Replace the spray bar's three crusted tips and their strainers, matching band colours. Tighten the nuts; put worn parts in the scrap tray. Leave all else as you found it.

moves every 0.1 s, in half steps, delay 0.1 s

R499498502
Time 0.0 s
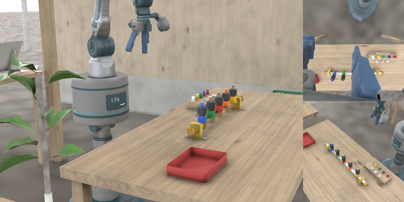C514 R490562748500600500573500568090e436459818

B502498500
B507494500
B513487500
B521480500
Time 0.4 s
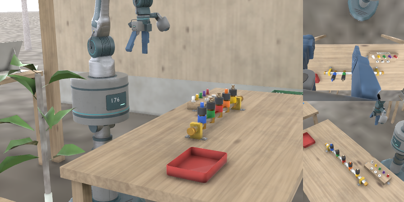C514 R490562745500600500574500568090e437459814

B528474500
B534469500
B539463500
B543459500
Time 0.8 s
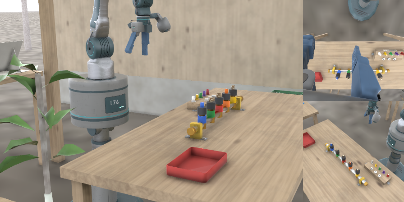C514 R490562727500600500573500568090e437459796

B547455500
B550452500
B553450500
B554449500
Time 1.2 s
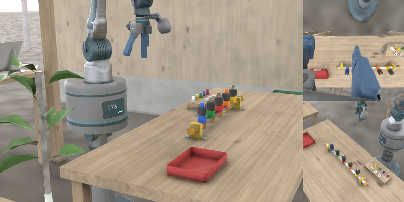C514 R489562702500600500573500568090e436459776

B554449500
B553450500
B551452499
B548455499
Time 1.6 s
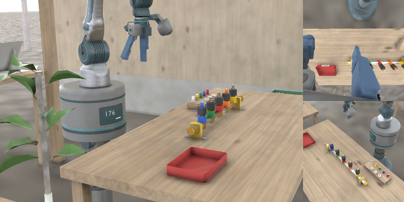C514 R489562672500600501573500568090e436459746

B545458500
B541462500
B535467500
B529473500
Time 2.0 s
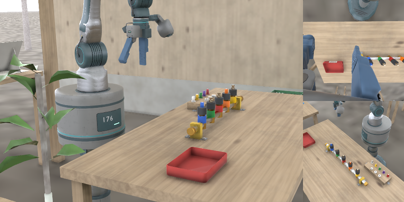C514 R489562647500600501574499568090e436459720

B522479500
B516485500
B508491500
hold
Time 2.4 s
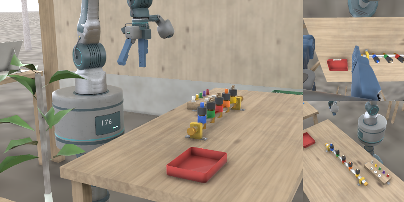C514 R488562635500600501574499568090e435459706

hold
hold
hold
hold
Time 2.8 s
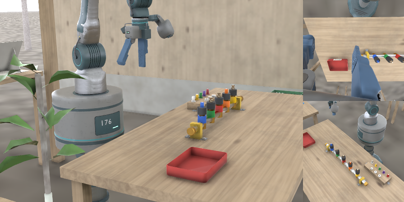C514 R488562636500600500574500568090e435459706

hold
hold
R519506511500512500462
R544516520500526500500
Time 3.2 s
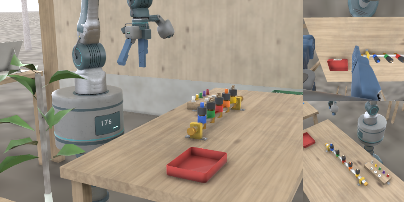C514 R489562636500600501575499566090e436459705

R578530532500544500500
R600538540498558499500
R614546549499568497500
R618548551499570497500
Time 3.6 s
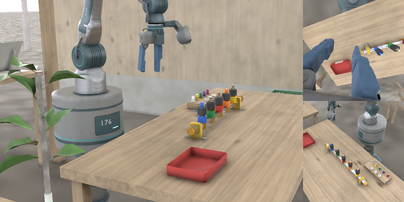C514 R508570644499600500594501533052e446461701

R616548550499570497500
R616548550499570497500
R613546551499570496500
R611546551499570496500
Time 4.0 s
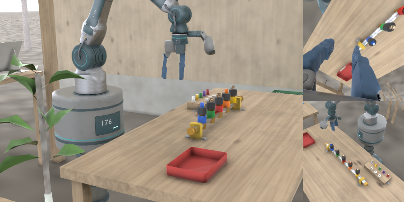C514 R532581654499600500599501483052e462467697

R610546550501570498500
R608548549501570498500
R598544546499570497500
R585540541499570497500
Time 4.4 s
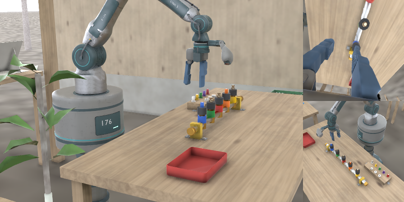C514 R554591664499600500579501438052e479476697

R563528531499562496500
R543520522501548496500
R525510513501528498500
R514506509501512498500
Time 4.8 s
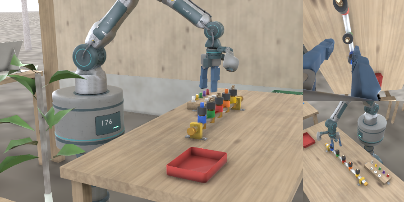C514 R565596669499600500552500415052e487482697

hold
hold
R496496499500500500500
R498496499
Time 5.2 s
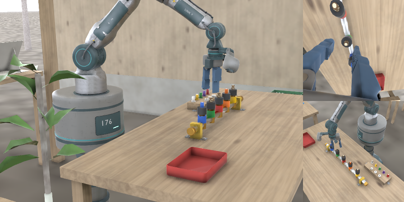C514 R566597669500600500551500414052e488482697

hold
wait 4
R494494500
hold
hold
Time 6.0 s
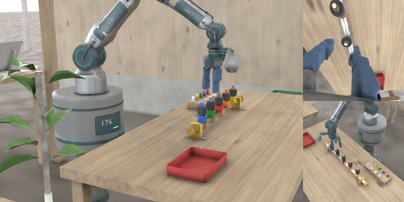C514 R566596669500600500551500414052e488483697

hold
R495516502
R494536504
R494558504
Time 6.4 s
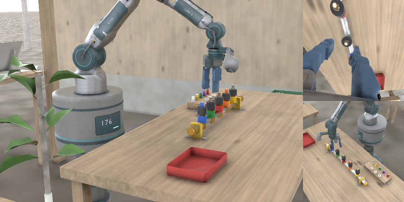C514 R566597669500600500551500414052e488483697

R497568503
R497562503
R497544503
R497524503
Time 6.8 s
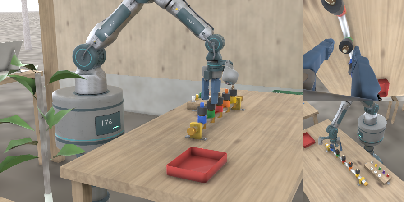C514 R565611670499600500551500414052e494488696

R494514504
hold
R497500501498500499472
hold
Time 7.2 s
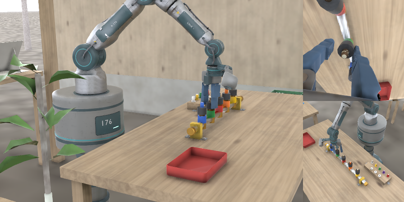C514 R565614671500600500551500414052e494489696

hold
hold
hold
hold
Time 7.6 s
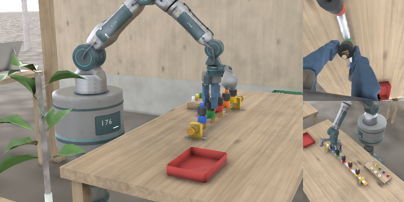C514 R565615671500600499551499414039e494489696

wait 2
R501496503502476501500
R505496504502448501500
R509496510502414501500
R510496514502390501500
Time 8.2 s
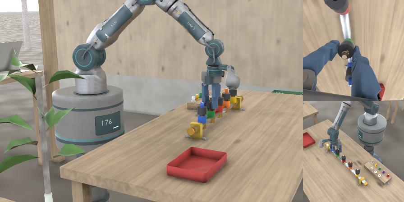C514 R566615671500600499570499429039e495489696

R508496518502376501500
R503496520502374501500
R499496521502376501500
R494496521501376503500
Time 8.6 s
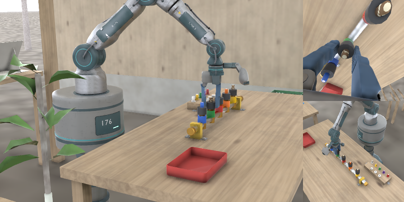C514 R567614675500600499600500496039e495489698

R491496520499374502500
R487496519499374502500
R482498515499374502500
R480498510499374502500
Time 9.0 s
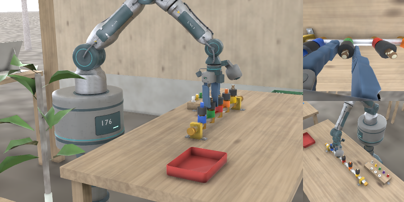C514 R566614679501600500557500582039e494487700

R478498507499374504500
R478498503499374504500
R478498496497374503500
R479498493497374501500
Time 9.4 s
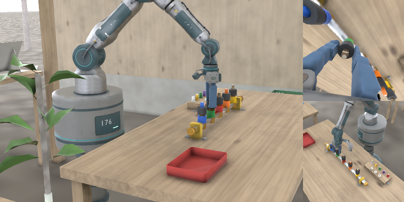C514 R562614680501600500482500598039e493486700

R481498489497374501500
R484498486497374501500
R487498483497374501500
R492498480497374501500
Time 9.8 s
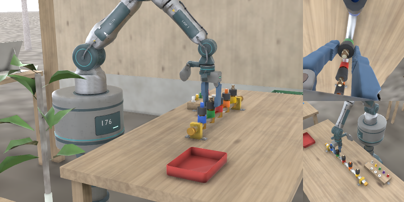C514 R559614678500600501412500548039e491484699

R497498480498374499500
R500496481498380499500
R502496484498400499500
R501496490498428499510
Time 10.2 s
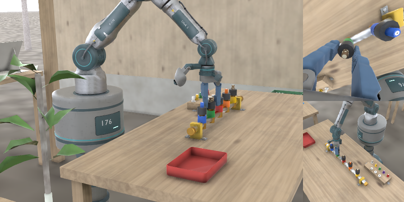C514 R558614674500600501407500462039e490485697

R499498496498460499509
R498498499
hold
hold
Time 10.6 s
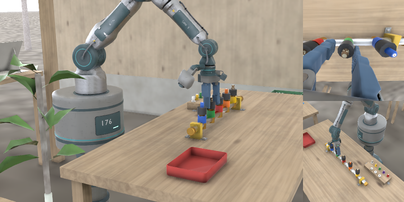C514 R559614672500600500426500433048e491485697

hold
R496498501500526500500
R493498502500554500500
R488498510500588500500
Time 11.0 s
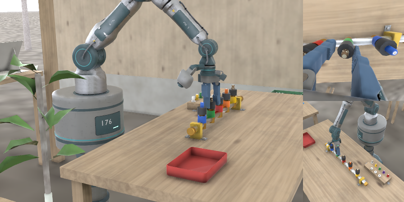C514 R558614672500600500419500442048e491485697

R489496519501610498500
R494496523501622498500
R500496523501626498500
R505498523500626500500
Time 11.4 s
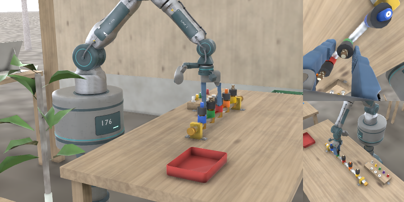C514 R558614677500600500404500526048e490484699

R509498522500626500500
R513498517501626498500
R517498512501626498500
R521496507501626498500
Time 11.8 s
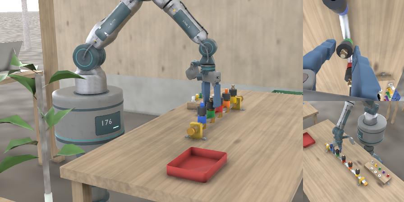C514 R560614680500600499460501592048e492485701

R522496504501626498500
R522496499501626498500
R520498492501626498500
R517498487501626498500
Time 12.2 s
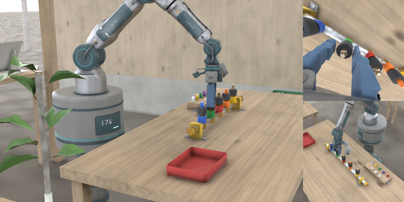C514 R565614680499600500537501593048e494487701

R514496484501624498500
R511496481499624497500
R506496477499626497500
R501496475499626497500
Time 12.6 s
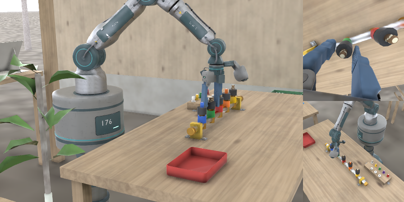C514 R568614676500600500598500519048e496490698

R494496476499626497500
R488498479500626500500
R486498480500622500500
R484498486500600500500
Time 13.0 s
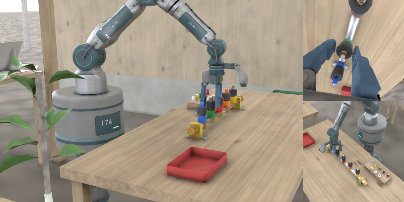C514 R567614671500600500577500436048e495490696

R484496496498572499476
R489496500498538499500
hold
hold
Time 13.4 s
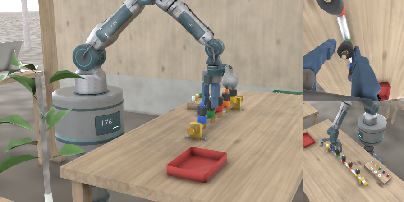C514 R565614671500600500551500414039e494489696

R498498499500500500500
hold
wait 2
R501498503500476500500
R504498506500446500500
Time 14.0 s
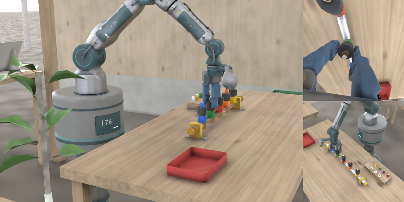C514 R565614671500600500552500414039e494489696

R507498509500412500500
R508498513500390500500
R507498517500378500500
R501498520500374500500
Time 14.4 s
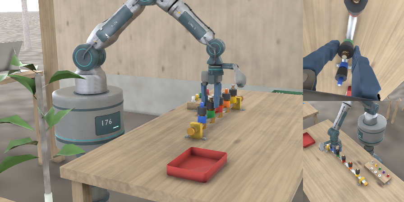C514 R567614673500600499588500453039e495489697

R497498520502374501500
R493498519501374503500
R489498517499374502500
R486498514499374502500
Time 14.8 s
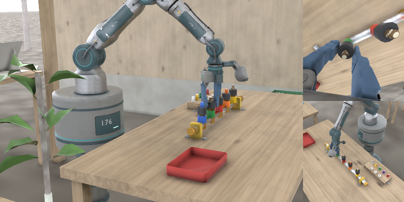C514 R567614677501600500592500539039e495489699

R481498510499374502500
R480498508499374502500
R478498503499374502500
R479498499499374502500
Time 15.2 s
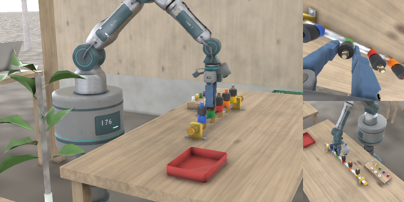C514 R563614680501600500516500599039e493486700

R479498493499374502500
R481498489497374501500
R484498486497374501500
R487498483497374501500
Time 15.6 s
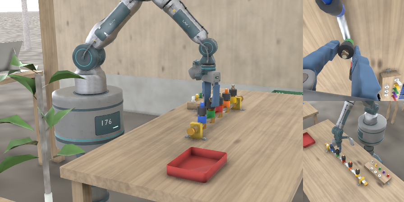C514 R559614679501600501433500574038e491484699

R492498480497374501500
R495498479497374501500
R501498479497376501500
R503498480496380499500
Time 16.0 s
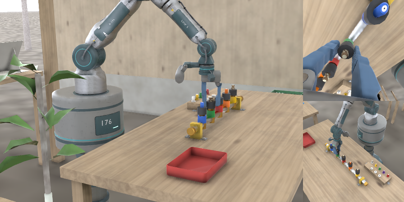C514 R558614675500600501400500494038e490485697

R505498485496400499500
R506498489498426499510
R502498494498460499500
hold
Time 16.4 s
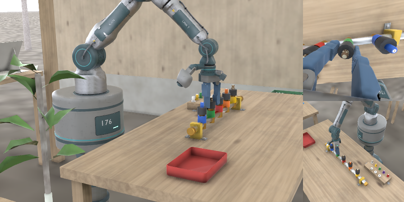C514 R559614672500600501424500435040e491486696

hold
hold
hold
R492498504500526500500
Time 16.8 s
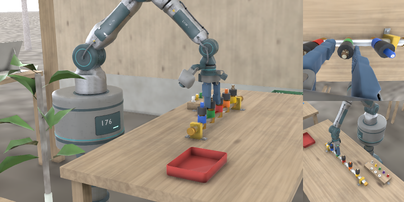C514 R559614672500600500426500433049e491485696

R489498507500554500500
R486498514501588498500
R489496519501612498500
R494496523500624500500
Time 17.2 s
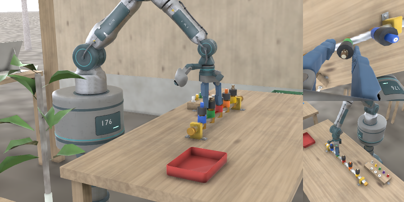C514 R557614674500600500402500482049e490484698

R499498525500626500500
R505498523500626500500
R510498520501626498500
R515496518501626498500
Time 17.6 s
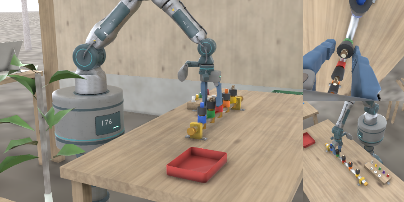C514 R558614678500600499418500557049e490484700

R518498515501626498500
R521496507501626498500
R521496501501626498500
R520496497501624498500
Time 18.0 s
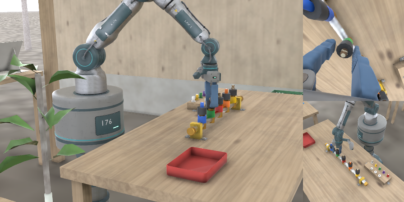C514 R563614681500600499504501600049e493486701

R520498492501624498500
R517498487501626498500
R514496484499626497500
R509496480499626497500
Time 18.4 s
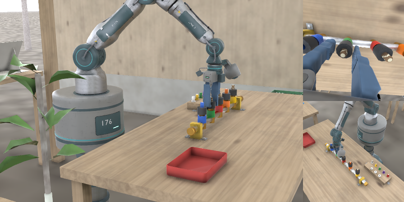C514 R567614678499600500580500560049e495489700

R506496479499626497500
R501496475501626498500
R496498475501624498500
R489498477499624497500
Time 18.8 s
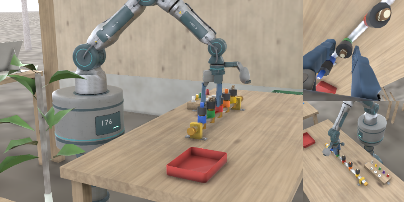C514 R568614673500600500597500475049e496490697

R485496482498622499500
R483496489500600500500
R484498496500572500475
R488498498500540500500
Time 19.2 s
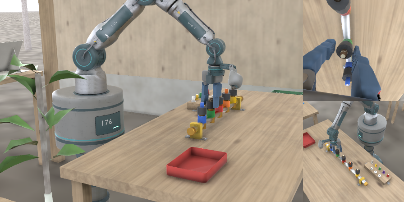C514 R566614671500600500557500417049e494489696

R494496500
hold
hold
hold
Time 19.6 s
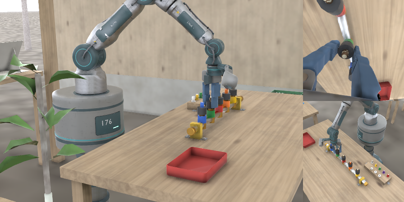C514 R565614671500600500551500414038e494489696

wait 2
R502496501498476499500
R505496504498446499500
R509496510500412500500
R510496514500390500500
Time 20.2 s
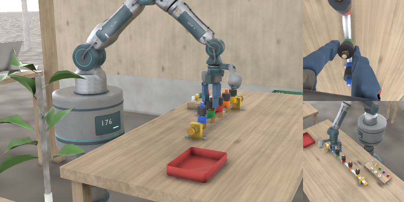C514 R566614672500600500570500429038e494489696

R507496517500376500500
R503496520500374500500
R499496521500374500500
R493496519500372500500
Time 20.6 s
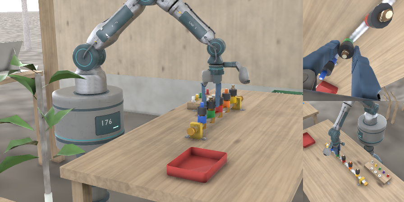C514 R567614676500600499598500517038e495489699

R489496517502372501500
R486496514502372501500
R483496511499374502500
R480496508499372502500
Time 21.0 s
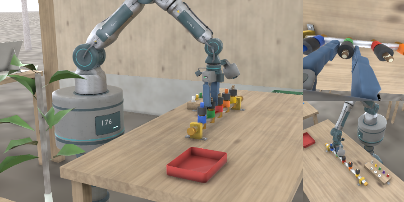C514 R565614679500600499548500588038e494487700

R480498503499372502500
R479498499499372502500
R479498494499374502500
R480498491499374502500
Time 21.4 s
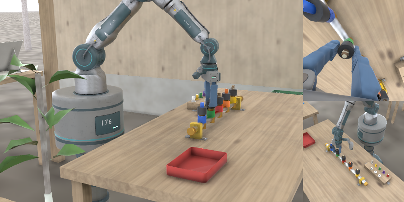C514 R561613680501600500462500592038e491485700

R484498486499372502500
R487498483499372502500
R490498481497374501500
R495498479497374501500
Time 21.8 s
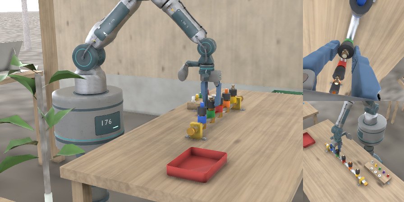C514 R558613677501600501404501528038e490484699

R499498478497374501500
R503498480497378501500
R505498485497398501500
R506498489496426501510
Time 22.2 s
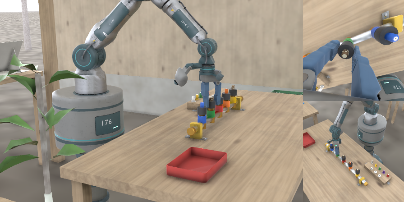C514 R558613673500600501411501454038e490485697

R502498494496460501500
R501498498497484501500
hold
hold
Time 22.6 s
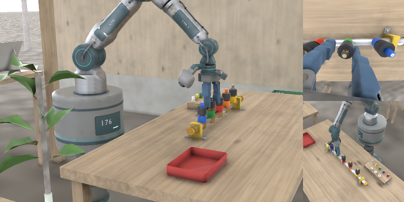C514 R559613672500600500426500433048e491485696

hold
R495498502499526497500
R489498507499554497500
R486498514500586500500
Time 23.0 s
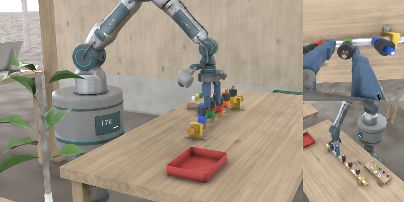C514 R558614672500600499415500447048e490485697

R489496519500610500500
R494496523501624498500
R499496525501626498500
R505498523503626499500
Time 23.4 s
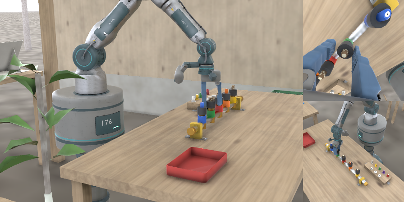C514 R558613677500600499404501526048e490483699

R510498520503626499500
R513498517501626498500
R516498514500626500500
R521496507501626498500
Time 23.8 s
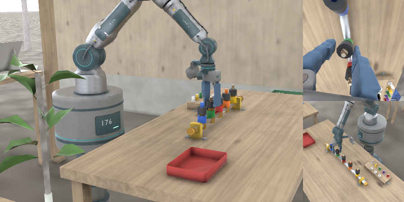C514 R561613680500600499460501592048e491485701

R523496502501624498500
R520496497501624498500
R520498492501626498500
R517498487501626498500
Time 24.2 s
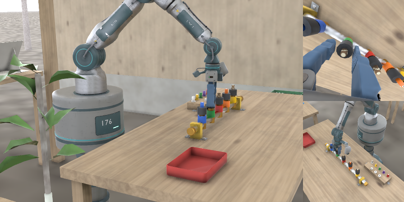C514 R565613680499600500536501593048e494487701

R514496484501626498500
R509496480499626497500
R506496479499626497500
R500496477499624497500
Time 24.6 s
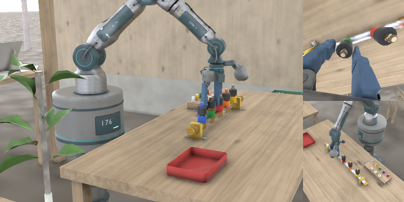C514 R568613676500600500598500519048e496489698

R495498477501624498500
R489498477500626500500
R486496480498622499500
R483496488498600499500
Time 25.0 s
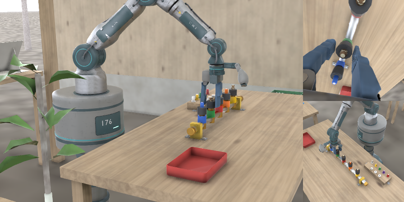C514 R567613672500600500583500444048e495490696

R484496496498572499476
R487498500500540500500
hold
hold
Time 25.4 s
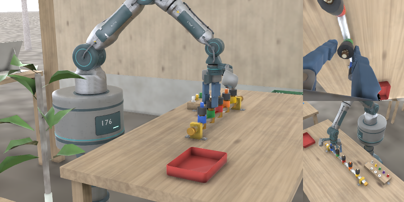C514 R565613671500600500551500414039e494488696

R498498499
hold
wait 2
R502498501500476500500
R505498504500446500500
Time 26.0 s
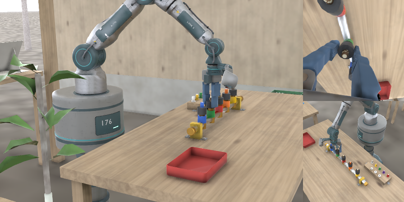C514 R565613671500600500555500417039e494489696

R507498509500412500500
R508498513500388500500
R507498517500376500500
R501498520500374500500
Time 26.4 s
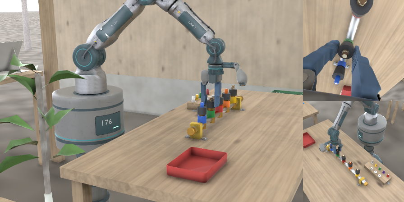C514 R567613674500600500596500473039e495489697

R497498520499372502500
R493498519499372502500
R489498517499372502500
R486498514501372503500
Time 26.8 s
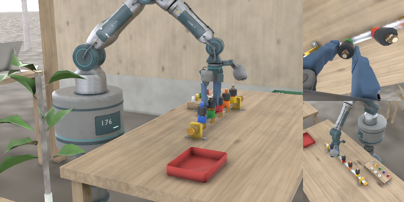C514 R567613678501600499581500558039e494488699

R483498511499372502500
R480498508499372502500
R480496503499372502500
R479496499497372501500
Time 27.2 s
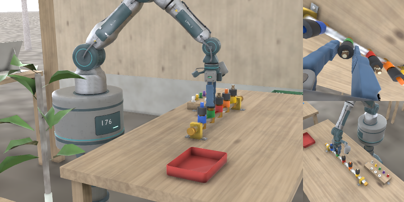C514 R563613680501600500506499600039e492486700

R481496495497372501500
R482494491497372501500
R484494486497372501500
R487492483497372501500
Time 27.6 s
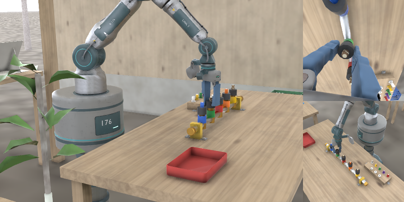C514 R559613678500600501426500567039e490484699

R492492482496372501500
R495492479496372501500
R499492478496372499500
R503492480498376499500
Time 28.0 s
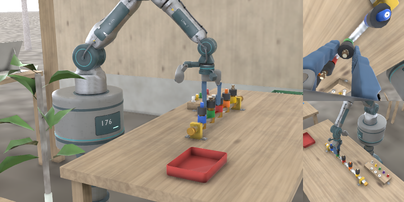C514 R558613674500600500401500483039e490484698

R505494485498400499500
R503496491500428500500
R502496494498460499500
R499496497
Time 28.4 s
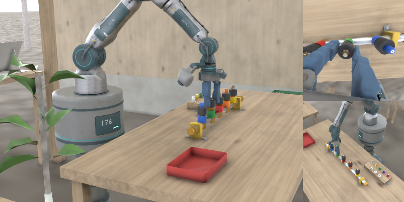C514 R559612672500600500425500434039e490485697

hold
hold
R497480501
R497462501
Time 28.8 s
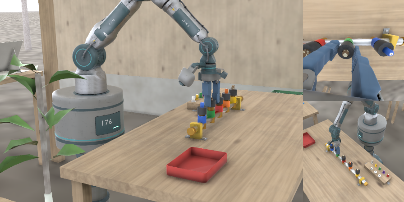C514 R559612672500600499425500433039e490485697

R497446501
R493444502502502501500
R487444508502514501500
R473450516500532500500
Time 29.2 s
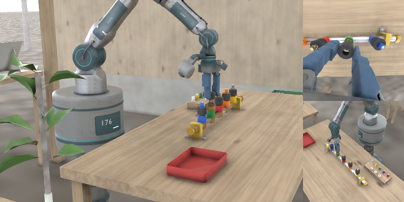C514 R559602672500600500425500434039e486481698

R455468531500566500500
R442488543500596500500
R440510549500616500500
R446522549501622498500
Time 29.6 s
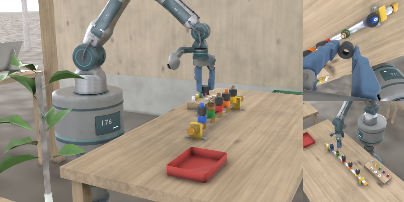C514 R550597679500600499402500481039e478474702

R458536545503624499500
R469544540503624499500
R480552531502624501500
R488554528503624499500
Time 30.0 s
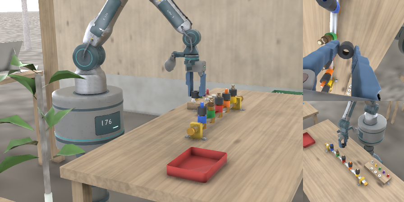C514 R542607688500600499430500572039e478473706

R494556521501624498500
R496558518501624498500
R500558513501620498500
R502558507501612498500
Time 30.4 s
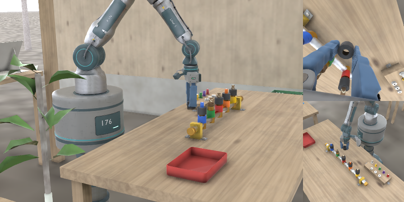C514 R542619692499600500510500599039e485478706

R499560502499582497500
R497560501499552497500
R497554501501524498500
R497544501
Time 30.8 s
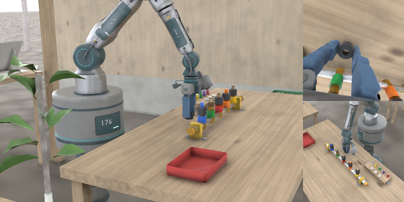C514 R542632693500600500551500586039e493485704

R498530499
R496518501
R498506499
hold
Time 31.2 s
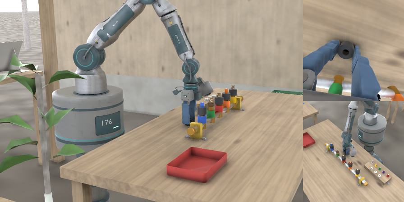C514 R542637693500600500551500586039e496488703

hold
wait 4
R497498501500500500511
hold
hold
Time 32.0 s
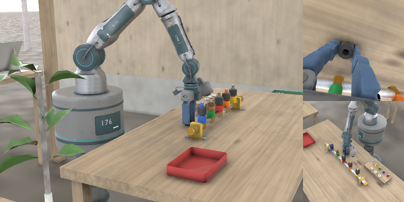C514 R542637693500600500551500586049e496488703

hold
hold
hold
R497478501
R501458504498500499486
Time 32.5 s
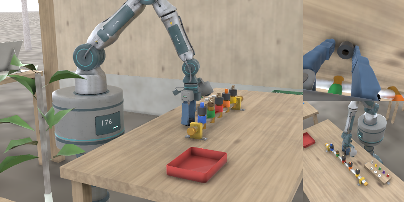C514 R542636693500600500551500586050e495488704

R504432501
R505414498
R515394486
R525384479
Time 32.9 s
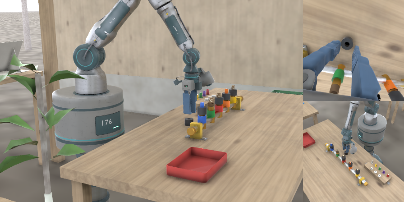C514 R544619692500600499551500586036e486479706

R538386471
R548398466
R559432460
R563464455
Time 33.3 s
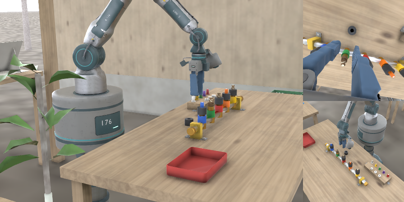C514 R554600685500600500551500586036e481475705

R554490462
R539498474
R522500485
R510500489
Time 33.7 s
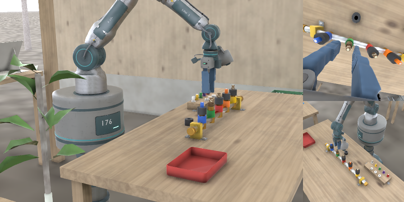C514 R563599679500600500551500586036e487480702

R505500493
hold
hold
hold
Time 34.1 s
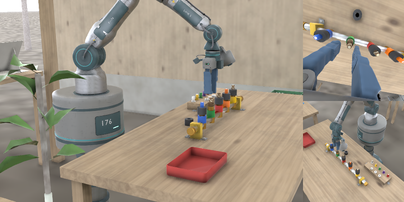C514 R564599678500600500551500586036e487481701

hold
R500514500
R502532501
R502550501
R500556500
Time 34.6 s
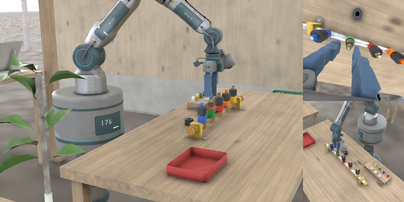C514 R565605678500600500551500586036e490484701

R496550499
R494536498501500498500
R494522498
R494512498
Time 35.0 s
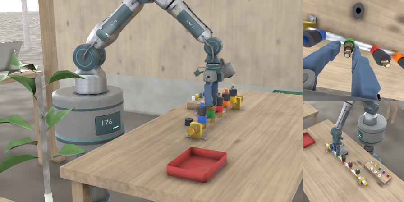C514 R565614678500600500551500586036e493487700

R496504499
R498500499500500500480
hold
hold
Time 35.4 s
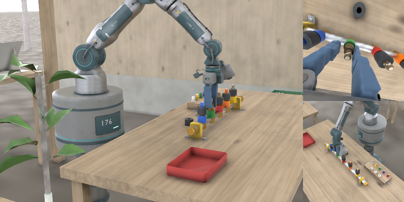C514 R565615678500600500551500586035e494488699

hold
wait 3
R497496501500500500490
hold
hold
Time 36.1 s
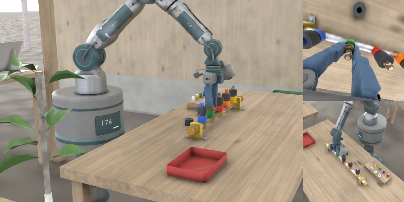C514 R565615678500600500551500586023e494488699

hold
hold
R497478501
R496460501
R496438501501500498500
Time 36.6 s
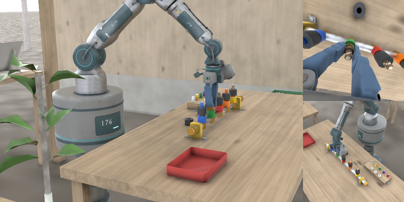C514 R565612678500600500551500586023e493486700

R494434494
R489428466499500497500
R483426434498500495500
R476440402496502492500
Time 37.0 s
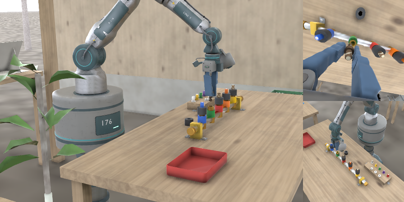C514 R564600674502600499551500586023e488482700

R470466381494502492500
R468490371494500492500
R468500370493500491500
R466510369493500491500
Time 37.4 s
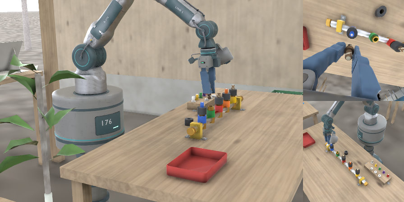C514 R558594650508600497551499586023e481479692

R466518369493500491500
R468524371493500491500
R469526372493502491500
R469528372493502491500
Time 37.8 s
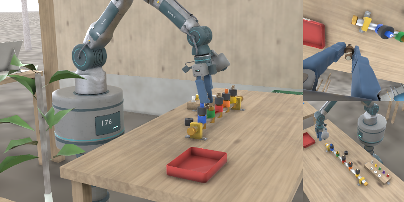C514 R552598623514599493551499586023e478483680

R468528371493500491500
R468528371493500491500
R469528372493500491500
R471528373493502491500
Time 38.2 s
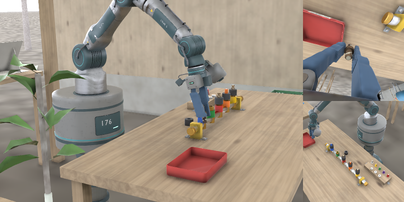C514 R545605593521597488551499586023e476493662

R471528375493500491500
R472526384493500491500
R475522398493500491500
R481516423494502492500
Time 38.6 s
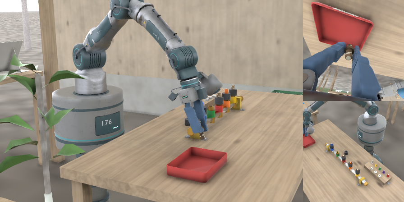C514 R539611569526595485551500586023e473505649

R489510447494502492500
R494506470
R495502483
R498500493
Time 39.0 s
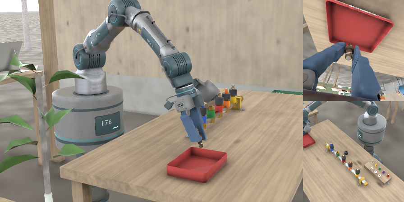C514 R537613560530594482552500585023e472509645

hold
hold
R499496504
hold
hold
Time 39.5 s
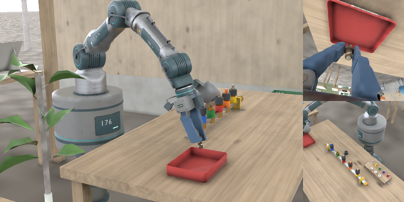C514 R537613560530594482552500585023e472510644

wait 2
R501498504
R502498505
hold
R501496504
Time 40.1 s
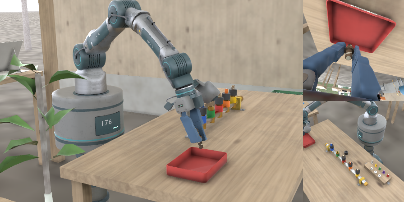C514 R537614560530594482552500585023e472510645

hold
hold
R501512490
R504530476
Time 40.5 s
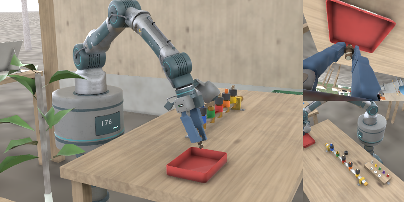C514 R538614559530594482552500585023e472511644

R504552465
R504562465
R502558477498498499500
R501544492
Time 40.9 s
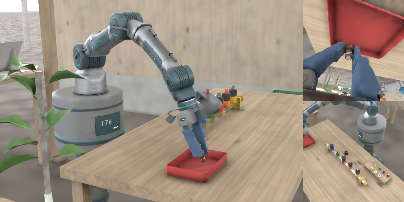C514 R538625553529594483552499586023e474521639

R500524500
R499514504
R501506504
hold
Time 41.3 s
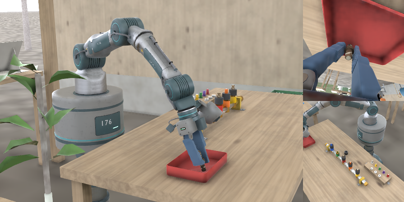C514 R538631552530594482551500586023e475526637

hold
hold
R499496504500500500512
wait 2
R499498502
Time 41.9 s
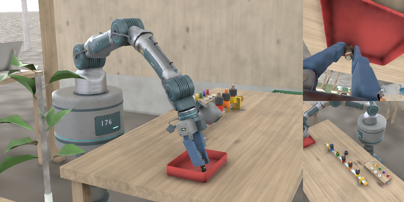C514 R539631552530594482551500586025e475526637

hold
hold
hold
hold
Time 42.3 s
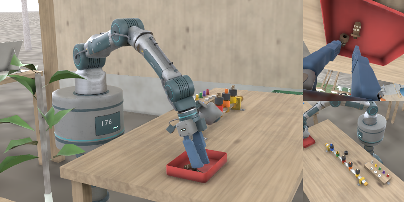C514 R539631552530594482551500586035e475527637

R500476506
R502454511499500502496
R504434525
R507430545502498501500
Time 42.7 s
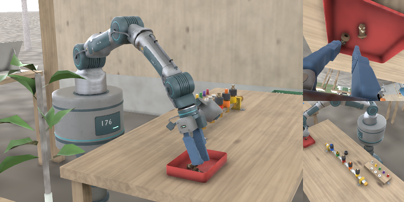C514 R539625553529594482551500586034e474521640

R511436581504496501500
R514448614505494504500
R518460634504492506500
R518466638507492505500
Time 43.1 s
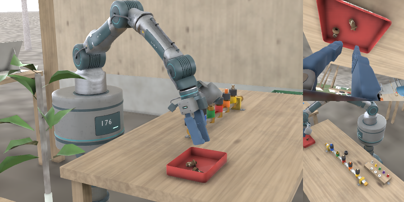C514 R541614571528595485549499587031e475503651

R518468638507492505500
R518468638507492505500
R520468639507492505500
R518470638507492505500
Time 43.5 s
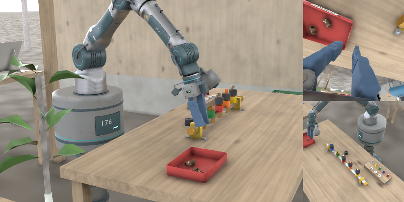C514 R546607598526596490544498590031e475489666

R519470636507490505500
R519468636507490505500
R519470636507492505500
R518474638506492506500
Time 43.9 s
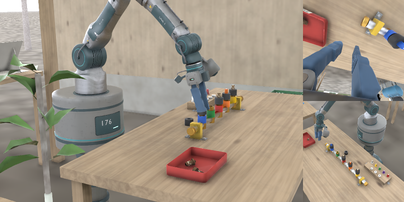C514 R550601626524597494538496592031e475480680

R518480638506492506500
R518486638507492505500
R518492638507492505500
R518494638507492505500
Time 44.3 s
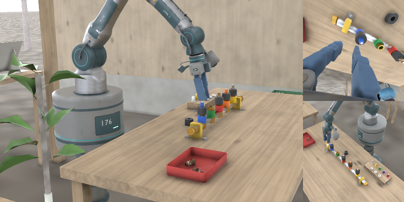C514 R554598654520598499534494594031e475475693

R520496639507492505500
R518498640507492505500
R518498638507492505500
R518498638507492505500
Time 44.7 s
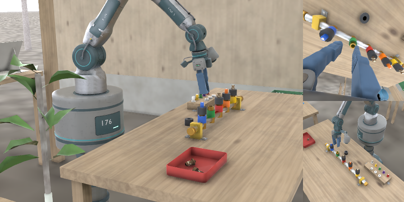C514 R557598679517599502529493595031e476473702

R518504638507492505500
R518510638507492505500
R518516638507494505500
R519522636507494505500
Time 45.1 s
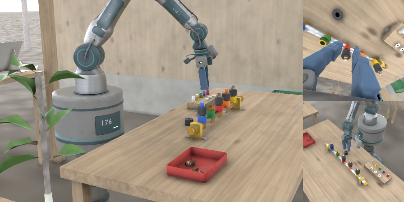C514 R561599707513599506525491596031e479474713

R520530635507492505500
R520536635507492505500
R520540633507492505500
R518540632507492505500
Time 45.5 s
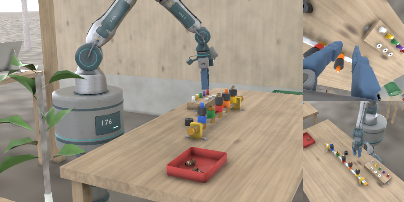C514 R566606738508599511520488597031e489480727

R517538623505492504500
R513532611505494504500
R512526585505494504500
R508518560505496504500
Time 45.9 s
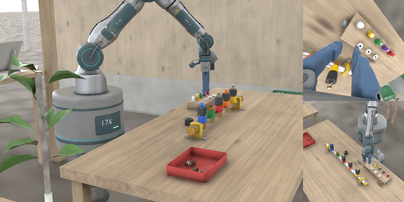C514 R569613759504599513516487598031e494487735

R504510536
R501504522
R500500511
hold
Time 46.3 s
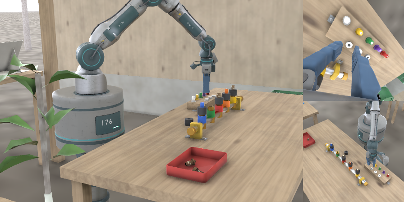C514 R571616769502599515514485598031e497491740

hold
hold
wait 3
R494498498
hold
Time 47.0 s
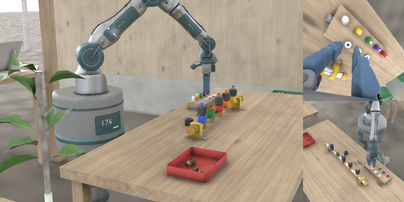C514 R571616769502599515514485598031e497491740

hold
hold
R502520501500498500500
R504542501
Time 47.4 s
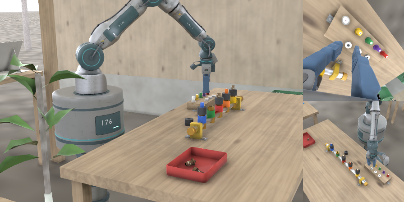C514 R571617769502599515514485598031e498492740

R504556501
R499548502
R496534499
R495520496
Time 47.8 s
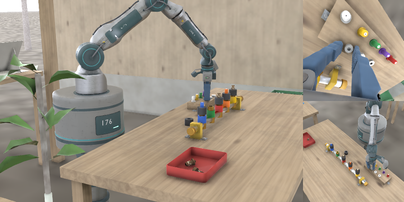C514 R571628769502599515513485598031e503497741

R497508497
R498504499500500500485
R498504499
hold
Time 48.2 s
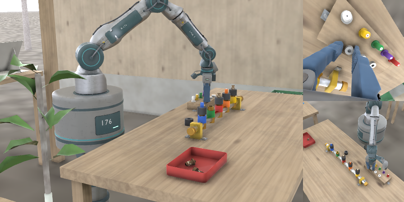C514 R571629768502599515513485598030e503498741

R497504501503500499500
hold
hold
R496484501
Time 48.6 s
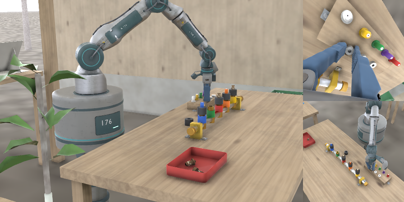C514 R572629768502599515514485598021e503498741

R496462501500500500490
R496438499
R495426496
R494420481
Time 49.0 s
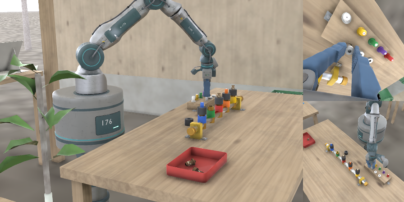C514 R571619768502599515513485598021e499492740

R494418457
R493426419
R489438388
R486448367
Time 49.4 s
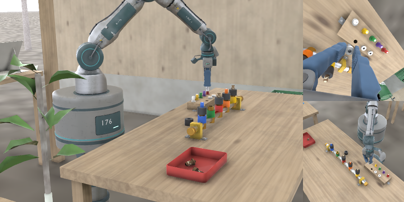C514 R570604753502599516513484598021e492483731

R485452363
R485456363499500502500
R485458363
R486466361
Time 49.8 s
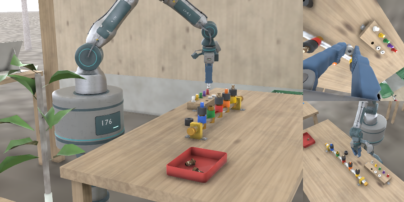C514 R568595725502599517513483598021e486478718

R485472359
R486484357
R487496359
R489518371
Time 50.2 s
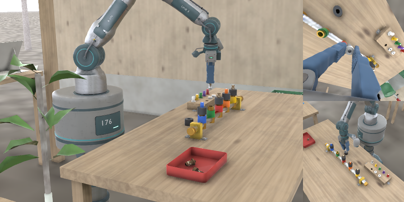C514 R565592697502599517513483598021e484478705

R489538388
R492546421
R493544453
R497532480
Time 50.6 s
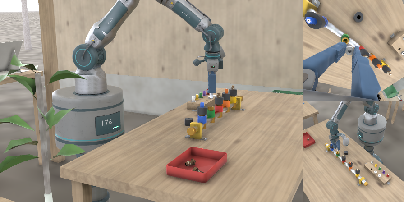C514 R564599680502599517513483598021e487482697

R496520492
R496508499501500498500
hold
hold
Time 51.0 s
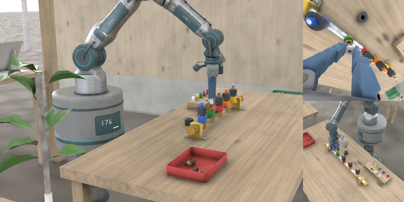C514 R564604678502599516513483598021e489484695

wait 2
R496498501
R491500501
R489502502
R491506501
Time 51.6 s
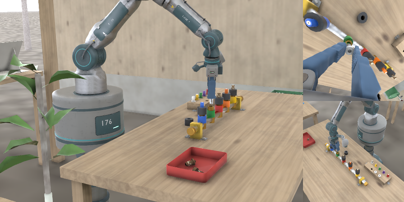C514 R563604678502599517513483598021e489484695

R496508501
R498510499
R498508499
R498508499
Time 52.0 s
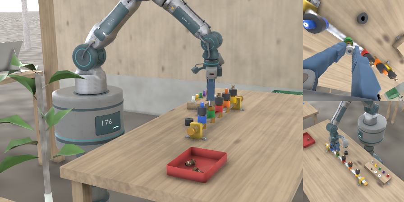C514 R563607678502599517513483598021e489485695

R497508501
R497508501
R497508501
R496508499
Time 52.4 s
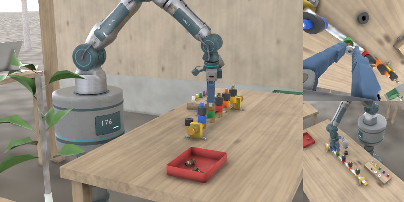C514 R563609678502599517513483598021e490485695

R496508499
R497508501
R497510501
R497510501
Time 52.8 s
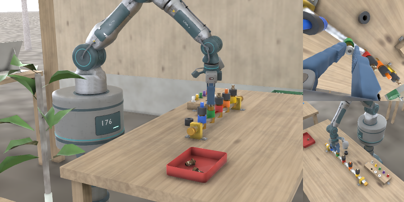C514 R563611678502599516513483598021e491487694

R496506501
hold
R498498499
hold
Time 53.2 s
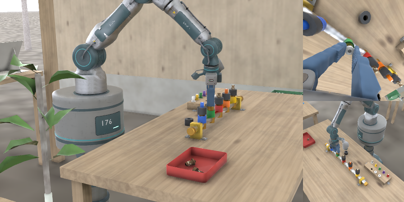C514 R563612678502599516513483598021e492487694

hold
R496496501500500500511
hold
hold
hold
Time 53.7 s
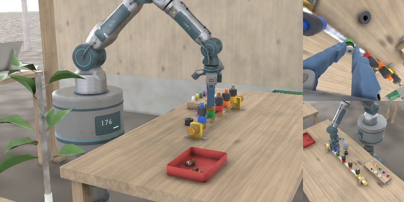C514 R563612678502599517513483598031e492487694

hold
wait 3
R499476504500500500494
R499454510
R499434532498502499500
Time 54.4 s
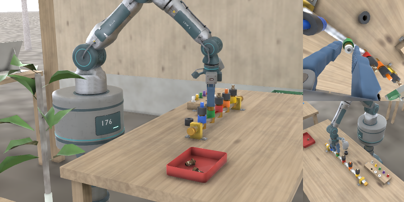C514 R563610678502599517514483598032e491487694

R499434557496506501500
R499450593496510501500
R499472621496512501500
R501492634496514501500
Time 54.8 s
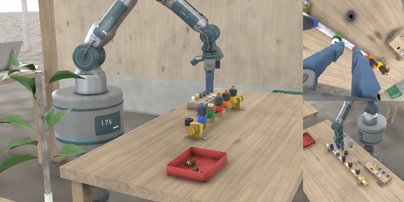C514 R563599696503599513520487597026e485479706

R503504635495514502500
R501516634495514502500
R501522634496512501500
R501526634497512501500
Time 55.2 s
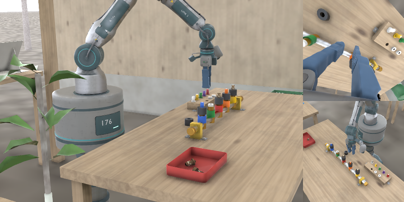C514 R564602724502600508529492595026e486478719

R501528632497512501500
R501530632496514501500
R501532632496514501500
R501530632497512501500
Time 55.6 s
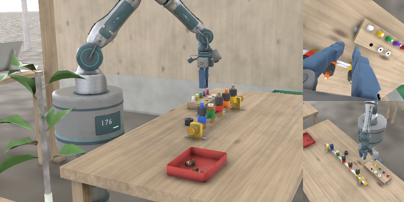C514 R565608751501600504538496592026e491483734

R500530630497512501500
R501528621497512501500
R499526608497514501500
R501520581497512501500
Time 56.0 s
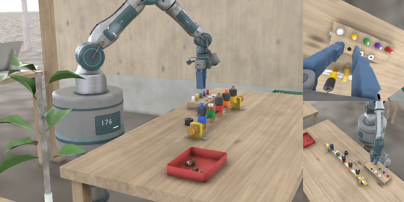C514 R566614774500600501545499589026e494489745

R499512557498508499500
R498506535500504500500
R497504520500502500500
R499502510
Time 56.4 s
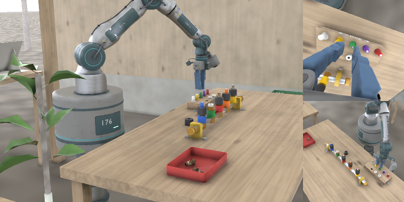C514 R566617785499600499550501587026e496495753

hold
hold
hold
R498496499
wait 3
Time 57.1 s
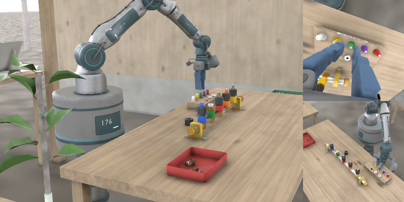C514 R566617785499600500550501587026e496495753

R500514500
R502532501501502498500
R502542501
R498536499
R494524498
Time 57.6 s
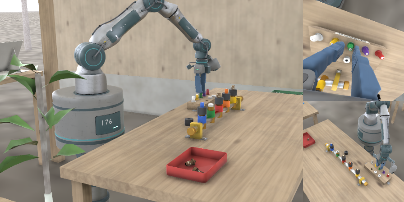C514 R567624785500600500551500586026e499499754

R495514496
R496504499
R496500499500500500483
hold
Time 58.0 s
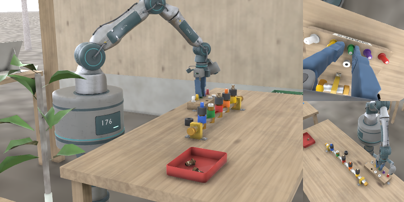C514 R566627785500600500551500586026e500500755

hold
hold
hold
hold
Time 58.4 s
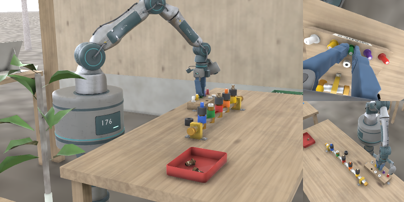C514 R566627785500600500551500586014e500500755

R497478501
R498456499500500500490
R497434490
R495428473
R495432437
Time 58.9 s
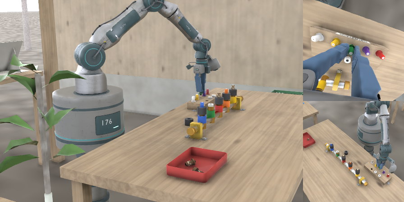C514 R566620784500600500551500586014e497496753

R495444402500500500500
R495458379
R495464373
R495468373
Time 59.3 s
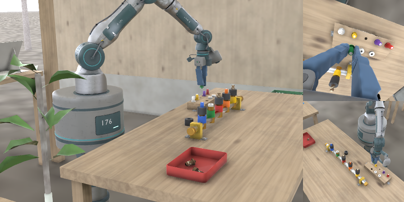C514 R566608764500600501551499586013e491485739

R493468370
R493468370
R494468368
R496470369
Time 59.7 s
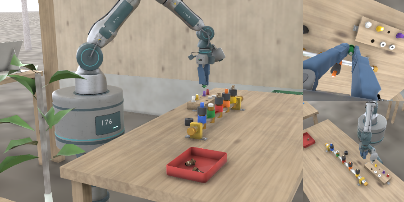C514 R565603740500600501551499586013e488480729

R493472370
R493474370
R494480368
R495488366
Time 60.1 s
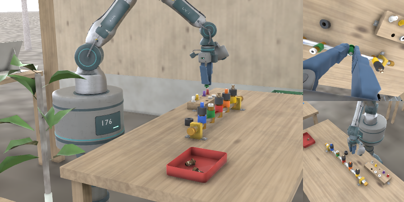C514 R565597710500600501551499586013e485477714

R494498368
R495514383
R495528401
R497532431
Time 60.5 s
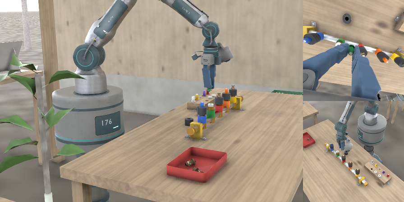C514 R564597687500600501551499586013e486479705

R496530458
R497522480
R498516493
R498506499
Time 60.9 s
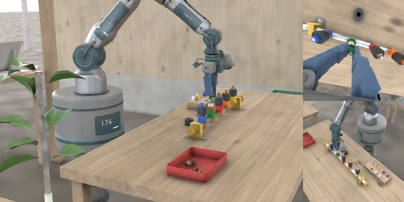C514 R564604677500600500551500586013e489483700

R497500501
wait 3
R496498501
R496500501
R496504501
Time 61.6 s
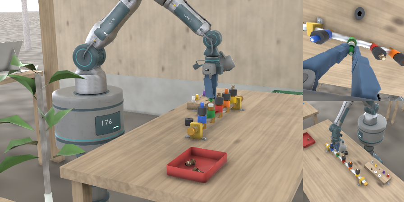C514 R564605677500600500551500586013e489483700

R496506501
R496508501
R496510501
R497510501
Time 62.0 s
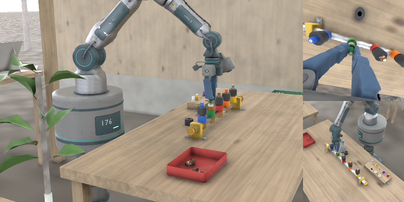C514 R564607677500600500551500586013e490484700

R497510501
R498506499
hold
hold
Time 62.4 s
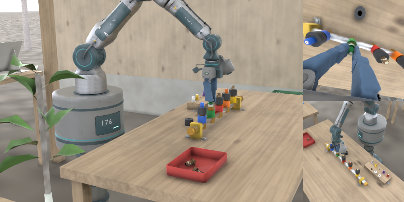C514 R564609677500600500551500586013e491485699

hold
R496496501500500500512
hold
hold
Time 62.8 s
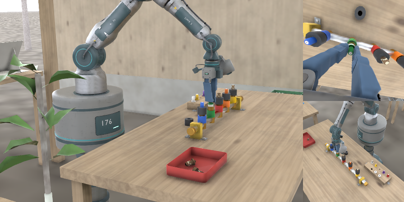C514 R563609677500600500551500586026e491485699

hold
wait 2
R499480502
R500460506500500500527
R492442512
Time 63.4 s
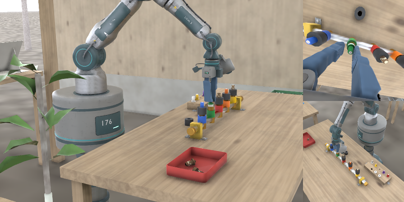C514 R564606677500600500551500586026e490483700

R479442518
R455464531
R435498545
R428542553
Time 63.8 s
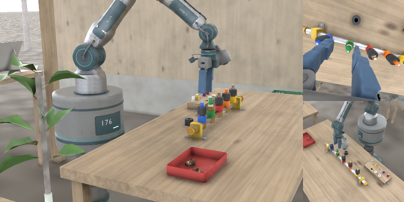C514 R556599683500600500551500586053e482476704

R433572550
R445586540
R458580529
R472562520
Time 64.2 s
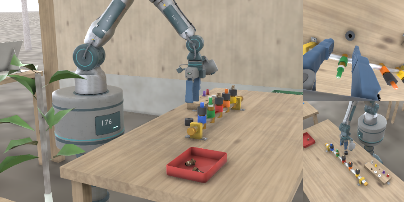C514 R546613691500600500551500586053e482476706

R480544514
R487526508
R490514505
R495504502
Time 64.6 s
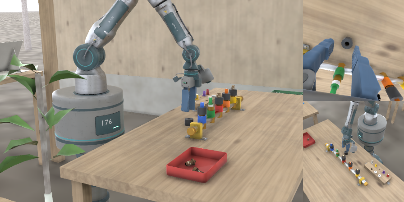C514 R542622694500600500551500586053e487480706

hold
hold
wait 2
R499522497
R499548496
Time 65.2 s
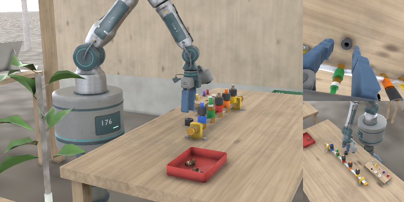C514 R542622694500600500551500586053e487480706

R499562496
R499554497
R497538497
R495522496
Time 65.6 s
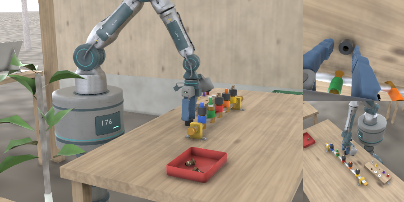C514 R543635693500600500551500586053e495488704

R494508498
R496502501500500500467
hold
hold
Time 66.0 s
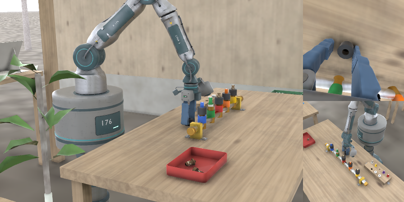C514 R542637693500600500551500586053e496488703

hold
hold
hold
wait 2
R498476499
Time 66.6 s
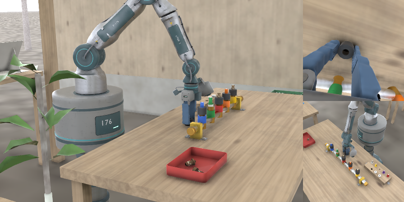C514 R542637693499600500551500586039e496489703

R498454499500498500500
R496438499501490498500
R496436501500478500500
R496436499500448500500
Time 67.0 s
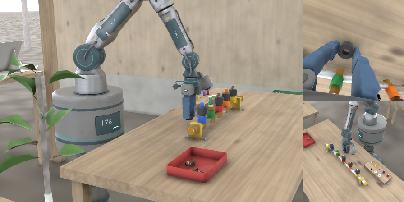C514 R542627692500600500544500590039e489482705

R499438497500418500500
R496442492500398500500
R498442489499390502500
R499442485499388502500
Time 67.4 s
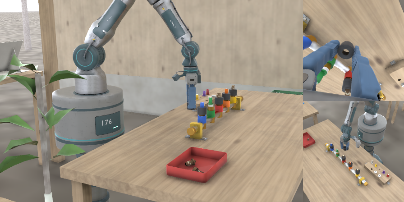C514 R542615691500600500480500598039e482476706

R500440481499388502500
R502442477499388502500
R506444472500388500500
R516450467500388500500
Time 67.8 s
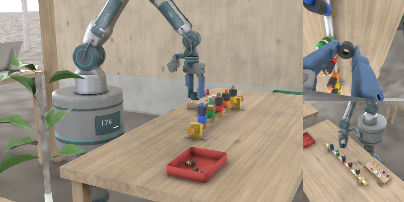C514 R543603687500600500416500554039e476472705

R526460463500386500500
R539474457497386501500
R549486454498388499500
R552500455498396499500
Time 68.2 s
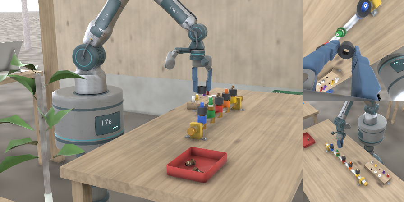C514 R550598679499600500401500486039e477473703

R548514460498408499500
R532528475498436499500
R515536488499466497500
R501530496499488497500
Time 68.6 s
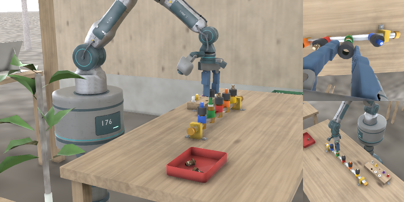C514 R559603672499600500425499434039e486481698

R496518499
R498506499
hold
hold
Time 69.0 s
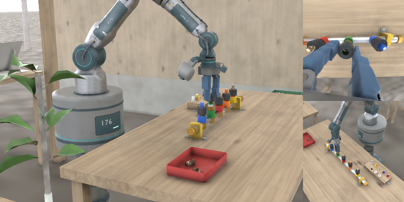C514 R559606672500600500426500433039e487482698

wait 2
R496498501
R496500499
R498502499
R498506499
R497508501
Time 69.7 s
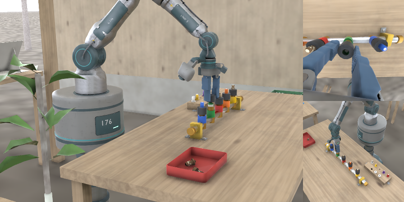C514 R559607672500600500425500433039e487482698

R496508501
R498506499
R498506499
R498508499
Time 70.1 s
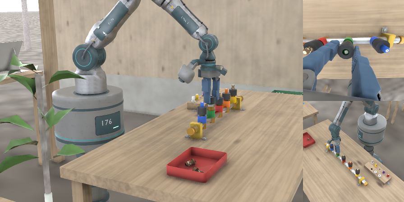C514 R559609672500600500425500433039e489483697

R496508501
R496508501
R497508501
R497508501
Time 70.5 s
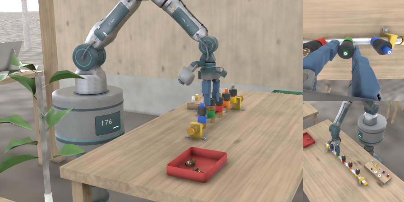C514 R559611672500600500425500433039e490484697

R498508499
R498504499
hold
R496498501
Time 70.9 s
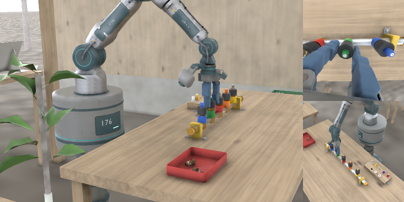C514 R559613672500600499425500433039e490485697

hold
R496498501502500501500
hold
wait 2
R494498504501524498500
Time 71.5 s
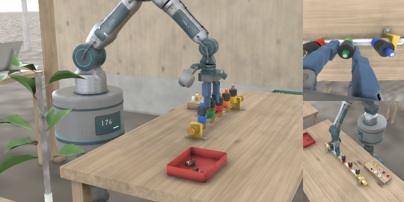C514 R559613672500600500425500433039e490485697

R491500507501552498500
R491500514500586500500
R491500518503610499500
R495500519503622499500
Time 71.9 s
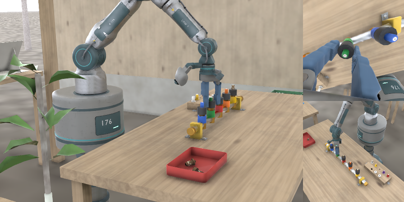C514 R558613674500600500402500482039e490484698

R499500521501624498500
R506500519501626498500
R508500518501626498500
R512500513501626498500
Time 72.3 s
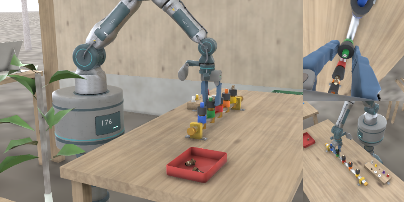C514 R559613678499600500424500565039e491484700

R516500510501626498500
R518500504501626498500
R519500500499626497500
R518500496499626497500
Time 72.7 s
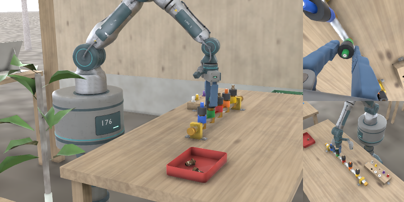C514 R563613680499600500503500600039e493486700

R516500491499626497500
R514498486499626497500
R511498483499626497500
R507498479498626499500
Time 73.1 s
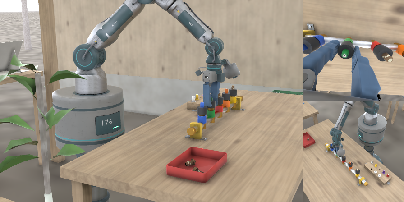C514 R566613678499600501573500568039e494488699

R502498477498626499500
R497498478498626499500
R493498478498624499500
R488498479497624501500
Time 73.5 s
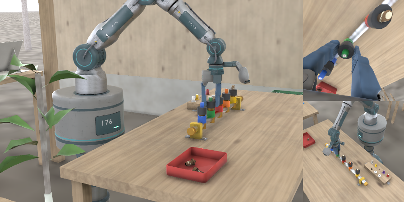C514 R567613674500600501597500475039e495489697

R483498481497622501500
R484498486497600501500
R486500491499572502510
R489498494499538502509
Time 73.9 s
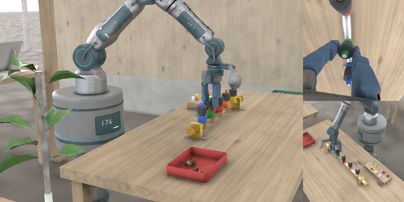C514 R565613671501600501557500418039e494488696

R492498497499514502500
hold
hold
hold
R504498501500476500500
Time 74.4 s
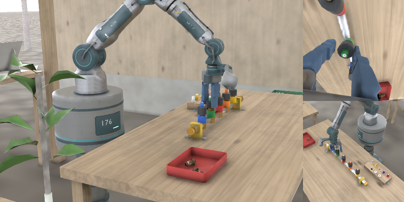C514 R565614671500600500551501414048e494488696

R509498503500448500500
R514498509500414500500
R512496515501390498500
R507496522501376498500
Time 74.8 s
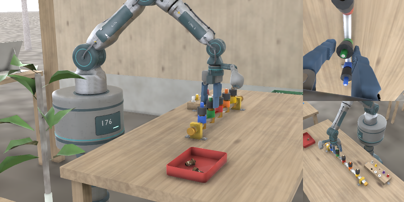C514 R567614672499600500583501444048e495490696

R502496524501374498500
R496496524500374500500
R492496523500374500500
R488496521500374500500
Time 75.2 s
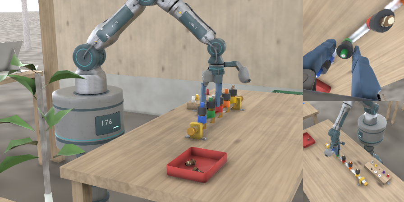C514 R568614677500600500596500530048e495489699

R482496519500374500500
R478498515500374500500
R475498510502374501500
R473496505502376501500
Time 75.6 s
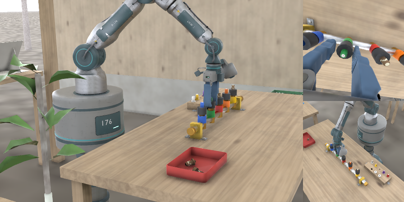C514 R565614680500600500536500593048e493486701

R473496499500376500500
R472498494500374500500
R476498491499374502500
R480498484499374502500
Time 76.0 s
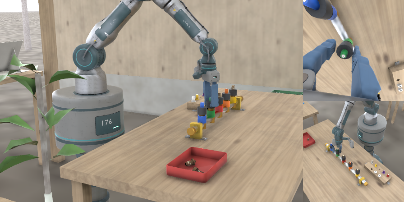C514 R560613680501600500450500587048e491484700

R483498481499374502500
R487496478500374500500
R491496478500376500500
R495496477500376500500
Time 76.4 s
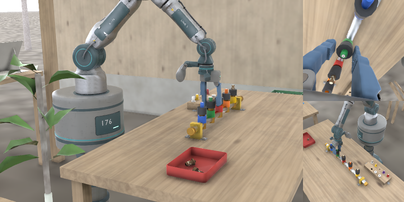C514 R557613676501600500401501516048e489484698

R502498477499378502500
R506498483497398501500
R508498490498426499476
R505496498500462500500
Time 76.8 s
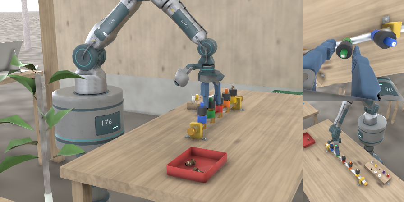C514 R558614672500600500415500447048e490485696

R500496500500486500500
hold
hold
hold
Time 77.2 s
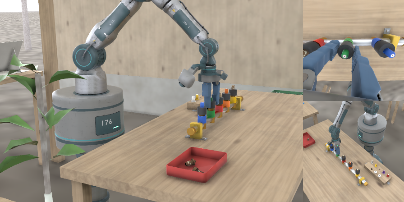C514 R559613672500600500426500433038e491485696

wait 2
R492496504501526498500
R491496507501554498500
R491496514500586500500
R491496518500610500500
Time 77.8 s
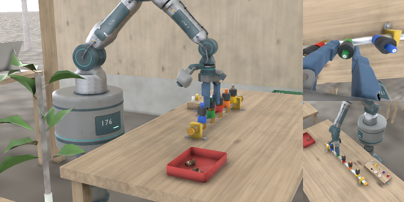C514 R559613673500600500415500447038e490485697

R494496521500624500500
R499496521502626501500
R504496518503624499500
R508496518501624498500
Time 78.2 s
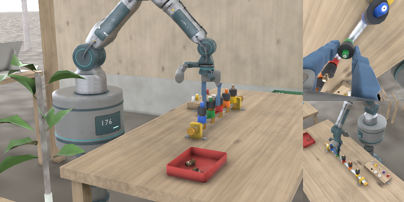C514 R558614677500600500407500537038e490484699

R512496515501626498500
R515496512501626498500
R517496506501626498500
R518496502501626496500
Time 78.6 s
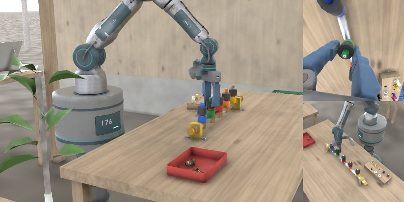C514 R561614680499600500470500595038e492486700

R518496496501626496500
R516496491499626497500
R515496488499626497500
R512496483499626497500
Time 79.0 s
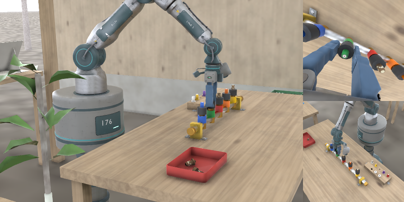C514 R565614679499600500546500589038e494487700

R507496481499626497500
R504496478499626497500
R497496478498624499500
R494496476498624499500
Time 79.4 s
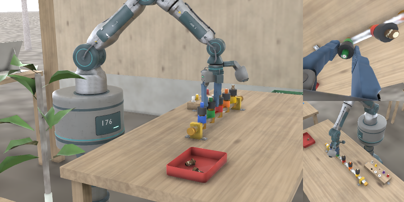C514 R567614676500600501600500508038e495489698

R488496479498626499500
R486496480498622499500
R484496486498600499500
R486496491498572499510
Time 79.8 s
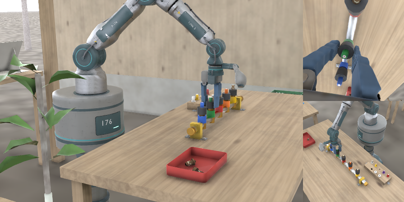C514 R566614672500600501571501429038e494489696

R489496494498538499500
R492496497498514499500
hold
hold
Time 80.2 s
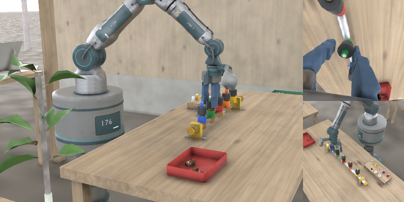C514 R565614671501600500551500414048e494488696

hold
R497498501
hold
R497498503
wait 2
R503498503500476500500
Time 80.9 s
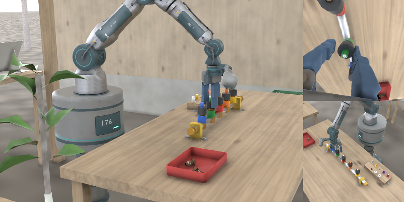C514 R565614671500600500551500414048e494488696

R509498503500448500500
R512498508500412500500
R512496515500390500500
R507496522500376500500
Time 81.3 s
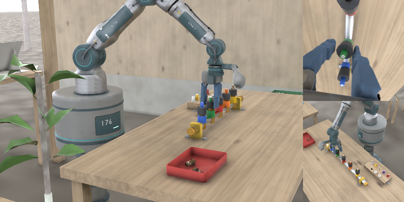C514 R567614672500600500583500444048e495489696

R502496524500374500500
R496496524500374500500
R492496523500374500500
R487498523500374500500
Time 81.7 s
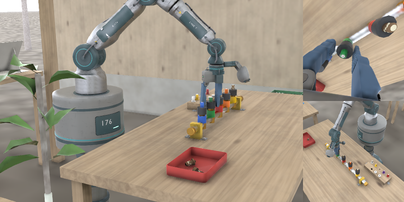C514 R568614677500600500592500540048e495489699

R482498519500376500500
R478498515502376501500
R475496510502374501500
R473496505502374501500
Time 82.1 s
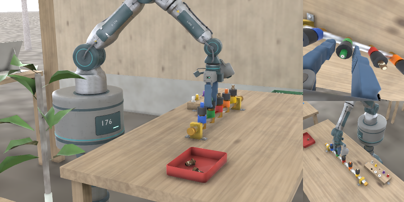C514 R564614681500600500526500597048e493486701

R473496499500374500500
R472498494500374500500
R476498489500374500500
R480498484499376502500
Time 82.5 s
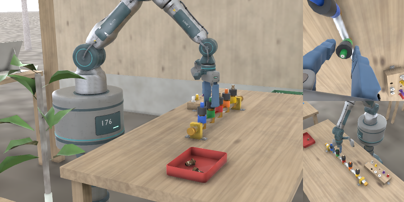C514 R559614680501600500441500581048e491484700

R481498481499376502500
R486498480499374502500
R491496478500374500500
R498496476500374500500
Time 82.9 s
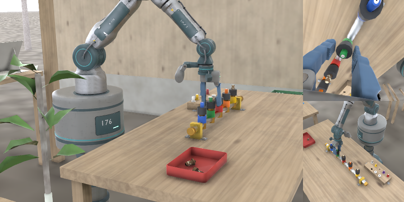C514 R557614676500600501400500505048e490484698

R502498477500378500500
R505498485498400499500
R507498492498428499476
R505496498498460499500
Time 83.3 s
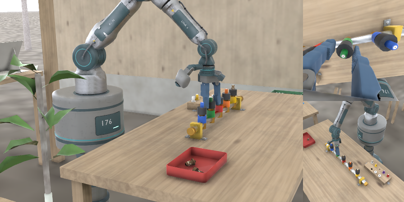C514 R558614672500600501421500438048e490485696

hold
R498496499
hold
hold
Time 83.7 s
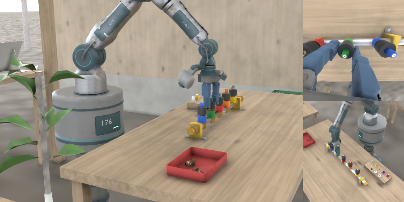C514 R559614672500600500426500433038e491485696

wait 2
R495496502500524500500
R494496506500554500500
R492496512500588500500
R494496517500610500500
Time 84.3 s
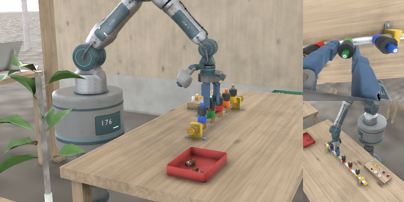C514 R558614673500600500412500453038e490485697

R497496520501624498500
R500496519501626498500
R504496518501626498500
R507496515501626498500
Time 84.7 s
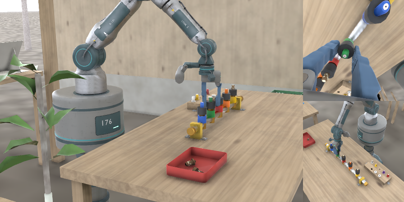C514 R558614677500600500407500536038e491484699

R510496514501626498500
R513496511501626498500
R515496505501626498500
R516496502501626498500
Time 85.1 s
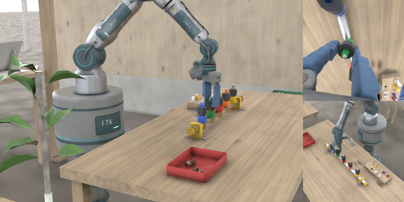C514 R562614680500600500470500595038e492486700

R516496497501626498500
R515496495501626498500
R512496490501626498500
R509496486501626498500
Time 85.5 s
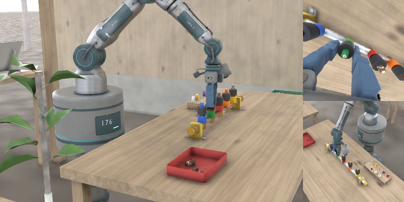C514 R566614679499600500556500583038e495488700

R506496483499626497500
R502496482499626497500
R498496482499626497500
R494496481499626497500
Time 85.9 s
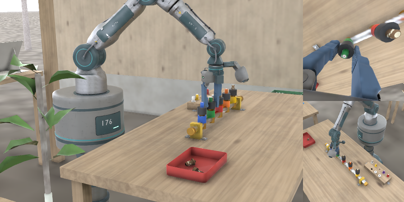C514 R567614675499600500600500509038e495489698

R489496483499626497500
R486496485498622499500
R487496489498602499500
R487496493498574499510
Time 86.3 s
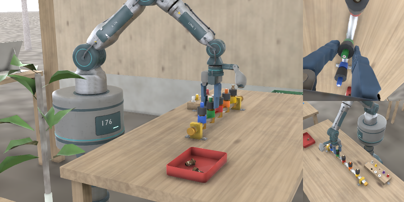C514 R566614672500600501571501430038e495489696

R492496497498540499500
hold
hold
hold
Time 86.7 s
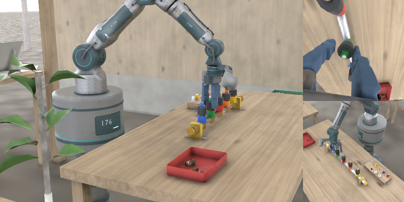C514 R565614671500600500551500414048e494489696

hold
R501496503500476500500
R508496503500448500500
R512498508500412500500
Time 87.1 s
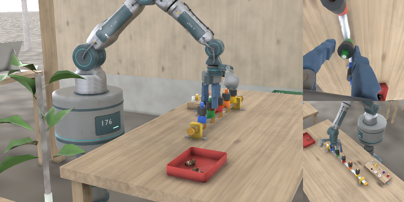C514 R565614671500600500560500420048e494489696

R512498515500388500500
R507498522500376500500
R502496524500376500500
R496496524501376498500
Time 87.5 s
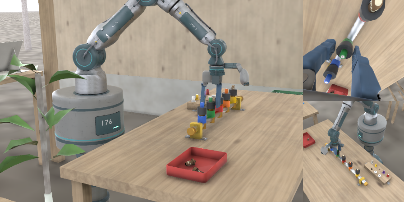C514 R568614675500600500600500496048e496490698

R491496524503374499500
R486496522502374501500
R482498519500374500500
R478498513500374500500
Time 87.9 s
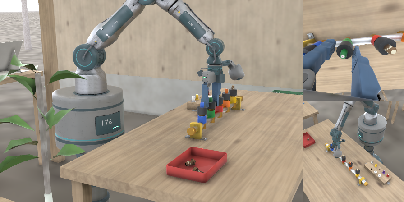C514 R566614680500600500565500576048e495488700

R475498510500374500500
R475496506500374500500
R474496501500376500500
R474498495499376502500
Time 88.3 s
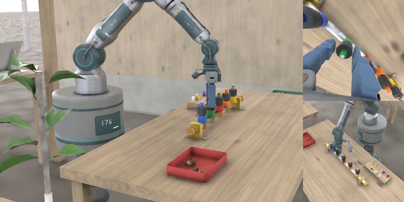C514 R562614681501600500493500600048e493486701

R474498489499374502500
R478498484499374502500
R481496481499374502500
R486498480499374502500
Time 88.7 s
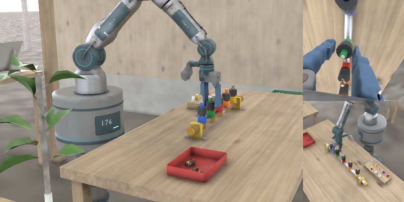C514 R558614678500600500412500548048e490484699

R491498478500374500500
R498498476500374500500
R502496477500380500500
R505496485499400502500
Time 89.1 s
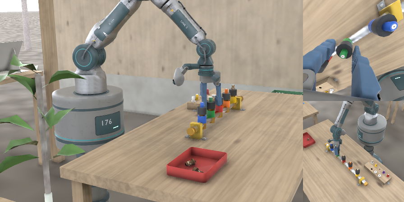C514 R557614673500600501407500462048e490485697

R508496490498428499476
R506498496498460499500
hold
hold
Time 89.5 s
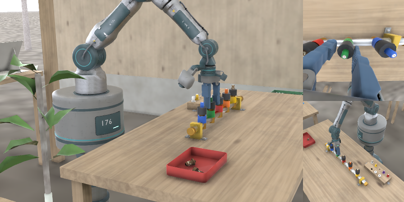C514 R559614672500600500426500433039e491486696

hold
hold
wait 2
R495496502500520500500
R493496508501546498500
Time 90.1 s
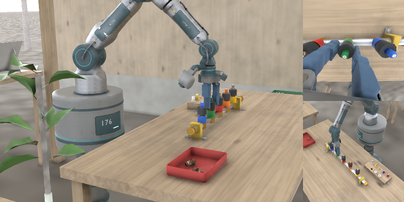C514 R559614672500600500423500437039e491485696

R492498512501580498500
R492498516500604500500
R495498519500616500500
R499496521501618498500
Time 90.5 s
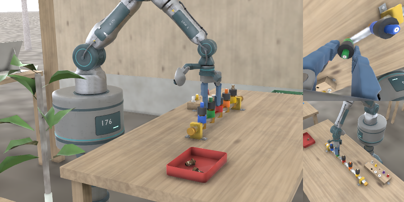C514 R558614675500600500401500488039e490485698

R501496520501618498500
R507496517501618498500
R510496514501618498500
R512496513501618498500
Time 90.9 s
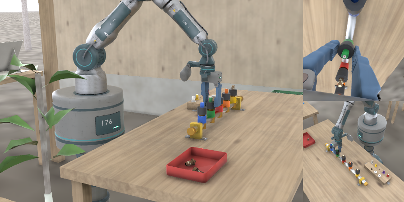C514 R559614679499600500432500574039e491485700

R514496509501620498500
R515496505501620498500
R515496501499620497500
R514496497499618497500
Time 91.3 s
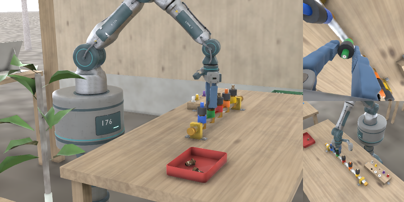C514 R563615680499600501510500599039e493487700

R513496492499618497500
R512496490499620497500
R509496486498620499500
R506496483498620499500
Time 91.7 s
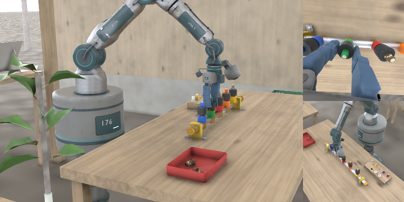C514 R567615678500600501581500558039e495489699

R502496482498620499500
R498496482498620499500
R493496483498618499500
R491496484498614499500
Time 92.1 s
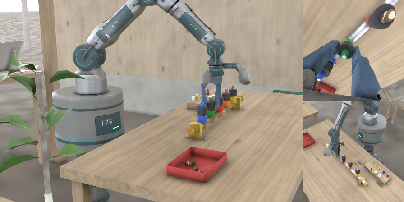C514 R567615674500600501598500478039e495489697

R490496488500594500500
R489496490500572500500
R487496489500560500500
R486496491498554499500
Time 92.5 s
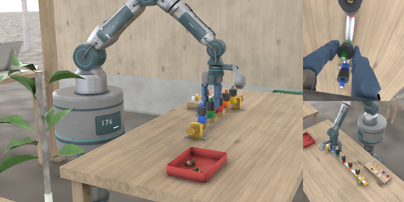C514 R566615672500600501572501430039e495489696

R489496496498534499500
hold
R496496501500504500500
hold
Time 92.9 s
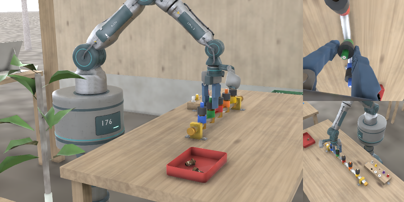C514 R566615671500600500561500421039e494489696

hold
R496496501500502500513
hold
hold
hold
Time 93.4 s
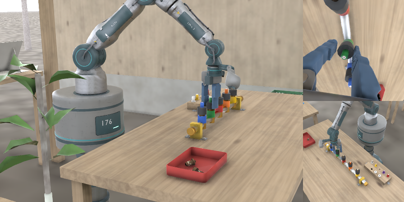C514 R566615671500600500560500420052e494489696

hold
hold
R496478499
R499456497
R499434497
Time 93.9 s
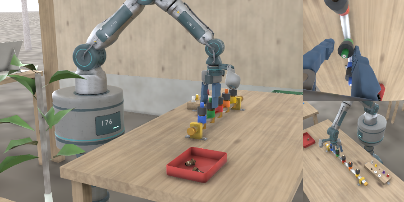C514 R566612671500600500560500420052e494489696

R501430504
R514440526500498500500
R528456553500496500500
R541478576500494500500
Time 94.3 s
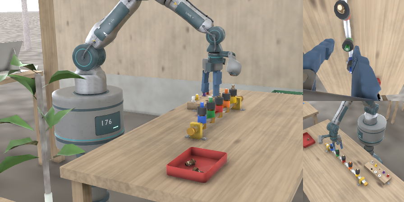C514 R568600674501600500561500421052e490484698

R545490582500494500500
R536498570500494500500
R525500549502494501500
R513500528
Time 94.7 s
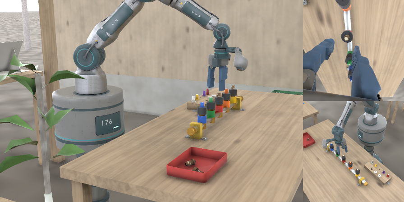C514 R577599690500600500564500423052e494486706

R507498517
R501496509
hold
hold
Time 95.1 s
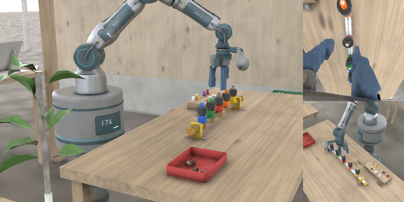C514 R578599692500600500565500424052e495487707

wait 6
R500512500
R502530501498500499500
R502552501
R500560500
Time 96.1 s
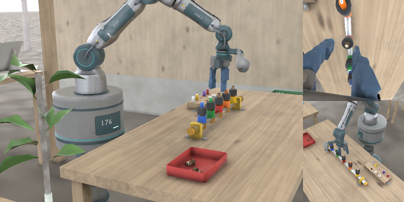C514 R579603692500600500565500424052e498490707

R496552501
R496536501
R495520502
R494514504
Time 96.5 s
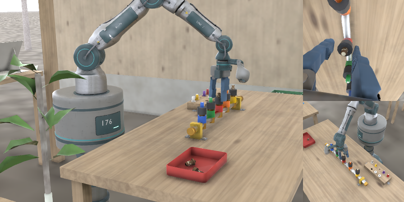C514 R579613692500600500565500424052e501493707

hold
R497500501500500500472
hold
hold
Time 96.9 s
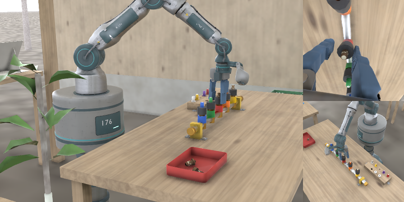C514 R578615693500600500565500424052e501494707

hold
hold
hold
R499496502501476498500
R502496505500448500500
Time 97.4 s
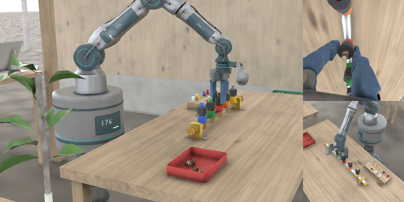C514 R578615693500600500565500424038e501494707

R504496512498414499500
R505496517500388500500
R501496520500376500500
R499496521500374500500
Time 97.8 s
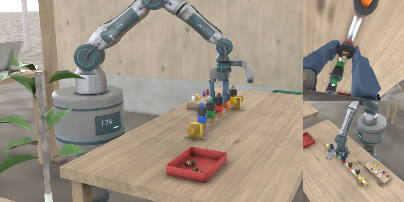C514 R580615696500600499598500480038e502494708

R494496521500374500500
R491496520502374501500
R486496516501376503500
R482496515501376503500
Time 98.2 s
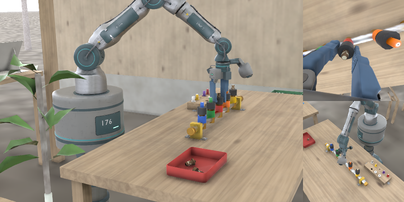C514 R579615700501600499577500564038e501493710

R480496510499374502500
R478496507499374502500
R478496503499374504500
R477496498497374503500
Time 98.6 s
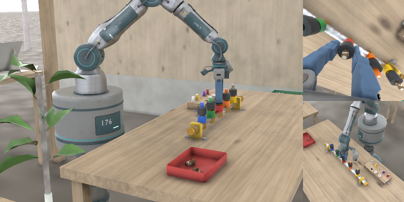C514 R575615702501600500499500600038e499490711

R479496494497374503500
R480496491497374501500
R484496486497374501500
R487496483497374501500
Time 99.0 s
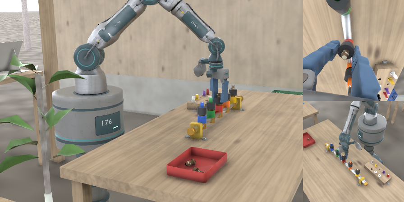C514 R572615700501600501422500562038e497488710

R492496482497374501500
R494496481496374501500
R500496481496374501500
R504496482496378501500
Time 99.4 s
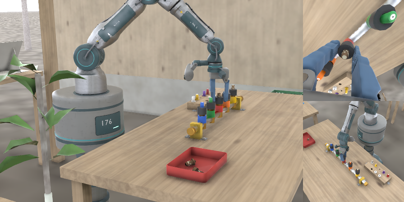C514 R571614696500600501403500478038e497488708

R505496487498400499500
R503496491498426499510
R501496496498460499500
hold
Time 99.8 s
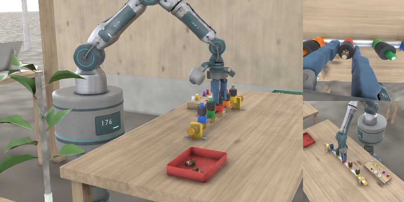C514 R572614693500600500433500426038e498489707

hold
hold
hold
R493498502500524500500
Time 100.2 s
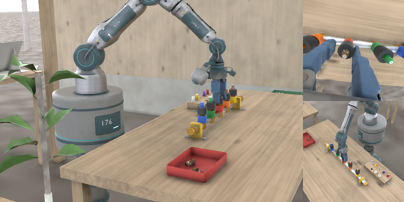C514 R572614693500600500438500422048e498489707

R489498502500552500500
R486496510500586500500
R486496516501612498500
R490498522501624498500
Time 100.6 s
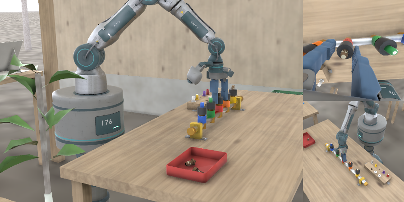C514 R570614695500600500410500456048e497488708

R496498524500626500500
R502498524500626500500
R505498523501626498500
R510496519501626498500
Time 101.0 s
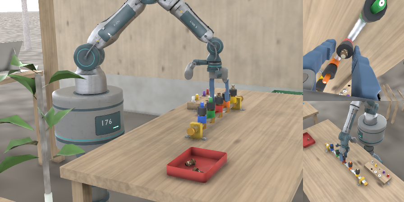C514 R570615699500600499409500542048e497488710

R515496516501626498500
R519498511503626499500
R519498507501626498500
R521496501501624498500
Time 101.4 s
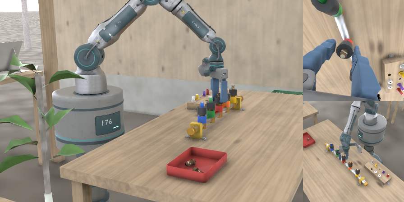C514 R574615702500600500476500597048e499490711

R520496499501624498500
R520496492501626496500
R518496485499626497500
R513496481501626498500
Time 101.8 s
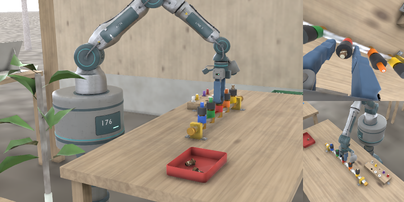C514 R578614702500600500551500586048e501492711

R509498480501626498500
R504496476499626497500
R500496477499624497500
R494496476499624497500
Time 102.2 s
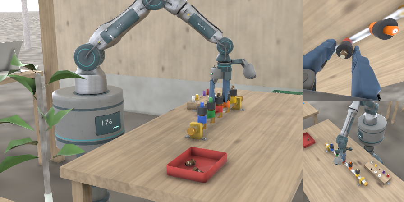C514 R581614697500600500600500502048e502495708

R488498479501622498500
R486496486500600500500
R486496493500572500476
R490496499498540499500
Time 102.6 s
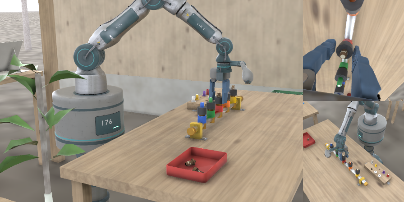C514 R579614693500600500573500432048e501494707

R494498500
hold
hold
hold
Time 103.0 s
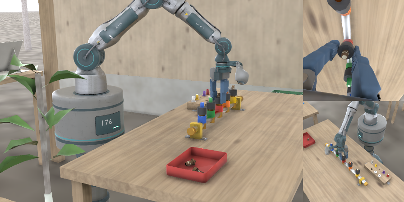C514 R578614693500600499564499424039e501493707

hold
hold
R499498502500476500500
R502498505500448500500
R505498510499414502500
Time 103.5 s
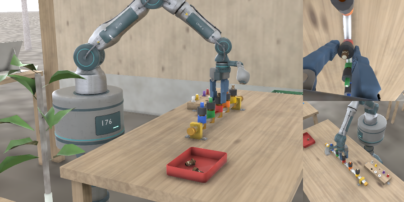C514 R579614694500600499577499436039e501493707

R505498515499390502500
R502498518500376500500
R499498521502374501500
R493498519501374503500
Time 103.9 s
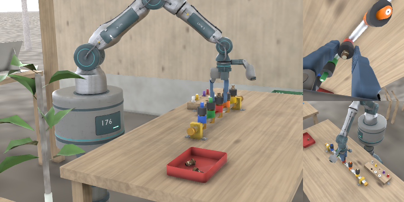C514 R580614697500600499600500501039e502494709

R489498517501374503500
R486498514499374502500
R483498513499374502500
R480498508499374502500
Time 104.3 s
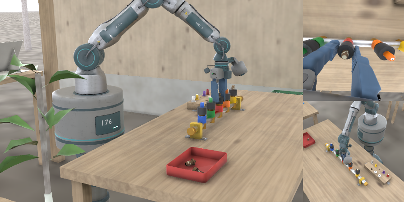C514 R578614701501600500552500585039e500492711

R479498505499374504500
R478498501497374503500
R480498497497374501500
R480498491497374501500
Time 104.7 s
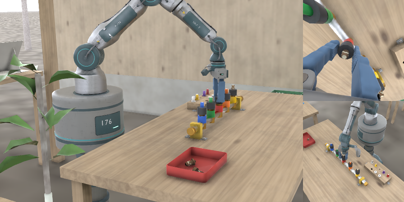C514 R573614701501600500466500594039e498490711

R483498488497374501500
R486498485497374501500
R489498483497374501500
R494498481497374501500
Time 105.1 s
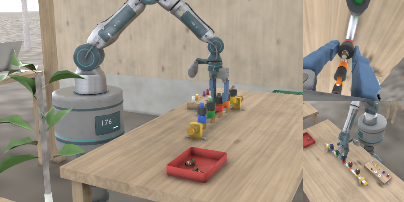C514 R571614698500600501405500533039e497488709

R497498480497374501500
R502498482498374499500
R506498483498380499500
R507498487498400499500
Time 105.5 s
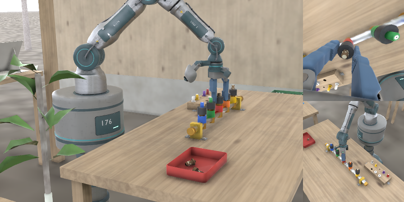C514 R571614695500600501410500456039e497488708

R505498491498428499510
R501498496498460499509
hold
hold
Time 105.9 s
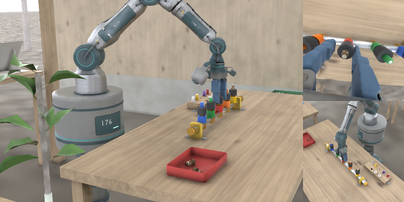C514 R572614693500600500438500421048e498489707

hold
hold
R493496502500524500500
R488496504500552500500
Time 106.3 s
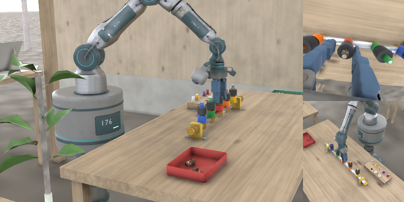C514 R572614693500600500437500423048e498489707

R486496510501586498500
R488498517499610497500
R490498522500624500500
R495498526500626500500
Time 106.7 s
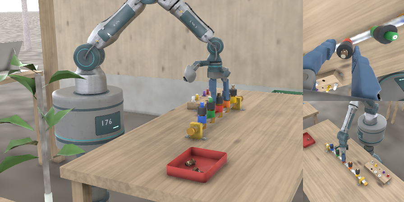C514 R570614696500600499401500487048e496488709

R500496523501626498500
R505498523501626498500
R510496519503626499500
R515498516503626499500
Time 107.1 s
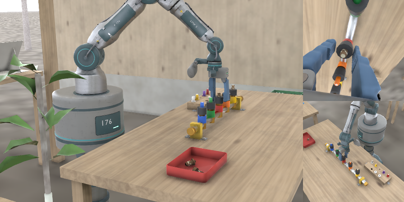C514 R571614700500600499421501561048e497488710

R519498511501626498500
R521498507501626498500
R523496502501626498500
R520496497501626498500
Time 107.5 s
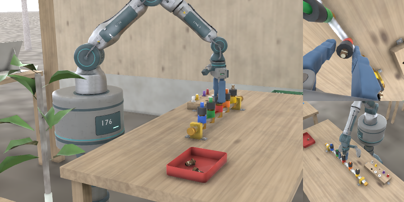C514 R576614702500600500509500600048e500491711

R518496492501626498500
R517496487499624497500
R513496481499624497500
R510498478499626497500
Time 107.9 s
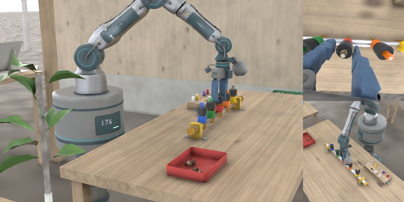C514 R580614700500600499577501564048e502493711

R504496476501626498500
R498496476501626498500
R493496478499626497500
R488498479499622497500
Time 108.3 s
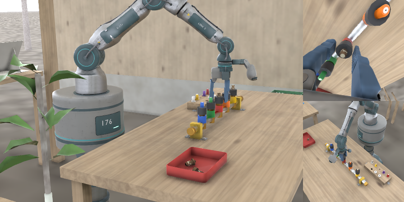C514 R581614695500600500595500469048e502494708

R486496486499600497500
R486496493500572500476
R490496499500538500500
R494498500500514500500
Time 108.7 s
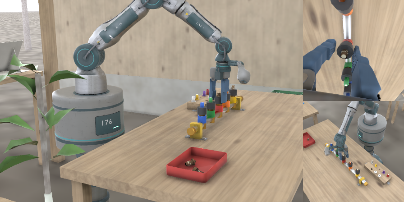C514 R579614693500600500565500424043e501493707

R496498501
hold
hold
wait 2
R501498503500476500500
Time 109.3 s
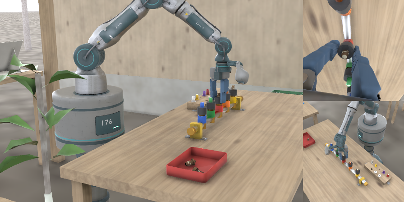C514 R578614693500600500564500424039e501493707

R504498506500446500500
R504498512500412500500
R505498517500390500500
R502498518500378500500
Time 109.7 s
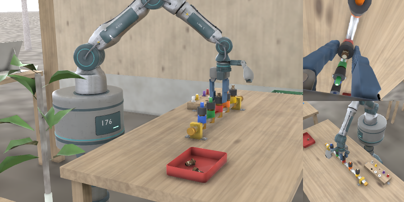C514 R580614695500600500591500459039e502494707

R499498521500374500500
R493498519500374500500
R489498517499374502500
R486498516499374502500
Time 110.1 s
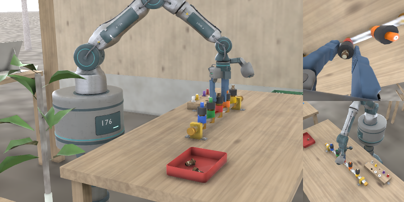C514 R579614700500600500584500554039e501493710

R483498513499374502500
R480498508499374502500
R479498505499374502500
R479498499497374501500
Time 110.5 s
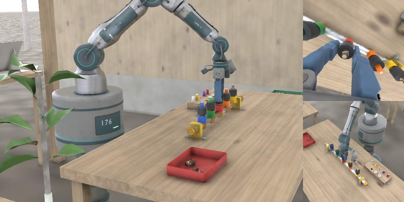C514 R576614702501600500521500598039e500491711

R479498494497374501500
R480498491497374501500
R481498487497374501500
R486498485497374501500
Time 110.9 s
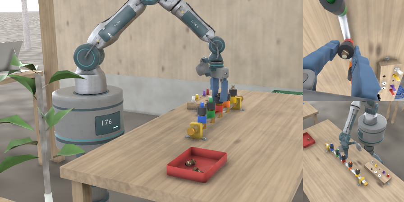C514 R572614701501600501437500578039e498489710

R490498481497376501500
R494498481497376501500
R497498480496374501500
R503498480496374499500
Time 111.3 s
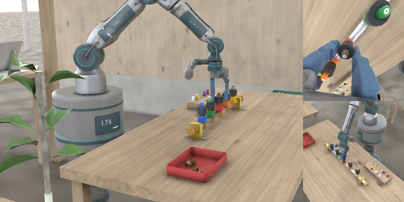C514 R570614696500600501401500489039e497488708

R507498481498378499500
R507498486498400499500
R505498491498428499510
R503498497498460499500
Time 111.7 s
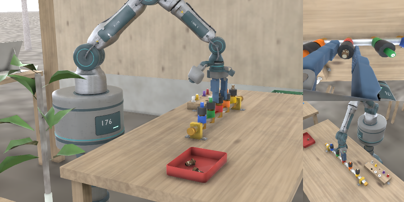C514 R572614693500600501433500426039e497489707

hold
hold
hold
hold
R493498502500526500500
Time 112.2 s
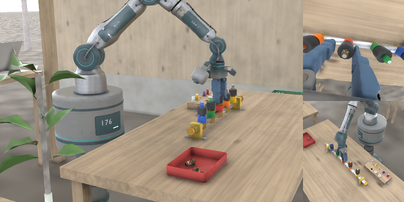C514 R572614693500600500438500421049e498489707

R488498504501554498500
R483498511501588498500
R485494518501612498500
R489496524500624500500
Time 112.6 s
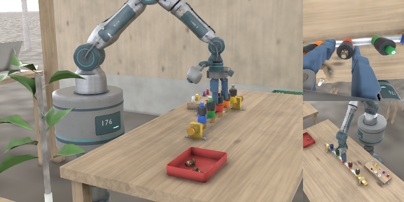C514 R570614694501600500410500456049e496488708

R496496524500626500500
R502498524500626500500
R505498521501626498500
R512498519501626498500
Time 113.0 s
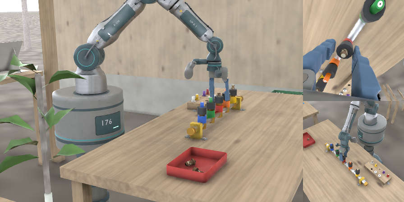C514 R570614699500600499409500542049e497488710

R515496516501626498500
R519496511503626499500
R519498507501624496500
R521496501501624498500
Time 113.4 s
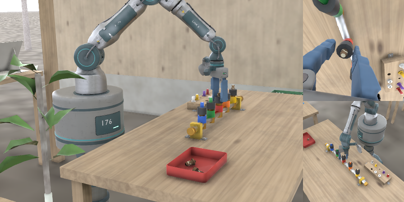C514 R574614702500600499466501594049e498489711

R520496497501626498500
R520496492501626498500
R517498487501626498500
R513496481499626497500
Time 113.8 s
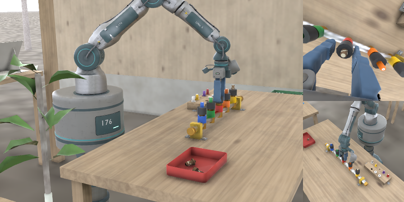C514 R579614701499600500561501580049e501493711

R510498478499626497500
R504496478499624497500
R498496476501624498500
R494496476501626498500
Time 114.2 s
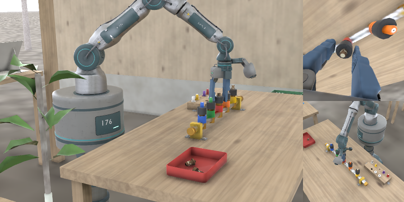C514 R581614697500600500599500514049e502494709

R488498479499622497500
R486498486498600499500
R485496495500572500475
R490496499500540500500
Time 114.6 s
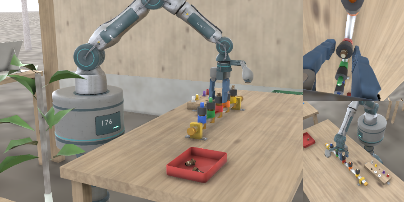C514 R579614693500600500573500432049e501493707

hold
hold
hold
hold
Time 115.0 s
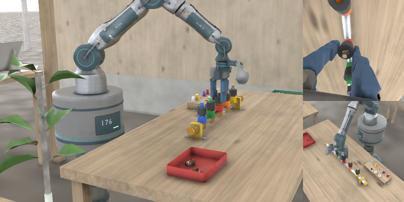C514 R578614693500600500564500424038e501493707

R501498503498476499500
R504498506498446499500
R504498512500412500500
R505498517500390500500
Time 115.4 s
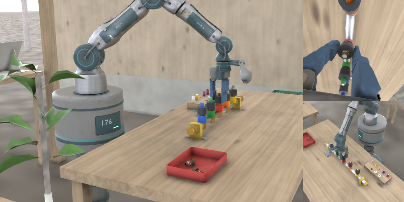C514 R579614694500600500586500450038e502494708

R501498520500378500500
R497498520500376500500
R493498519502374501500
R489498517502374501500
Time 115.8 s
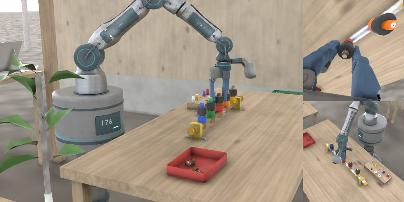C514 R580613698500600499594500534038e501493710

R486498516502374501500
R483498513499374502500
R480498508499374502500
R477498505499374502500
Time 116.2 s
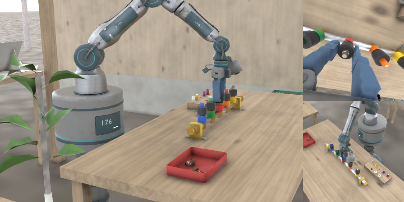C514 R577613701501600499532500595038e500491711

R477496500499374502500
R478496496499374502500
R480496491499374504500
R481494487499376504500
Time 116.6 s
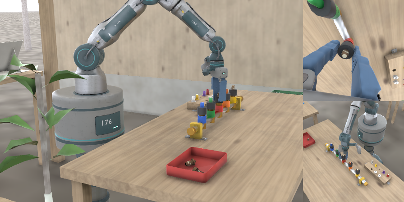C514 R573613701501600500456500590038e498489711

R485494484497376501500
R488492481497374501500
R492492480497374501500
R497492480497374501500
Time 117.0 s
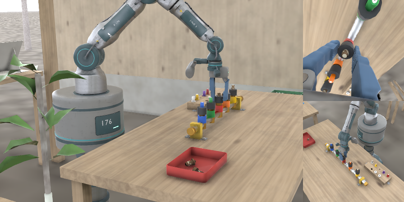C514 R570613697501600501401501511038e496487709

R503492480497374501500
R505492481497378501500
R505494485497400501500
R503498491498428499500
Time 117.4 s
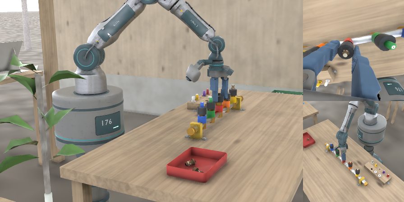C514 R571612694500600500421500439038e496488707

R501498496498462499500
R498496499
R498496499500498500500
hold
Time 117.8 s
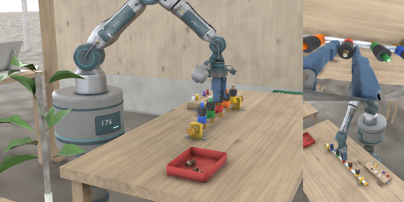C514 R572612693500600499437500422038e497489707

hold
R496480501
R495462502
R495446502
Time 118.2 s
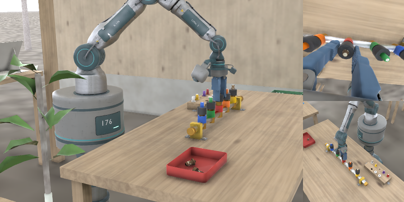C514 R572609693500600500437500422038e496487707

R495444502500502500500
R487446506500516500500
R476452515500534500500
R458468528500564500500
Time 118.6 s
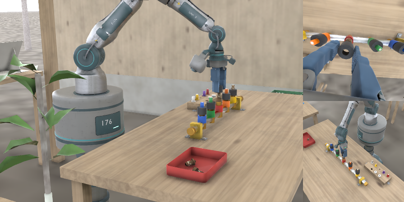C514 R570599694500600499429500430038e490482709

R446486538501590498500
R442504543501606498500
R446514544502612501500
R457526542502612501500
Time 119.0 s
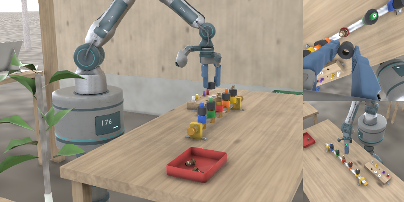C514 R560599703501600499400501492038e483476713

R467534539502612501500
R475542534503612499500
R481544529503612499500
R489548526501612498500
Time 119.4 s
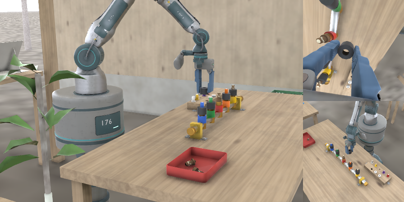C514 R555607710500600499425500566038e485477716

R494548521501612498500
R498550516501612498500
R500550511501612496500
R502550507501610498500
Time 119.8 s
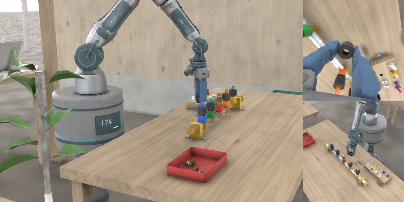C514 R554618713500600499495501600038e491482717

R502550505501602498500
R501550503501574498500
R497552501501546498500
R497550501501520498500
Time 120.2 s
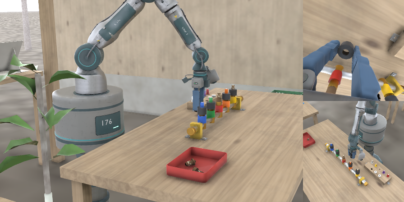C514 R555629714500600500548500588038e497488717

R498544499
R498530499
R498518499498500499500
R497506501
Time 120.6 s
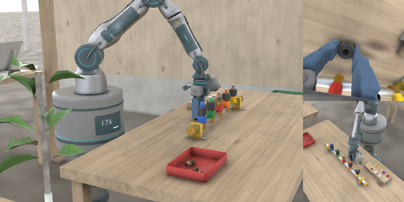C514 R555637714500600500550500586038e501492717

R497500501
hold
hold
R498500499500500500512
hold
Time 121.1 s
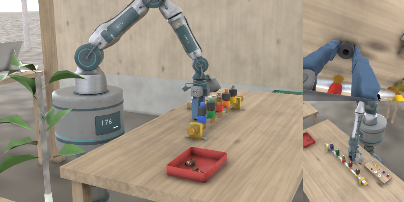C514 R555637714500600499551501586038e501492717

hold
hold
R496496501
hold
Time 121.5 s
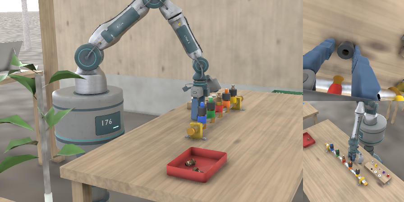C514 R555637714500600499551501586050e502493717

hold
hold
R499478502
R501458504501500498486
R501430503
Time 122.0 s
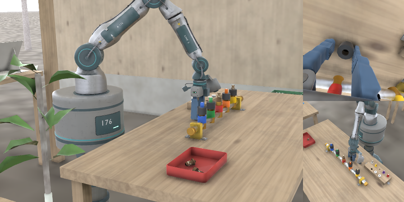C514 R555636714500600499551501586050e501492717

R503414497
R517394487
R526384480
R537384473
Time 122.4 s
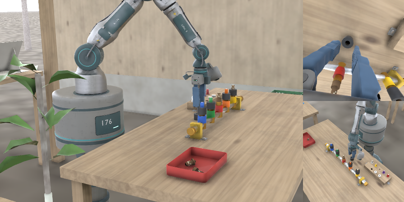C514 R558617713501600500550500586036e490481716

R548398466
R559432460
R562466457
R554490462
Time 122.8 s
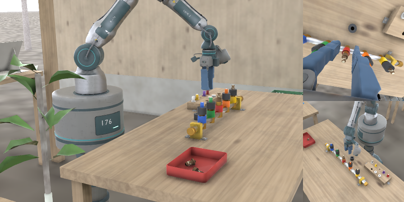C514 R569599706501600500550500586036e490481713

R540496472
R522500485
R512500490
hold
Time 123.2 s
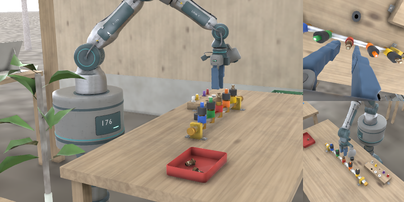C514 R576599701500600500550500586036e494485711

R499498497
hold
hold
hold
R498514499
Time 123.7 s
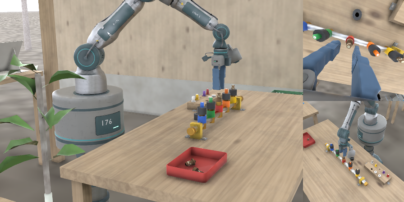C514 R577600700501600500550500586036e494486711

R498532499
R498552499499502502500
R498558499
R496550499
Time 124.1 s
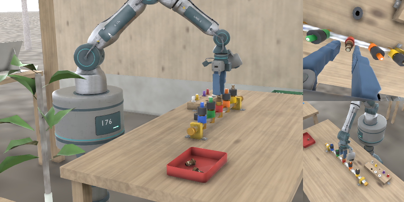C514 R577609700499600499551501586036e499490711

R494536498
R494520498
R494512498
R496504499
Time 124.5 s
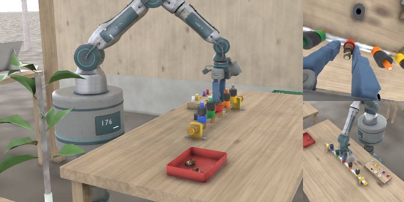C514 R577615700500600499551501586036e501492710

R496500499500500500480
R498498499
hold
hold
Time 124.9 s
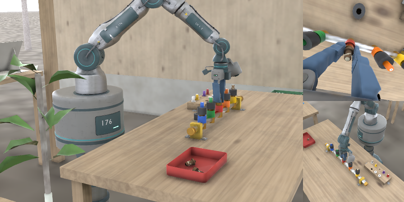C514 R577615700499600499551501586023e501492710

hold
hold
R498480499501500498490
R498460499
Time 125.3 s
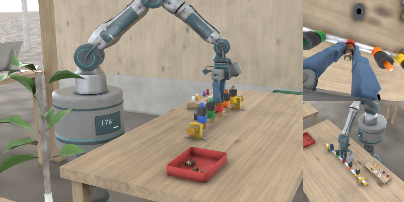C514 R577615700499600499551501586023e501492710

R497438497
R493428491
R485426465499500497500
R477426434496500494500
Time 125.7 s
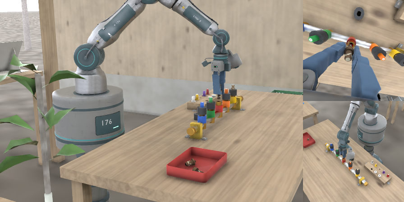C514 R576602697501600499551501586023e495486709

R468444399495500490500
R463466378493500489500
R458488368493500489500
R458494368491500490500
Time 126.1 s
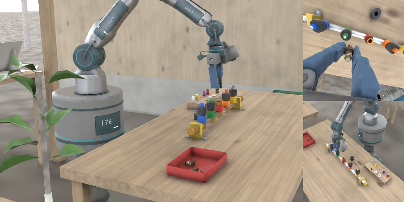C514 R569594673508600496551500586023e485480701

R458498368491500488500
R459502366491500488500
R459508366493502489500
R460514369491502488500
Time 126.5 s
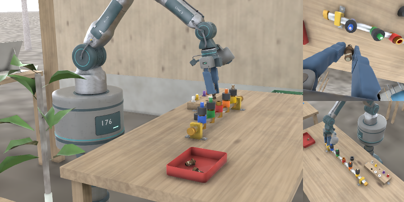C514 R562595650515598491551500586023e481478693

R460520369491500488500
R459524371491500488500
R460528369491500488500
R462528369491502488500
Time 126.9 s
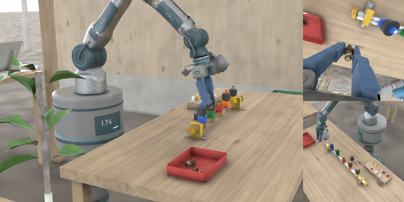C514 R554600619524596486551500586023e477482678

R461528371491502488500
R461528371491500488500
R461530371491500488500
R461530371491500488500
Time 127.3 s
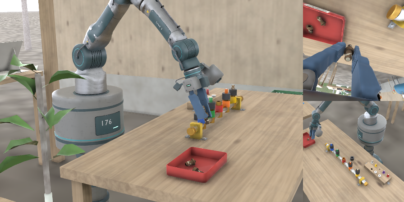C514 R546607592531593482551500586023e474490664

R465526379491502488500
R468522393491502488500
R476518419493500491500
R482512445494500492500
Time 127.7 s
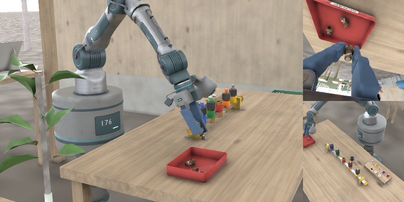C514 R539612570538590477552500586023e470499651

R491506467
R494502481
R498500493498500499500
hold
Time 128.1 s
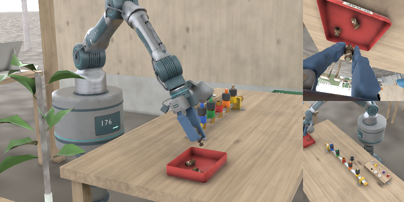C514 R537614565540588476552500586023e469502648

hold
hold
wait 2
R502498505
hold
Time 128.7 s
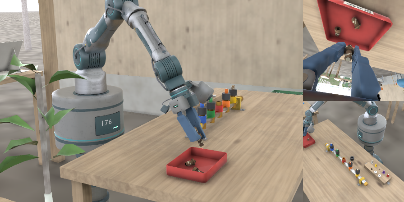C514 R537614565540588476552500586023e469502648

hold
hold
R511510510
R525528520
R539552527
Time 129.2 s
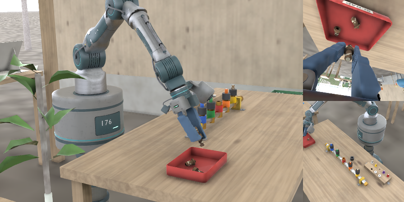C514 R538614565540588476552500586023e470502648

R543564528
R531560522
R513546511
R501528504
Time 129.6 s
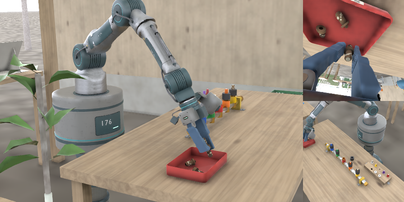C514 R546628570540588476552500586023e477511647

R499518502
hold
hold
hold
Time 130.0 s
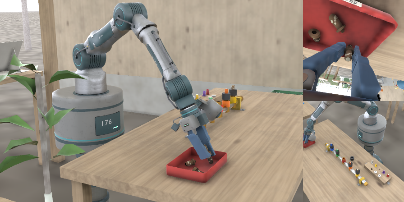C514 R547632570540588475552500586023e477512646

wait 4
R497498501
hold
hold
hold
R499496502500500500512
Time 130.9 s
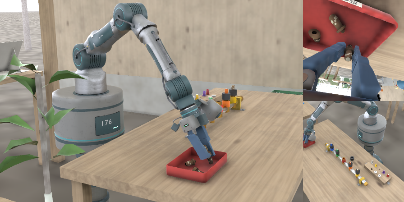C514 R546632570540588476552500586023e477512646

hold
hold
hold
hold
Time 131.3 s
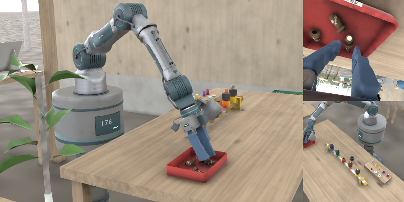C514 R546632570540588476552500586035e477512646

hold
R500476506
R500452511500500500496
R503432527500498500500
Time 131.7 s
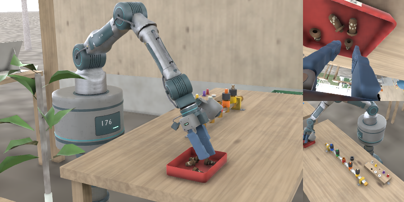C514 R547627571540588476552500585035e477509648

R506428549501496503500
R512434585505496504500
R516444616506494506500
R519454636506492506500
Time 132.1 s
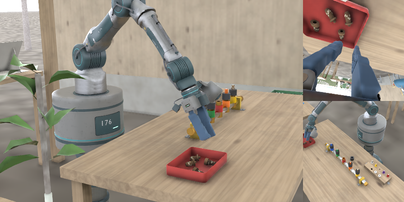C514 R549615586539590479549499587031e476496658

R520458641508490507500
R520460641508490507500
R518460638507490509500
R518462640507490509500
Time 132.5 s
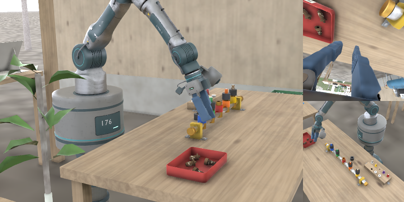C514 R553607611536592484544498590031e476487670

R518462640508490507500
R520468641508492507500
R520472641508492507500
R521480643508490507500
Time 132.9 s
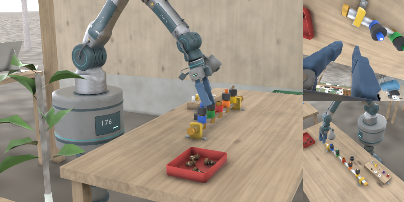C514 R557600639532594490539496592031e475478685

R519486643508490507500
R519494643507490509500
R519496643507492509500
R519500643508492507500
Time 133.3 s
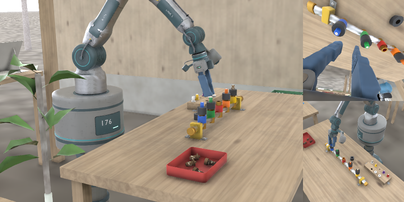C514 R562598672526597497533494594031e476474700

R519504643508492507500
R519508643508490507500
R521512643508490507500
R520518641508492507500
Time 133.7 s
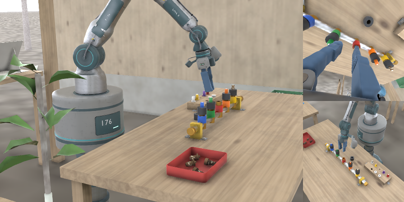C514 R566600701521598502528492596031e480474711

R520524641508492507500
R520526641508492507500
R520528641508490507500
R520528641508492507500
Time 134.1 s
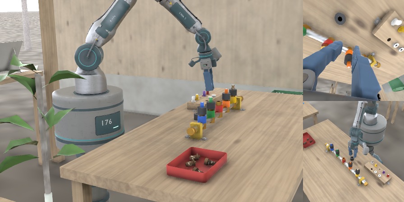C514 R570605726516599506524490597031e486478719

R520528639507492509500
R520528639506492508500
R520526639506492506500
R516526633508492507500
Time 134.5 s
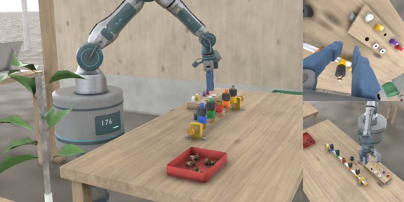C514 R575612757508599511518488598031e495488735

R514522620508492507500
R512518591506492506500
R510512567505494504500
R505506540
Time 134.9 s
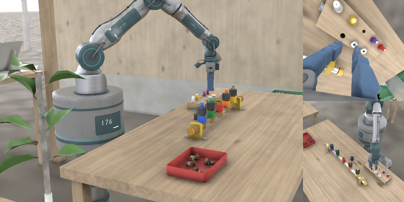C514 R578616777502599514514486598031e501496744

R502502524502498501500
R500498511502500501500
hold
hold
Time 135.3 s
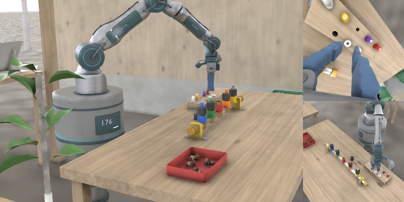C514 R578616780502599515514485598031e502498746

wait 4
R496498499
hold
hold
R496496499
hold
R496500499
R497520501
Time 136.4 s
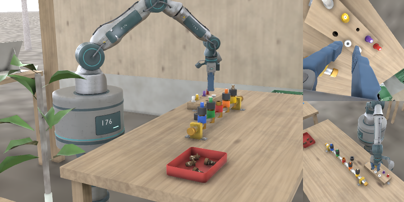C514 R578617780502599515514485598031e502498745

R497540501
R496550501
R496544499
R495532496
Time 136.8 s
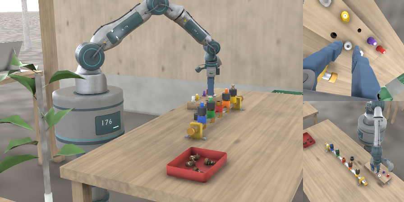C514 R578624780502599515514485598031e504501746

R498520495
R497508497
R496500499501500498484
hold
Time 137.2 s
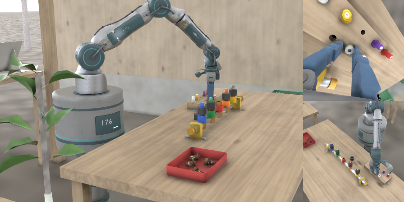C514 R578629779502599515514485598030e506504747

hold
hold
hold
hold
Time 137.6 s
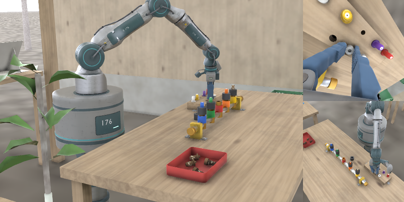C514 R578629779502599516514484598021e506503746

hold
R497500501500500500490
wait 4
R497480501
R496460499
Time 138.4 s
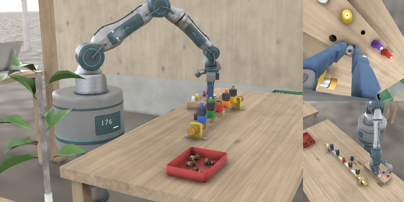C514 R578629779502599516514484598021e506503746

R497440497
R496432488
R497424456
R495422420
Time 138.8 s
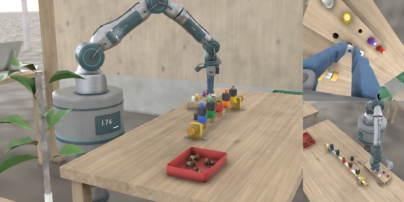C514 R578617778503599516514484598021e501496743

R494424392
R493432378
R492436374
R493440372
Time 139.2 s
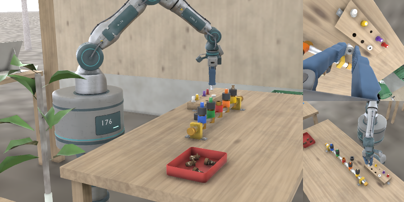C514 R577604759503599516514483598021e496488733

R494446368
R493456366
R492474363
R494492364
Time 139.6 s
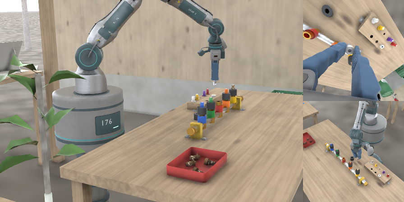C514 R576593729503599517514483598021e490481718

R494520375
R496538392
R495546424
R498540453
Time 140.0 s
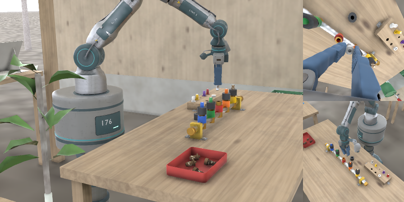C514 R576598704502599517514483598021e493485707

R497530480
R496518492
R496508499
hold
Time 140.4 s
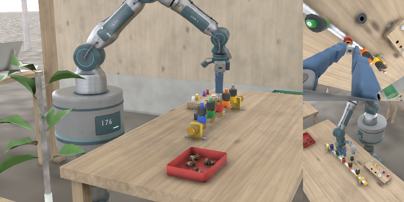C514 R576603700502599516514484598021e495487706

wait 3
R498498499
R498500499
R498502499
R497506501
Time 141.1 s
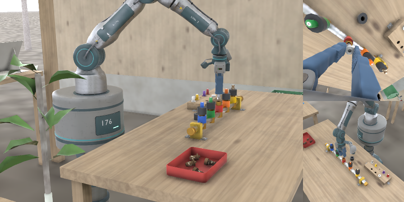C514 R576604700502599516514484598021e495487706

R497508501
R497510501
R497508501
R497508501
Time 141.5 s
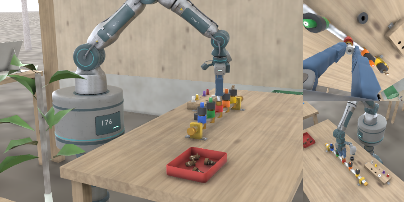C514 R576607700502599516514484598021e496488705

R498508499
R496510499
R496508499
R496508501
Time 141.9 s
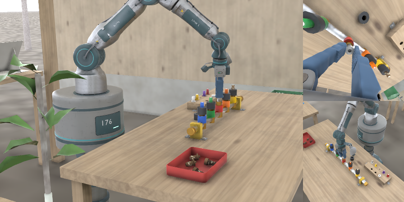C514 R576609700502599516514484598021e497489705

R497508501
R497510501
R498508499
R498508499
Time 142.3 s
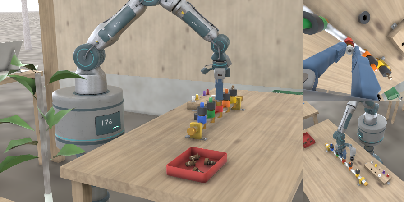C514 R576611700502599516514484598021e498490705

R497506501
hold
R496498501
hold
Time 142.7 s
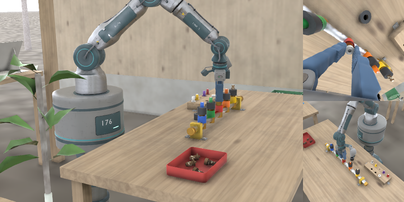C514 R576613700502599516514484598021e499491705

hold
R498496499502500501511
hold
hold
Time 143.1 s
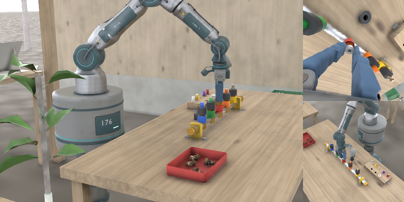C514 R576613700502599517514483598032e499491705

R497498501
hold
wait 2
R497474503498500499494
R497452509
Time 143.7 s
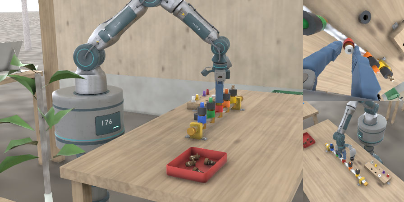C514 R576612700502599516514484598031e498491705

R497434531498504499500
R499434557498508499500
R501450592496510501500
R501470621495512502500
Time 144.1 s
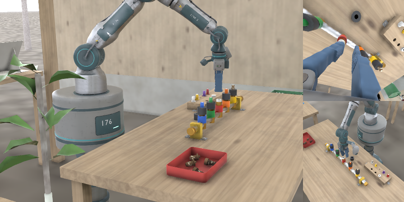C514 R576600711503599514518486597026e493484712

R500492636495512502500
R502504637496512501500
R501514634496512501500
R501520634497514501500
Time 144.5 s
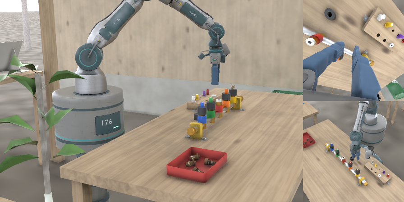C514 R577600739502600509527490596026e494485726

R501526632497514501500
R501528632496512501500
R501528632496512501500
R501530634496512501500
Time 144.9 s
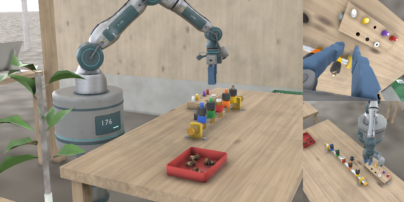C514 R578606762502600506535494594026e497489737

R501530632497514501500
R502530630497512501500
R501526621498512499500
R499524608497512501500
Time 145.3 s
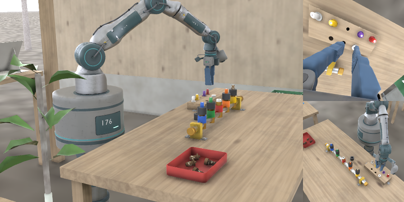C514 R579613792501600502544498590026e501503756

R500516583497512501500
R500512559497510501500
R500506536
R497502520
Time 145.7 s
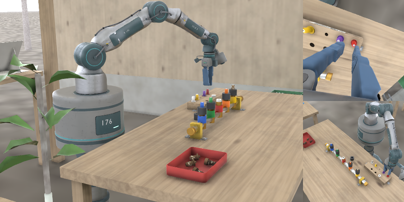C514 R579616805499600500550501586026e503510763

R497498508
R497498503
hold
hold
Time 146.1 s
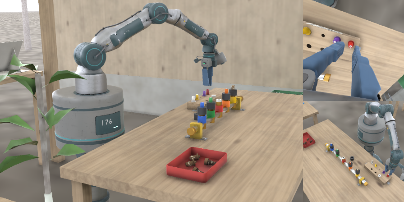C514 R579617807500600500550500586026e503512764

hold
R497516501
R497534501501502498500
R496544501
R494538498
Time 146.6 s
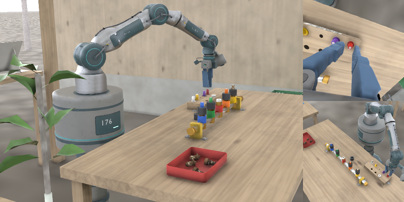C514 R579622808500600500551500586026e504515765

R495528496
R495518496
hold
R496500499500500500483
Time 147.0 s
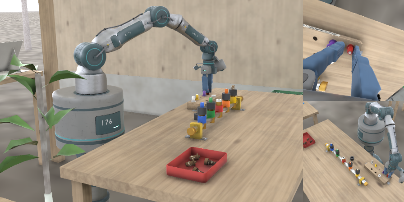C514 R579628807500600500551500586026e505516765

hold
hold
hold
hold
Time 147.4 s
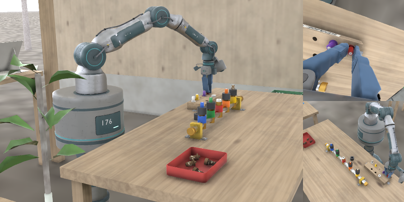C514 R579628807500600500551500586014e505517765

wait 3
R496478501
R496456499
R495434490
R495428473
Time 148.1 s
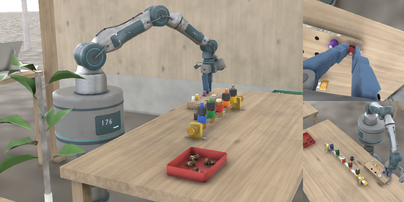C514 R579624807500600500551500586014e504514765

R495432437
R495444402
R495456379
R495464373
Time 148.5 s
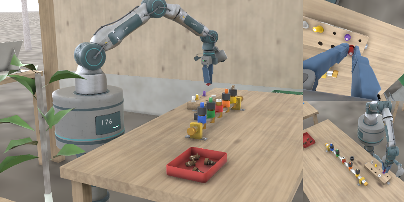C514 R579611795501600501551499586014e501503757

R493468370
R493468370
R493468370
R493468370
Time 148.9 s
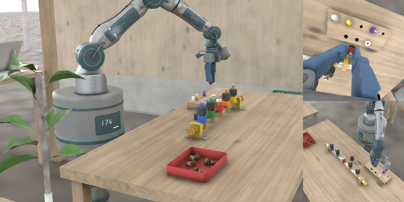C514 R578604766500600501551499586014e497490740

R493470370
R493470370
R493474370
R492480368
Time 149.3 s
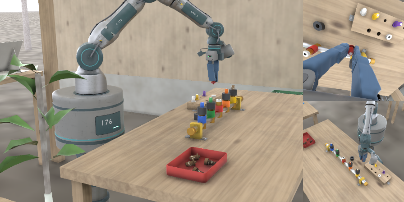C514 R577599742500600501551499586014e494486730

R494490368
R493500370
R495514383
R495526401
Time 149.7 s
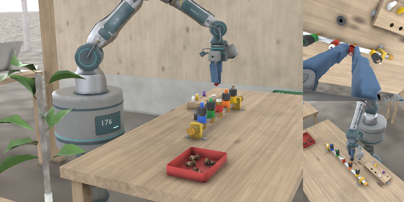C514 R576597715500600501551499586014e493484718

R495532430
R497530456
R497522480
R496516492
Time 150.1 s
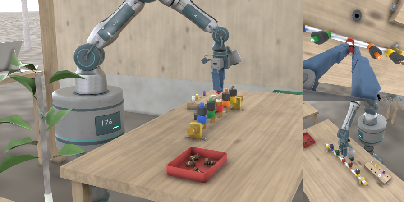C514 R576604699500600501551499586014e496487710

hold
hold
hold
hold
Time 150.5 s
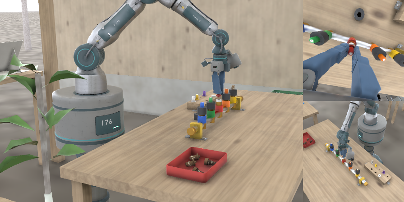C514 R576605698500600500551499586014e496487710

hold
R498498499
R500500500
R500504500
R498506499
R498508499
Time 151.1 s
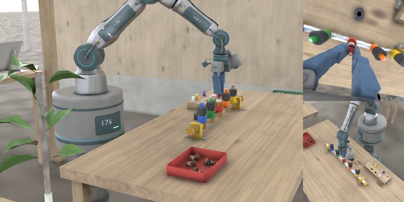C514 R576607698500600501551499586014e497488710

R496510499
R496510501
R496510501
R497506501
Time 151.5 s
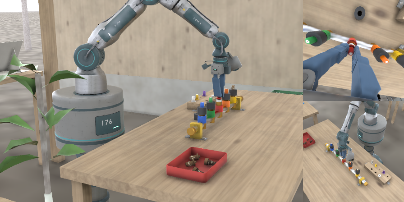C514 R576609698500600501551499586014e498489709

hold
hold
R498498499500500500512
hold
hold
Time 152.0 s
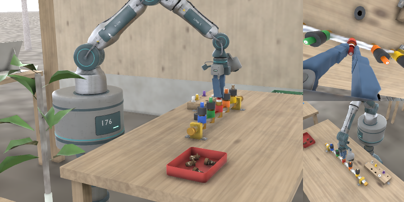C514 R576610698500600501551500586014e498489709

hold
hold
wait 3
R499478504
R497456508498500499526
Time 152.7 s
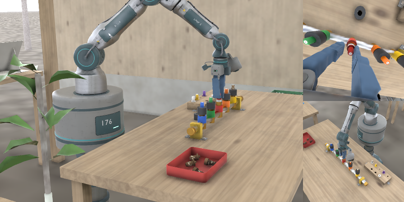C514 R576610698500600501551500586026e498489709

R489440513
R474442520
R449464535
R429496549
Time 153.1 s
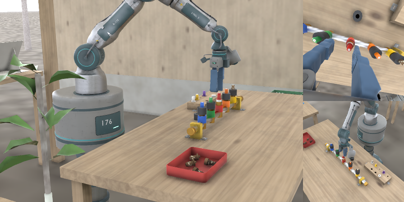C514 R574599701501600500551500586052e491482712

R429536551
R443562541
R457582531
R463586527
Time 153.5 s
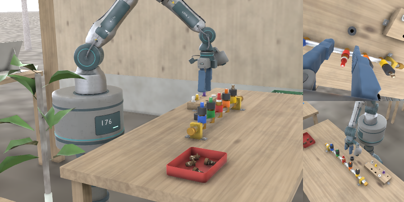C514 R561607711500600499551500586052e489480716

R469572521500498500500
R478550515
R486528510
R490516505
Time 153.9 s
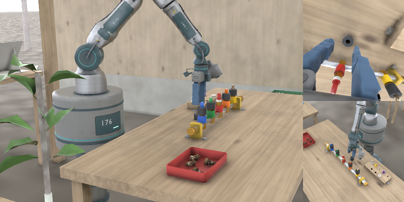C514 R556621715500600499550501586052e493484718

R493506502
hold
hold
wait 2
R499522497
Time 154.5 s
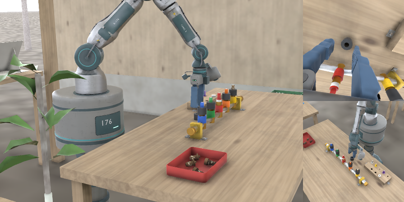C514 R555623715500600499550500586052e493484718

R501546496502500501500
R501560496
R499554497
R494540498
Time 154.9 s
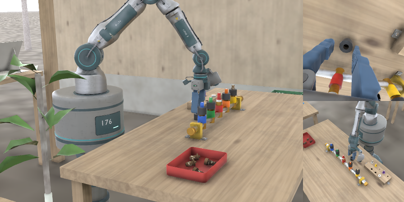C514 R556632714499600500550500586052e500491717

R494522498
R496508499
R496500499500502500468
hold
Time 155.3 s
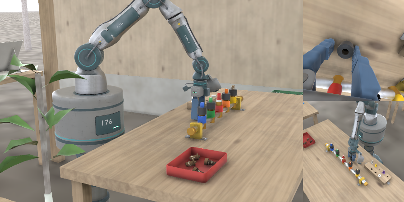C514 R555637714500600500550500586052e502493717

hold
hold
hold
hold
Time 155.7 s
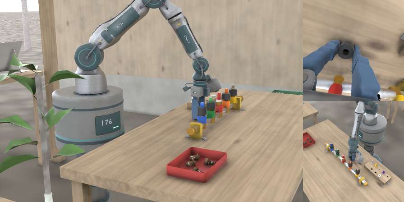C514 R555637714499600500551500586038e502493716

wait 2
R497476501
R497454501500498500500
R496438501500490500500
R496436499500474500500
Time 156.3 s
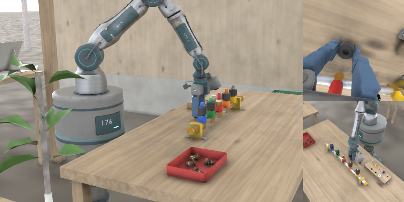C514 R555632714500600500550500586038e498488717

R496436499500444500500
R495438496500414500500
R492440493500392500500
R493440489500384500500
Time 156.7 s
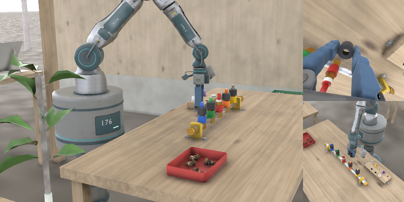C514 R555619714500600500507500600038e490481717

R495440485499382502500
R499440480499382502500
R502440475499382502500
R506442472500382500500
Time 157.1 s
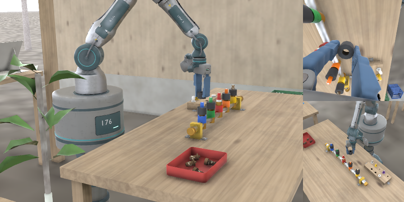C514 R555607710500600500430500571038e484476715

R517452466500380500500
R529462460500380500500
R544478454497380501500
R553488453498382499500
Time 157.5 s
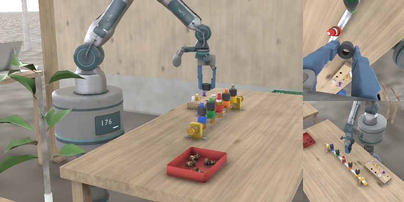C514 R560598703500600501400500495038e484477712

R556502456498390499500
R550514461499402497500
R535528474499432497500
R515536488499464497500
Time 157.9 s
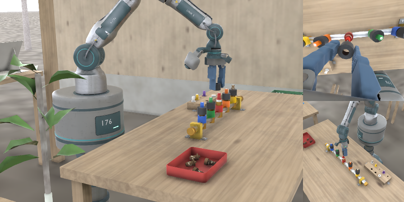C514 R571600694499600501430500428038e492484708

R503530499
R498518499500496500500
R496506499
R496502499500500500500
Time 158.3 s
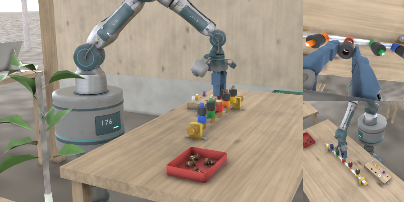C514 R572606693500600500437500422038e494486707

R497498501
hold
hold
hold
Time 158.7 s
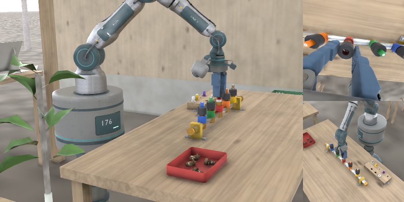C514 R572607693499600500437500422038e495486707

hold
R496500499
R496502499501500498500
R496506499
R496506501
R496508501
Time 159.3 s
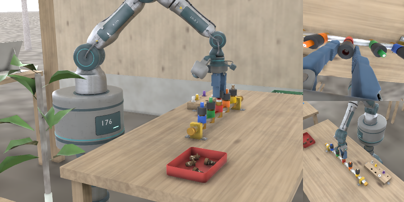C514 R572608693500600500437500422038e495487707

R497508501
R498508499
R498506499
R498506499
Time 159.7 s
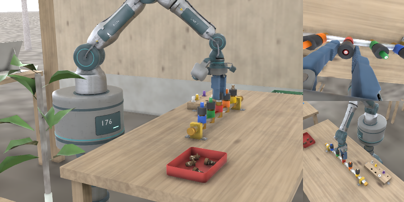C514 R572610693500600500437500422038e496488707

R496508501
R496508501
R497508501
R497508501
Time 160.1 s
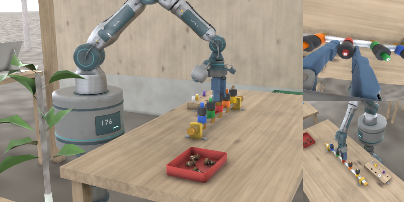C514 R572612693500600500437500422038e497489707

R497506501
hold
R496496501
hold
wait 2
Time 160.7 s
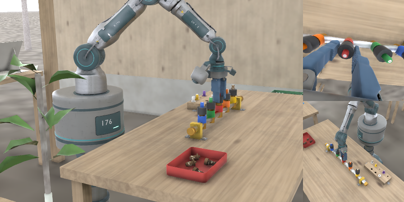C514 R572613693500600500437500422038e497489707

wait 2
R494498504500524500500
R491500507500552500500
R489502513500586500500
R489502517500610500500
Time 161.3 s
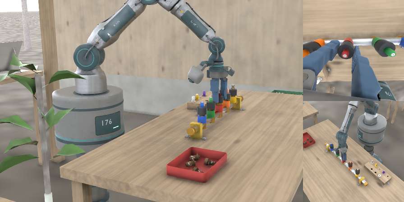C514 R571613694500600500415500447038e497488707

R493502521500622500500
R497502520502626501500
R501502520503626499500
R507502517503626499500
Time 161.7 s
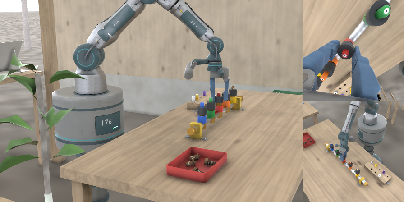C514 R571613699500600499405500532038e497488710

R512502515503626499500
R515502512503626499500
R516502508501626498500
R518502504501626498500
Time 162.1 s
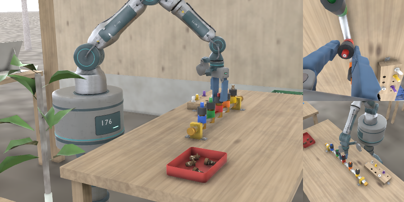C514 R573614701499600499456500590038e498489711

R518500498501626496500
R517500493501626496500
R515500488501626496500
R514500486501626498500
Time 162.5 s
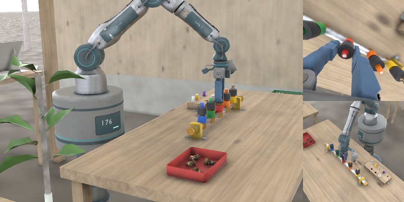C514 R578614701499600500552500586038e501492711

R509500482499626497500
R506500479499626497500
R502500477499626497500
R495500477499626497500
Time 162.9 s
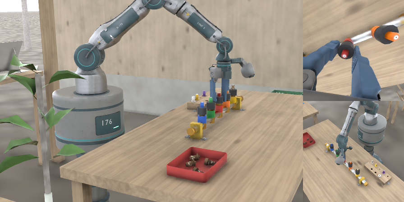C514 R580614697499600500599501513038e502494709

R491500478499626497500
R488500481499622497500
R486500485499600497500
R487500489498574499510
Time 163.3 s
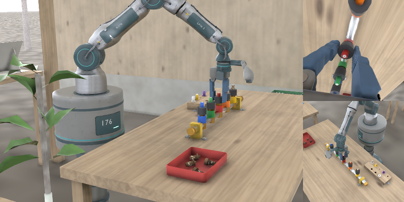C514 R579614694500600501577501436038e501493707

R489500494496540499500
hold
hold
hold
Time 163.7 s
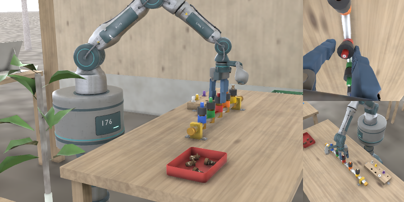C514 R578614693500600500564500423048e501493707

hold
R501498503500476500500
R509498505500446500500
R512498513500412500500
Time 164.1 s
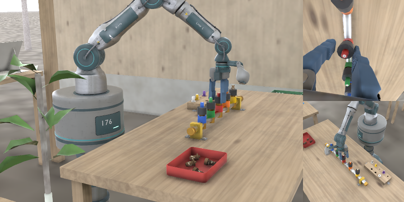C514 R579614693500600500572500430048e501493707

R508498518500390500500
R505496523500378500500
R498496523500374500500
R494496523500374500500
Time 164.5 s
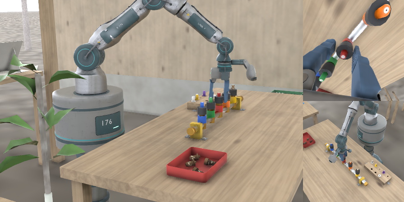C514 R581614697500600500599500512048e502494709

R488496521500374500500
R484496520500374500500
R479496516500374500500
R475496510500374500500
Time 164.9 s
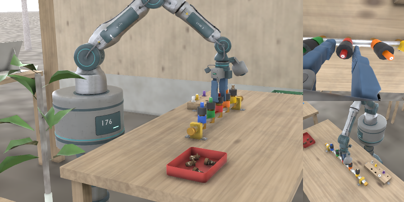C514 R579614701500600500562500579048e501493711

R474496508500374500500
R474496501499374502500
R474498497499376502500
R474498491499376502500
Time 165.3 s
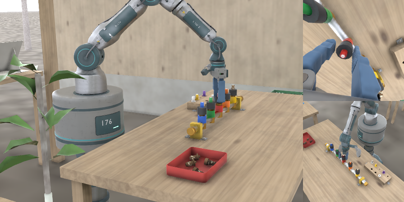C514 R574614702501600499477501597048e499490711

R476496485499374502500
R481496482499374502500
R486496480499374502500
R491498478499374502500
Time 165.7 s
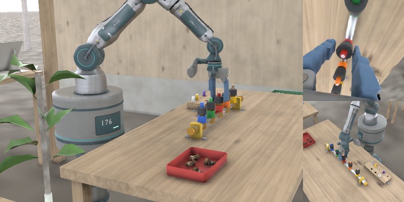C514 R570614699501600500410501543048e496488710

R496498475499374502500
R501498475500376500500
R506496479500380500500
R507496486498400499500
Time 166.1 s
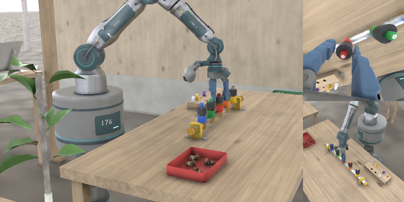C514 R570614694500600501414501448048e497488707

R508496494498426499476
R504498499498460499500
hold
R498496499
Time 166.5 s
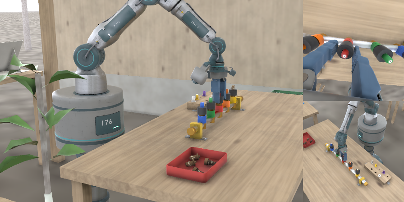C514 R572614693500600500437500422039e497489707

hold
R496496499500500500500
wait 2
R495496502500526500500
R492496506500554500500
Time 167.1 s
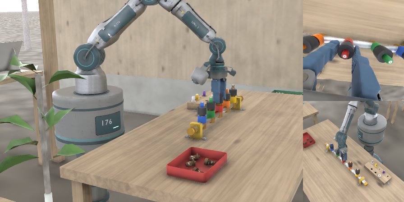C514 R572614693500600500437500423039e497489707

R490496511500586500500
R490496516501610498500
R493496519501624498500
R497496520501626498500
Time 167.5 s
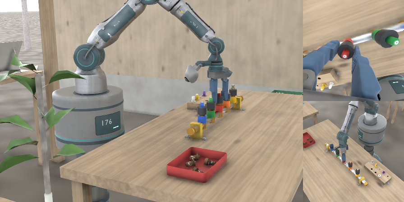C514 R570614696500600500403500477039e497488709

R501496520501626498500
R505496517501626498500
R510496514501626498500
R512496513501626498500
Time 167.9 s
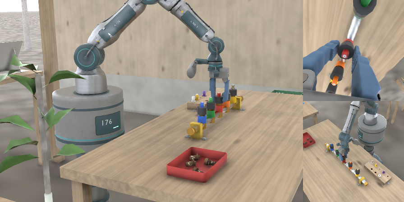C514 R571614700500600499415500552039e497488710

R514496507501626496500
R516496504501626496500
R517496500499626497500
R517496495499626497500
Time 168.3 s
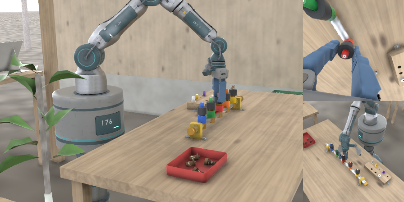C514 R575614702499600500499500600039e500491711

R514496490499626497500
R514496486499626497500
R509496482499626497500
R505496481499626497500
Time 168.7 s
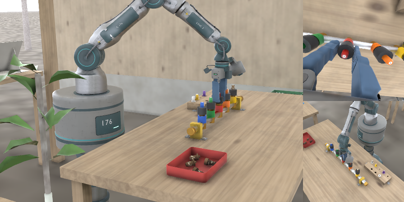C514 R579614700499600501570500572039e501493710

R501496479499626497500
R497496480498624499500
R492496480498624499500
R488496481498622499500
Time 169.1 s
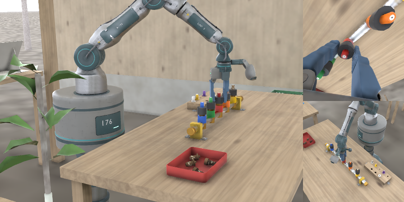C514 R580614696500600501600500491039e502494708

R488496485498600499500
R489496490498572499510
R491496495498540499500
hold
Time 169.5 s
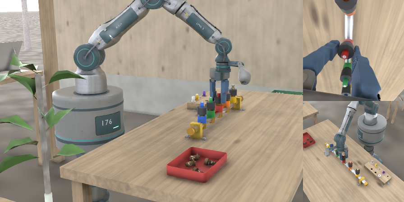C514 R578614693500600501566500425039e501493706

hold
hold
hold
hold
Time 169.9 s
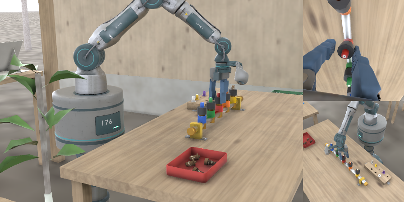C514 R578614693500600500564500423049e501493707

hold
hold
R497496503
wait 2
R503496503500476500500
R507496505500448500500
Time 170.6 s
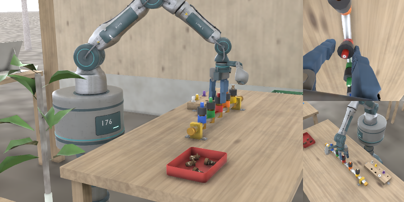C514 R578614693500600500565500424049e501493707

R510498512500414500500
R508498518500390500500
R505496523500376500500
R498496523500374500500
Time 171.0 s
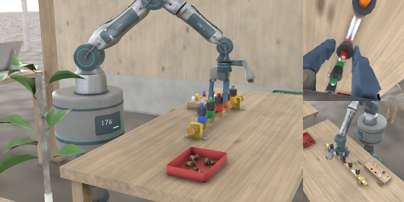C514 R581614696500600500598500479049e502494708

R492496523500374500500
R488496521500374500500
R484496520500374500500
R479498516500374500500
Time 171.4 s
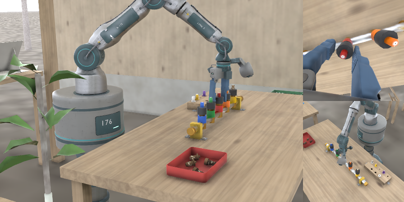C514 R580614700500600500584500554049e502493710

R475498510500374500500
R474496508500376500500
R474496501499376502500
R474498497499374502500
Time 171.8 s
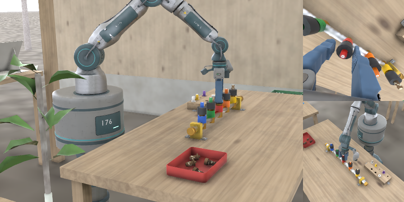C514 R575614703501600500500500600049e499490712

R476498491501374503500
R478498486501374503500
R479498482499374502500
R484498479500374500500
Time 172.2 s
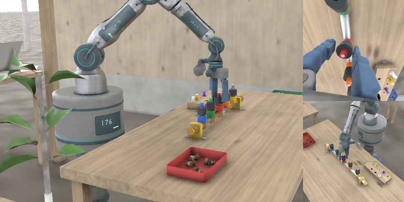C514 R571614701500600500429500570049e497488711

R491496478500376500500
R496496475500376500500
R500496477497374501500
R506498479497378501500
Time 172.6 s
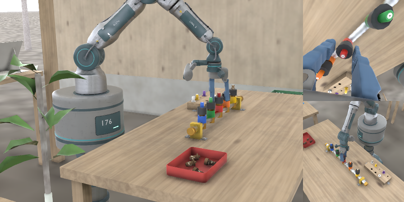C514 R570614696500600501402501478049e496488708

R509498486498400499500
R509498493500428500475
R505496498500460500500
hold
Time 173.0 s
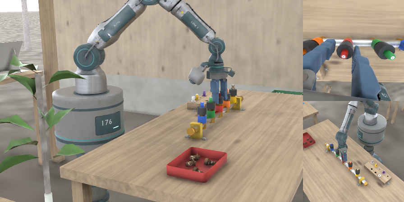C514 R571614693500600500432500426047e497489707

hold
hold
hold
R495496502499524497500
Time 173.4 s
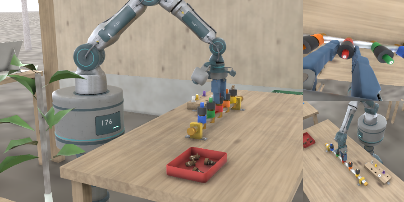C514 R572614693500600500437500422039e498490707

R491496507499552497500
R489496513500586500500
R489496517502610501500
R493496521501624498500
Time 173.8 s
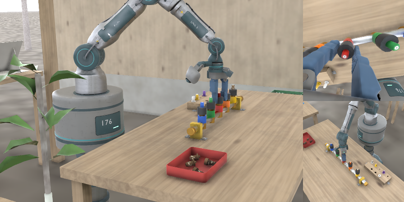C514 R571614695500600499406500466039e497488708

R497496520503626499500
R501496520503626499500
R504496518501626498500
R509496516501626496500
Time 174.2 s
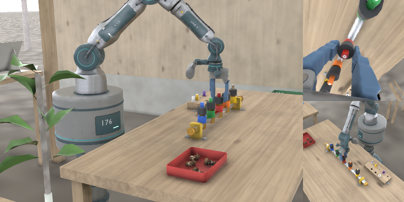C514 R571614699499600499410500543039e497488710

R512496513501626496500
R514496509501626496500
R515496505501626496500
R515496499499626497500
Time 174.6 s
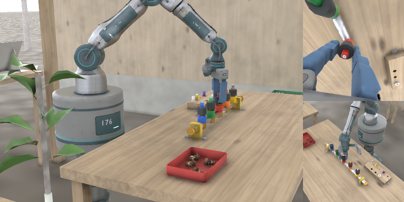C514 R574615702499600500476500597039e499490711

R516496497499626497500
R513496492499626497500
R513496488499626497500
R508496484499626497500
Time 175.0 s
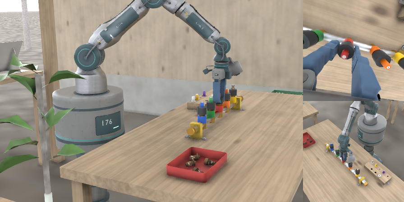C514 R578615701500600500561500579039e501492710

R504496482499626497500
R500496481498626499500
R497496480498626499500
R492496482501626498500
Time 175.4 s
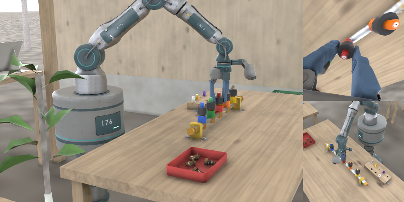C514 R580615696500600500600500491039e502494708

R489496483501622498500
R488496487498600499500
R488496492498574499510
R491496497498540499509
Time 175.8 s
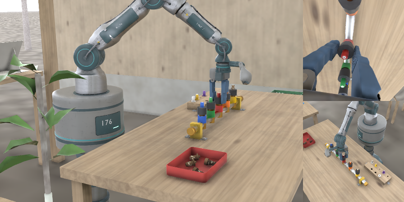C514 R579615693500600500573500432039e501494707

hold
hold
hold
R495496502500500500500
hold
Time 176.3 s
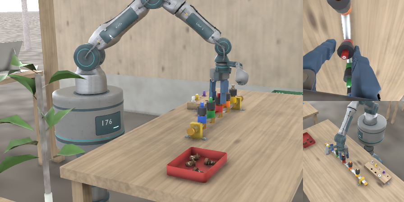C514 R578615693501600500564499423048e501493707

hold
R501496503500474500500
R507496505500446500500
R510496512500412500500
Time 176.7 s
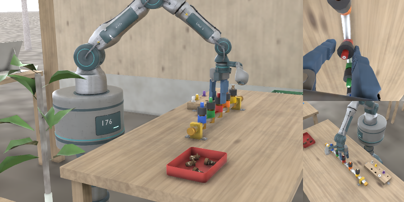C514 R579615693501600500572499430048e501494707

R508498518499388502500
R505498523500376500500
R498496523500374500500
R492496523500374500500
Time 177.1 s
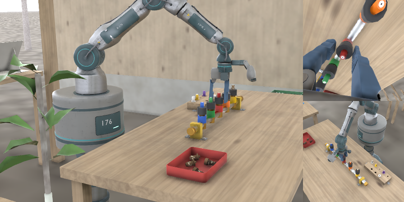C514 R581615696500600500600500490048e503495708

R487496523500374500500
R484498520500374500500
R479498516500374500500
R475498510500376500500
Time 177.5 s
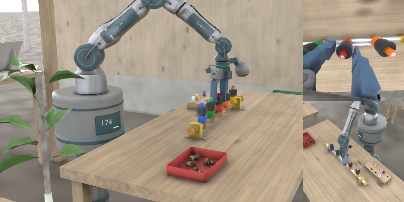C514 R579615701500600499561500579048e501492711

R474496508499376502500
R474496501499374502500
R474498497501374503500
R474498491501374503500
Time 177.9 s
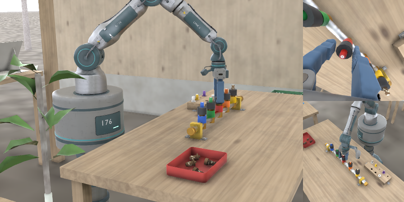C514 R575615703501600499488501599048e499490712

R478496486500374500500
R481496482500374500500
R484498479499376502500
R491498478497376501500
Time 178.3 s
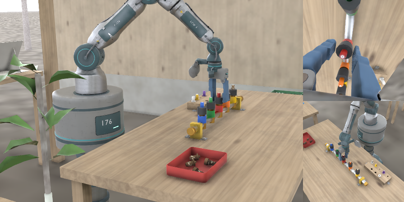C514 R570615699501600500410500543048e496488709

R495498477497374501500
R500496477500374500500
R504496478500378500500
R510496484500400500500
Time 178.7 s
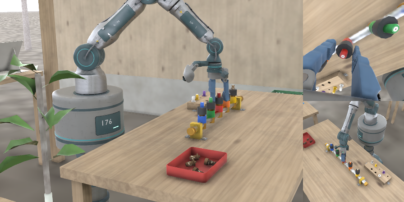C514 R570615695500600500406500467048e497488708

R511498493498426499476
R504498499498460499500
R500496500
hold
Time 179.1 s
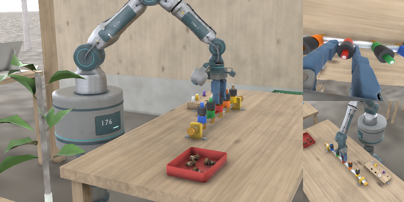C514 R572615693500600500438500422038e498490707

hold
hold
R493494502500522500500
R492496506500548500500
R490496511500580500500
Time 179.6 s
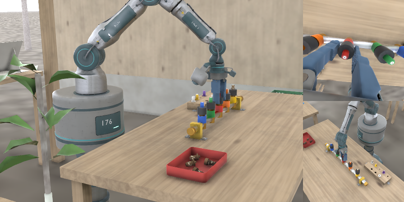C514 R572615694500600500431500428038e498489707

R488496515500604500500
R491496518500616500500
R493496519501618498500
R498496518501620498500
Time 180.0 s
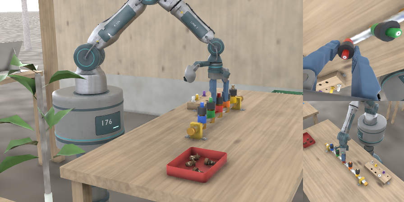C514 R570615697500600499400500493038e497488709

R502496518501620498500
R507496517501618498500
R510496514501618496500
R511494510501620496500
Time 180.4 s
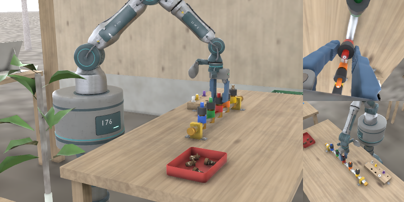C514 R572615700499600499421500562038e498489710

R514494507501620496500
R514494503499620497500
R515494501499620497500
R514494497499620497500
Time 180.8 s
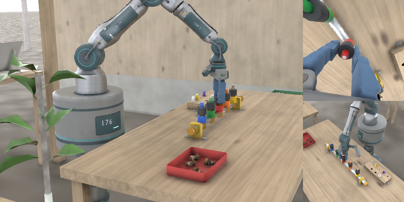C514 R576615702499600500505500600038e500491711

R513494492499618497500
R510494489499618497500
R507494486499620497500
R504494482499620497500
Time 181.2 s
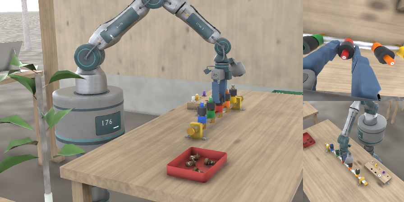C514 R579615700500600500570500571038e501493710

R502494482499620497500
R498494482499620497500
R493494483499616497500
R492494487499594497500
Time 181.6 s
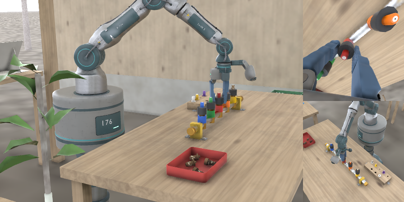C514 R580615696500600500600500494038e502494708

R491494490498572499500
R489494490500560500500
R487494489500554500500
R487496493500536500500
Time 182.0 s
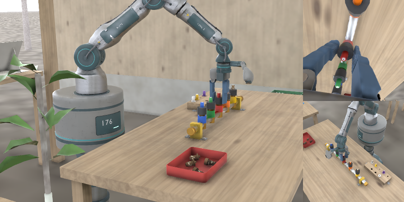C514 R579615694500600500579500439039e501494707

hold
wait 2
R497496501500500500500
hold
hold
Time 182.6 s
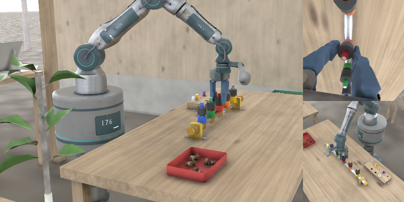C514 R579615693500600500572500431038e502494707

hold
R497496501500500500514
hold
hold
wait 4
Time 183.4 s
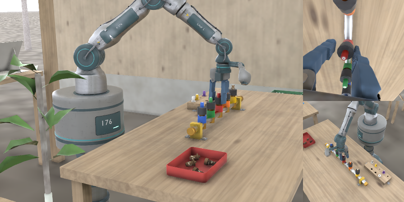C514 R579615693500600500572500431052e502494707

R496498501
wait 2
R496478499501500498500
R497456497
R497434497
R499430502
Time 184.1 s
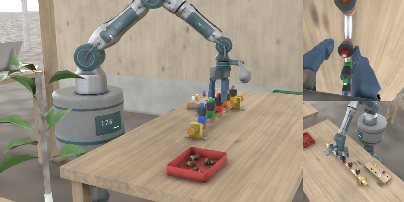C514 R579610693500600500572500431052e499491707

R513438524500498500500
R529452551500496500500
R547472583499492502500
R558486604499490502500
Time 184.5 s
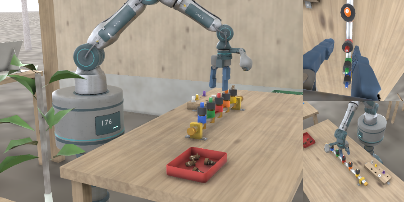C514 R582599698501600500573500432052e498489710

R564498612500488500500
R562500611501490498500
R555500601501490498500
R549500590501490498500
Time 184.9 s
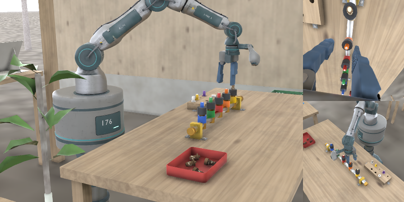C514 R596598722500600500578500438052e508500722

R536500566501490498500
R525498547501492498500
R516496527
R507498517
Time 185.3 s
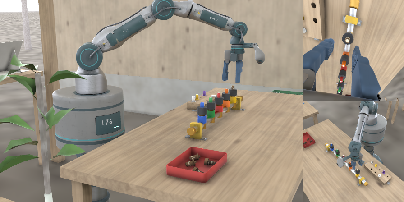C514 R604599735500600499582500443052e512508728

R502498507
hold
hold
hold
hold
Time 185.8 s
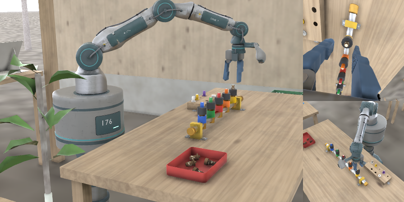C514 R605599736500600500582499443052e512508728

hold
hold
hold
R496496499
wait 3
R497514501
R497532501500498500500
R495552502
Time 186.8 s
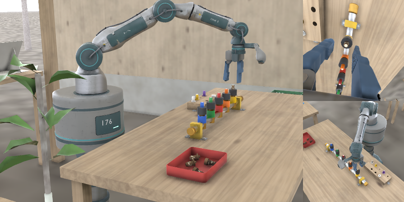C514 R605602736500600500582500443052e513510728

R495556502
R495548502502500501500
R495536502
R496522501500500500500
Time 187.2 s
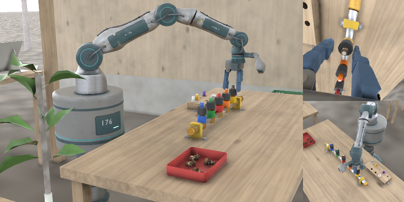C514 R605612737500600500583501444052e515513729

R493512502
R495504502
R496500501500500500472
hold
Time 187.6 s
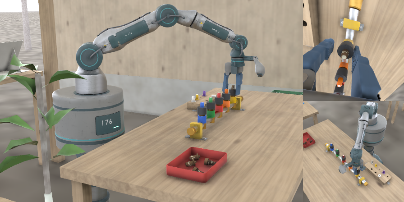C514 R604615737500600500583500444052e515514729

hold
hold
hold
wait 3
R499496504501476498500
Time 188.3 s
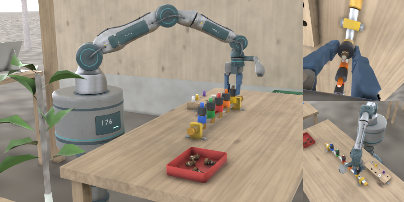C514 R604615737499600500583501444039e516514729

R502496507501448498500
R502496513500414500500
R500494517500390500500
R497494520500376500500
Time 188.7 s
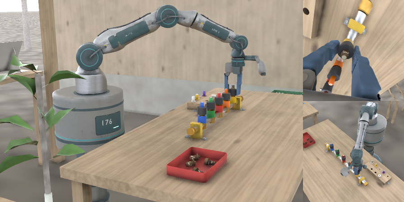C514 R605615739499600500597501474039e516515730

R493494521502374501500
R489494519502374501500
R486494516502374501500
R483494513502374501500
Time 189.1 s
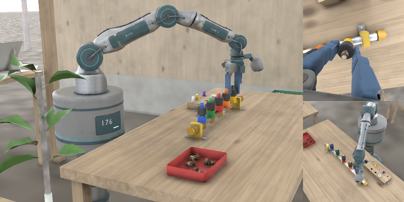C514 R604615743500600500574500567039e515514732

R480496510500374500500
R479496505499374502500
R478496501499374502500
R478496496499374502500
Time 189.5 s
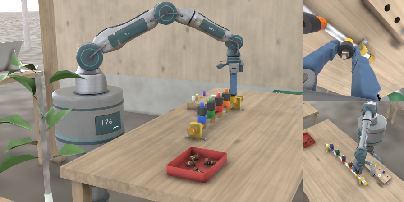C514 R600615745500600500494500600039e513510733

R479496493499374502500
R481496487499374502500
R485496484499374502500
R489496483499374502500
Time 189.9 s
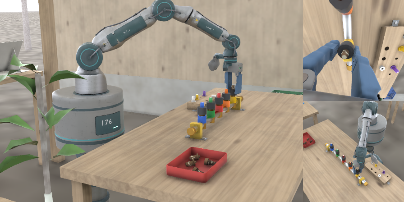C514 R596615743500600501418500558039e511506731

R492496480499376502500
R497496480497376501500
R500496481497374501500
R506496483497374501500
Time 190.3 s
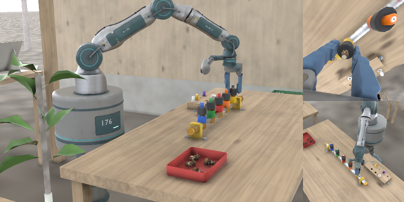C514 R595615739500600501404500473039e511505729

R510496484498378499500
R508496488498400499500
R506496494498428499510
R503496497498462499509
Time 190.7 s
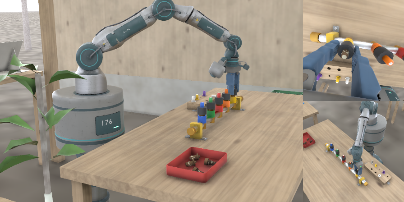C514 R597615736500600501445501416039e512507728

R500496500498486499500
hold
hold
hold
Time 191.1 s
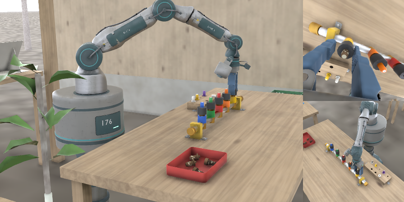C514 R598615736500600500461500408048e512507728

R494496500500526500500
R489496500500554500500
R483496507500588500500
R482496515501610498500
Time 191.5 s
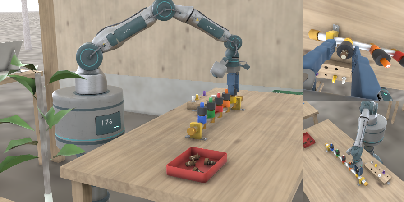C514 R597615736500600500432500426048e511506728

R484496520500622500500
R487496523500626500500
R496498524500626500500
R499498525500626500500
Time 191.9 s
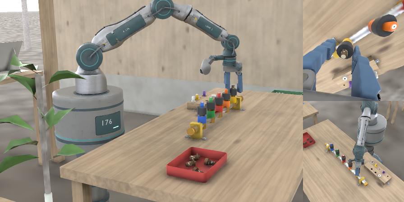C514 R595615741500600500400500505048e510505731

R505498523500626500500
R510496520501626498500
R514496515501626498500
R517496512501626498500
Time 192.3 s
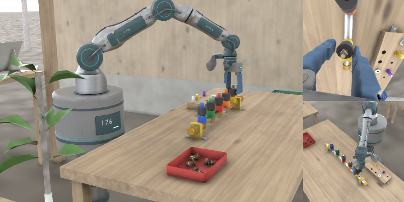C514 R597615745500600500442500581048e512508733

R519498507501626498500
R522498504501624498500
R520496497501624498500
R520496492501626498500
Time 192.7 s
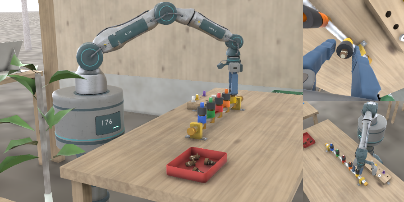C514 R601615746499600500515500599048e514512733

R517496487501626498500
R514496484501626498500
R509498480499626497500
R504496478498626499500
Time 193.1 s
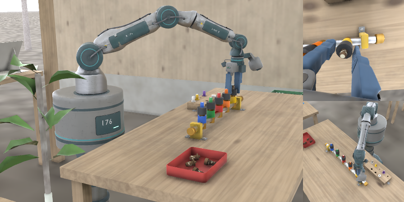C514 R606615742500600500592500540048e516516731

R500496477500626500500
R495496477501620498500
R489496483499600497500
R486496491498572499476
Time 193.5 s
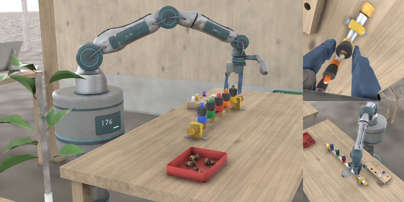C514 R605615738500600501591500459048e516515729

R491496497500540500500
hold
hold
hold
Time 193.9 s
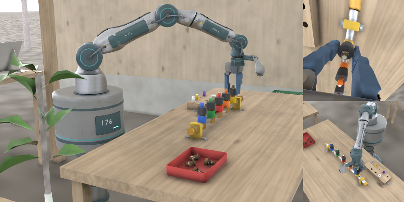C514 R604614738500600501582500443038e515514729

hold
R499498502500474500500
R501498509500446500500
R502498513500412500500
R500498517500388500500
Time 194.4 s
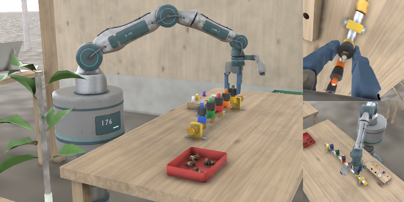C514 R605614739500600500597500474038e516515730

R495498519500376500500
R493498521500374500500
R488498517500374500500
R484498515500374500500
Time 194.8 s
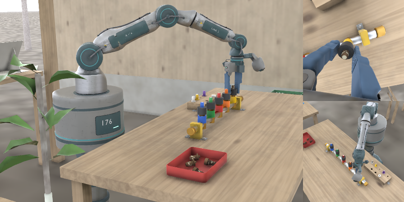C514 R604614743500600500587500549038e516515731

R481498512500374500500
R480498508499374502500
R478498503499374502500
R479498499499374502500
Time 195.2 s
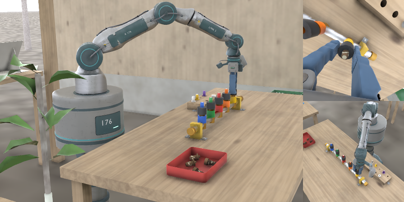C514 R600614745500600500505500600038e513511733

R479498494499374502500
R480498491499374502500
R483498488499374502500
R486498485499374502500
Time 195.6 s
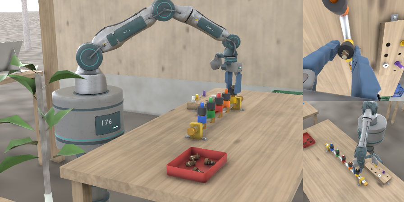C514 R597614743500600500426500567038e511507732

R490498481499374502500
R494498481499374502500
R499498480498374499500
R502498482498374499500
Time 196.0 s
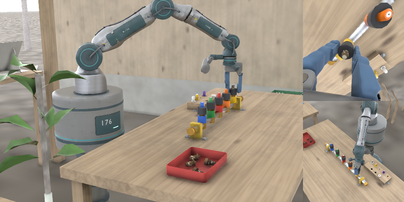C514 R596614739500600501401500484038e510505730

R506498483497376501500
R509498486498380499500
R510498491498400499500
R506498494498426499510
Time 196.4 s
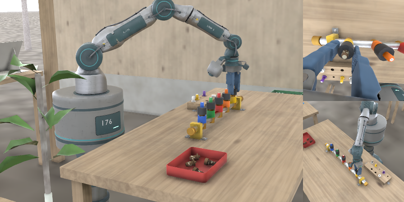C514 R598614736500600501445500417038e512507728

R503498497498460499500
hold
hold
hold
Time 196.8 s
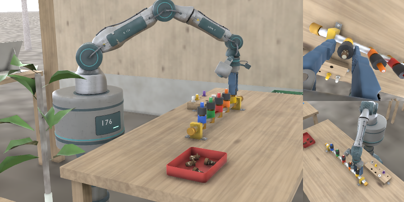C514 R598614736500600500461500408048e512508728

hold
R491496501500524500500
R486496503500554500500
R482496508500588500500
R482496515501610498500
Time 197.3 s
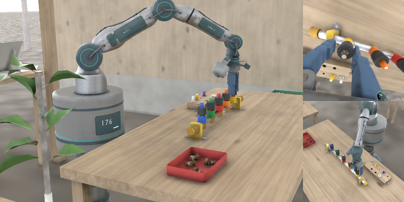C514 R597614736499600500440500420048e511506728

R484496520501622498500
R488496521500626500500
R494496523500626500500
R500498523500626500500
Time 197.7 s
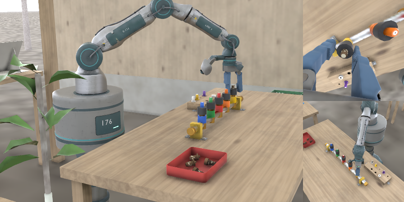C514 R595614740500600500400500494048e510505731

R505498523500626500500
R510496520503626499500
R513496517501626498500
R517496512501626498500
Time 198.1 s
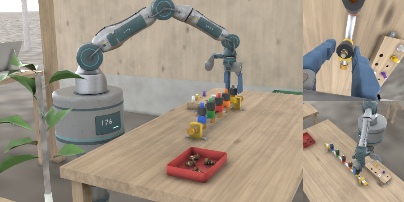C514 R596614744500600500425500566048e511507732

R520498509501626498500
R522498504501626498500
R520498497501626498500
R520496492501624498500
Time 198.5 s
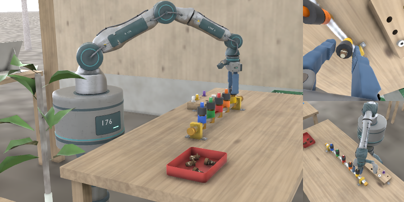C514 R601614746499600500516500599048e514512733

R517496487501624498500
R514496484501626498500
R509496480500626500500
R504496476500626500500
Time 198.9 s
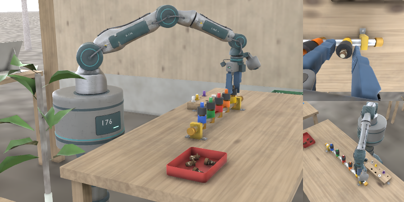C514 R605614743500600500587500550048e516516731

R499496474498626499500
R495496477499622497500
R490496486499600497500
R486496491500572500476
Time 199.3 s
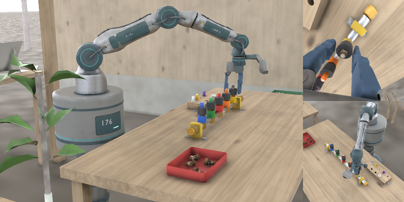C514 R606614738500600500594500465048e516515729

R489498496500538500500
R494498498500514500500
hold
hold
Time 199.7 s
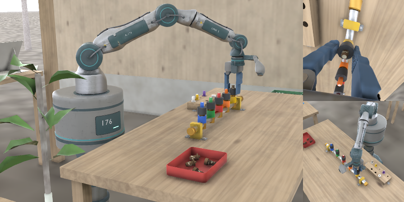C514 R604614737500600501582500443038e515514729

hold
hold
hold
R499496504500476500500
R502496507500446500500
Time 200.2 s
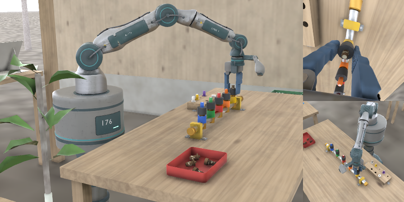C514 R604614738500600500583500444038e515514729

R502496513500412500500
R500496517500390500500
R497496520500378500500
R493496521500374500500
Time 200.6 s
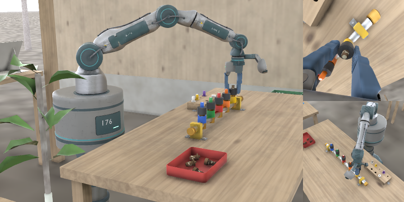C514 R605614741500600500598500517038e516515731

R487496519500374500500
R484496515502374501500
R481496512501374503500
R480496508499374502500
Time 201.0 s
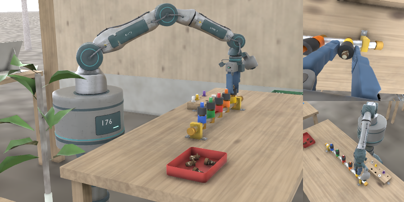C514 R602614744500600500548500588038e514512732

R480496503499374502500
R478496501499374502500
R479496494499374502500
R479496493499374502500
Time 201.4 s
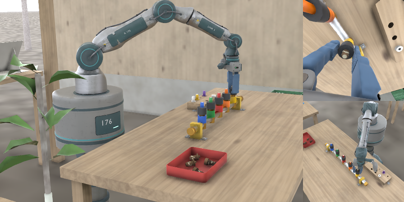C514 R598614745500600500462500592038e512508732

R481496487499374502500
R485496484499374502500
R490496481498374499500
R492496480498374499500
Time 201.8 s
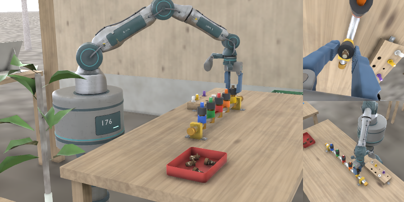C514 R596614742500600501408500538038e511506731

R499496480497374501500
R503496480498376499500
R507496481498376499500
R510496484498378499500
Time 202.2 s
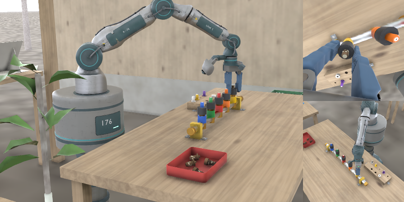C514 R596614738500600501412500452038e511505729

R510496489498400499500
R509496493498428499510
R503496497498460499500
hold
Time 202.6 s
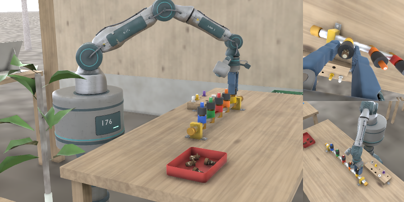C514 R598614736499600500459500409044e512507728

hold
R497498501501502498500
hold
hold
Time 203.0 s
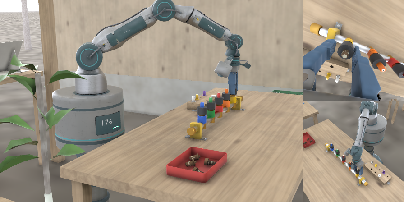C514 R598614736500600500461500408048e512507728

R491496501500526500500
R487496502500554500500
R481496506500586500500
R481498512500610500500
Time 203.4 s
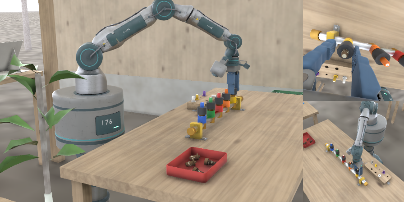C514 R597614736500600500432500426048e511506728

R484498520500622500500
R489496524500626500500
R494496523500626500500
R498496523500626500500
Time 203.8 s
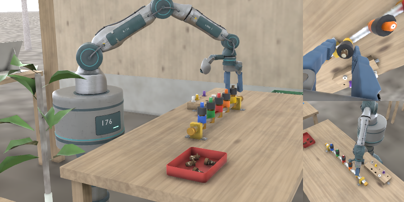C514 R595614740500600500400500494048e510505730

R505498523501626498500
R510498520501626498500
R515496518501626498500
R519496513503626499500
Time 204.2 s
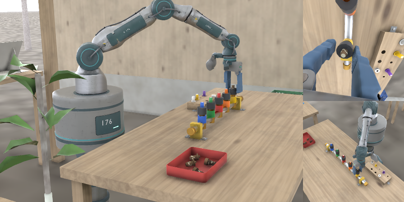C514 R597614744500600499433500574048e511506732

R521496507503626499500
R521498501501626498500
R520498499500624500500
R519496494501624498500
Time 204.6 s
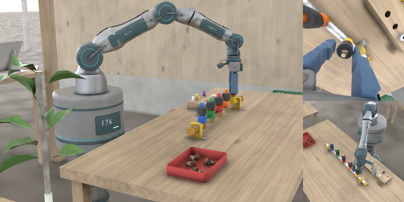C514 R601614746499600500516500599048e513511733

R517496487501626498500
R515496482499626497500
R509498480498626499500
R504498478500626500500
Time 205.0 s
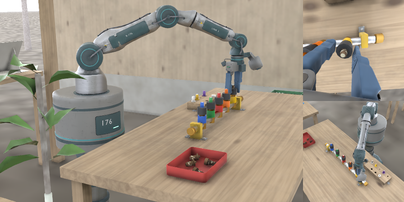C514 R605614743500600500587500550048e516515732

R500496477501626498500
R494496476499620497500
R489496483498600499500
R486496491500572500476
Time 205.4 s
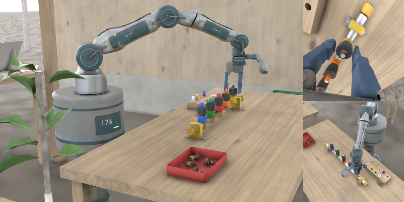C514 R605614738500600500591500459048e516515729

R491496497500540500500
hold
hold
hold
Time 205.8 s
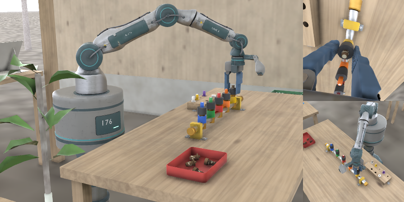C514 R604614738500600500583500444039e515514729

hold
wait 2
R499496504500476500500
R501496509500448500500
R502496513500414500500
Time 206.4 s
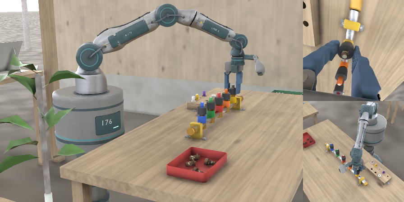C514 R604614738500600500586500448039e515514729

R500496519500390500500
R495496519500376500500
R491496520500374500500
R488496517502374501500
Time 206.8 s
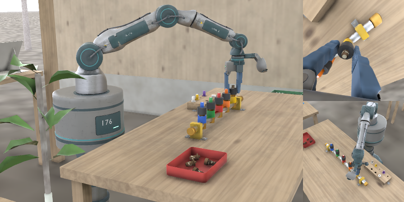C514 R605614742500600500596500529039e515514731

R484496515502374501500
R481496510499374502500
R480496508499376502500
R478496503499376502500
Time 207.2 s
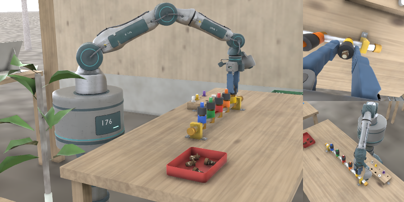C514 R602614745500600500538500593039e513511733

R477496498499374502500
R479496494499372502500
R480496491499374502500
R483494488499374502500
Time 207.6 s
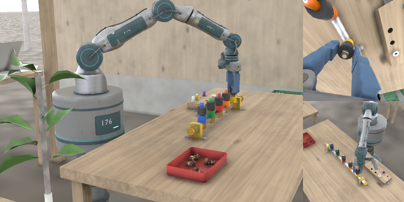C514 R598613744500600501452500588039e511507732

R486494485497374501500
R492492482498374499500
R494492481498374499500
R499492480498374499500
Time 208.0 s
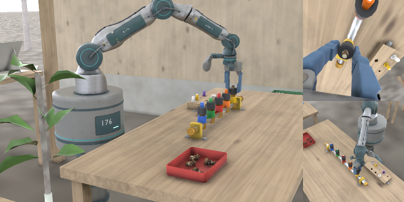C514 R596613741500600501404500528039e510505731

R502492482498374499500
R508492484498374499500
R511492487498380499500
R510492491498400499500
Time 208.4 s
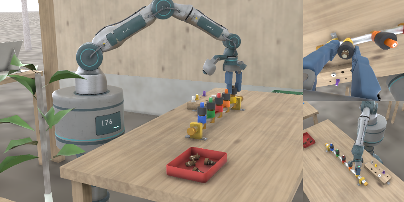C514 R596613737500600501418500443039e511505729

R506496494500426500500
R503496497500460500500
hold
hold
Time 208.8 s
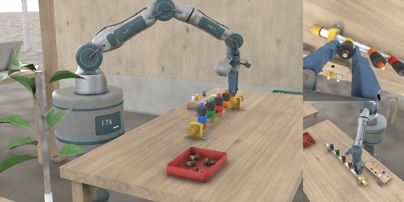C514 R599613736499600500461500408039e512507728

hold
R497480501
R497460501
R496444501
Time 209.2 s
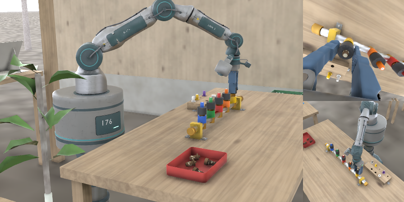C514 R599611736500600500460500408039e511506728

R492444499500502500500
R479446494500516500500
R461452490500538500500
R439468487500570500500
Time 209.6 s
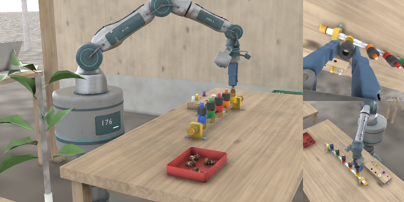C514 R596600735500600500454500411039e506498727

R424484488500598500500
R421498491500614500500
R424504492502620501500
R428510493501622503500
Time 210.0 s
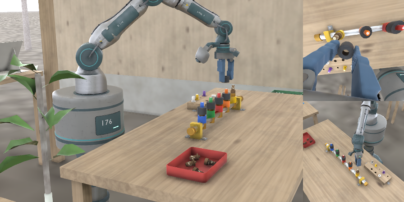C514 R582598733501600500407501462039e496487726

R434514495501622503500
R445526499500622500500
R457540502500622500500
R468552501500620500500
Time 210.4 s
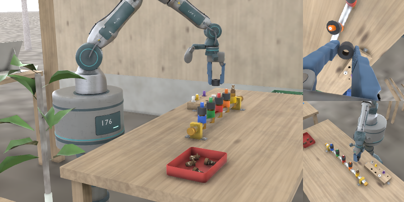C514 R570602732500600500411500546039e491483726

R475556498500620500500
R481556495501622498500
R483556494501622498500
R486558491501618498500
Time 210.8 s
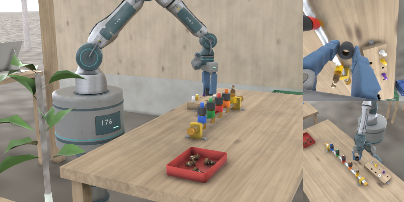C514 R566614732499600500478500597039e495486726

R487560489501610498500
R490562488501584498500
R490562492500552500500
R495556496498524499500
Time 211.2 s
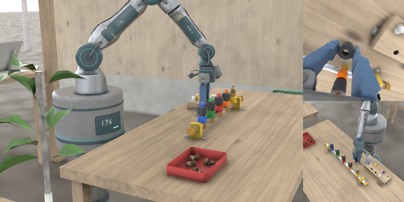C514 R564627730499600501544500590039e501492725

R496546499
R497532501
R497518501
R498506499
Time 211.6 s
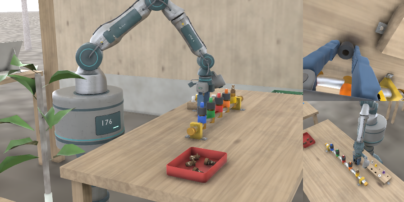C514 R563636729499600500550501586039e504496726

R498500499
hold
hold
R498498499
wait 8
R497496501500500500511
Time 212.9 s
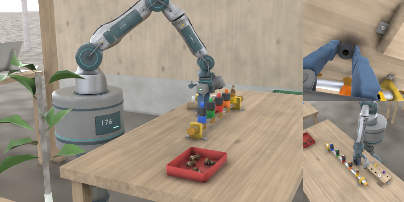C514 R564637729500600500550500587039e505496726

hold
hold
R498498499
hold
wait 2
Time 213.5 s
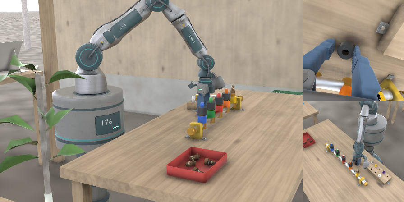C514 R564637729499600500550500587050e505496726

R497476503
R500450506500500500486
R510418508
R520396509
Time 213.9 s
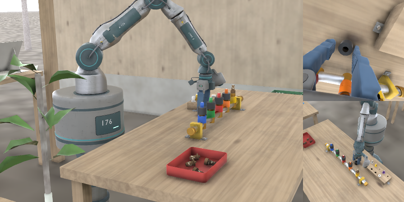C514 R565629730500600500550500587036e501492726

R541380515
R560378522
R575394529
R586416533
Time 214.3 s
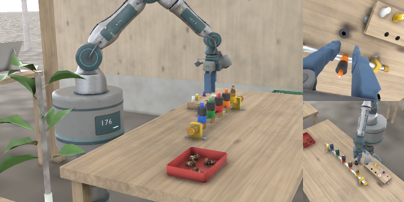C514 R576605734500600500550500587036e496487727

R600448536
R605478538
R588496534
R563502525501502498500
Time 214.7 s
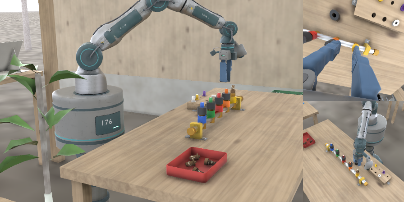C514 R596599741498600500550501587036e507501730

R538502514
R521502507
R509500505
R501500503
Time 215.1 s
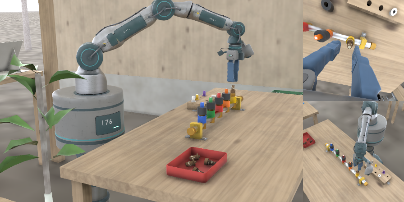C514 R602599744499600500551500586036e511507732

hold
hold
hold
R496512499
R498530499
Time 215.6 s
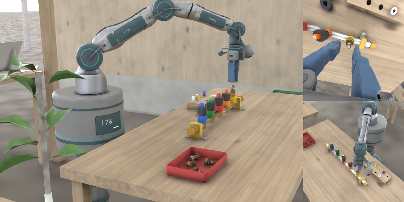C514 R602600744499600500550500586036e511507732

R498552499
R497558501501500498500
R494552500
R494534498
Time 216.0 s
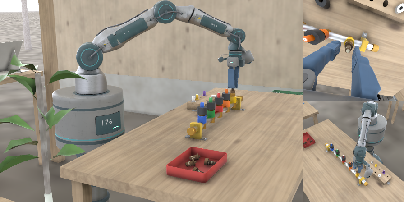C514 R602611744500600500551500586036e514511732

R495520496
R497512497
R496504499
R496500499500500500480
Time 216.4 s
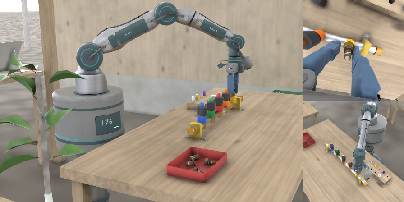C514 R602615743500600500551500586036e514512732

hold
hold
hold
hold
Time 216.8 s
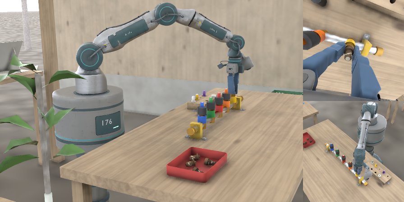C514 R602615743500600500551500586023e514512732

hold
R497480501
R496458501501500498490
R496434499
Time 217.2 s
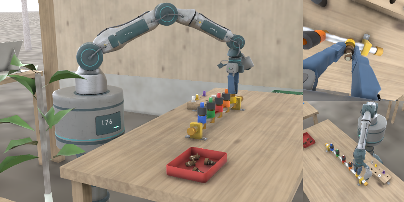C514 R602613743500600500551500586023e513511731

R491426490499500497500
R482426462497500497500
R471428426498500495500
R459446394496500494500
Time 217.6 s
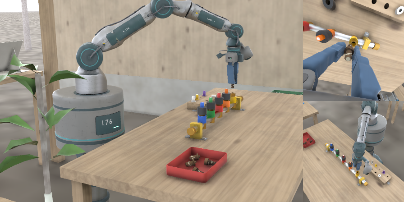C514 R600600738502600499550500586023e510504730

R454468375494500492500
R450488367494500492500
R450494367494500492500
R450498367494500494500
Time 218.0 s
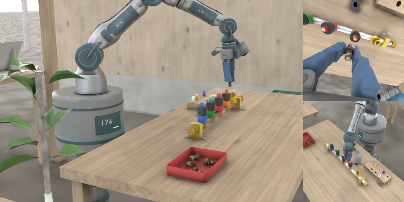C514 R591594713508600497550499586023e500490719

R450498367492500493500
R451498365493500491500
R451498365493502491500
R451502365494502492500
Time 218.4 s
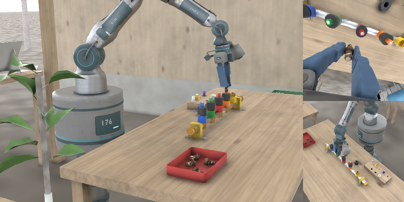C514 R580595682515599492550499586023e490482705

R450506367494500492500
R450512367494500492500
R452514368492500493500
R452518368492502493500
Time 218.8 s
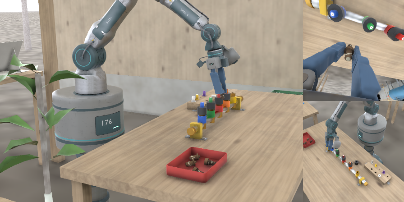C514 R571597654521597489550499586023e484481694

R452522368493502491500
R452524368494500492500
R452522368494500492500
R452522368493502491500
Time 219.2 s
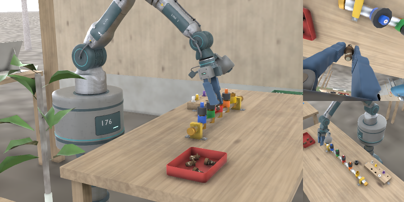C514 R563602630526596486550499586023e481482684

R451522370493502491500
R451522370493500491500
R452522368493500491500
R452522366493500491500
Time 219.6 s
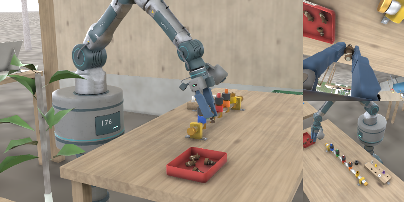C514 R552607600532593481551500586023e477489667

R453522371494502492500
R457520378494502492500
R461518390493500491500
R469514415493500491500
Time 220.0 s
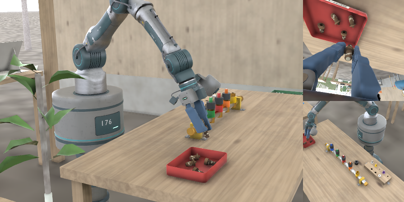C514 R543612574538590478551499586023e472499653

R477510441494502492500
R487504466
R494500481
R496498492
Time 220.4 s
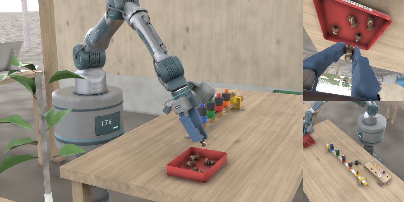C514 R539614565541588476552499586023e470503648

hold
hold
hold
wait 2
R502498505
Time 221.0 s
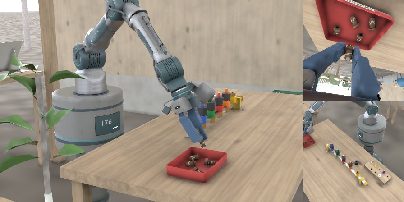C514 R539614564541588476552500586023e470503648

hold
R502498505
hold
hold
hold
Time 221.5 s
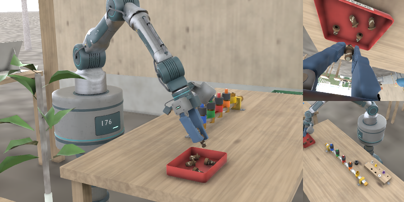C514 R540615565541588476552500586023e470503648

R501512496
R506532489
R508554484
R508562484497500501500
R503556491
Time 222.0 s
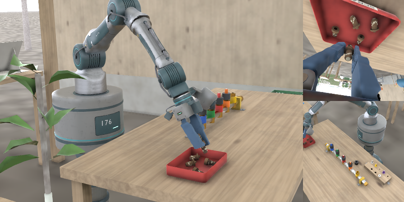C514 R541623562540588476552499586023e473511644

R503540499
R499522502
R499514504
R499506502
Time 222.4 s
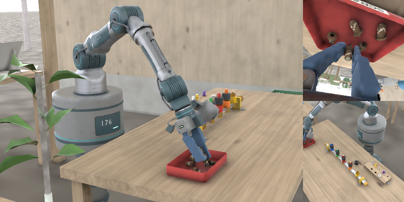C514 R541631561540588475552501586023e474515642

R499500502
hold
hold
hold
R499498502500500500512
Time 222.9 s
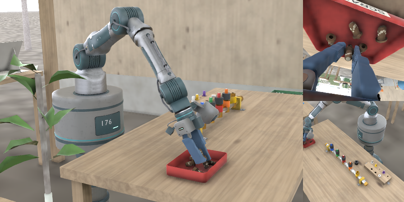C514 R541632561540588475552501586023e474516642

hold
hold
hold
R499496504
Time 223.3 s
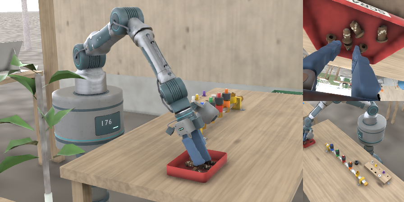C514 R541632561540588475552501586035e474516642

hold
hold
hold
R501476504
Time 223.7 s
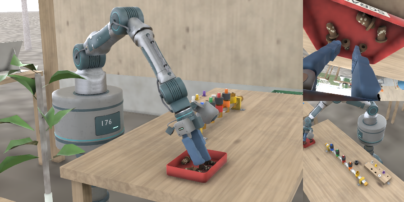C514 R541632561540588475552501586035e474516642

R503454510500500500496
R506434525500498500500
R507432547502496501500
R513436581503496503500
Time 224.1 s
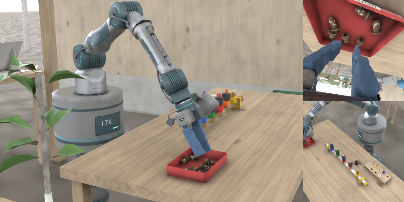C514 R542621565540588476551500586031e473507647

R519446613506494506500
R522456633506492506500
R523462636506492506500
R523466638508492507500
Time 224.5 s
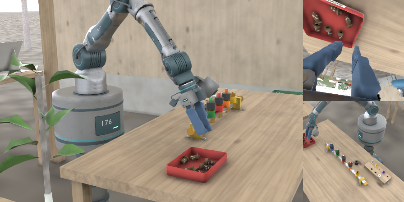C514 R547611590538591481547499588031e474493660

R523466638508492507500
R523466638508492507500
R523466638508490507500
R523468636508490507500
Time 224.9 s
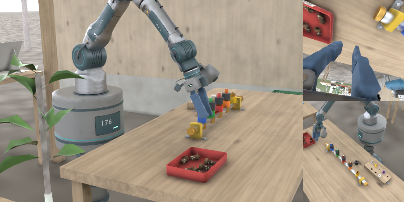C514 R552605617534593487542498591031e475482675

R523470638506492506500
R523474638506492506500
R523478638506492506500
R523486638508492507500
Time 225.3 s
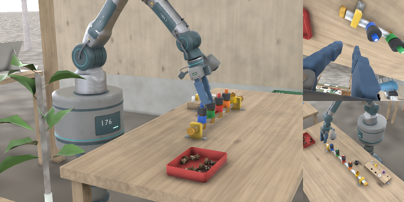C514 R557600645531595492537496593031e475476689

R522492640508492507500
R522496640508492507500
R523496638506492506500
R523498638506492506500
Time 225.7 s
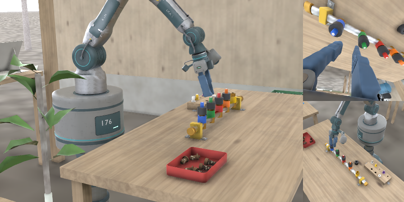C514 R562599673526597497532494594031e477474701

R523498638506492506500
R523498638508492507500
R523498638508492507500
R523500638507492505500
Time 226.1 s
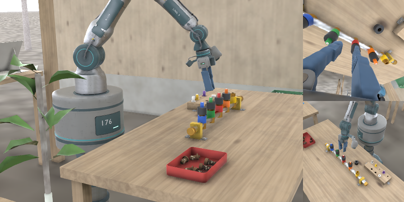C514 R567599701521598502528492596031e480474712

R523502638507492505500
R522506640506492506500
R523512638506492506500
R523520636506492506500
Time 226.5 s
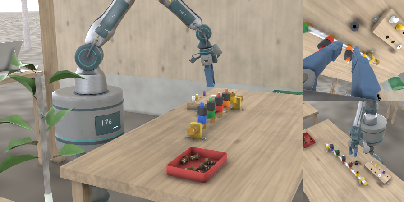C514 R572601730516599506523491597031e486478723

R522526633508492507500
R522532633508494507500
R522534633506494506500
R524536634506492506500
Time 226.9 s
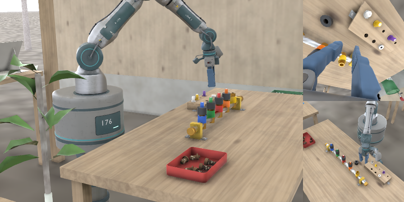C514 R577607757510599510519488597031e494486735

R523534631506492506500
R520534622506492506500
R518528610506494506500
R514522586505494504500
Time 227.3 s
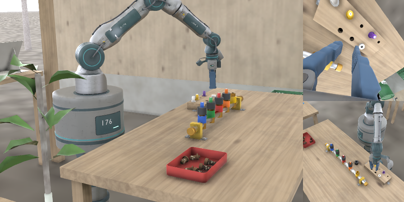C514 R582614782504599513515487598031e502499747

R510516561505496504500
R504510536
R501504520
R499500510
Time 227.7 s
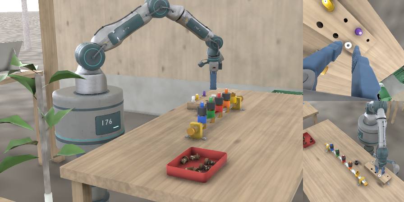C514 R583618791501599515513485598031e505505751

hold
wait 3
R498496499
hold
R497496497
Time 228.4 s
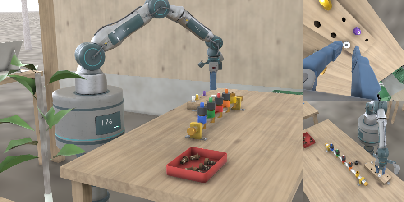C514 R583617792502599515513485598031e505505752

R495496496
hold
hold
hold
R501518498
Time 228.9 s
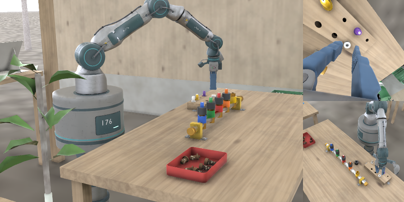C514 R583617791502599515513485598031e504504751

R504538495
R504550495
R501542496
R497530497
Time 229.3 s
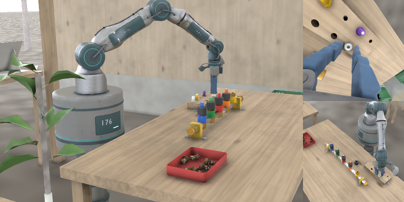C514 R584625791502599515513485598031e508510752

R495518496
R497506497
R496500499501498498484
hold
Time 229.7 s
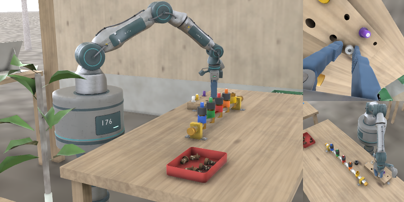C514 R584629790502599515513485598030e508511752

R498500499500500500500
hold
hold
hold
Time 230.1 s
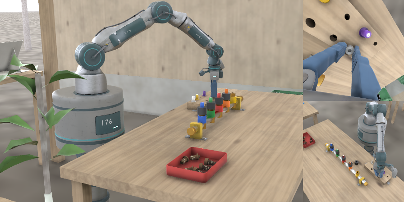C514 R584629790502599515513485598021e508511752

hold
R496500501500500500490
hold
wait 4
R496480501
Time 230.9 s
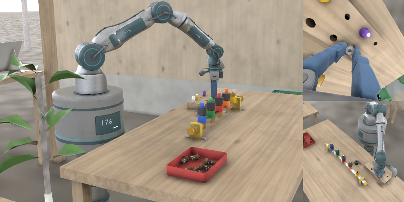C514 R584629790502599515513484598021e508511752

R496460501
R496440501
R497432497
R502426482
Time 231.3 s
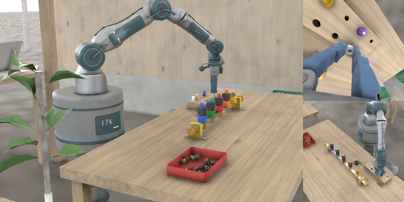C514 R584621790502599515513485598021e506507751

R512424462
R524434426
R536448394
R541464374
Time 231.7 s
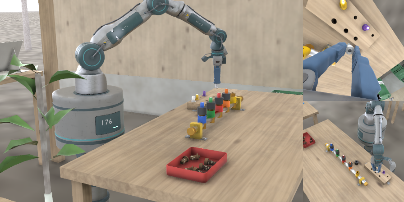C514 R589606776502599516513484598021e504500743

R542470373500500500500
R541478381500500500500
R537486392
R526498416
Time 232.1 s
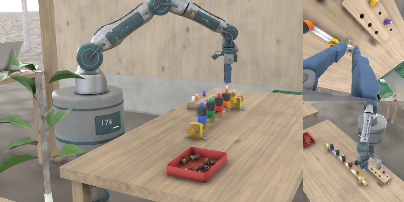C514 R598602752502599516513483598021e508502730

R517504442
R508508471
R502510488
R499506497
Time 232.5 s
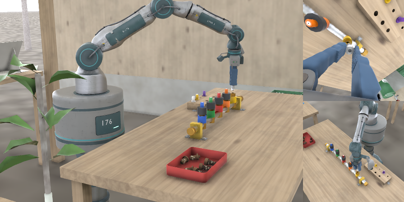C514 R601604744501599516513484598021e510504727

hold
R496496499
hold
hold
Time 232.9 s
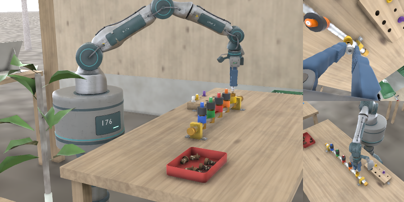C514 R601604743502599516513484598021e510505726

hold
hold
hold
hold
R495498502
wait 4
R496498499
R496500499
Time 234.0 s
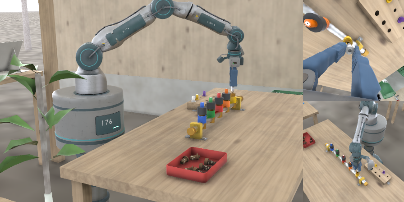C514 R601604743502599516513484598021e510505727

R498504499
R498506499
R498508499
R496508501
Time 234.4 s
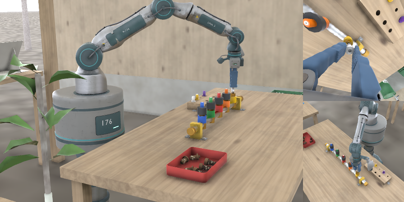C514 R601606743502599516513484598021e511505726

R496508501
R496508501
R496508501
R496510501
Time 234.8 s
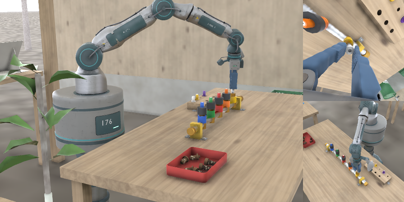C514 R601609743502599516513484598021e511506727

R498508499
R498508499
R498508499
R496508501
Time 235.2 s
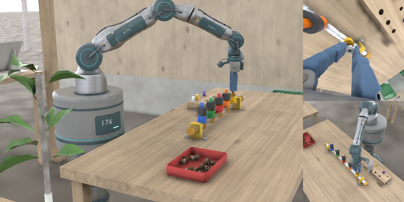C514 R601611743502599516513484598021e512507726

R496508501
R497506501
hold
hold
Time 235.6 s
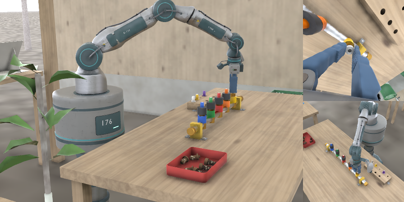C514 R601613743502599516513484598021e512508727

hold
R496498499501500498511
hold
hold
R497496501
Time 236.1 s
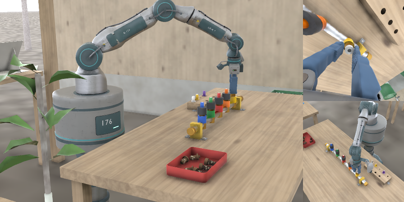C514 R601613743502599516513484598032e512508726

hold
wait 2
R497474503500500500494
R493454508500502500500
R476450519497508501500
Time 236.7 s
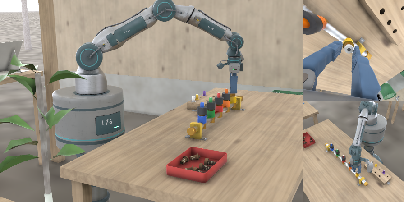C514 R601610744502599516513484598032e512507727

R452466534493514502500
R427492555491520501500
R407512571491522501500
R394530577490524503500
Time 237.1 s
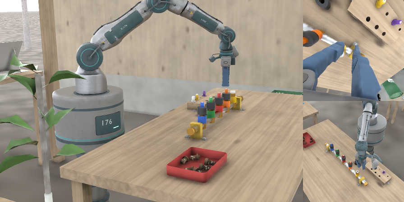C514 R588607754503599511526489596026e503495733

R394534577490526503500
R400536572490526505500
R411532564492524506500
R431524550492522504500
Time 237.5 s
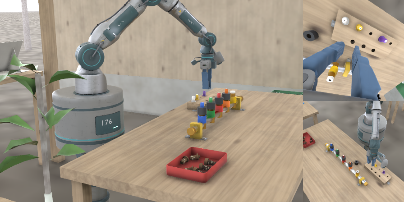C514 R570613767502600504541496591026e496490741

R450516533495518502500
R467508520497510503500
R478504513
hold
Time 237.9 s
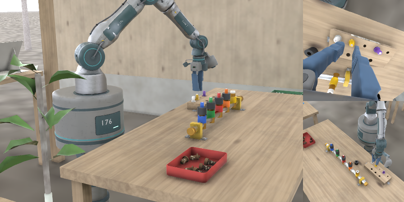C514 R561617774500600500550500586026e493489747

hold
R498498499
hold
hold
hold
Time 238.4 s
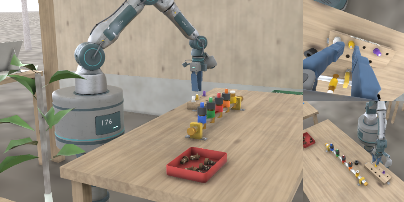C514 R560617774500600500550500586026e493489747

R497514501
R497532501
R497542501
R497538501
R496528499
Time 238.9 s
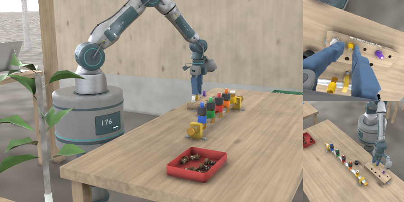C514 R560624775500600500550500586026e496493749

R494516498
R497506497
R496500499499500497483
hold
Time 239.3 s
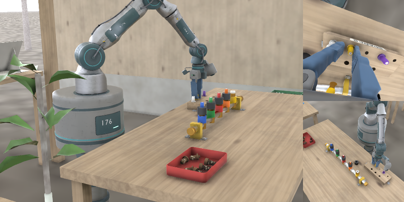C514 R560628774500600500550500586026e497494749

R497496501500500500500
hold
hold
hold
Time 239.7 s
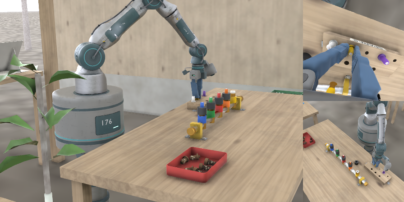C514 R560628774500600500550500586014e497494749

hold
hold
R498474499
R499450497
R510428489
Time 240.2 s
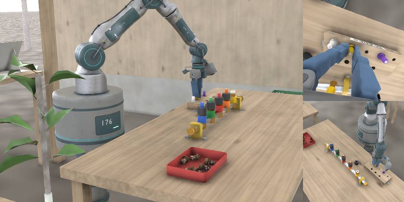C514 R560623774500600500550500586014e495492748

R526422475
R560426451500502500500
R587440429
R605454414
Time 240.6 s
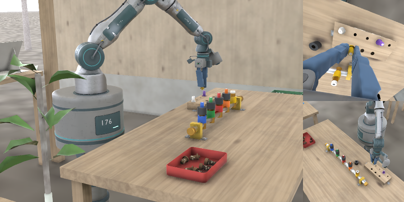C514 R569610767500600500551500586014e494488744

R608462413
R602470418
R593480423
R573490439
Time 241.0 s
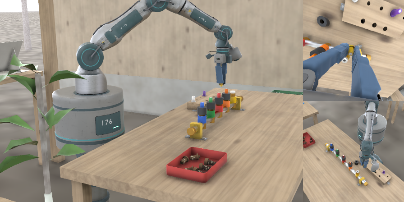C514 R593603748500600501551500586014e506500733

R551500459
R527506478
R510510489
R501506496
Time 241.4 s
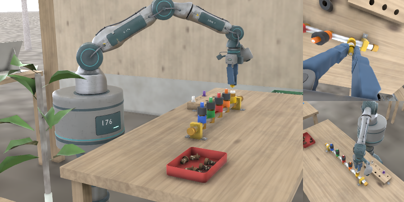C514 R601605742500600500551500586014e511506731

hold
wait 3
R496498501
R496500501
R496502501
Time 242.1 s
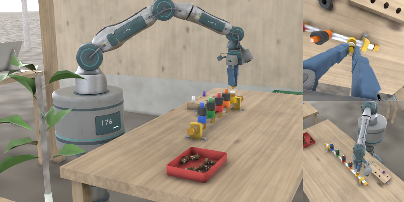C514 R601605742500600500551500586014e511507731

R498504499
R498506499
R498508499
R496508501
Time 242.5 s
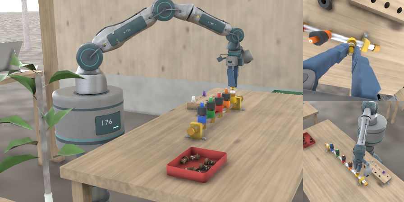C514 R601607742500600500551500586014e512507731

R496506501
R497506501
R498506499
R496506499
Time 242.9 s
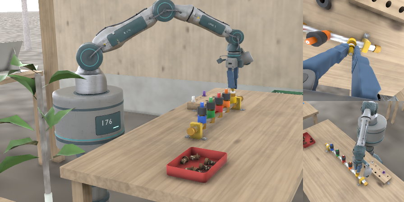C514 R601609742500600500551500586014e512509731

hold
R496498501
hold
hold
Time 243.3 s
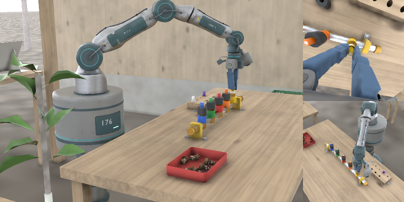C514 R601610742500600500551500586014e512508731

R497498501500500500512
hold
hold
hold
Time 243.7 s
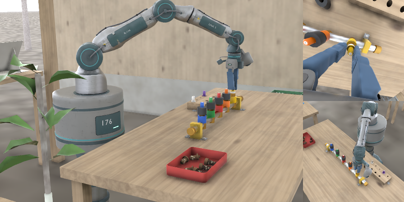C514 R601610742500600500551500586026e512509731

hold
hold
R497476501
R497454503500500500526
R482438498
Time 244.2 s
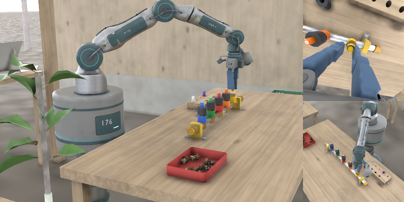C514 R601606742500600500551500586026e511507731

R459444490
R421464476
R393494468
R381532464
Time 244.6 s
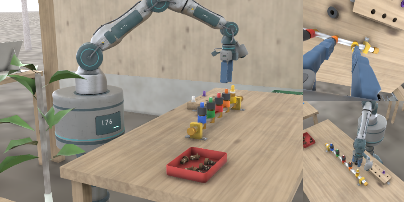C514 R588599738501600500551499586052e501492728

R389564466
R408584471
R430586477
R450570484
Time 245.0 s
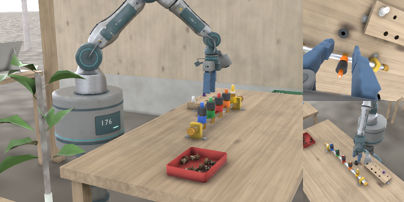C514 R569615732501600500551499586052e496487726

R465550490
R477528494
R484516496
hold
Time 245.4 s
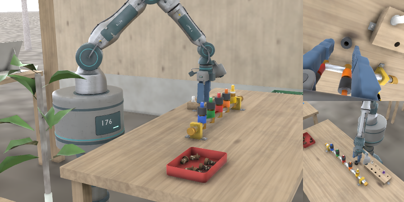C514 R564623730500600500551500586052e497488725

R496500501
hold
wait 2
R501522498
R501546496
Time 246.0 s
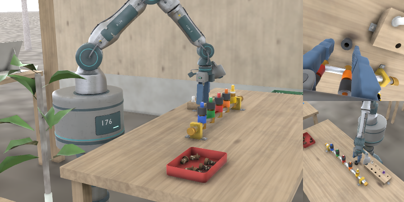C514 R564623730500600500551500586052e498488726

R502560494497500501500
R499554496
R495538496
R495522496
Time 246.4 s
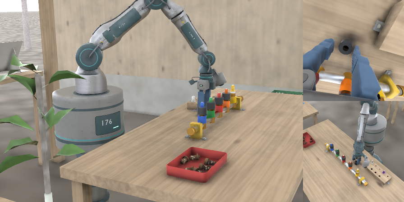C514 R564635729499600499551501586052e504496726

R494508498
R496502499501500498468
hold
hold
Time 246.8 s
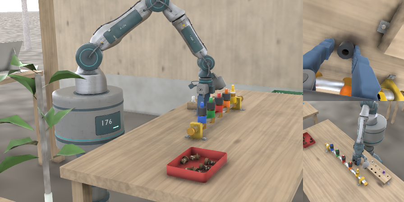C514 R564637729500600499551501586052e505497726

R497496501
hold
hold
hold
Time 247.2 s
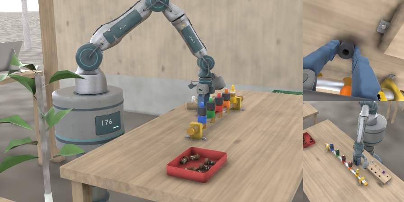C514 R564637729500600499551501586039e505497726

hold
R498474499
R498452499500498500500
R497434501500488500500
R500434506499474502500
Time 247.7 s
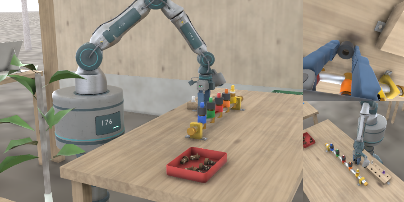C514 R564630729500600499548500588039e501492725

R503434510499444502500
R506436513499416502500
R506436513502398501500
R507438511501390503500
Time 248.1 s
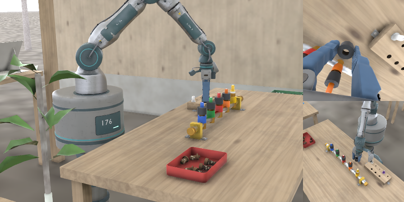C514 R565617731500600499497501600039e495486726

R510440508499388502500
R513442505499388502500
R516442502499388502500
R520444499499388502500
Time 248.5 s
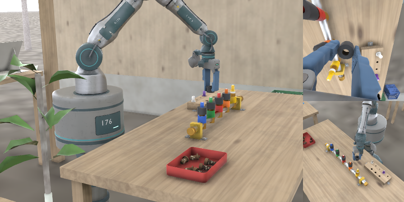C514 R569605733500600499426500568039e492483726

R532454501500388500500
R543468505500388500500
R553482506499388502500
R559488506499388502500
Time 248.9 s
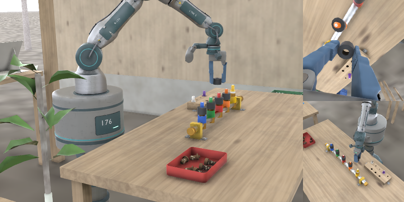C514 R577599733499600500400499495039e495485726

R566494507500386500500
R568498507501388498500
R568506512501394498500
R564514512500406500500
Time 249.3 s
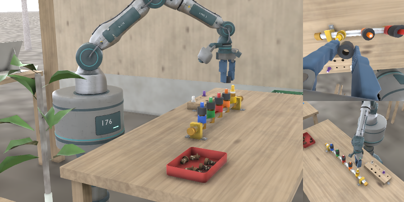C514 R591599735499600500433499425039e504496727

R545526510500436500500
R523534506501466498500
R506528502499486496500
R498518499499496497500
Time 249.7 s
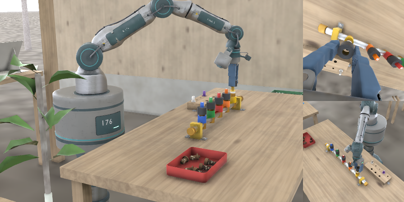C514 R598605736499600499460499408039e510504728

R496508499
hold
hold
hold
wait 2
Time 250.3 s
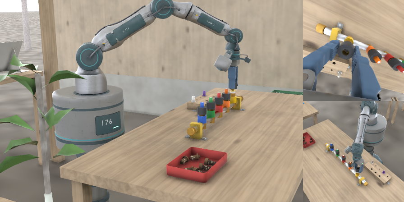C514 R598607736500600499460499408039e510504728

R496500499503500499500
R496502499
R496504499
R496506501
R496508501
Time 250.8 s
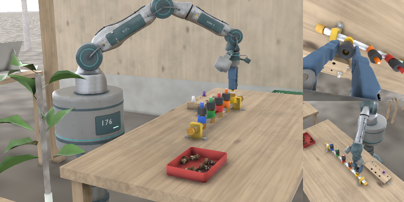C514 R598608736500600500460500408039e510505728

R496508501
R497508501
R497508501
R498508499
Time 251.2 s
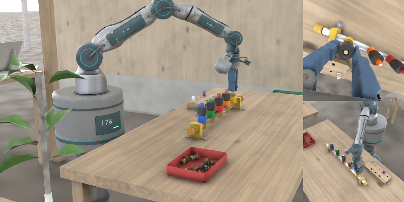C514 R598610736500600500460500408039e511506728

R496508499
R496508499
R496506501
R497506501
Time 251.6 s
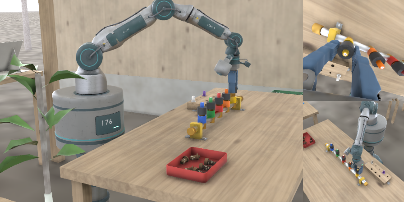C514 R598612736500600500460500408039e511506728

R497504501
hold
R497498501
hold
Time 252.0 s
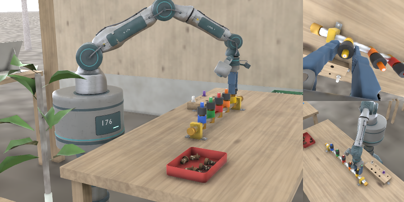C514 R598614736500600500460500408039e512507728

hold
R493498502501524498500
R490500505501552498500
R488500510500586500500
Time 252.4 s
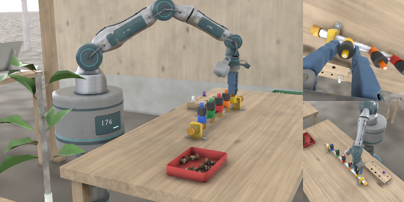C514 R597614736500600500445500416039e511506728

R486500514500610500500
R489500519503624499500
R493500521503626499500
R499500521503626499500
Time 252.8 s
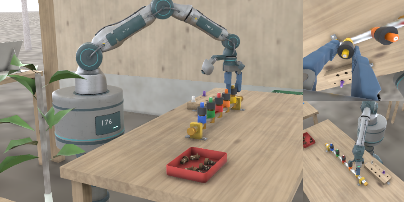C514 R595614740500600500401500484039e510505730

R501500520503626499500
R507500517503626499500
R511500517501626498500
R515500512501624498500
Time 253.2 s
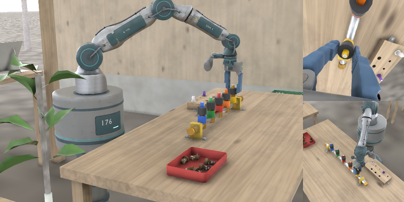C514 R597614744499600500426500567039e511507732

R516500508501624496500
R518500504501626496500
R520500499501626498500
R519500494501626498500
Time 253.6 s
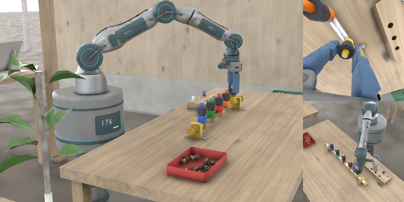C514 R601614745499600500505500600039e513511733

R517500489499626497500
R514500486499626497500
R511500483499626497500
R506500479499626497500
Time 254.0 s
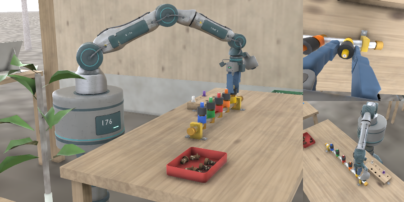C514 R604614743499600501581500559039e515514731

R502500477499626497500
R497500478498626499500
R493500478498622499500
R491500484498600499500
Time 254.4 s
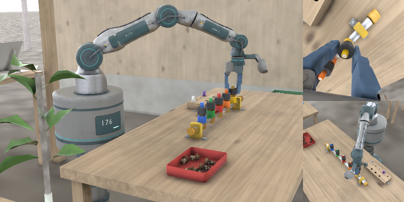C514 R605614739500600501597500474039e515514729

R490500488498572499510
R492500493498540499500
hold
hold
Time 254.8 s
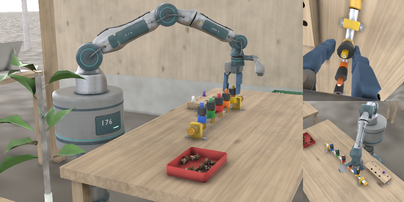C514 R604614737500600500582500443049e515513729

hold
hold
R501496503500474500500
R506496506500446500500
R507496515500414500500
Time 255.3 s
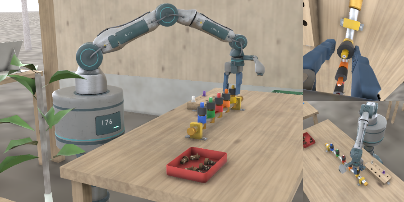C514 R604614737500600500585500448049e515514729

R503496520500390500500
R498496525500376500500
R491496524500374500500
R486496522500374500500
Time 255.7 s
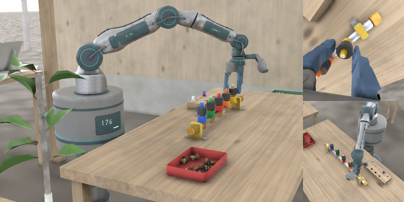C514 R606614742500600500596500528049e516516731

R483496517500374500500
R480496514500374500500
R475496510500376500500
R473494505500376500500
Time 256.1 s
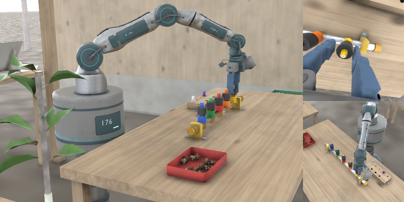C514 R603614745500600500538500592049e514512733

R472496501500374500500
R474498495499374502500
R476496491499374502500
R478496486499374502500
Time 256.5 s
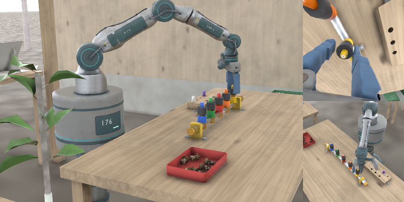C514 R598614745501600500452500588049e511507733

R481496481500374500500
R487498478499374502500
R492496476499376502500
R496496475499376502500
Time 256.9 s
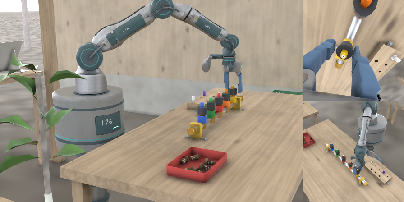C514 R595614741500600500402500517049e510504730

R500496477500374500500
R507496479498374499500
R511496483498378499500
R512496490498400499500
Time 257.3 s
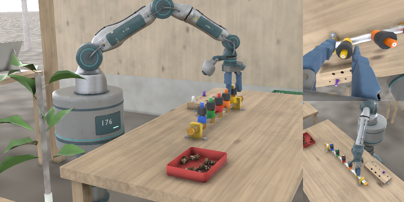C514 R596614736500600500424500435049e511506728

R510496495500428500475
R504498499500460500500
hold
R497496501
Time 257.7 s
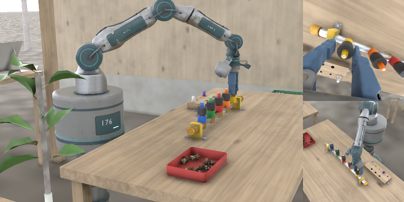C514 R598614736500600501461501408038e512507728

hold
hold
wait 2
R491496501498524499500
R488496504498554499500
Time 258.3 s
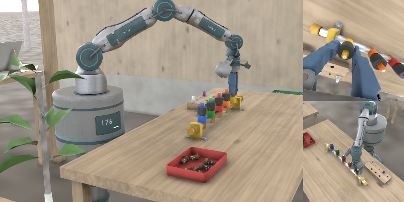C514 R598614736500600501459500409038e512507728

R484496509500586500500
R485496514500610500500
R485496518500622500500
R491496520501626498500
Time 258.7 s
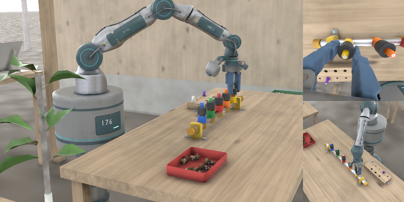C514 R596614737500600500418500443038e511506729

R494496521501626498500
R499496521501626498500
R504496518503624499500
R508496518501624498500
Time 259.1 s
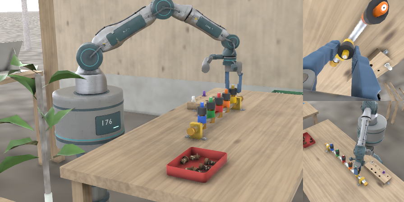C514 R596614742500600500408500539038e511506731

R512496513501626498500
R515496512501626498500
R517496506501626498500
R518496502501626496500
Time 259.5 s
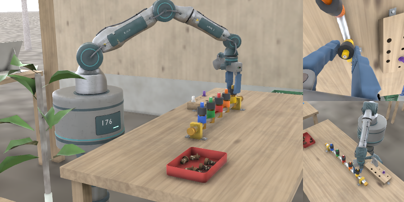C514 R599614745499600500472500596038e513510733

R518496496501626498500
R518496492499626497500
R515496486499626497500
R512494483499624497500
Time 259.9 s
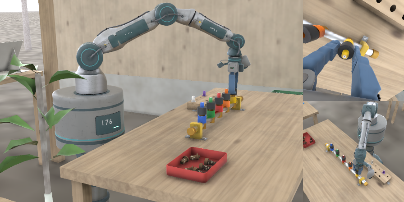C514 R603614744499600501558500582038e515514732

R509494480499624497500
R504494478499626497500
R500496477498626499500
R495496477498620499500
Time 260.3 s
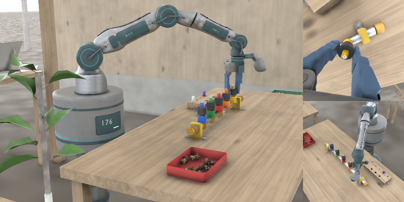C514 R605614741500600501600500506038e516515730

R492496482498600499500
R492496487498572499510
R494496492498538499500
R495494496498514499500
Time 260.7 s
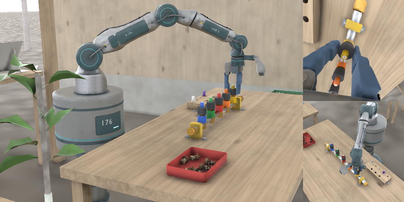C514 R604614738500600501584500445038e515513729

hold
R496496501
hold
hold
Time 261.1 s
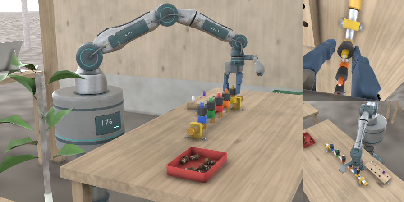C514 R604614737500600500582500443048e515513729

R501498503500476500500
R506498506500446500500
R506498513500414500500
R501496520500390500500
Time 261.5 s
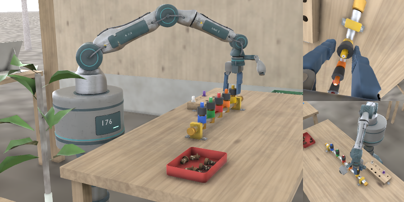C514 R605614738500600500594500465048e516515729

R496496524500376500500
R491496524500374500500
R486498522500374500500
R483496517500374500500
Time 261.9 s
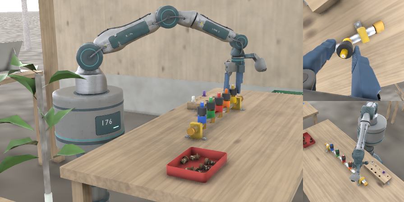C514 R605614743500600500587500548048e516515732

R478496513500374500500
R475496510500376500500
R474496508500376500500
R474496501500374500500
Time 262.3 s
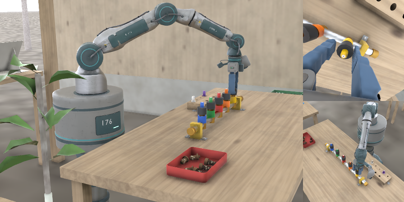C514 R601614745500600500517500598048e513510733

R474498495499374502500
R474496489499374502500
R478498486499374502500
R481496481500374500500
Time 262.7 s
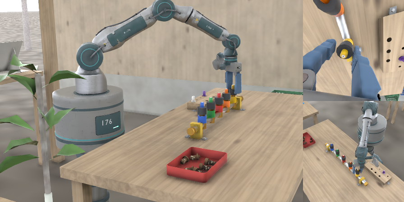C514 R597614745500600500443500582048e511507733

R487498478500374500500
R492496476499376502500
R496496475499376502500
R502496477498374499500
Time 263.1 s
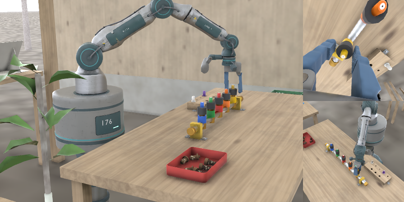C514 R595614740500600500400500496048e510504729

R507496479498374499500
R511496483498378499500
R510498489500400500500
R510498497500428500476
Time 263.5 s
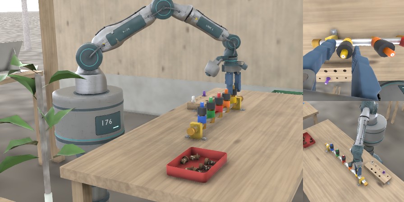C514 R597614736500600501439501421048e511506728

R504498499498460499500
hold
hold
hold
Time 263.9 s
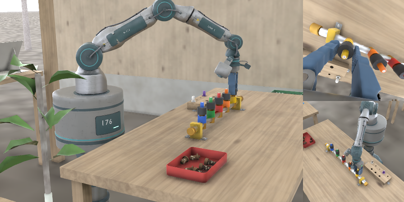C514 R598614736500600500461500408039e512507728

hold
R493496502500526500500
R490496505500554500500
R486496510500586500500
R485496514500610500500
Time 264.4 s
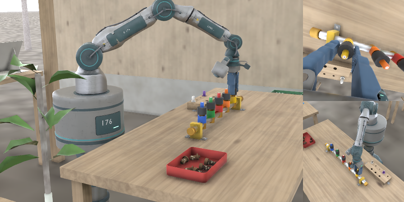C514 R597614736500600500439500421039e511506728

R488496517500622500500
R491496520500626500500
R497496520501626498500
R501496522503626499500
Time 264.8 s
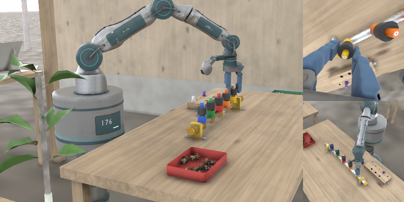C514 R595614740500600500400500495039e510505731

R506496519503626499500
R509496516503626499500
R512496513501624498500
R516496510501624498500
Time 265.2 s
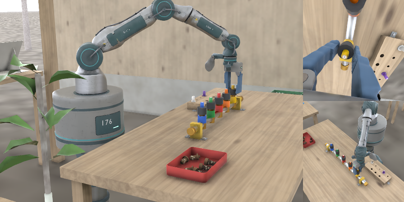C514 R597615744499600500433500575039e512508732

R518496504501626498500
R519496500501626496500
R518496496501626496500
R518496492501626498500
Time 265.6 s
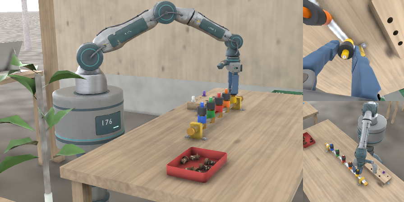C514 R601615745499600500516500599039e514512732

R515496486501626498500
R512496483499626497500
R507496479499626497500
R504496478499626497500
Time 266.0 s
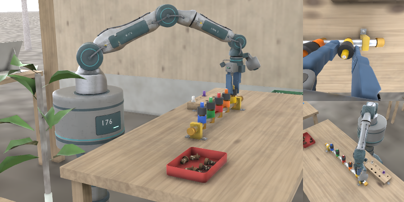C514 R604615743499600501581500559039e515515732

R497496478499624497500
R495496479499620497500
R492496482499600497500
R491496488499574497510
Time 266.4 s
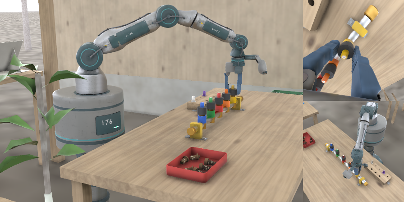C514 R605615738500600501594500465039e516514729

R494496494498540499500
hold
R496496499
hold
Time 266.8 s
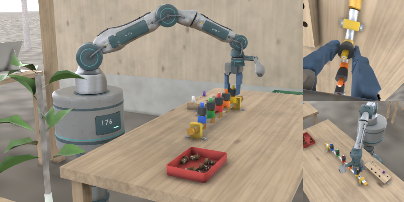C514 R604615737499600500582501443039e515514729

hold
hold
R496496501501500498500
hold
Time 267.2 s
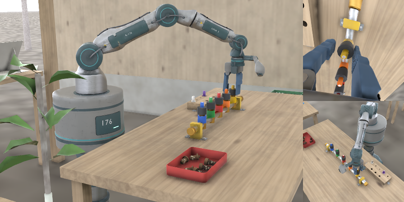C514 R604615737500600500582500443049e515514729

hold
R501496503500476500500
R506496506500446500500
R508496513500412500500
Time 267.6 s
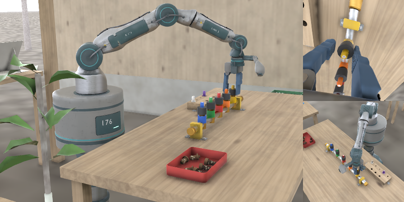C514 R605615737500600500588500452049e516514729

R503498520500390500500
R496498524500378500500
R491496524500374500500
R486496522500374500500
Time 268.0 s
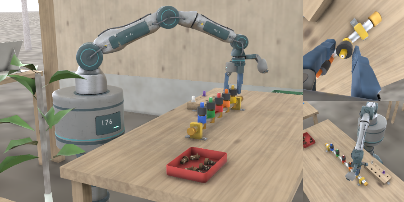C514 R605615742500600500596500528049e516516731

R482496519500374500500
R478496513500374500500
R475496510500374500500
R473496505500376500500
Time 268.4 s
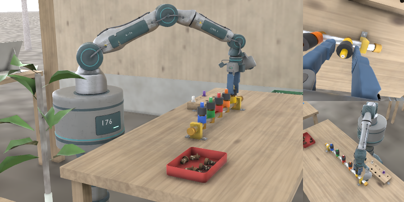C514 R602615745500600500538500592049e514512733

R474496501500376500500
R474498495500374500500
R476498491500374500500
R476498485499374502500
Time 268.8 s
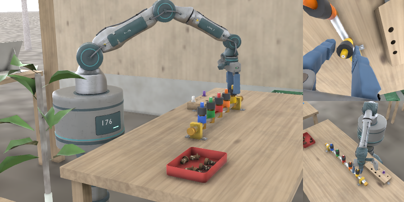C514 R598615745501600500452500588049e511507732

R481496481499374502500
R487496478499374502500
R492496476500376500500
R496496475498376499500
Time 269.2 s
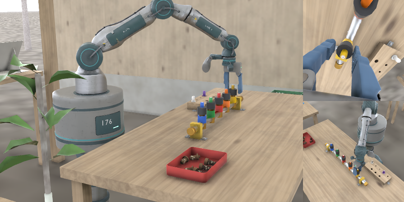C514 R595615741500600501402500517049e510504730

R502498477498374499500
R507496479497374501500
R511498483497378501500
R510496489500400500500
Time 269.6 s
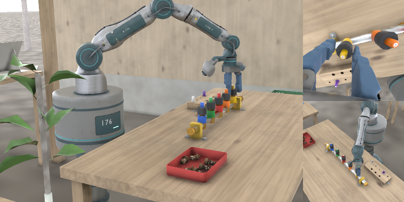C514 R596615737500600500418500443049e511505729

R510498497500428500475
R504496499498460499500
hold
hold
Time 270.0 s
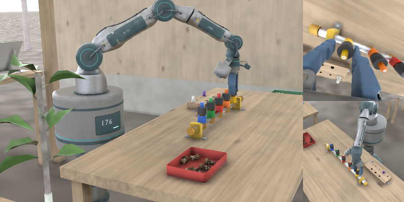C514 R598615736500600500461500408039e512507728

hold
hold
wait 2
R493496502501522498500
R490496503501546498500
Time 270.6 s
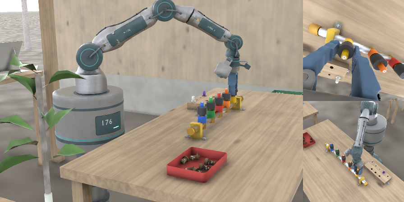C514 R598615736500600500460500408039e512507728

R487496508501578498500
R485496512503602499500
R488496517503616499500
R491496518503620499500
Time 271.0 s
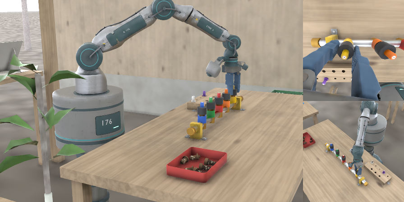C514 R596615737500600499421500439039e511506729

R495496519503620499500
R500496519503618499500
R504496518503618499500
R507496517503620499500
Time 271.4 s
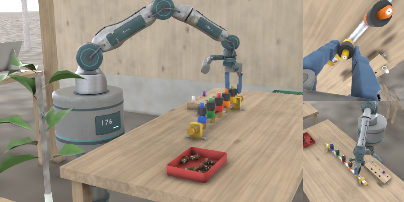C514 R595615741500600499402500519039e511506731

R510496514501620496500
R513496511501618496500
R514496507501618498500
R516496504501620498500
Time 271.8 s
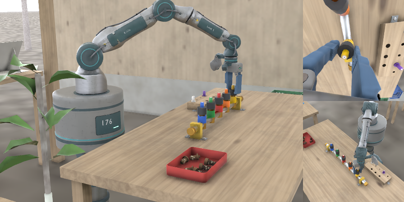C514 R598615745499600500458500591039e512509733

R517496500501620498500
R517496495501618498500
R514494490499618497500
R513494488499620497500
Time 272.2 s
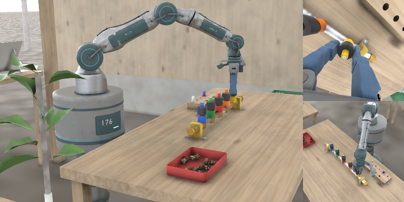C514 R602615745499600500530500595039e514512732

R510494484499620497500
R507494481499618497500
R503494480499618497500
R499494478499616497500
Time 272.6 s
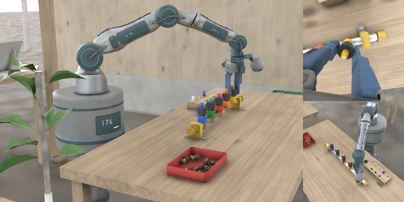C514 R605615742499600501595500531039e516515731

R495494483499594497500
R494496487500572500500
R493496491501558498500
R493496489501552498500
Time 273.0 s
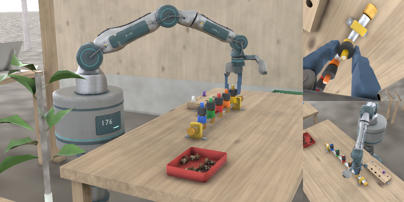C514 R605615739500600501596500471039e516514729

R493496491500536500500
hold
hold
hold
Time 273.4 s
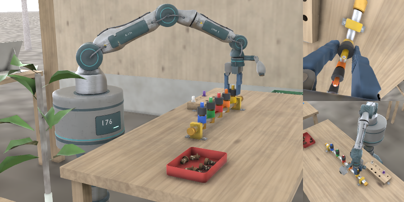C514 R604615738500600500588500453039e515514729

R496496501500502500513
hold
hold
hold
hold
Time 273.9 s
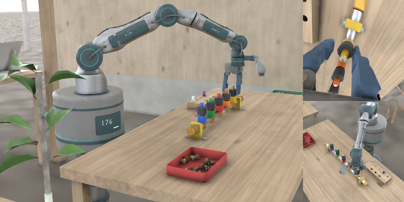C514 R604615738500600500588500453052e515514729

hold
R498478499
R501458498500500500523
R501434498
R492428497
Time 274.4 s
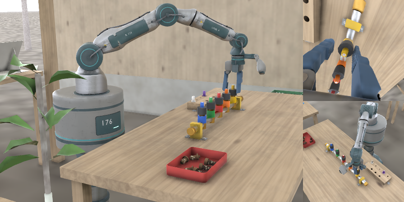C514 R605610737500600501588500452061e514511729

R469418497
R443414494
R415412493
R401418492
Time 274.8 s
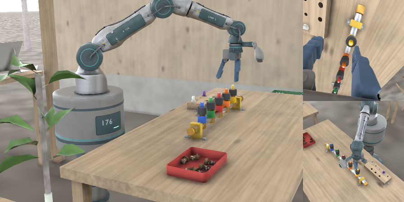C514 R598594737501600501588500452075e504496728

R403428493
R414440492
R434456493
R453470496
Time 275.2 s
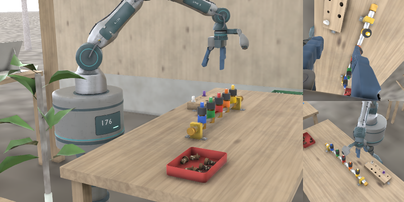C514 R580580735501600501588499452075e488480726

R471480498
R481486500
R487492500
hold
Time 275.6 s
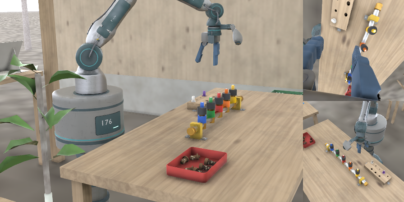C514 R575577735501600501588500452075e485477726

hold
hold
hold
hold
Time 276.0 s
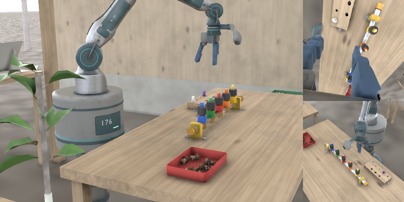C514 R574577735500600500588500452075e485477726

hold
hold
hold
hold
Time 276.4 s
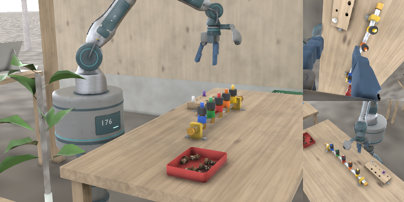C514 R574577735500600500588500452075e485477726

done
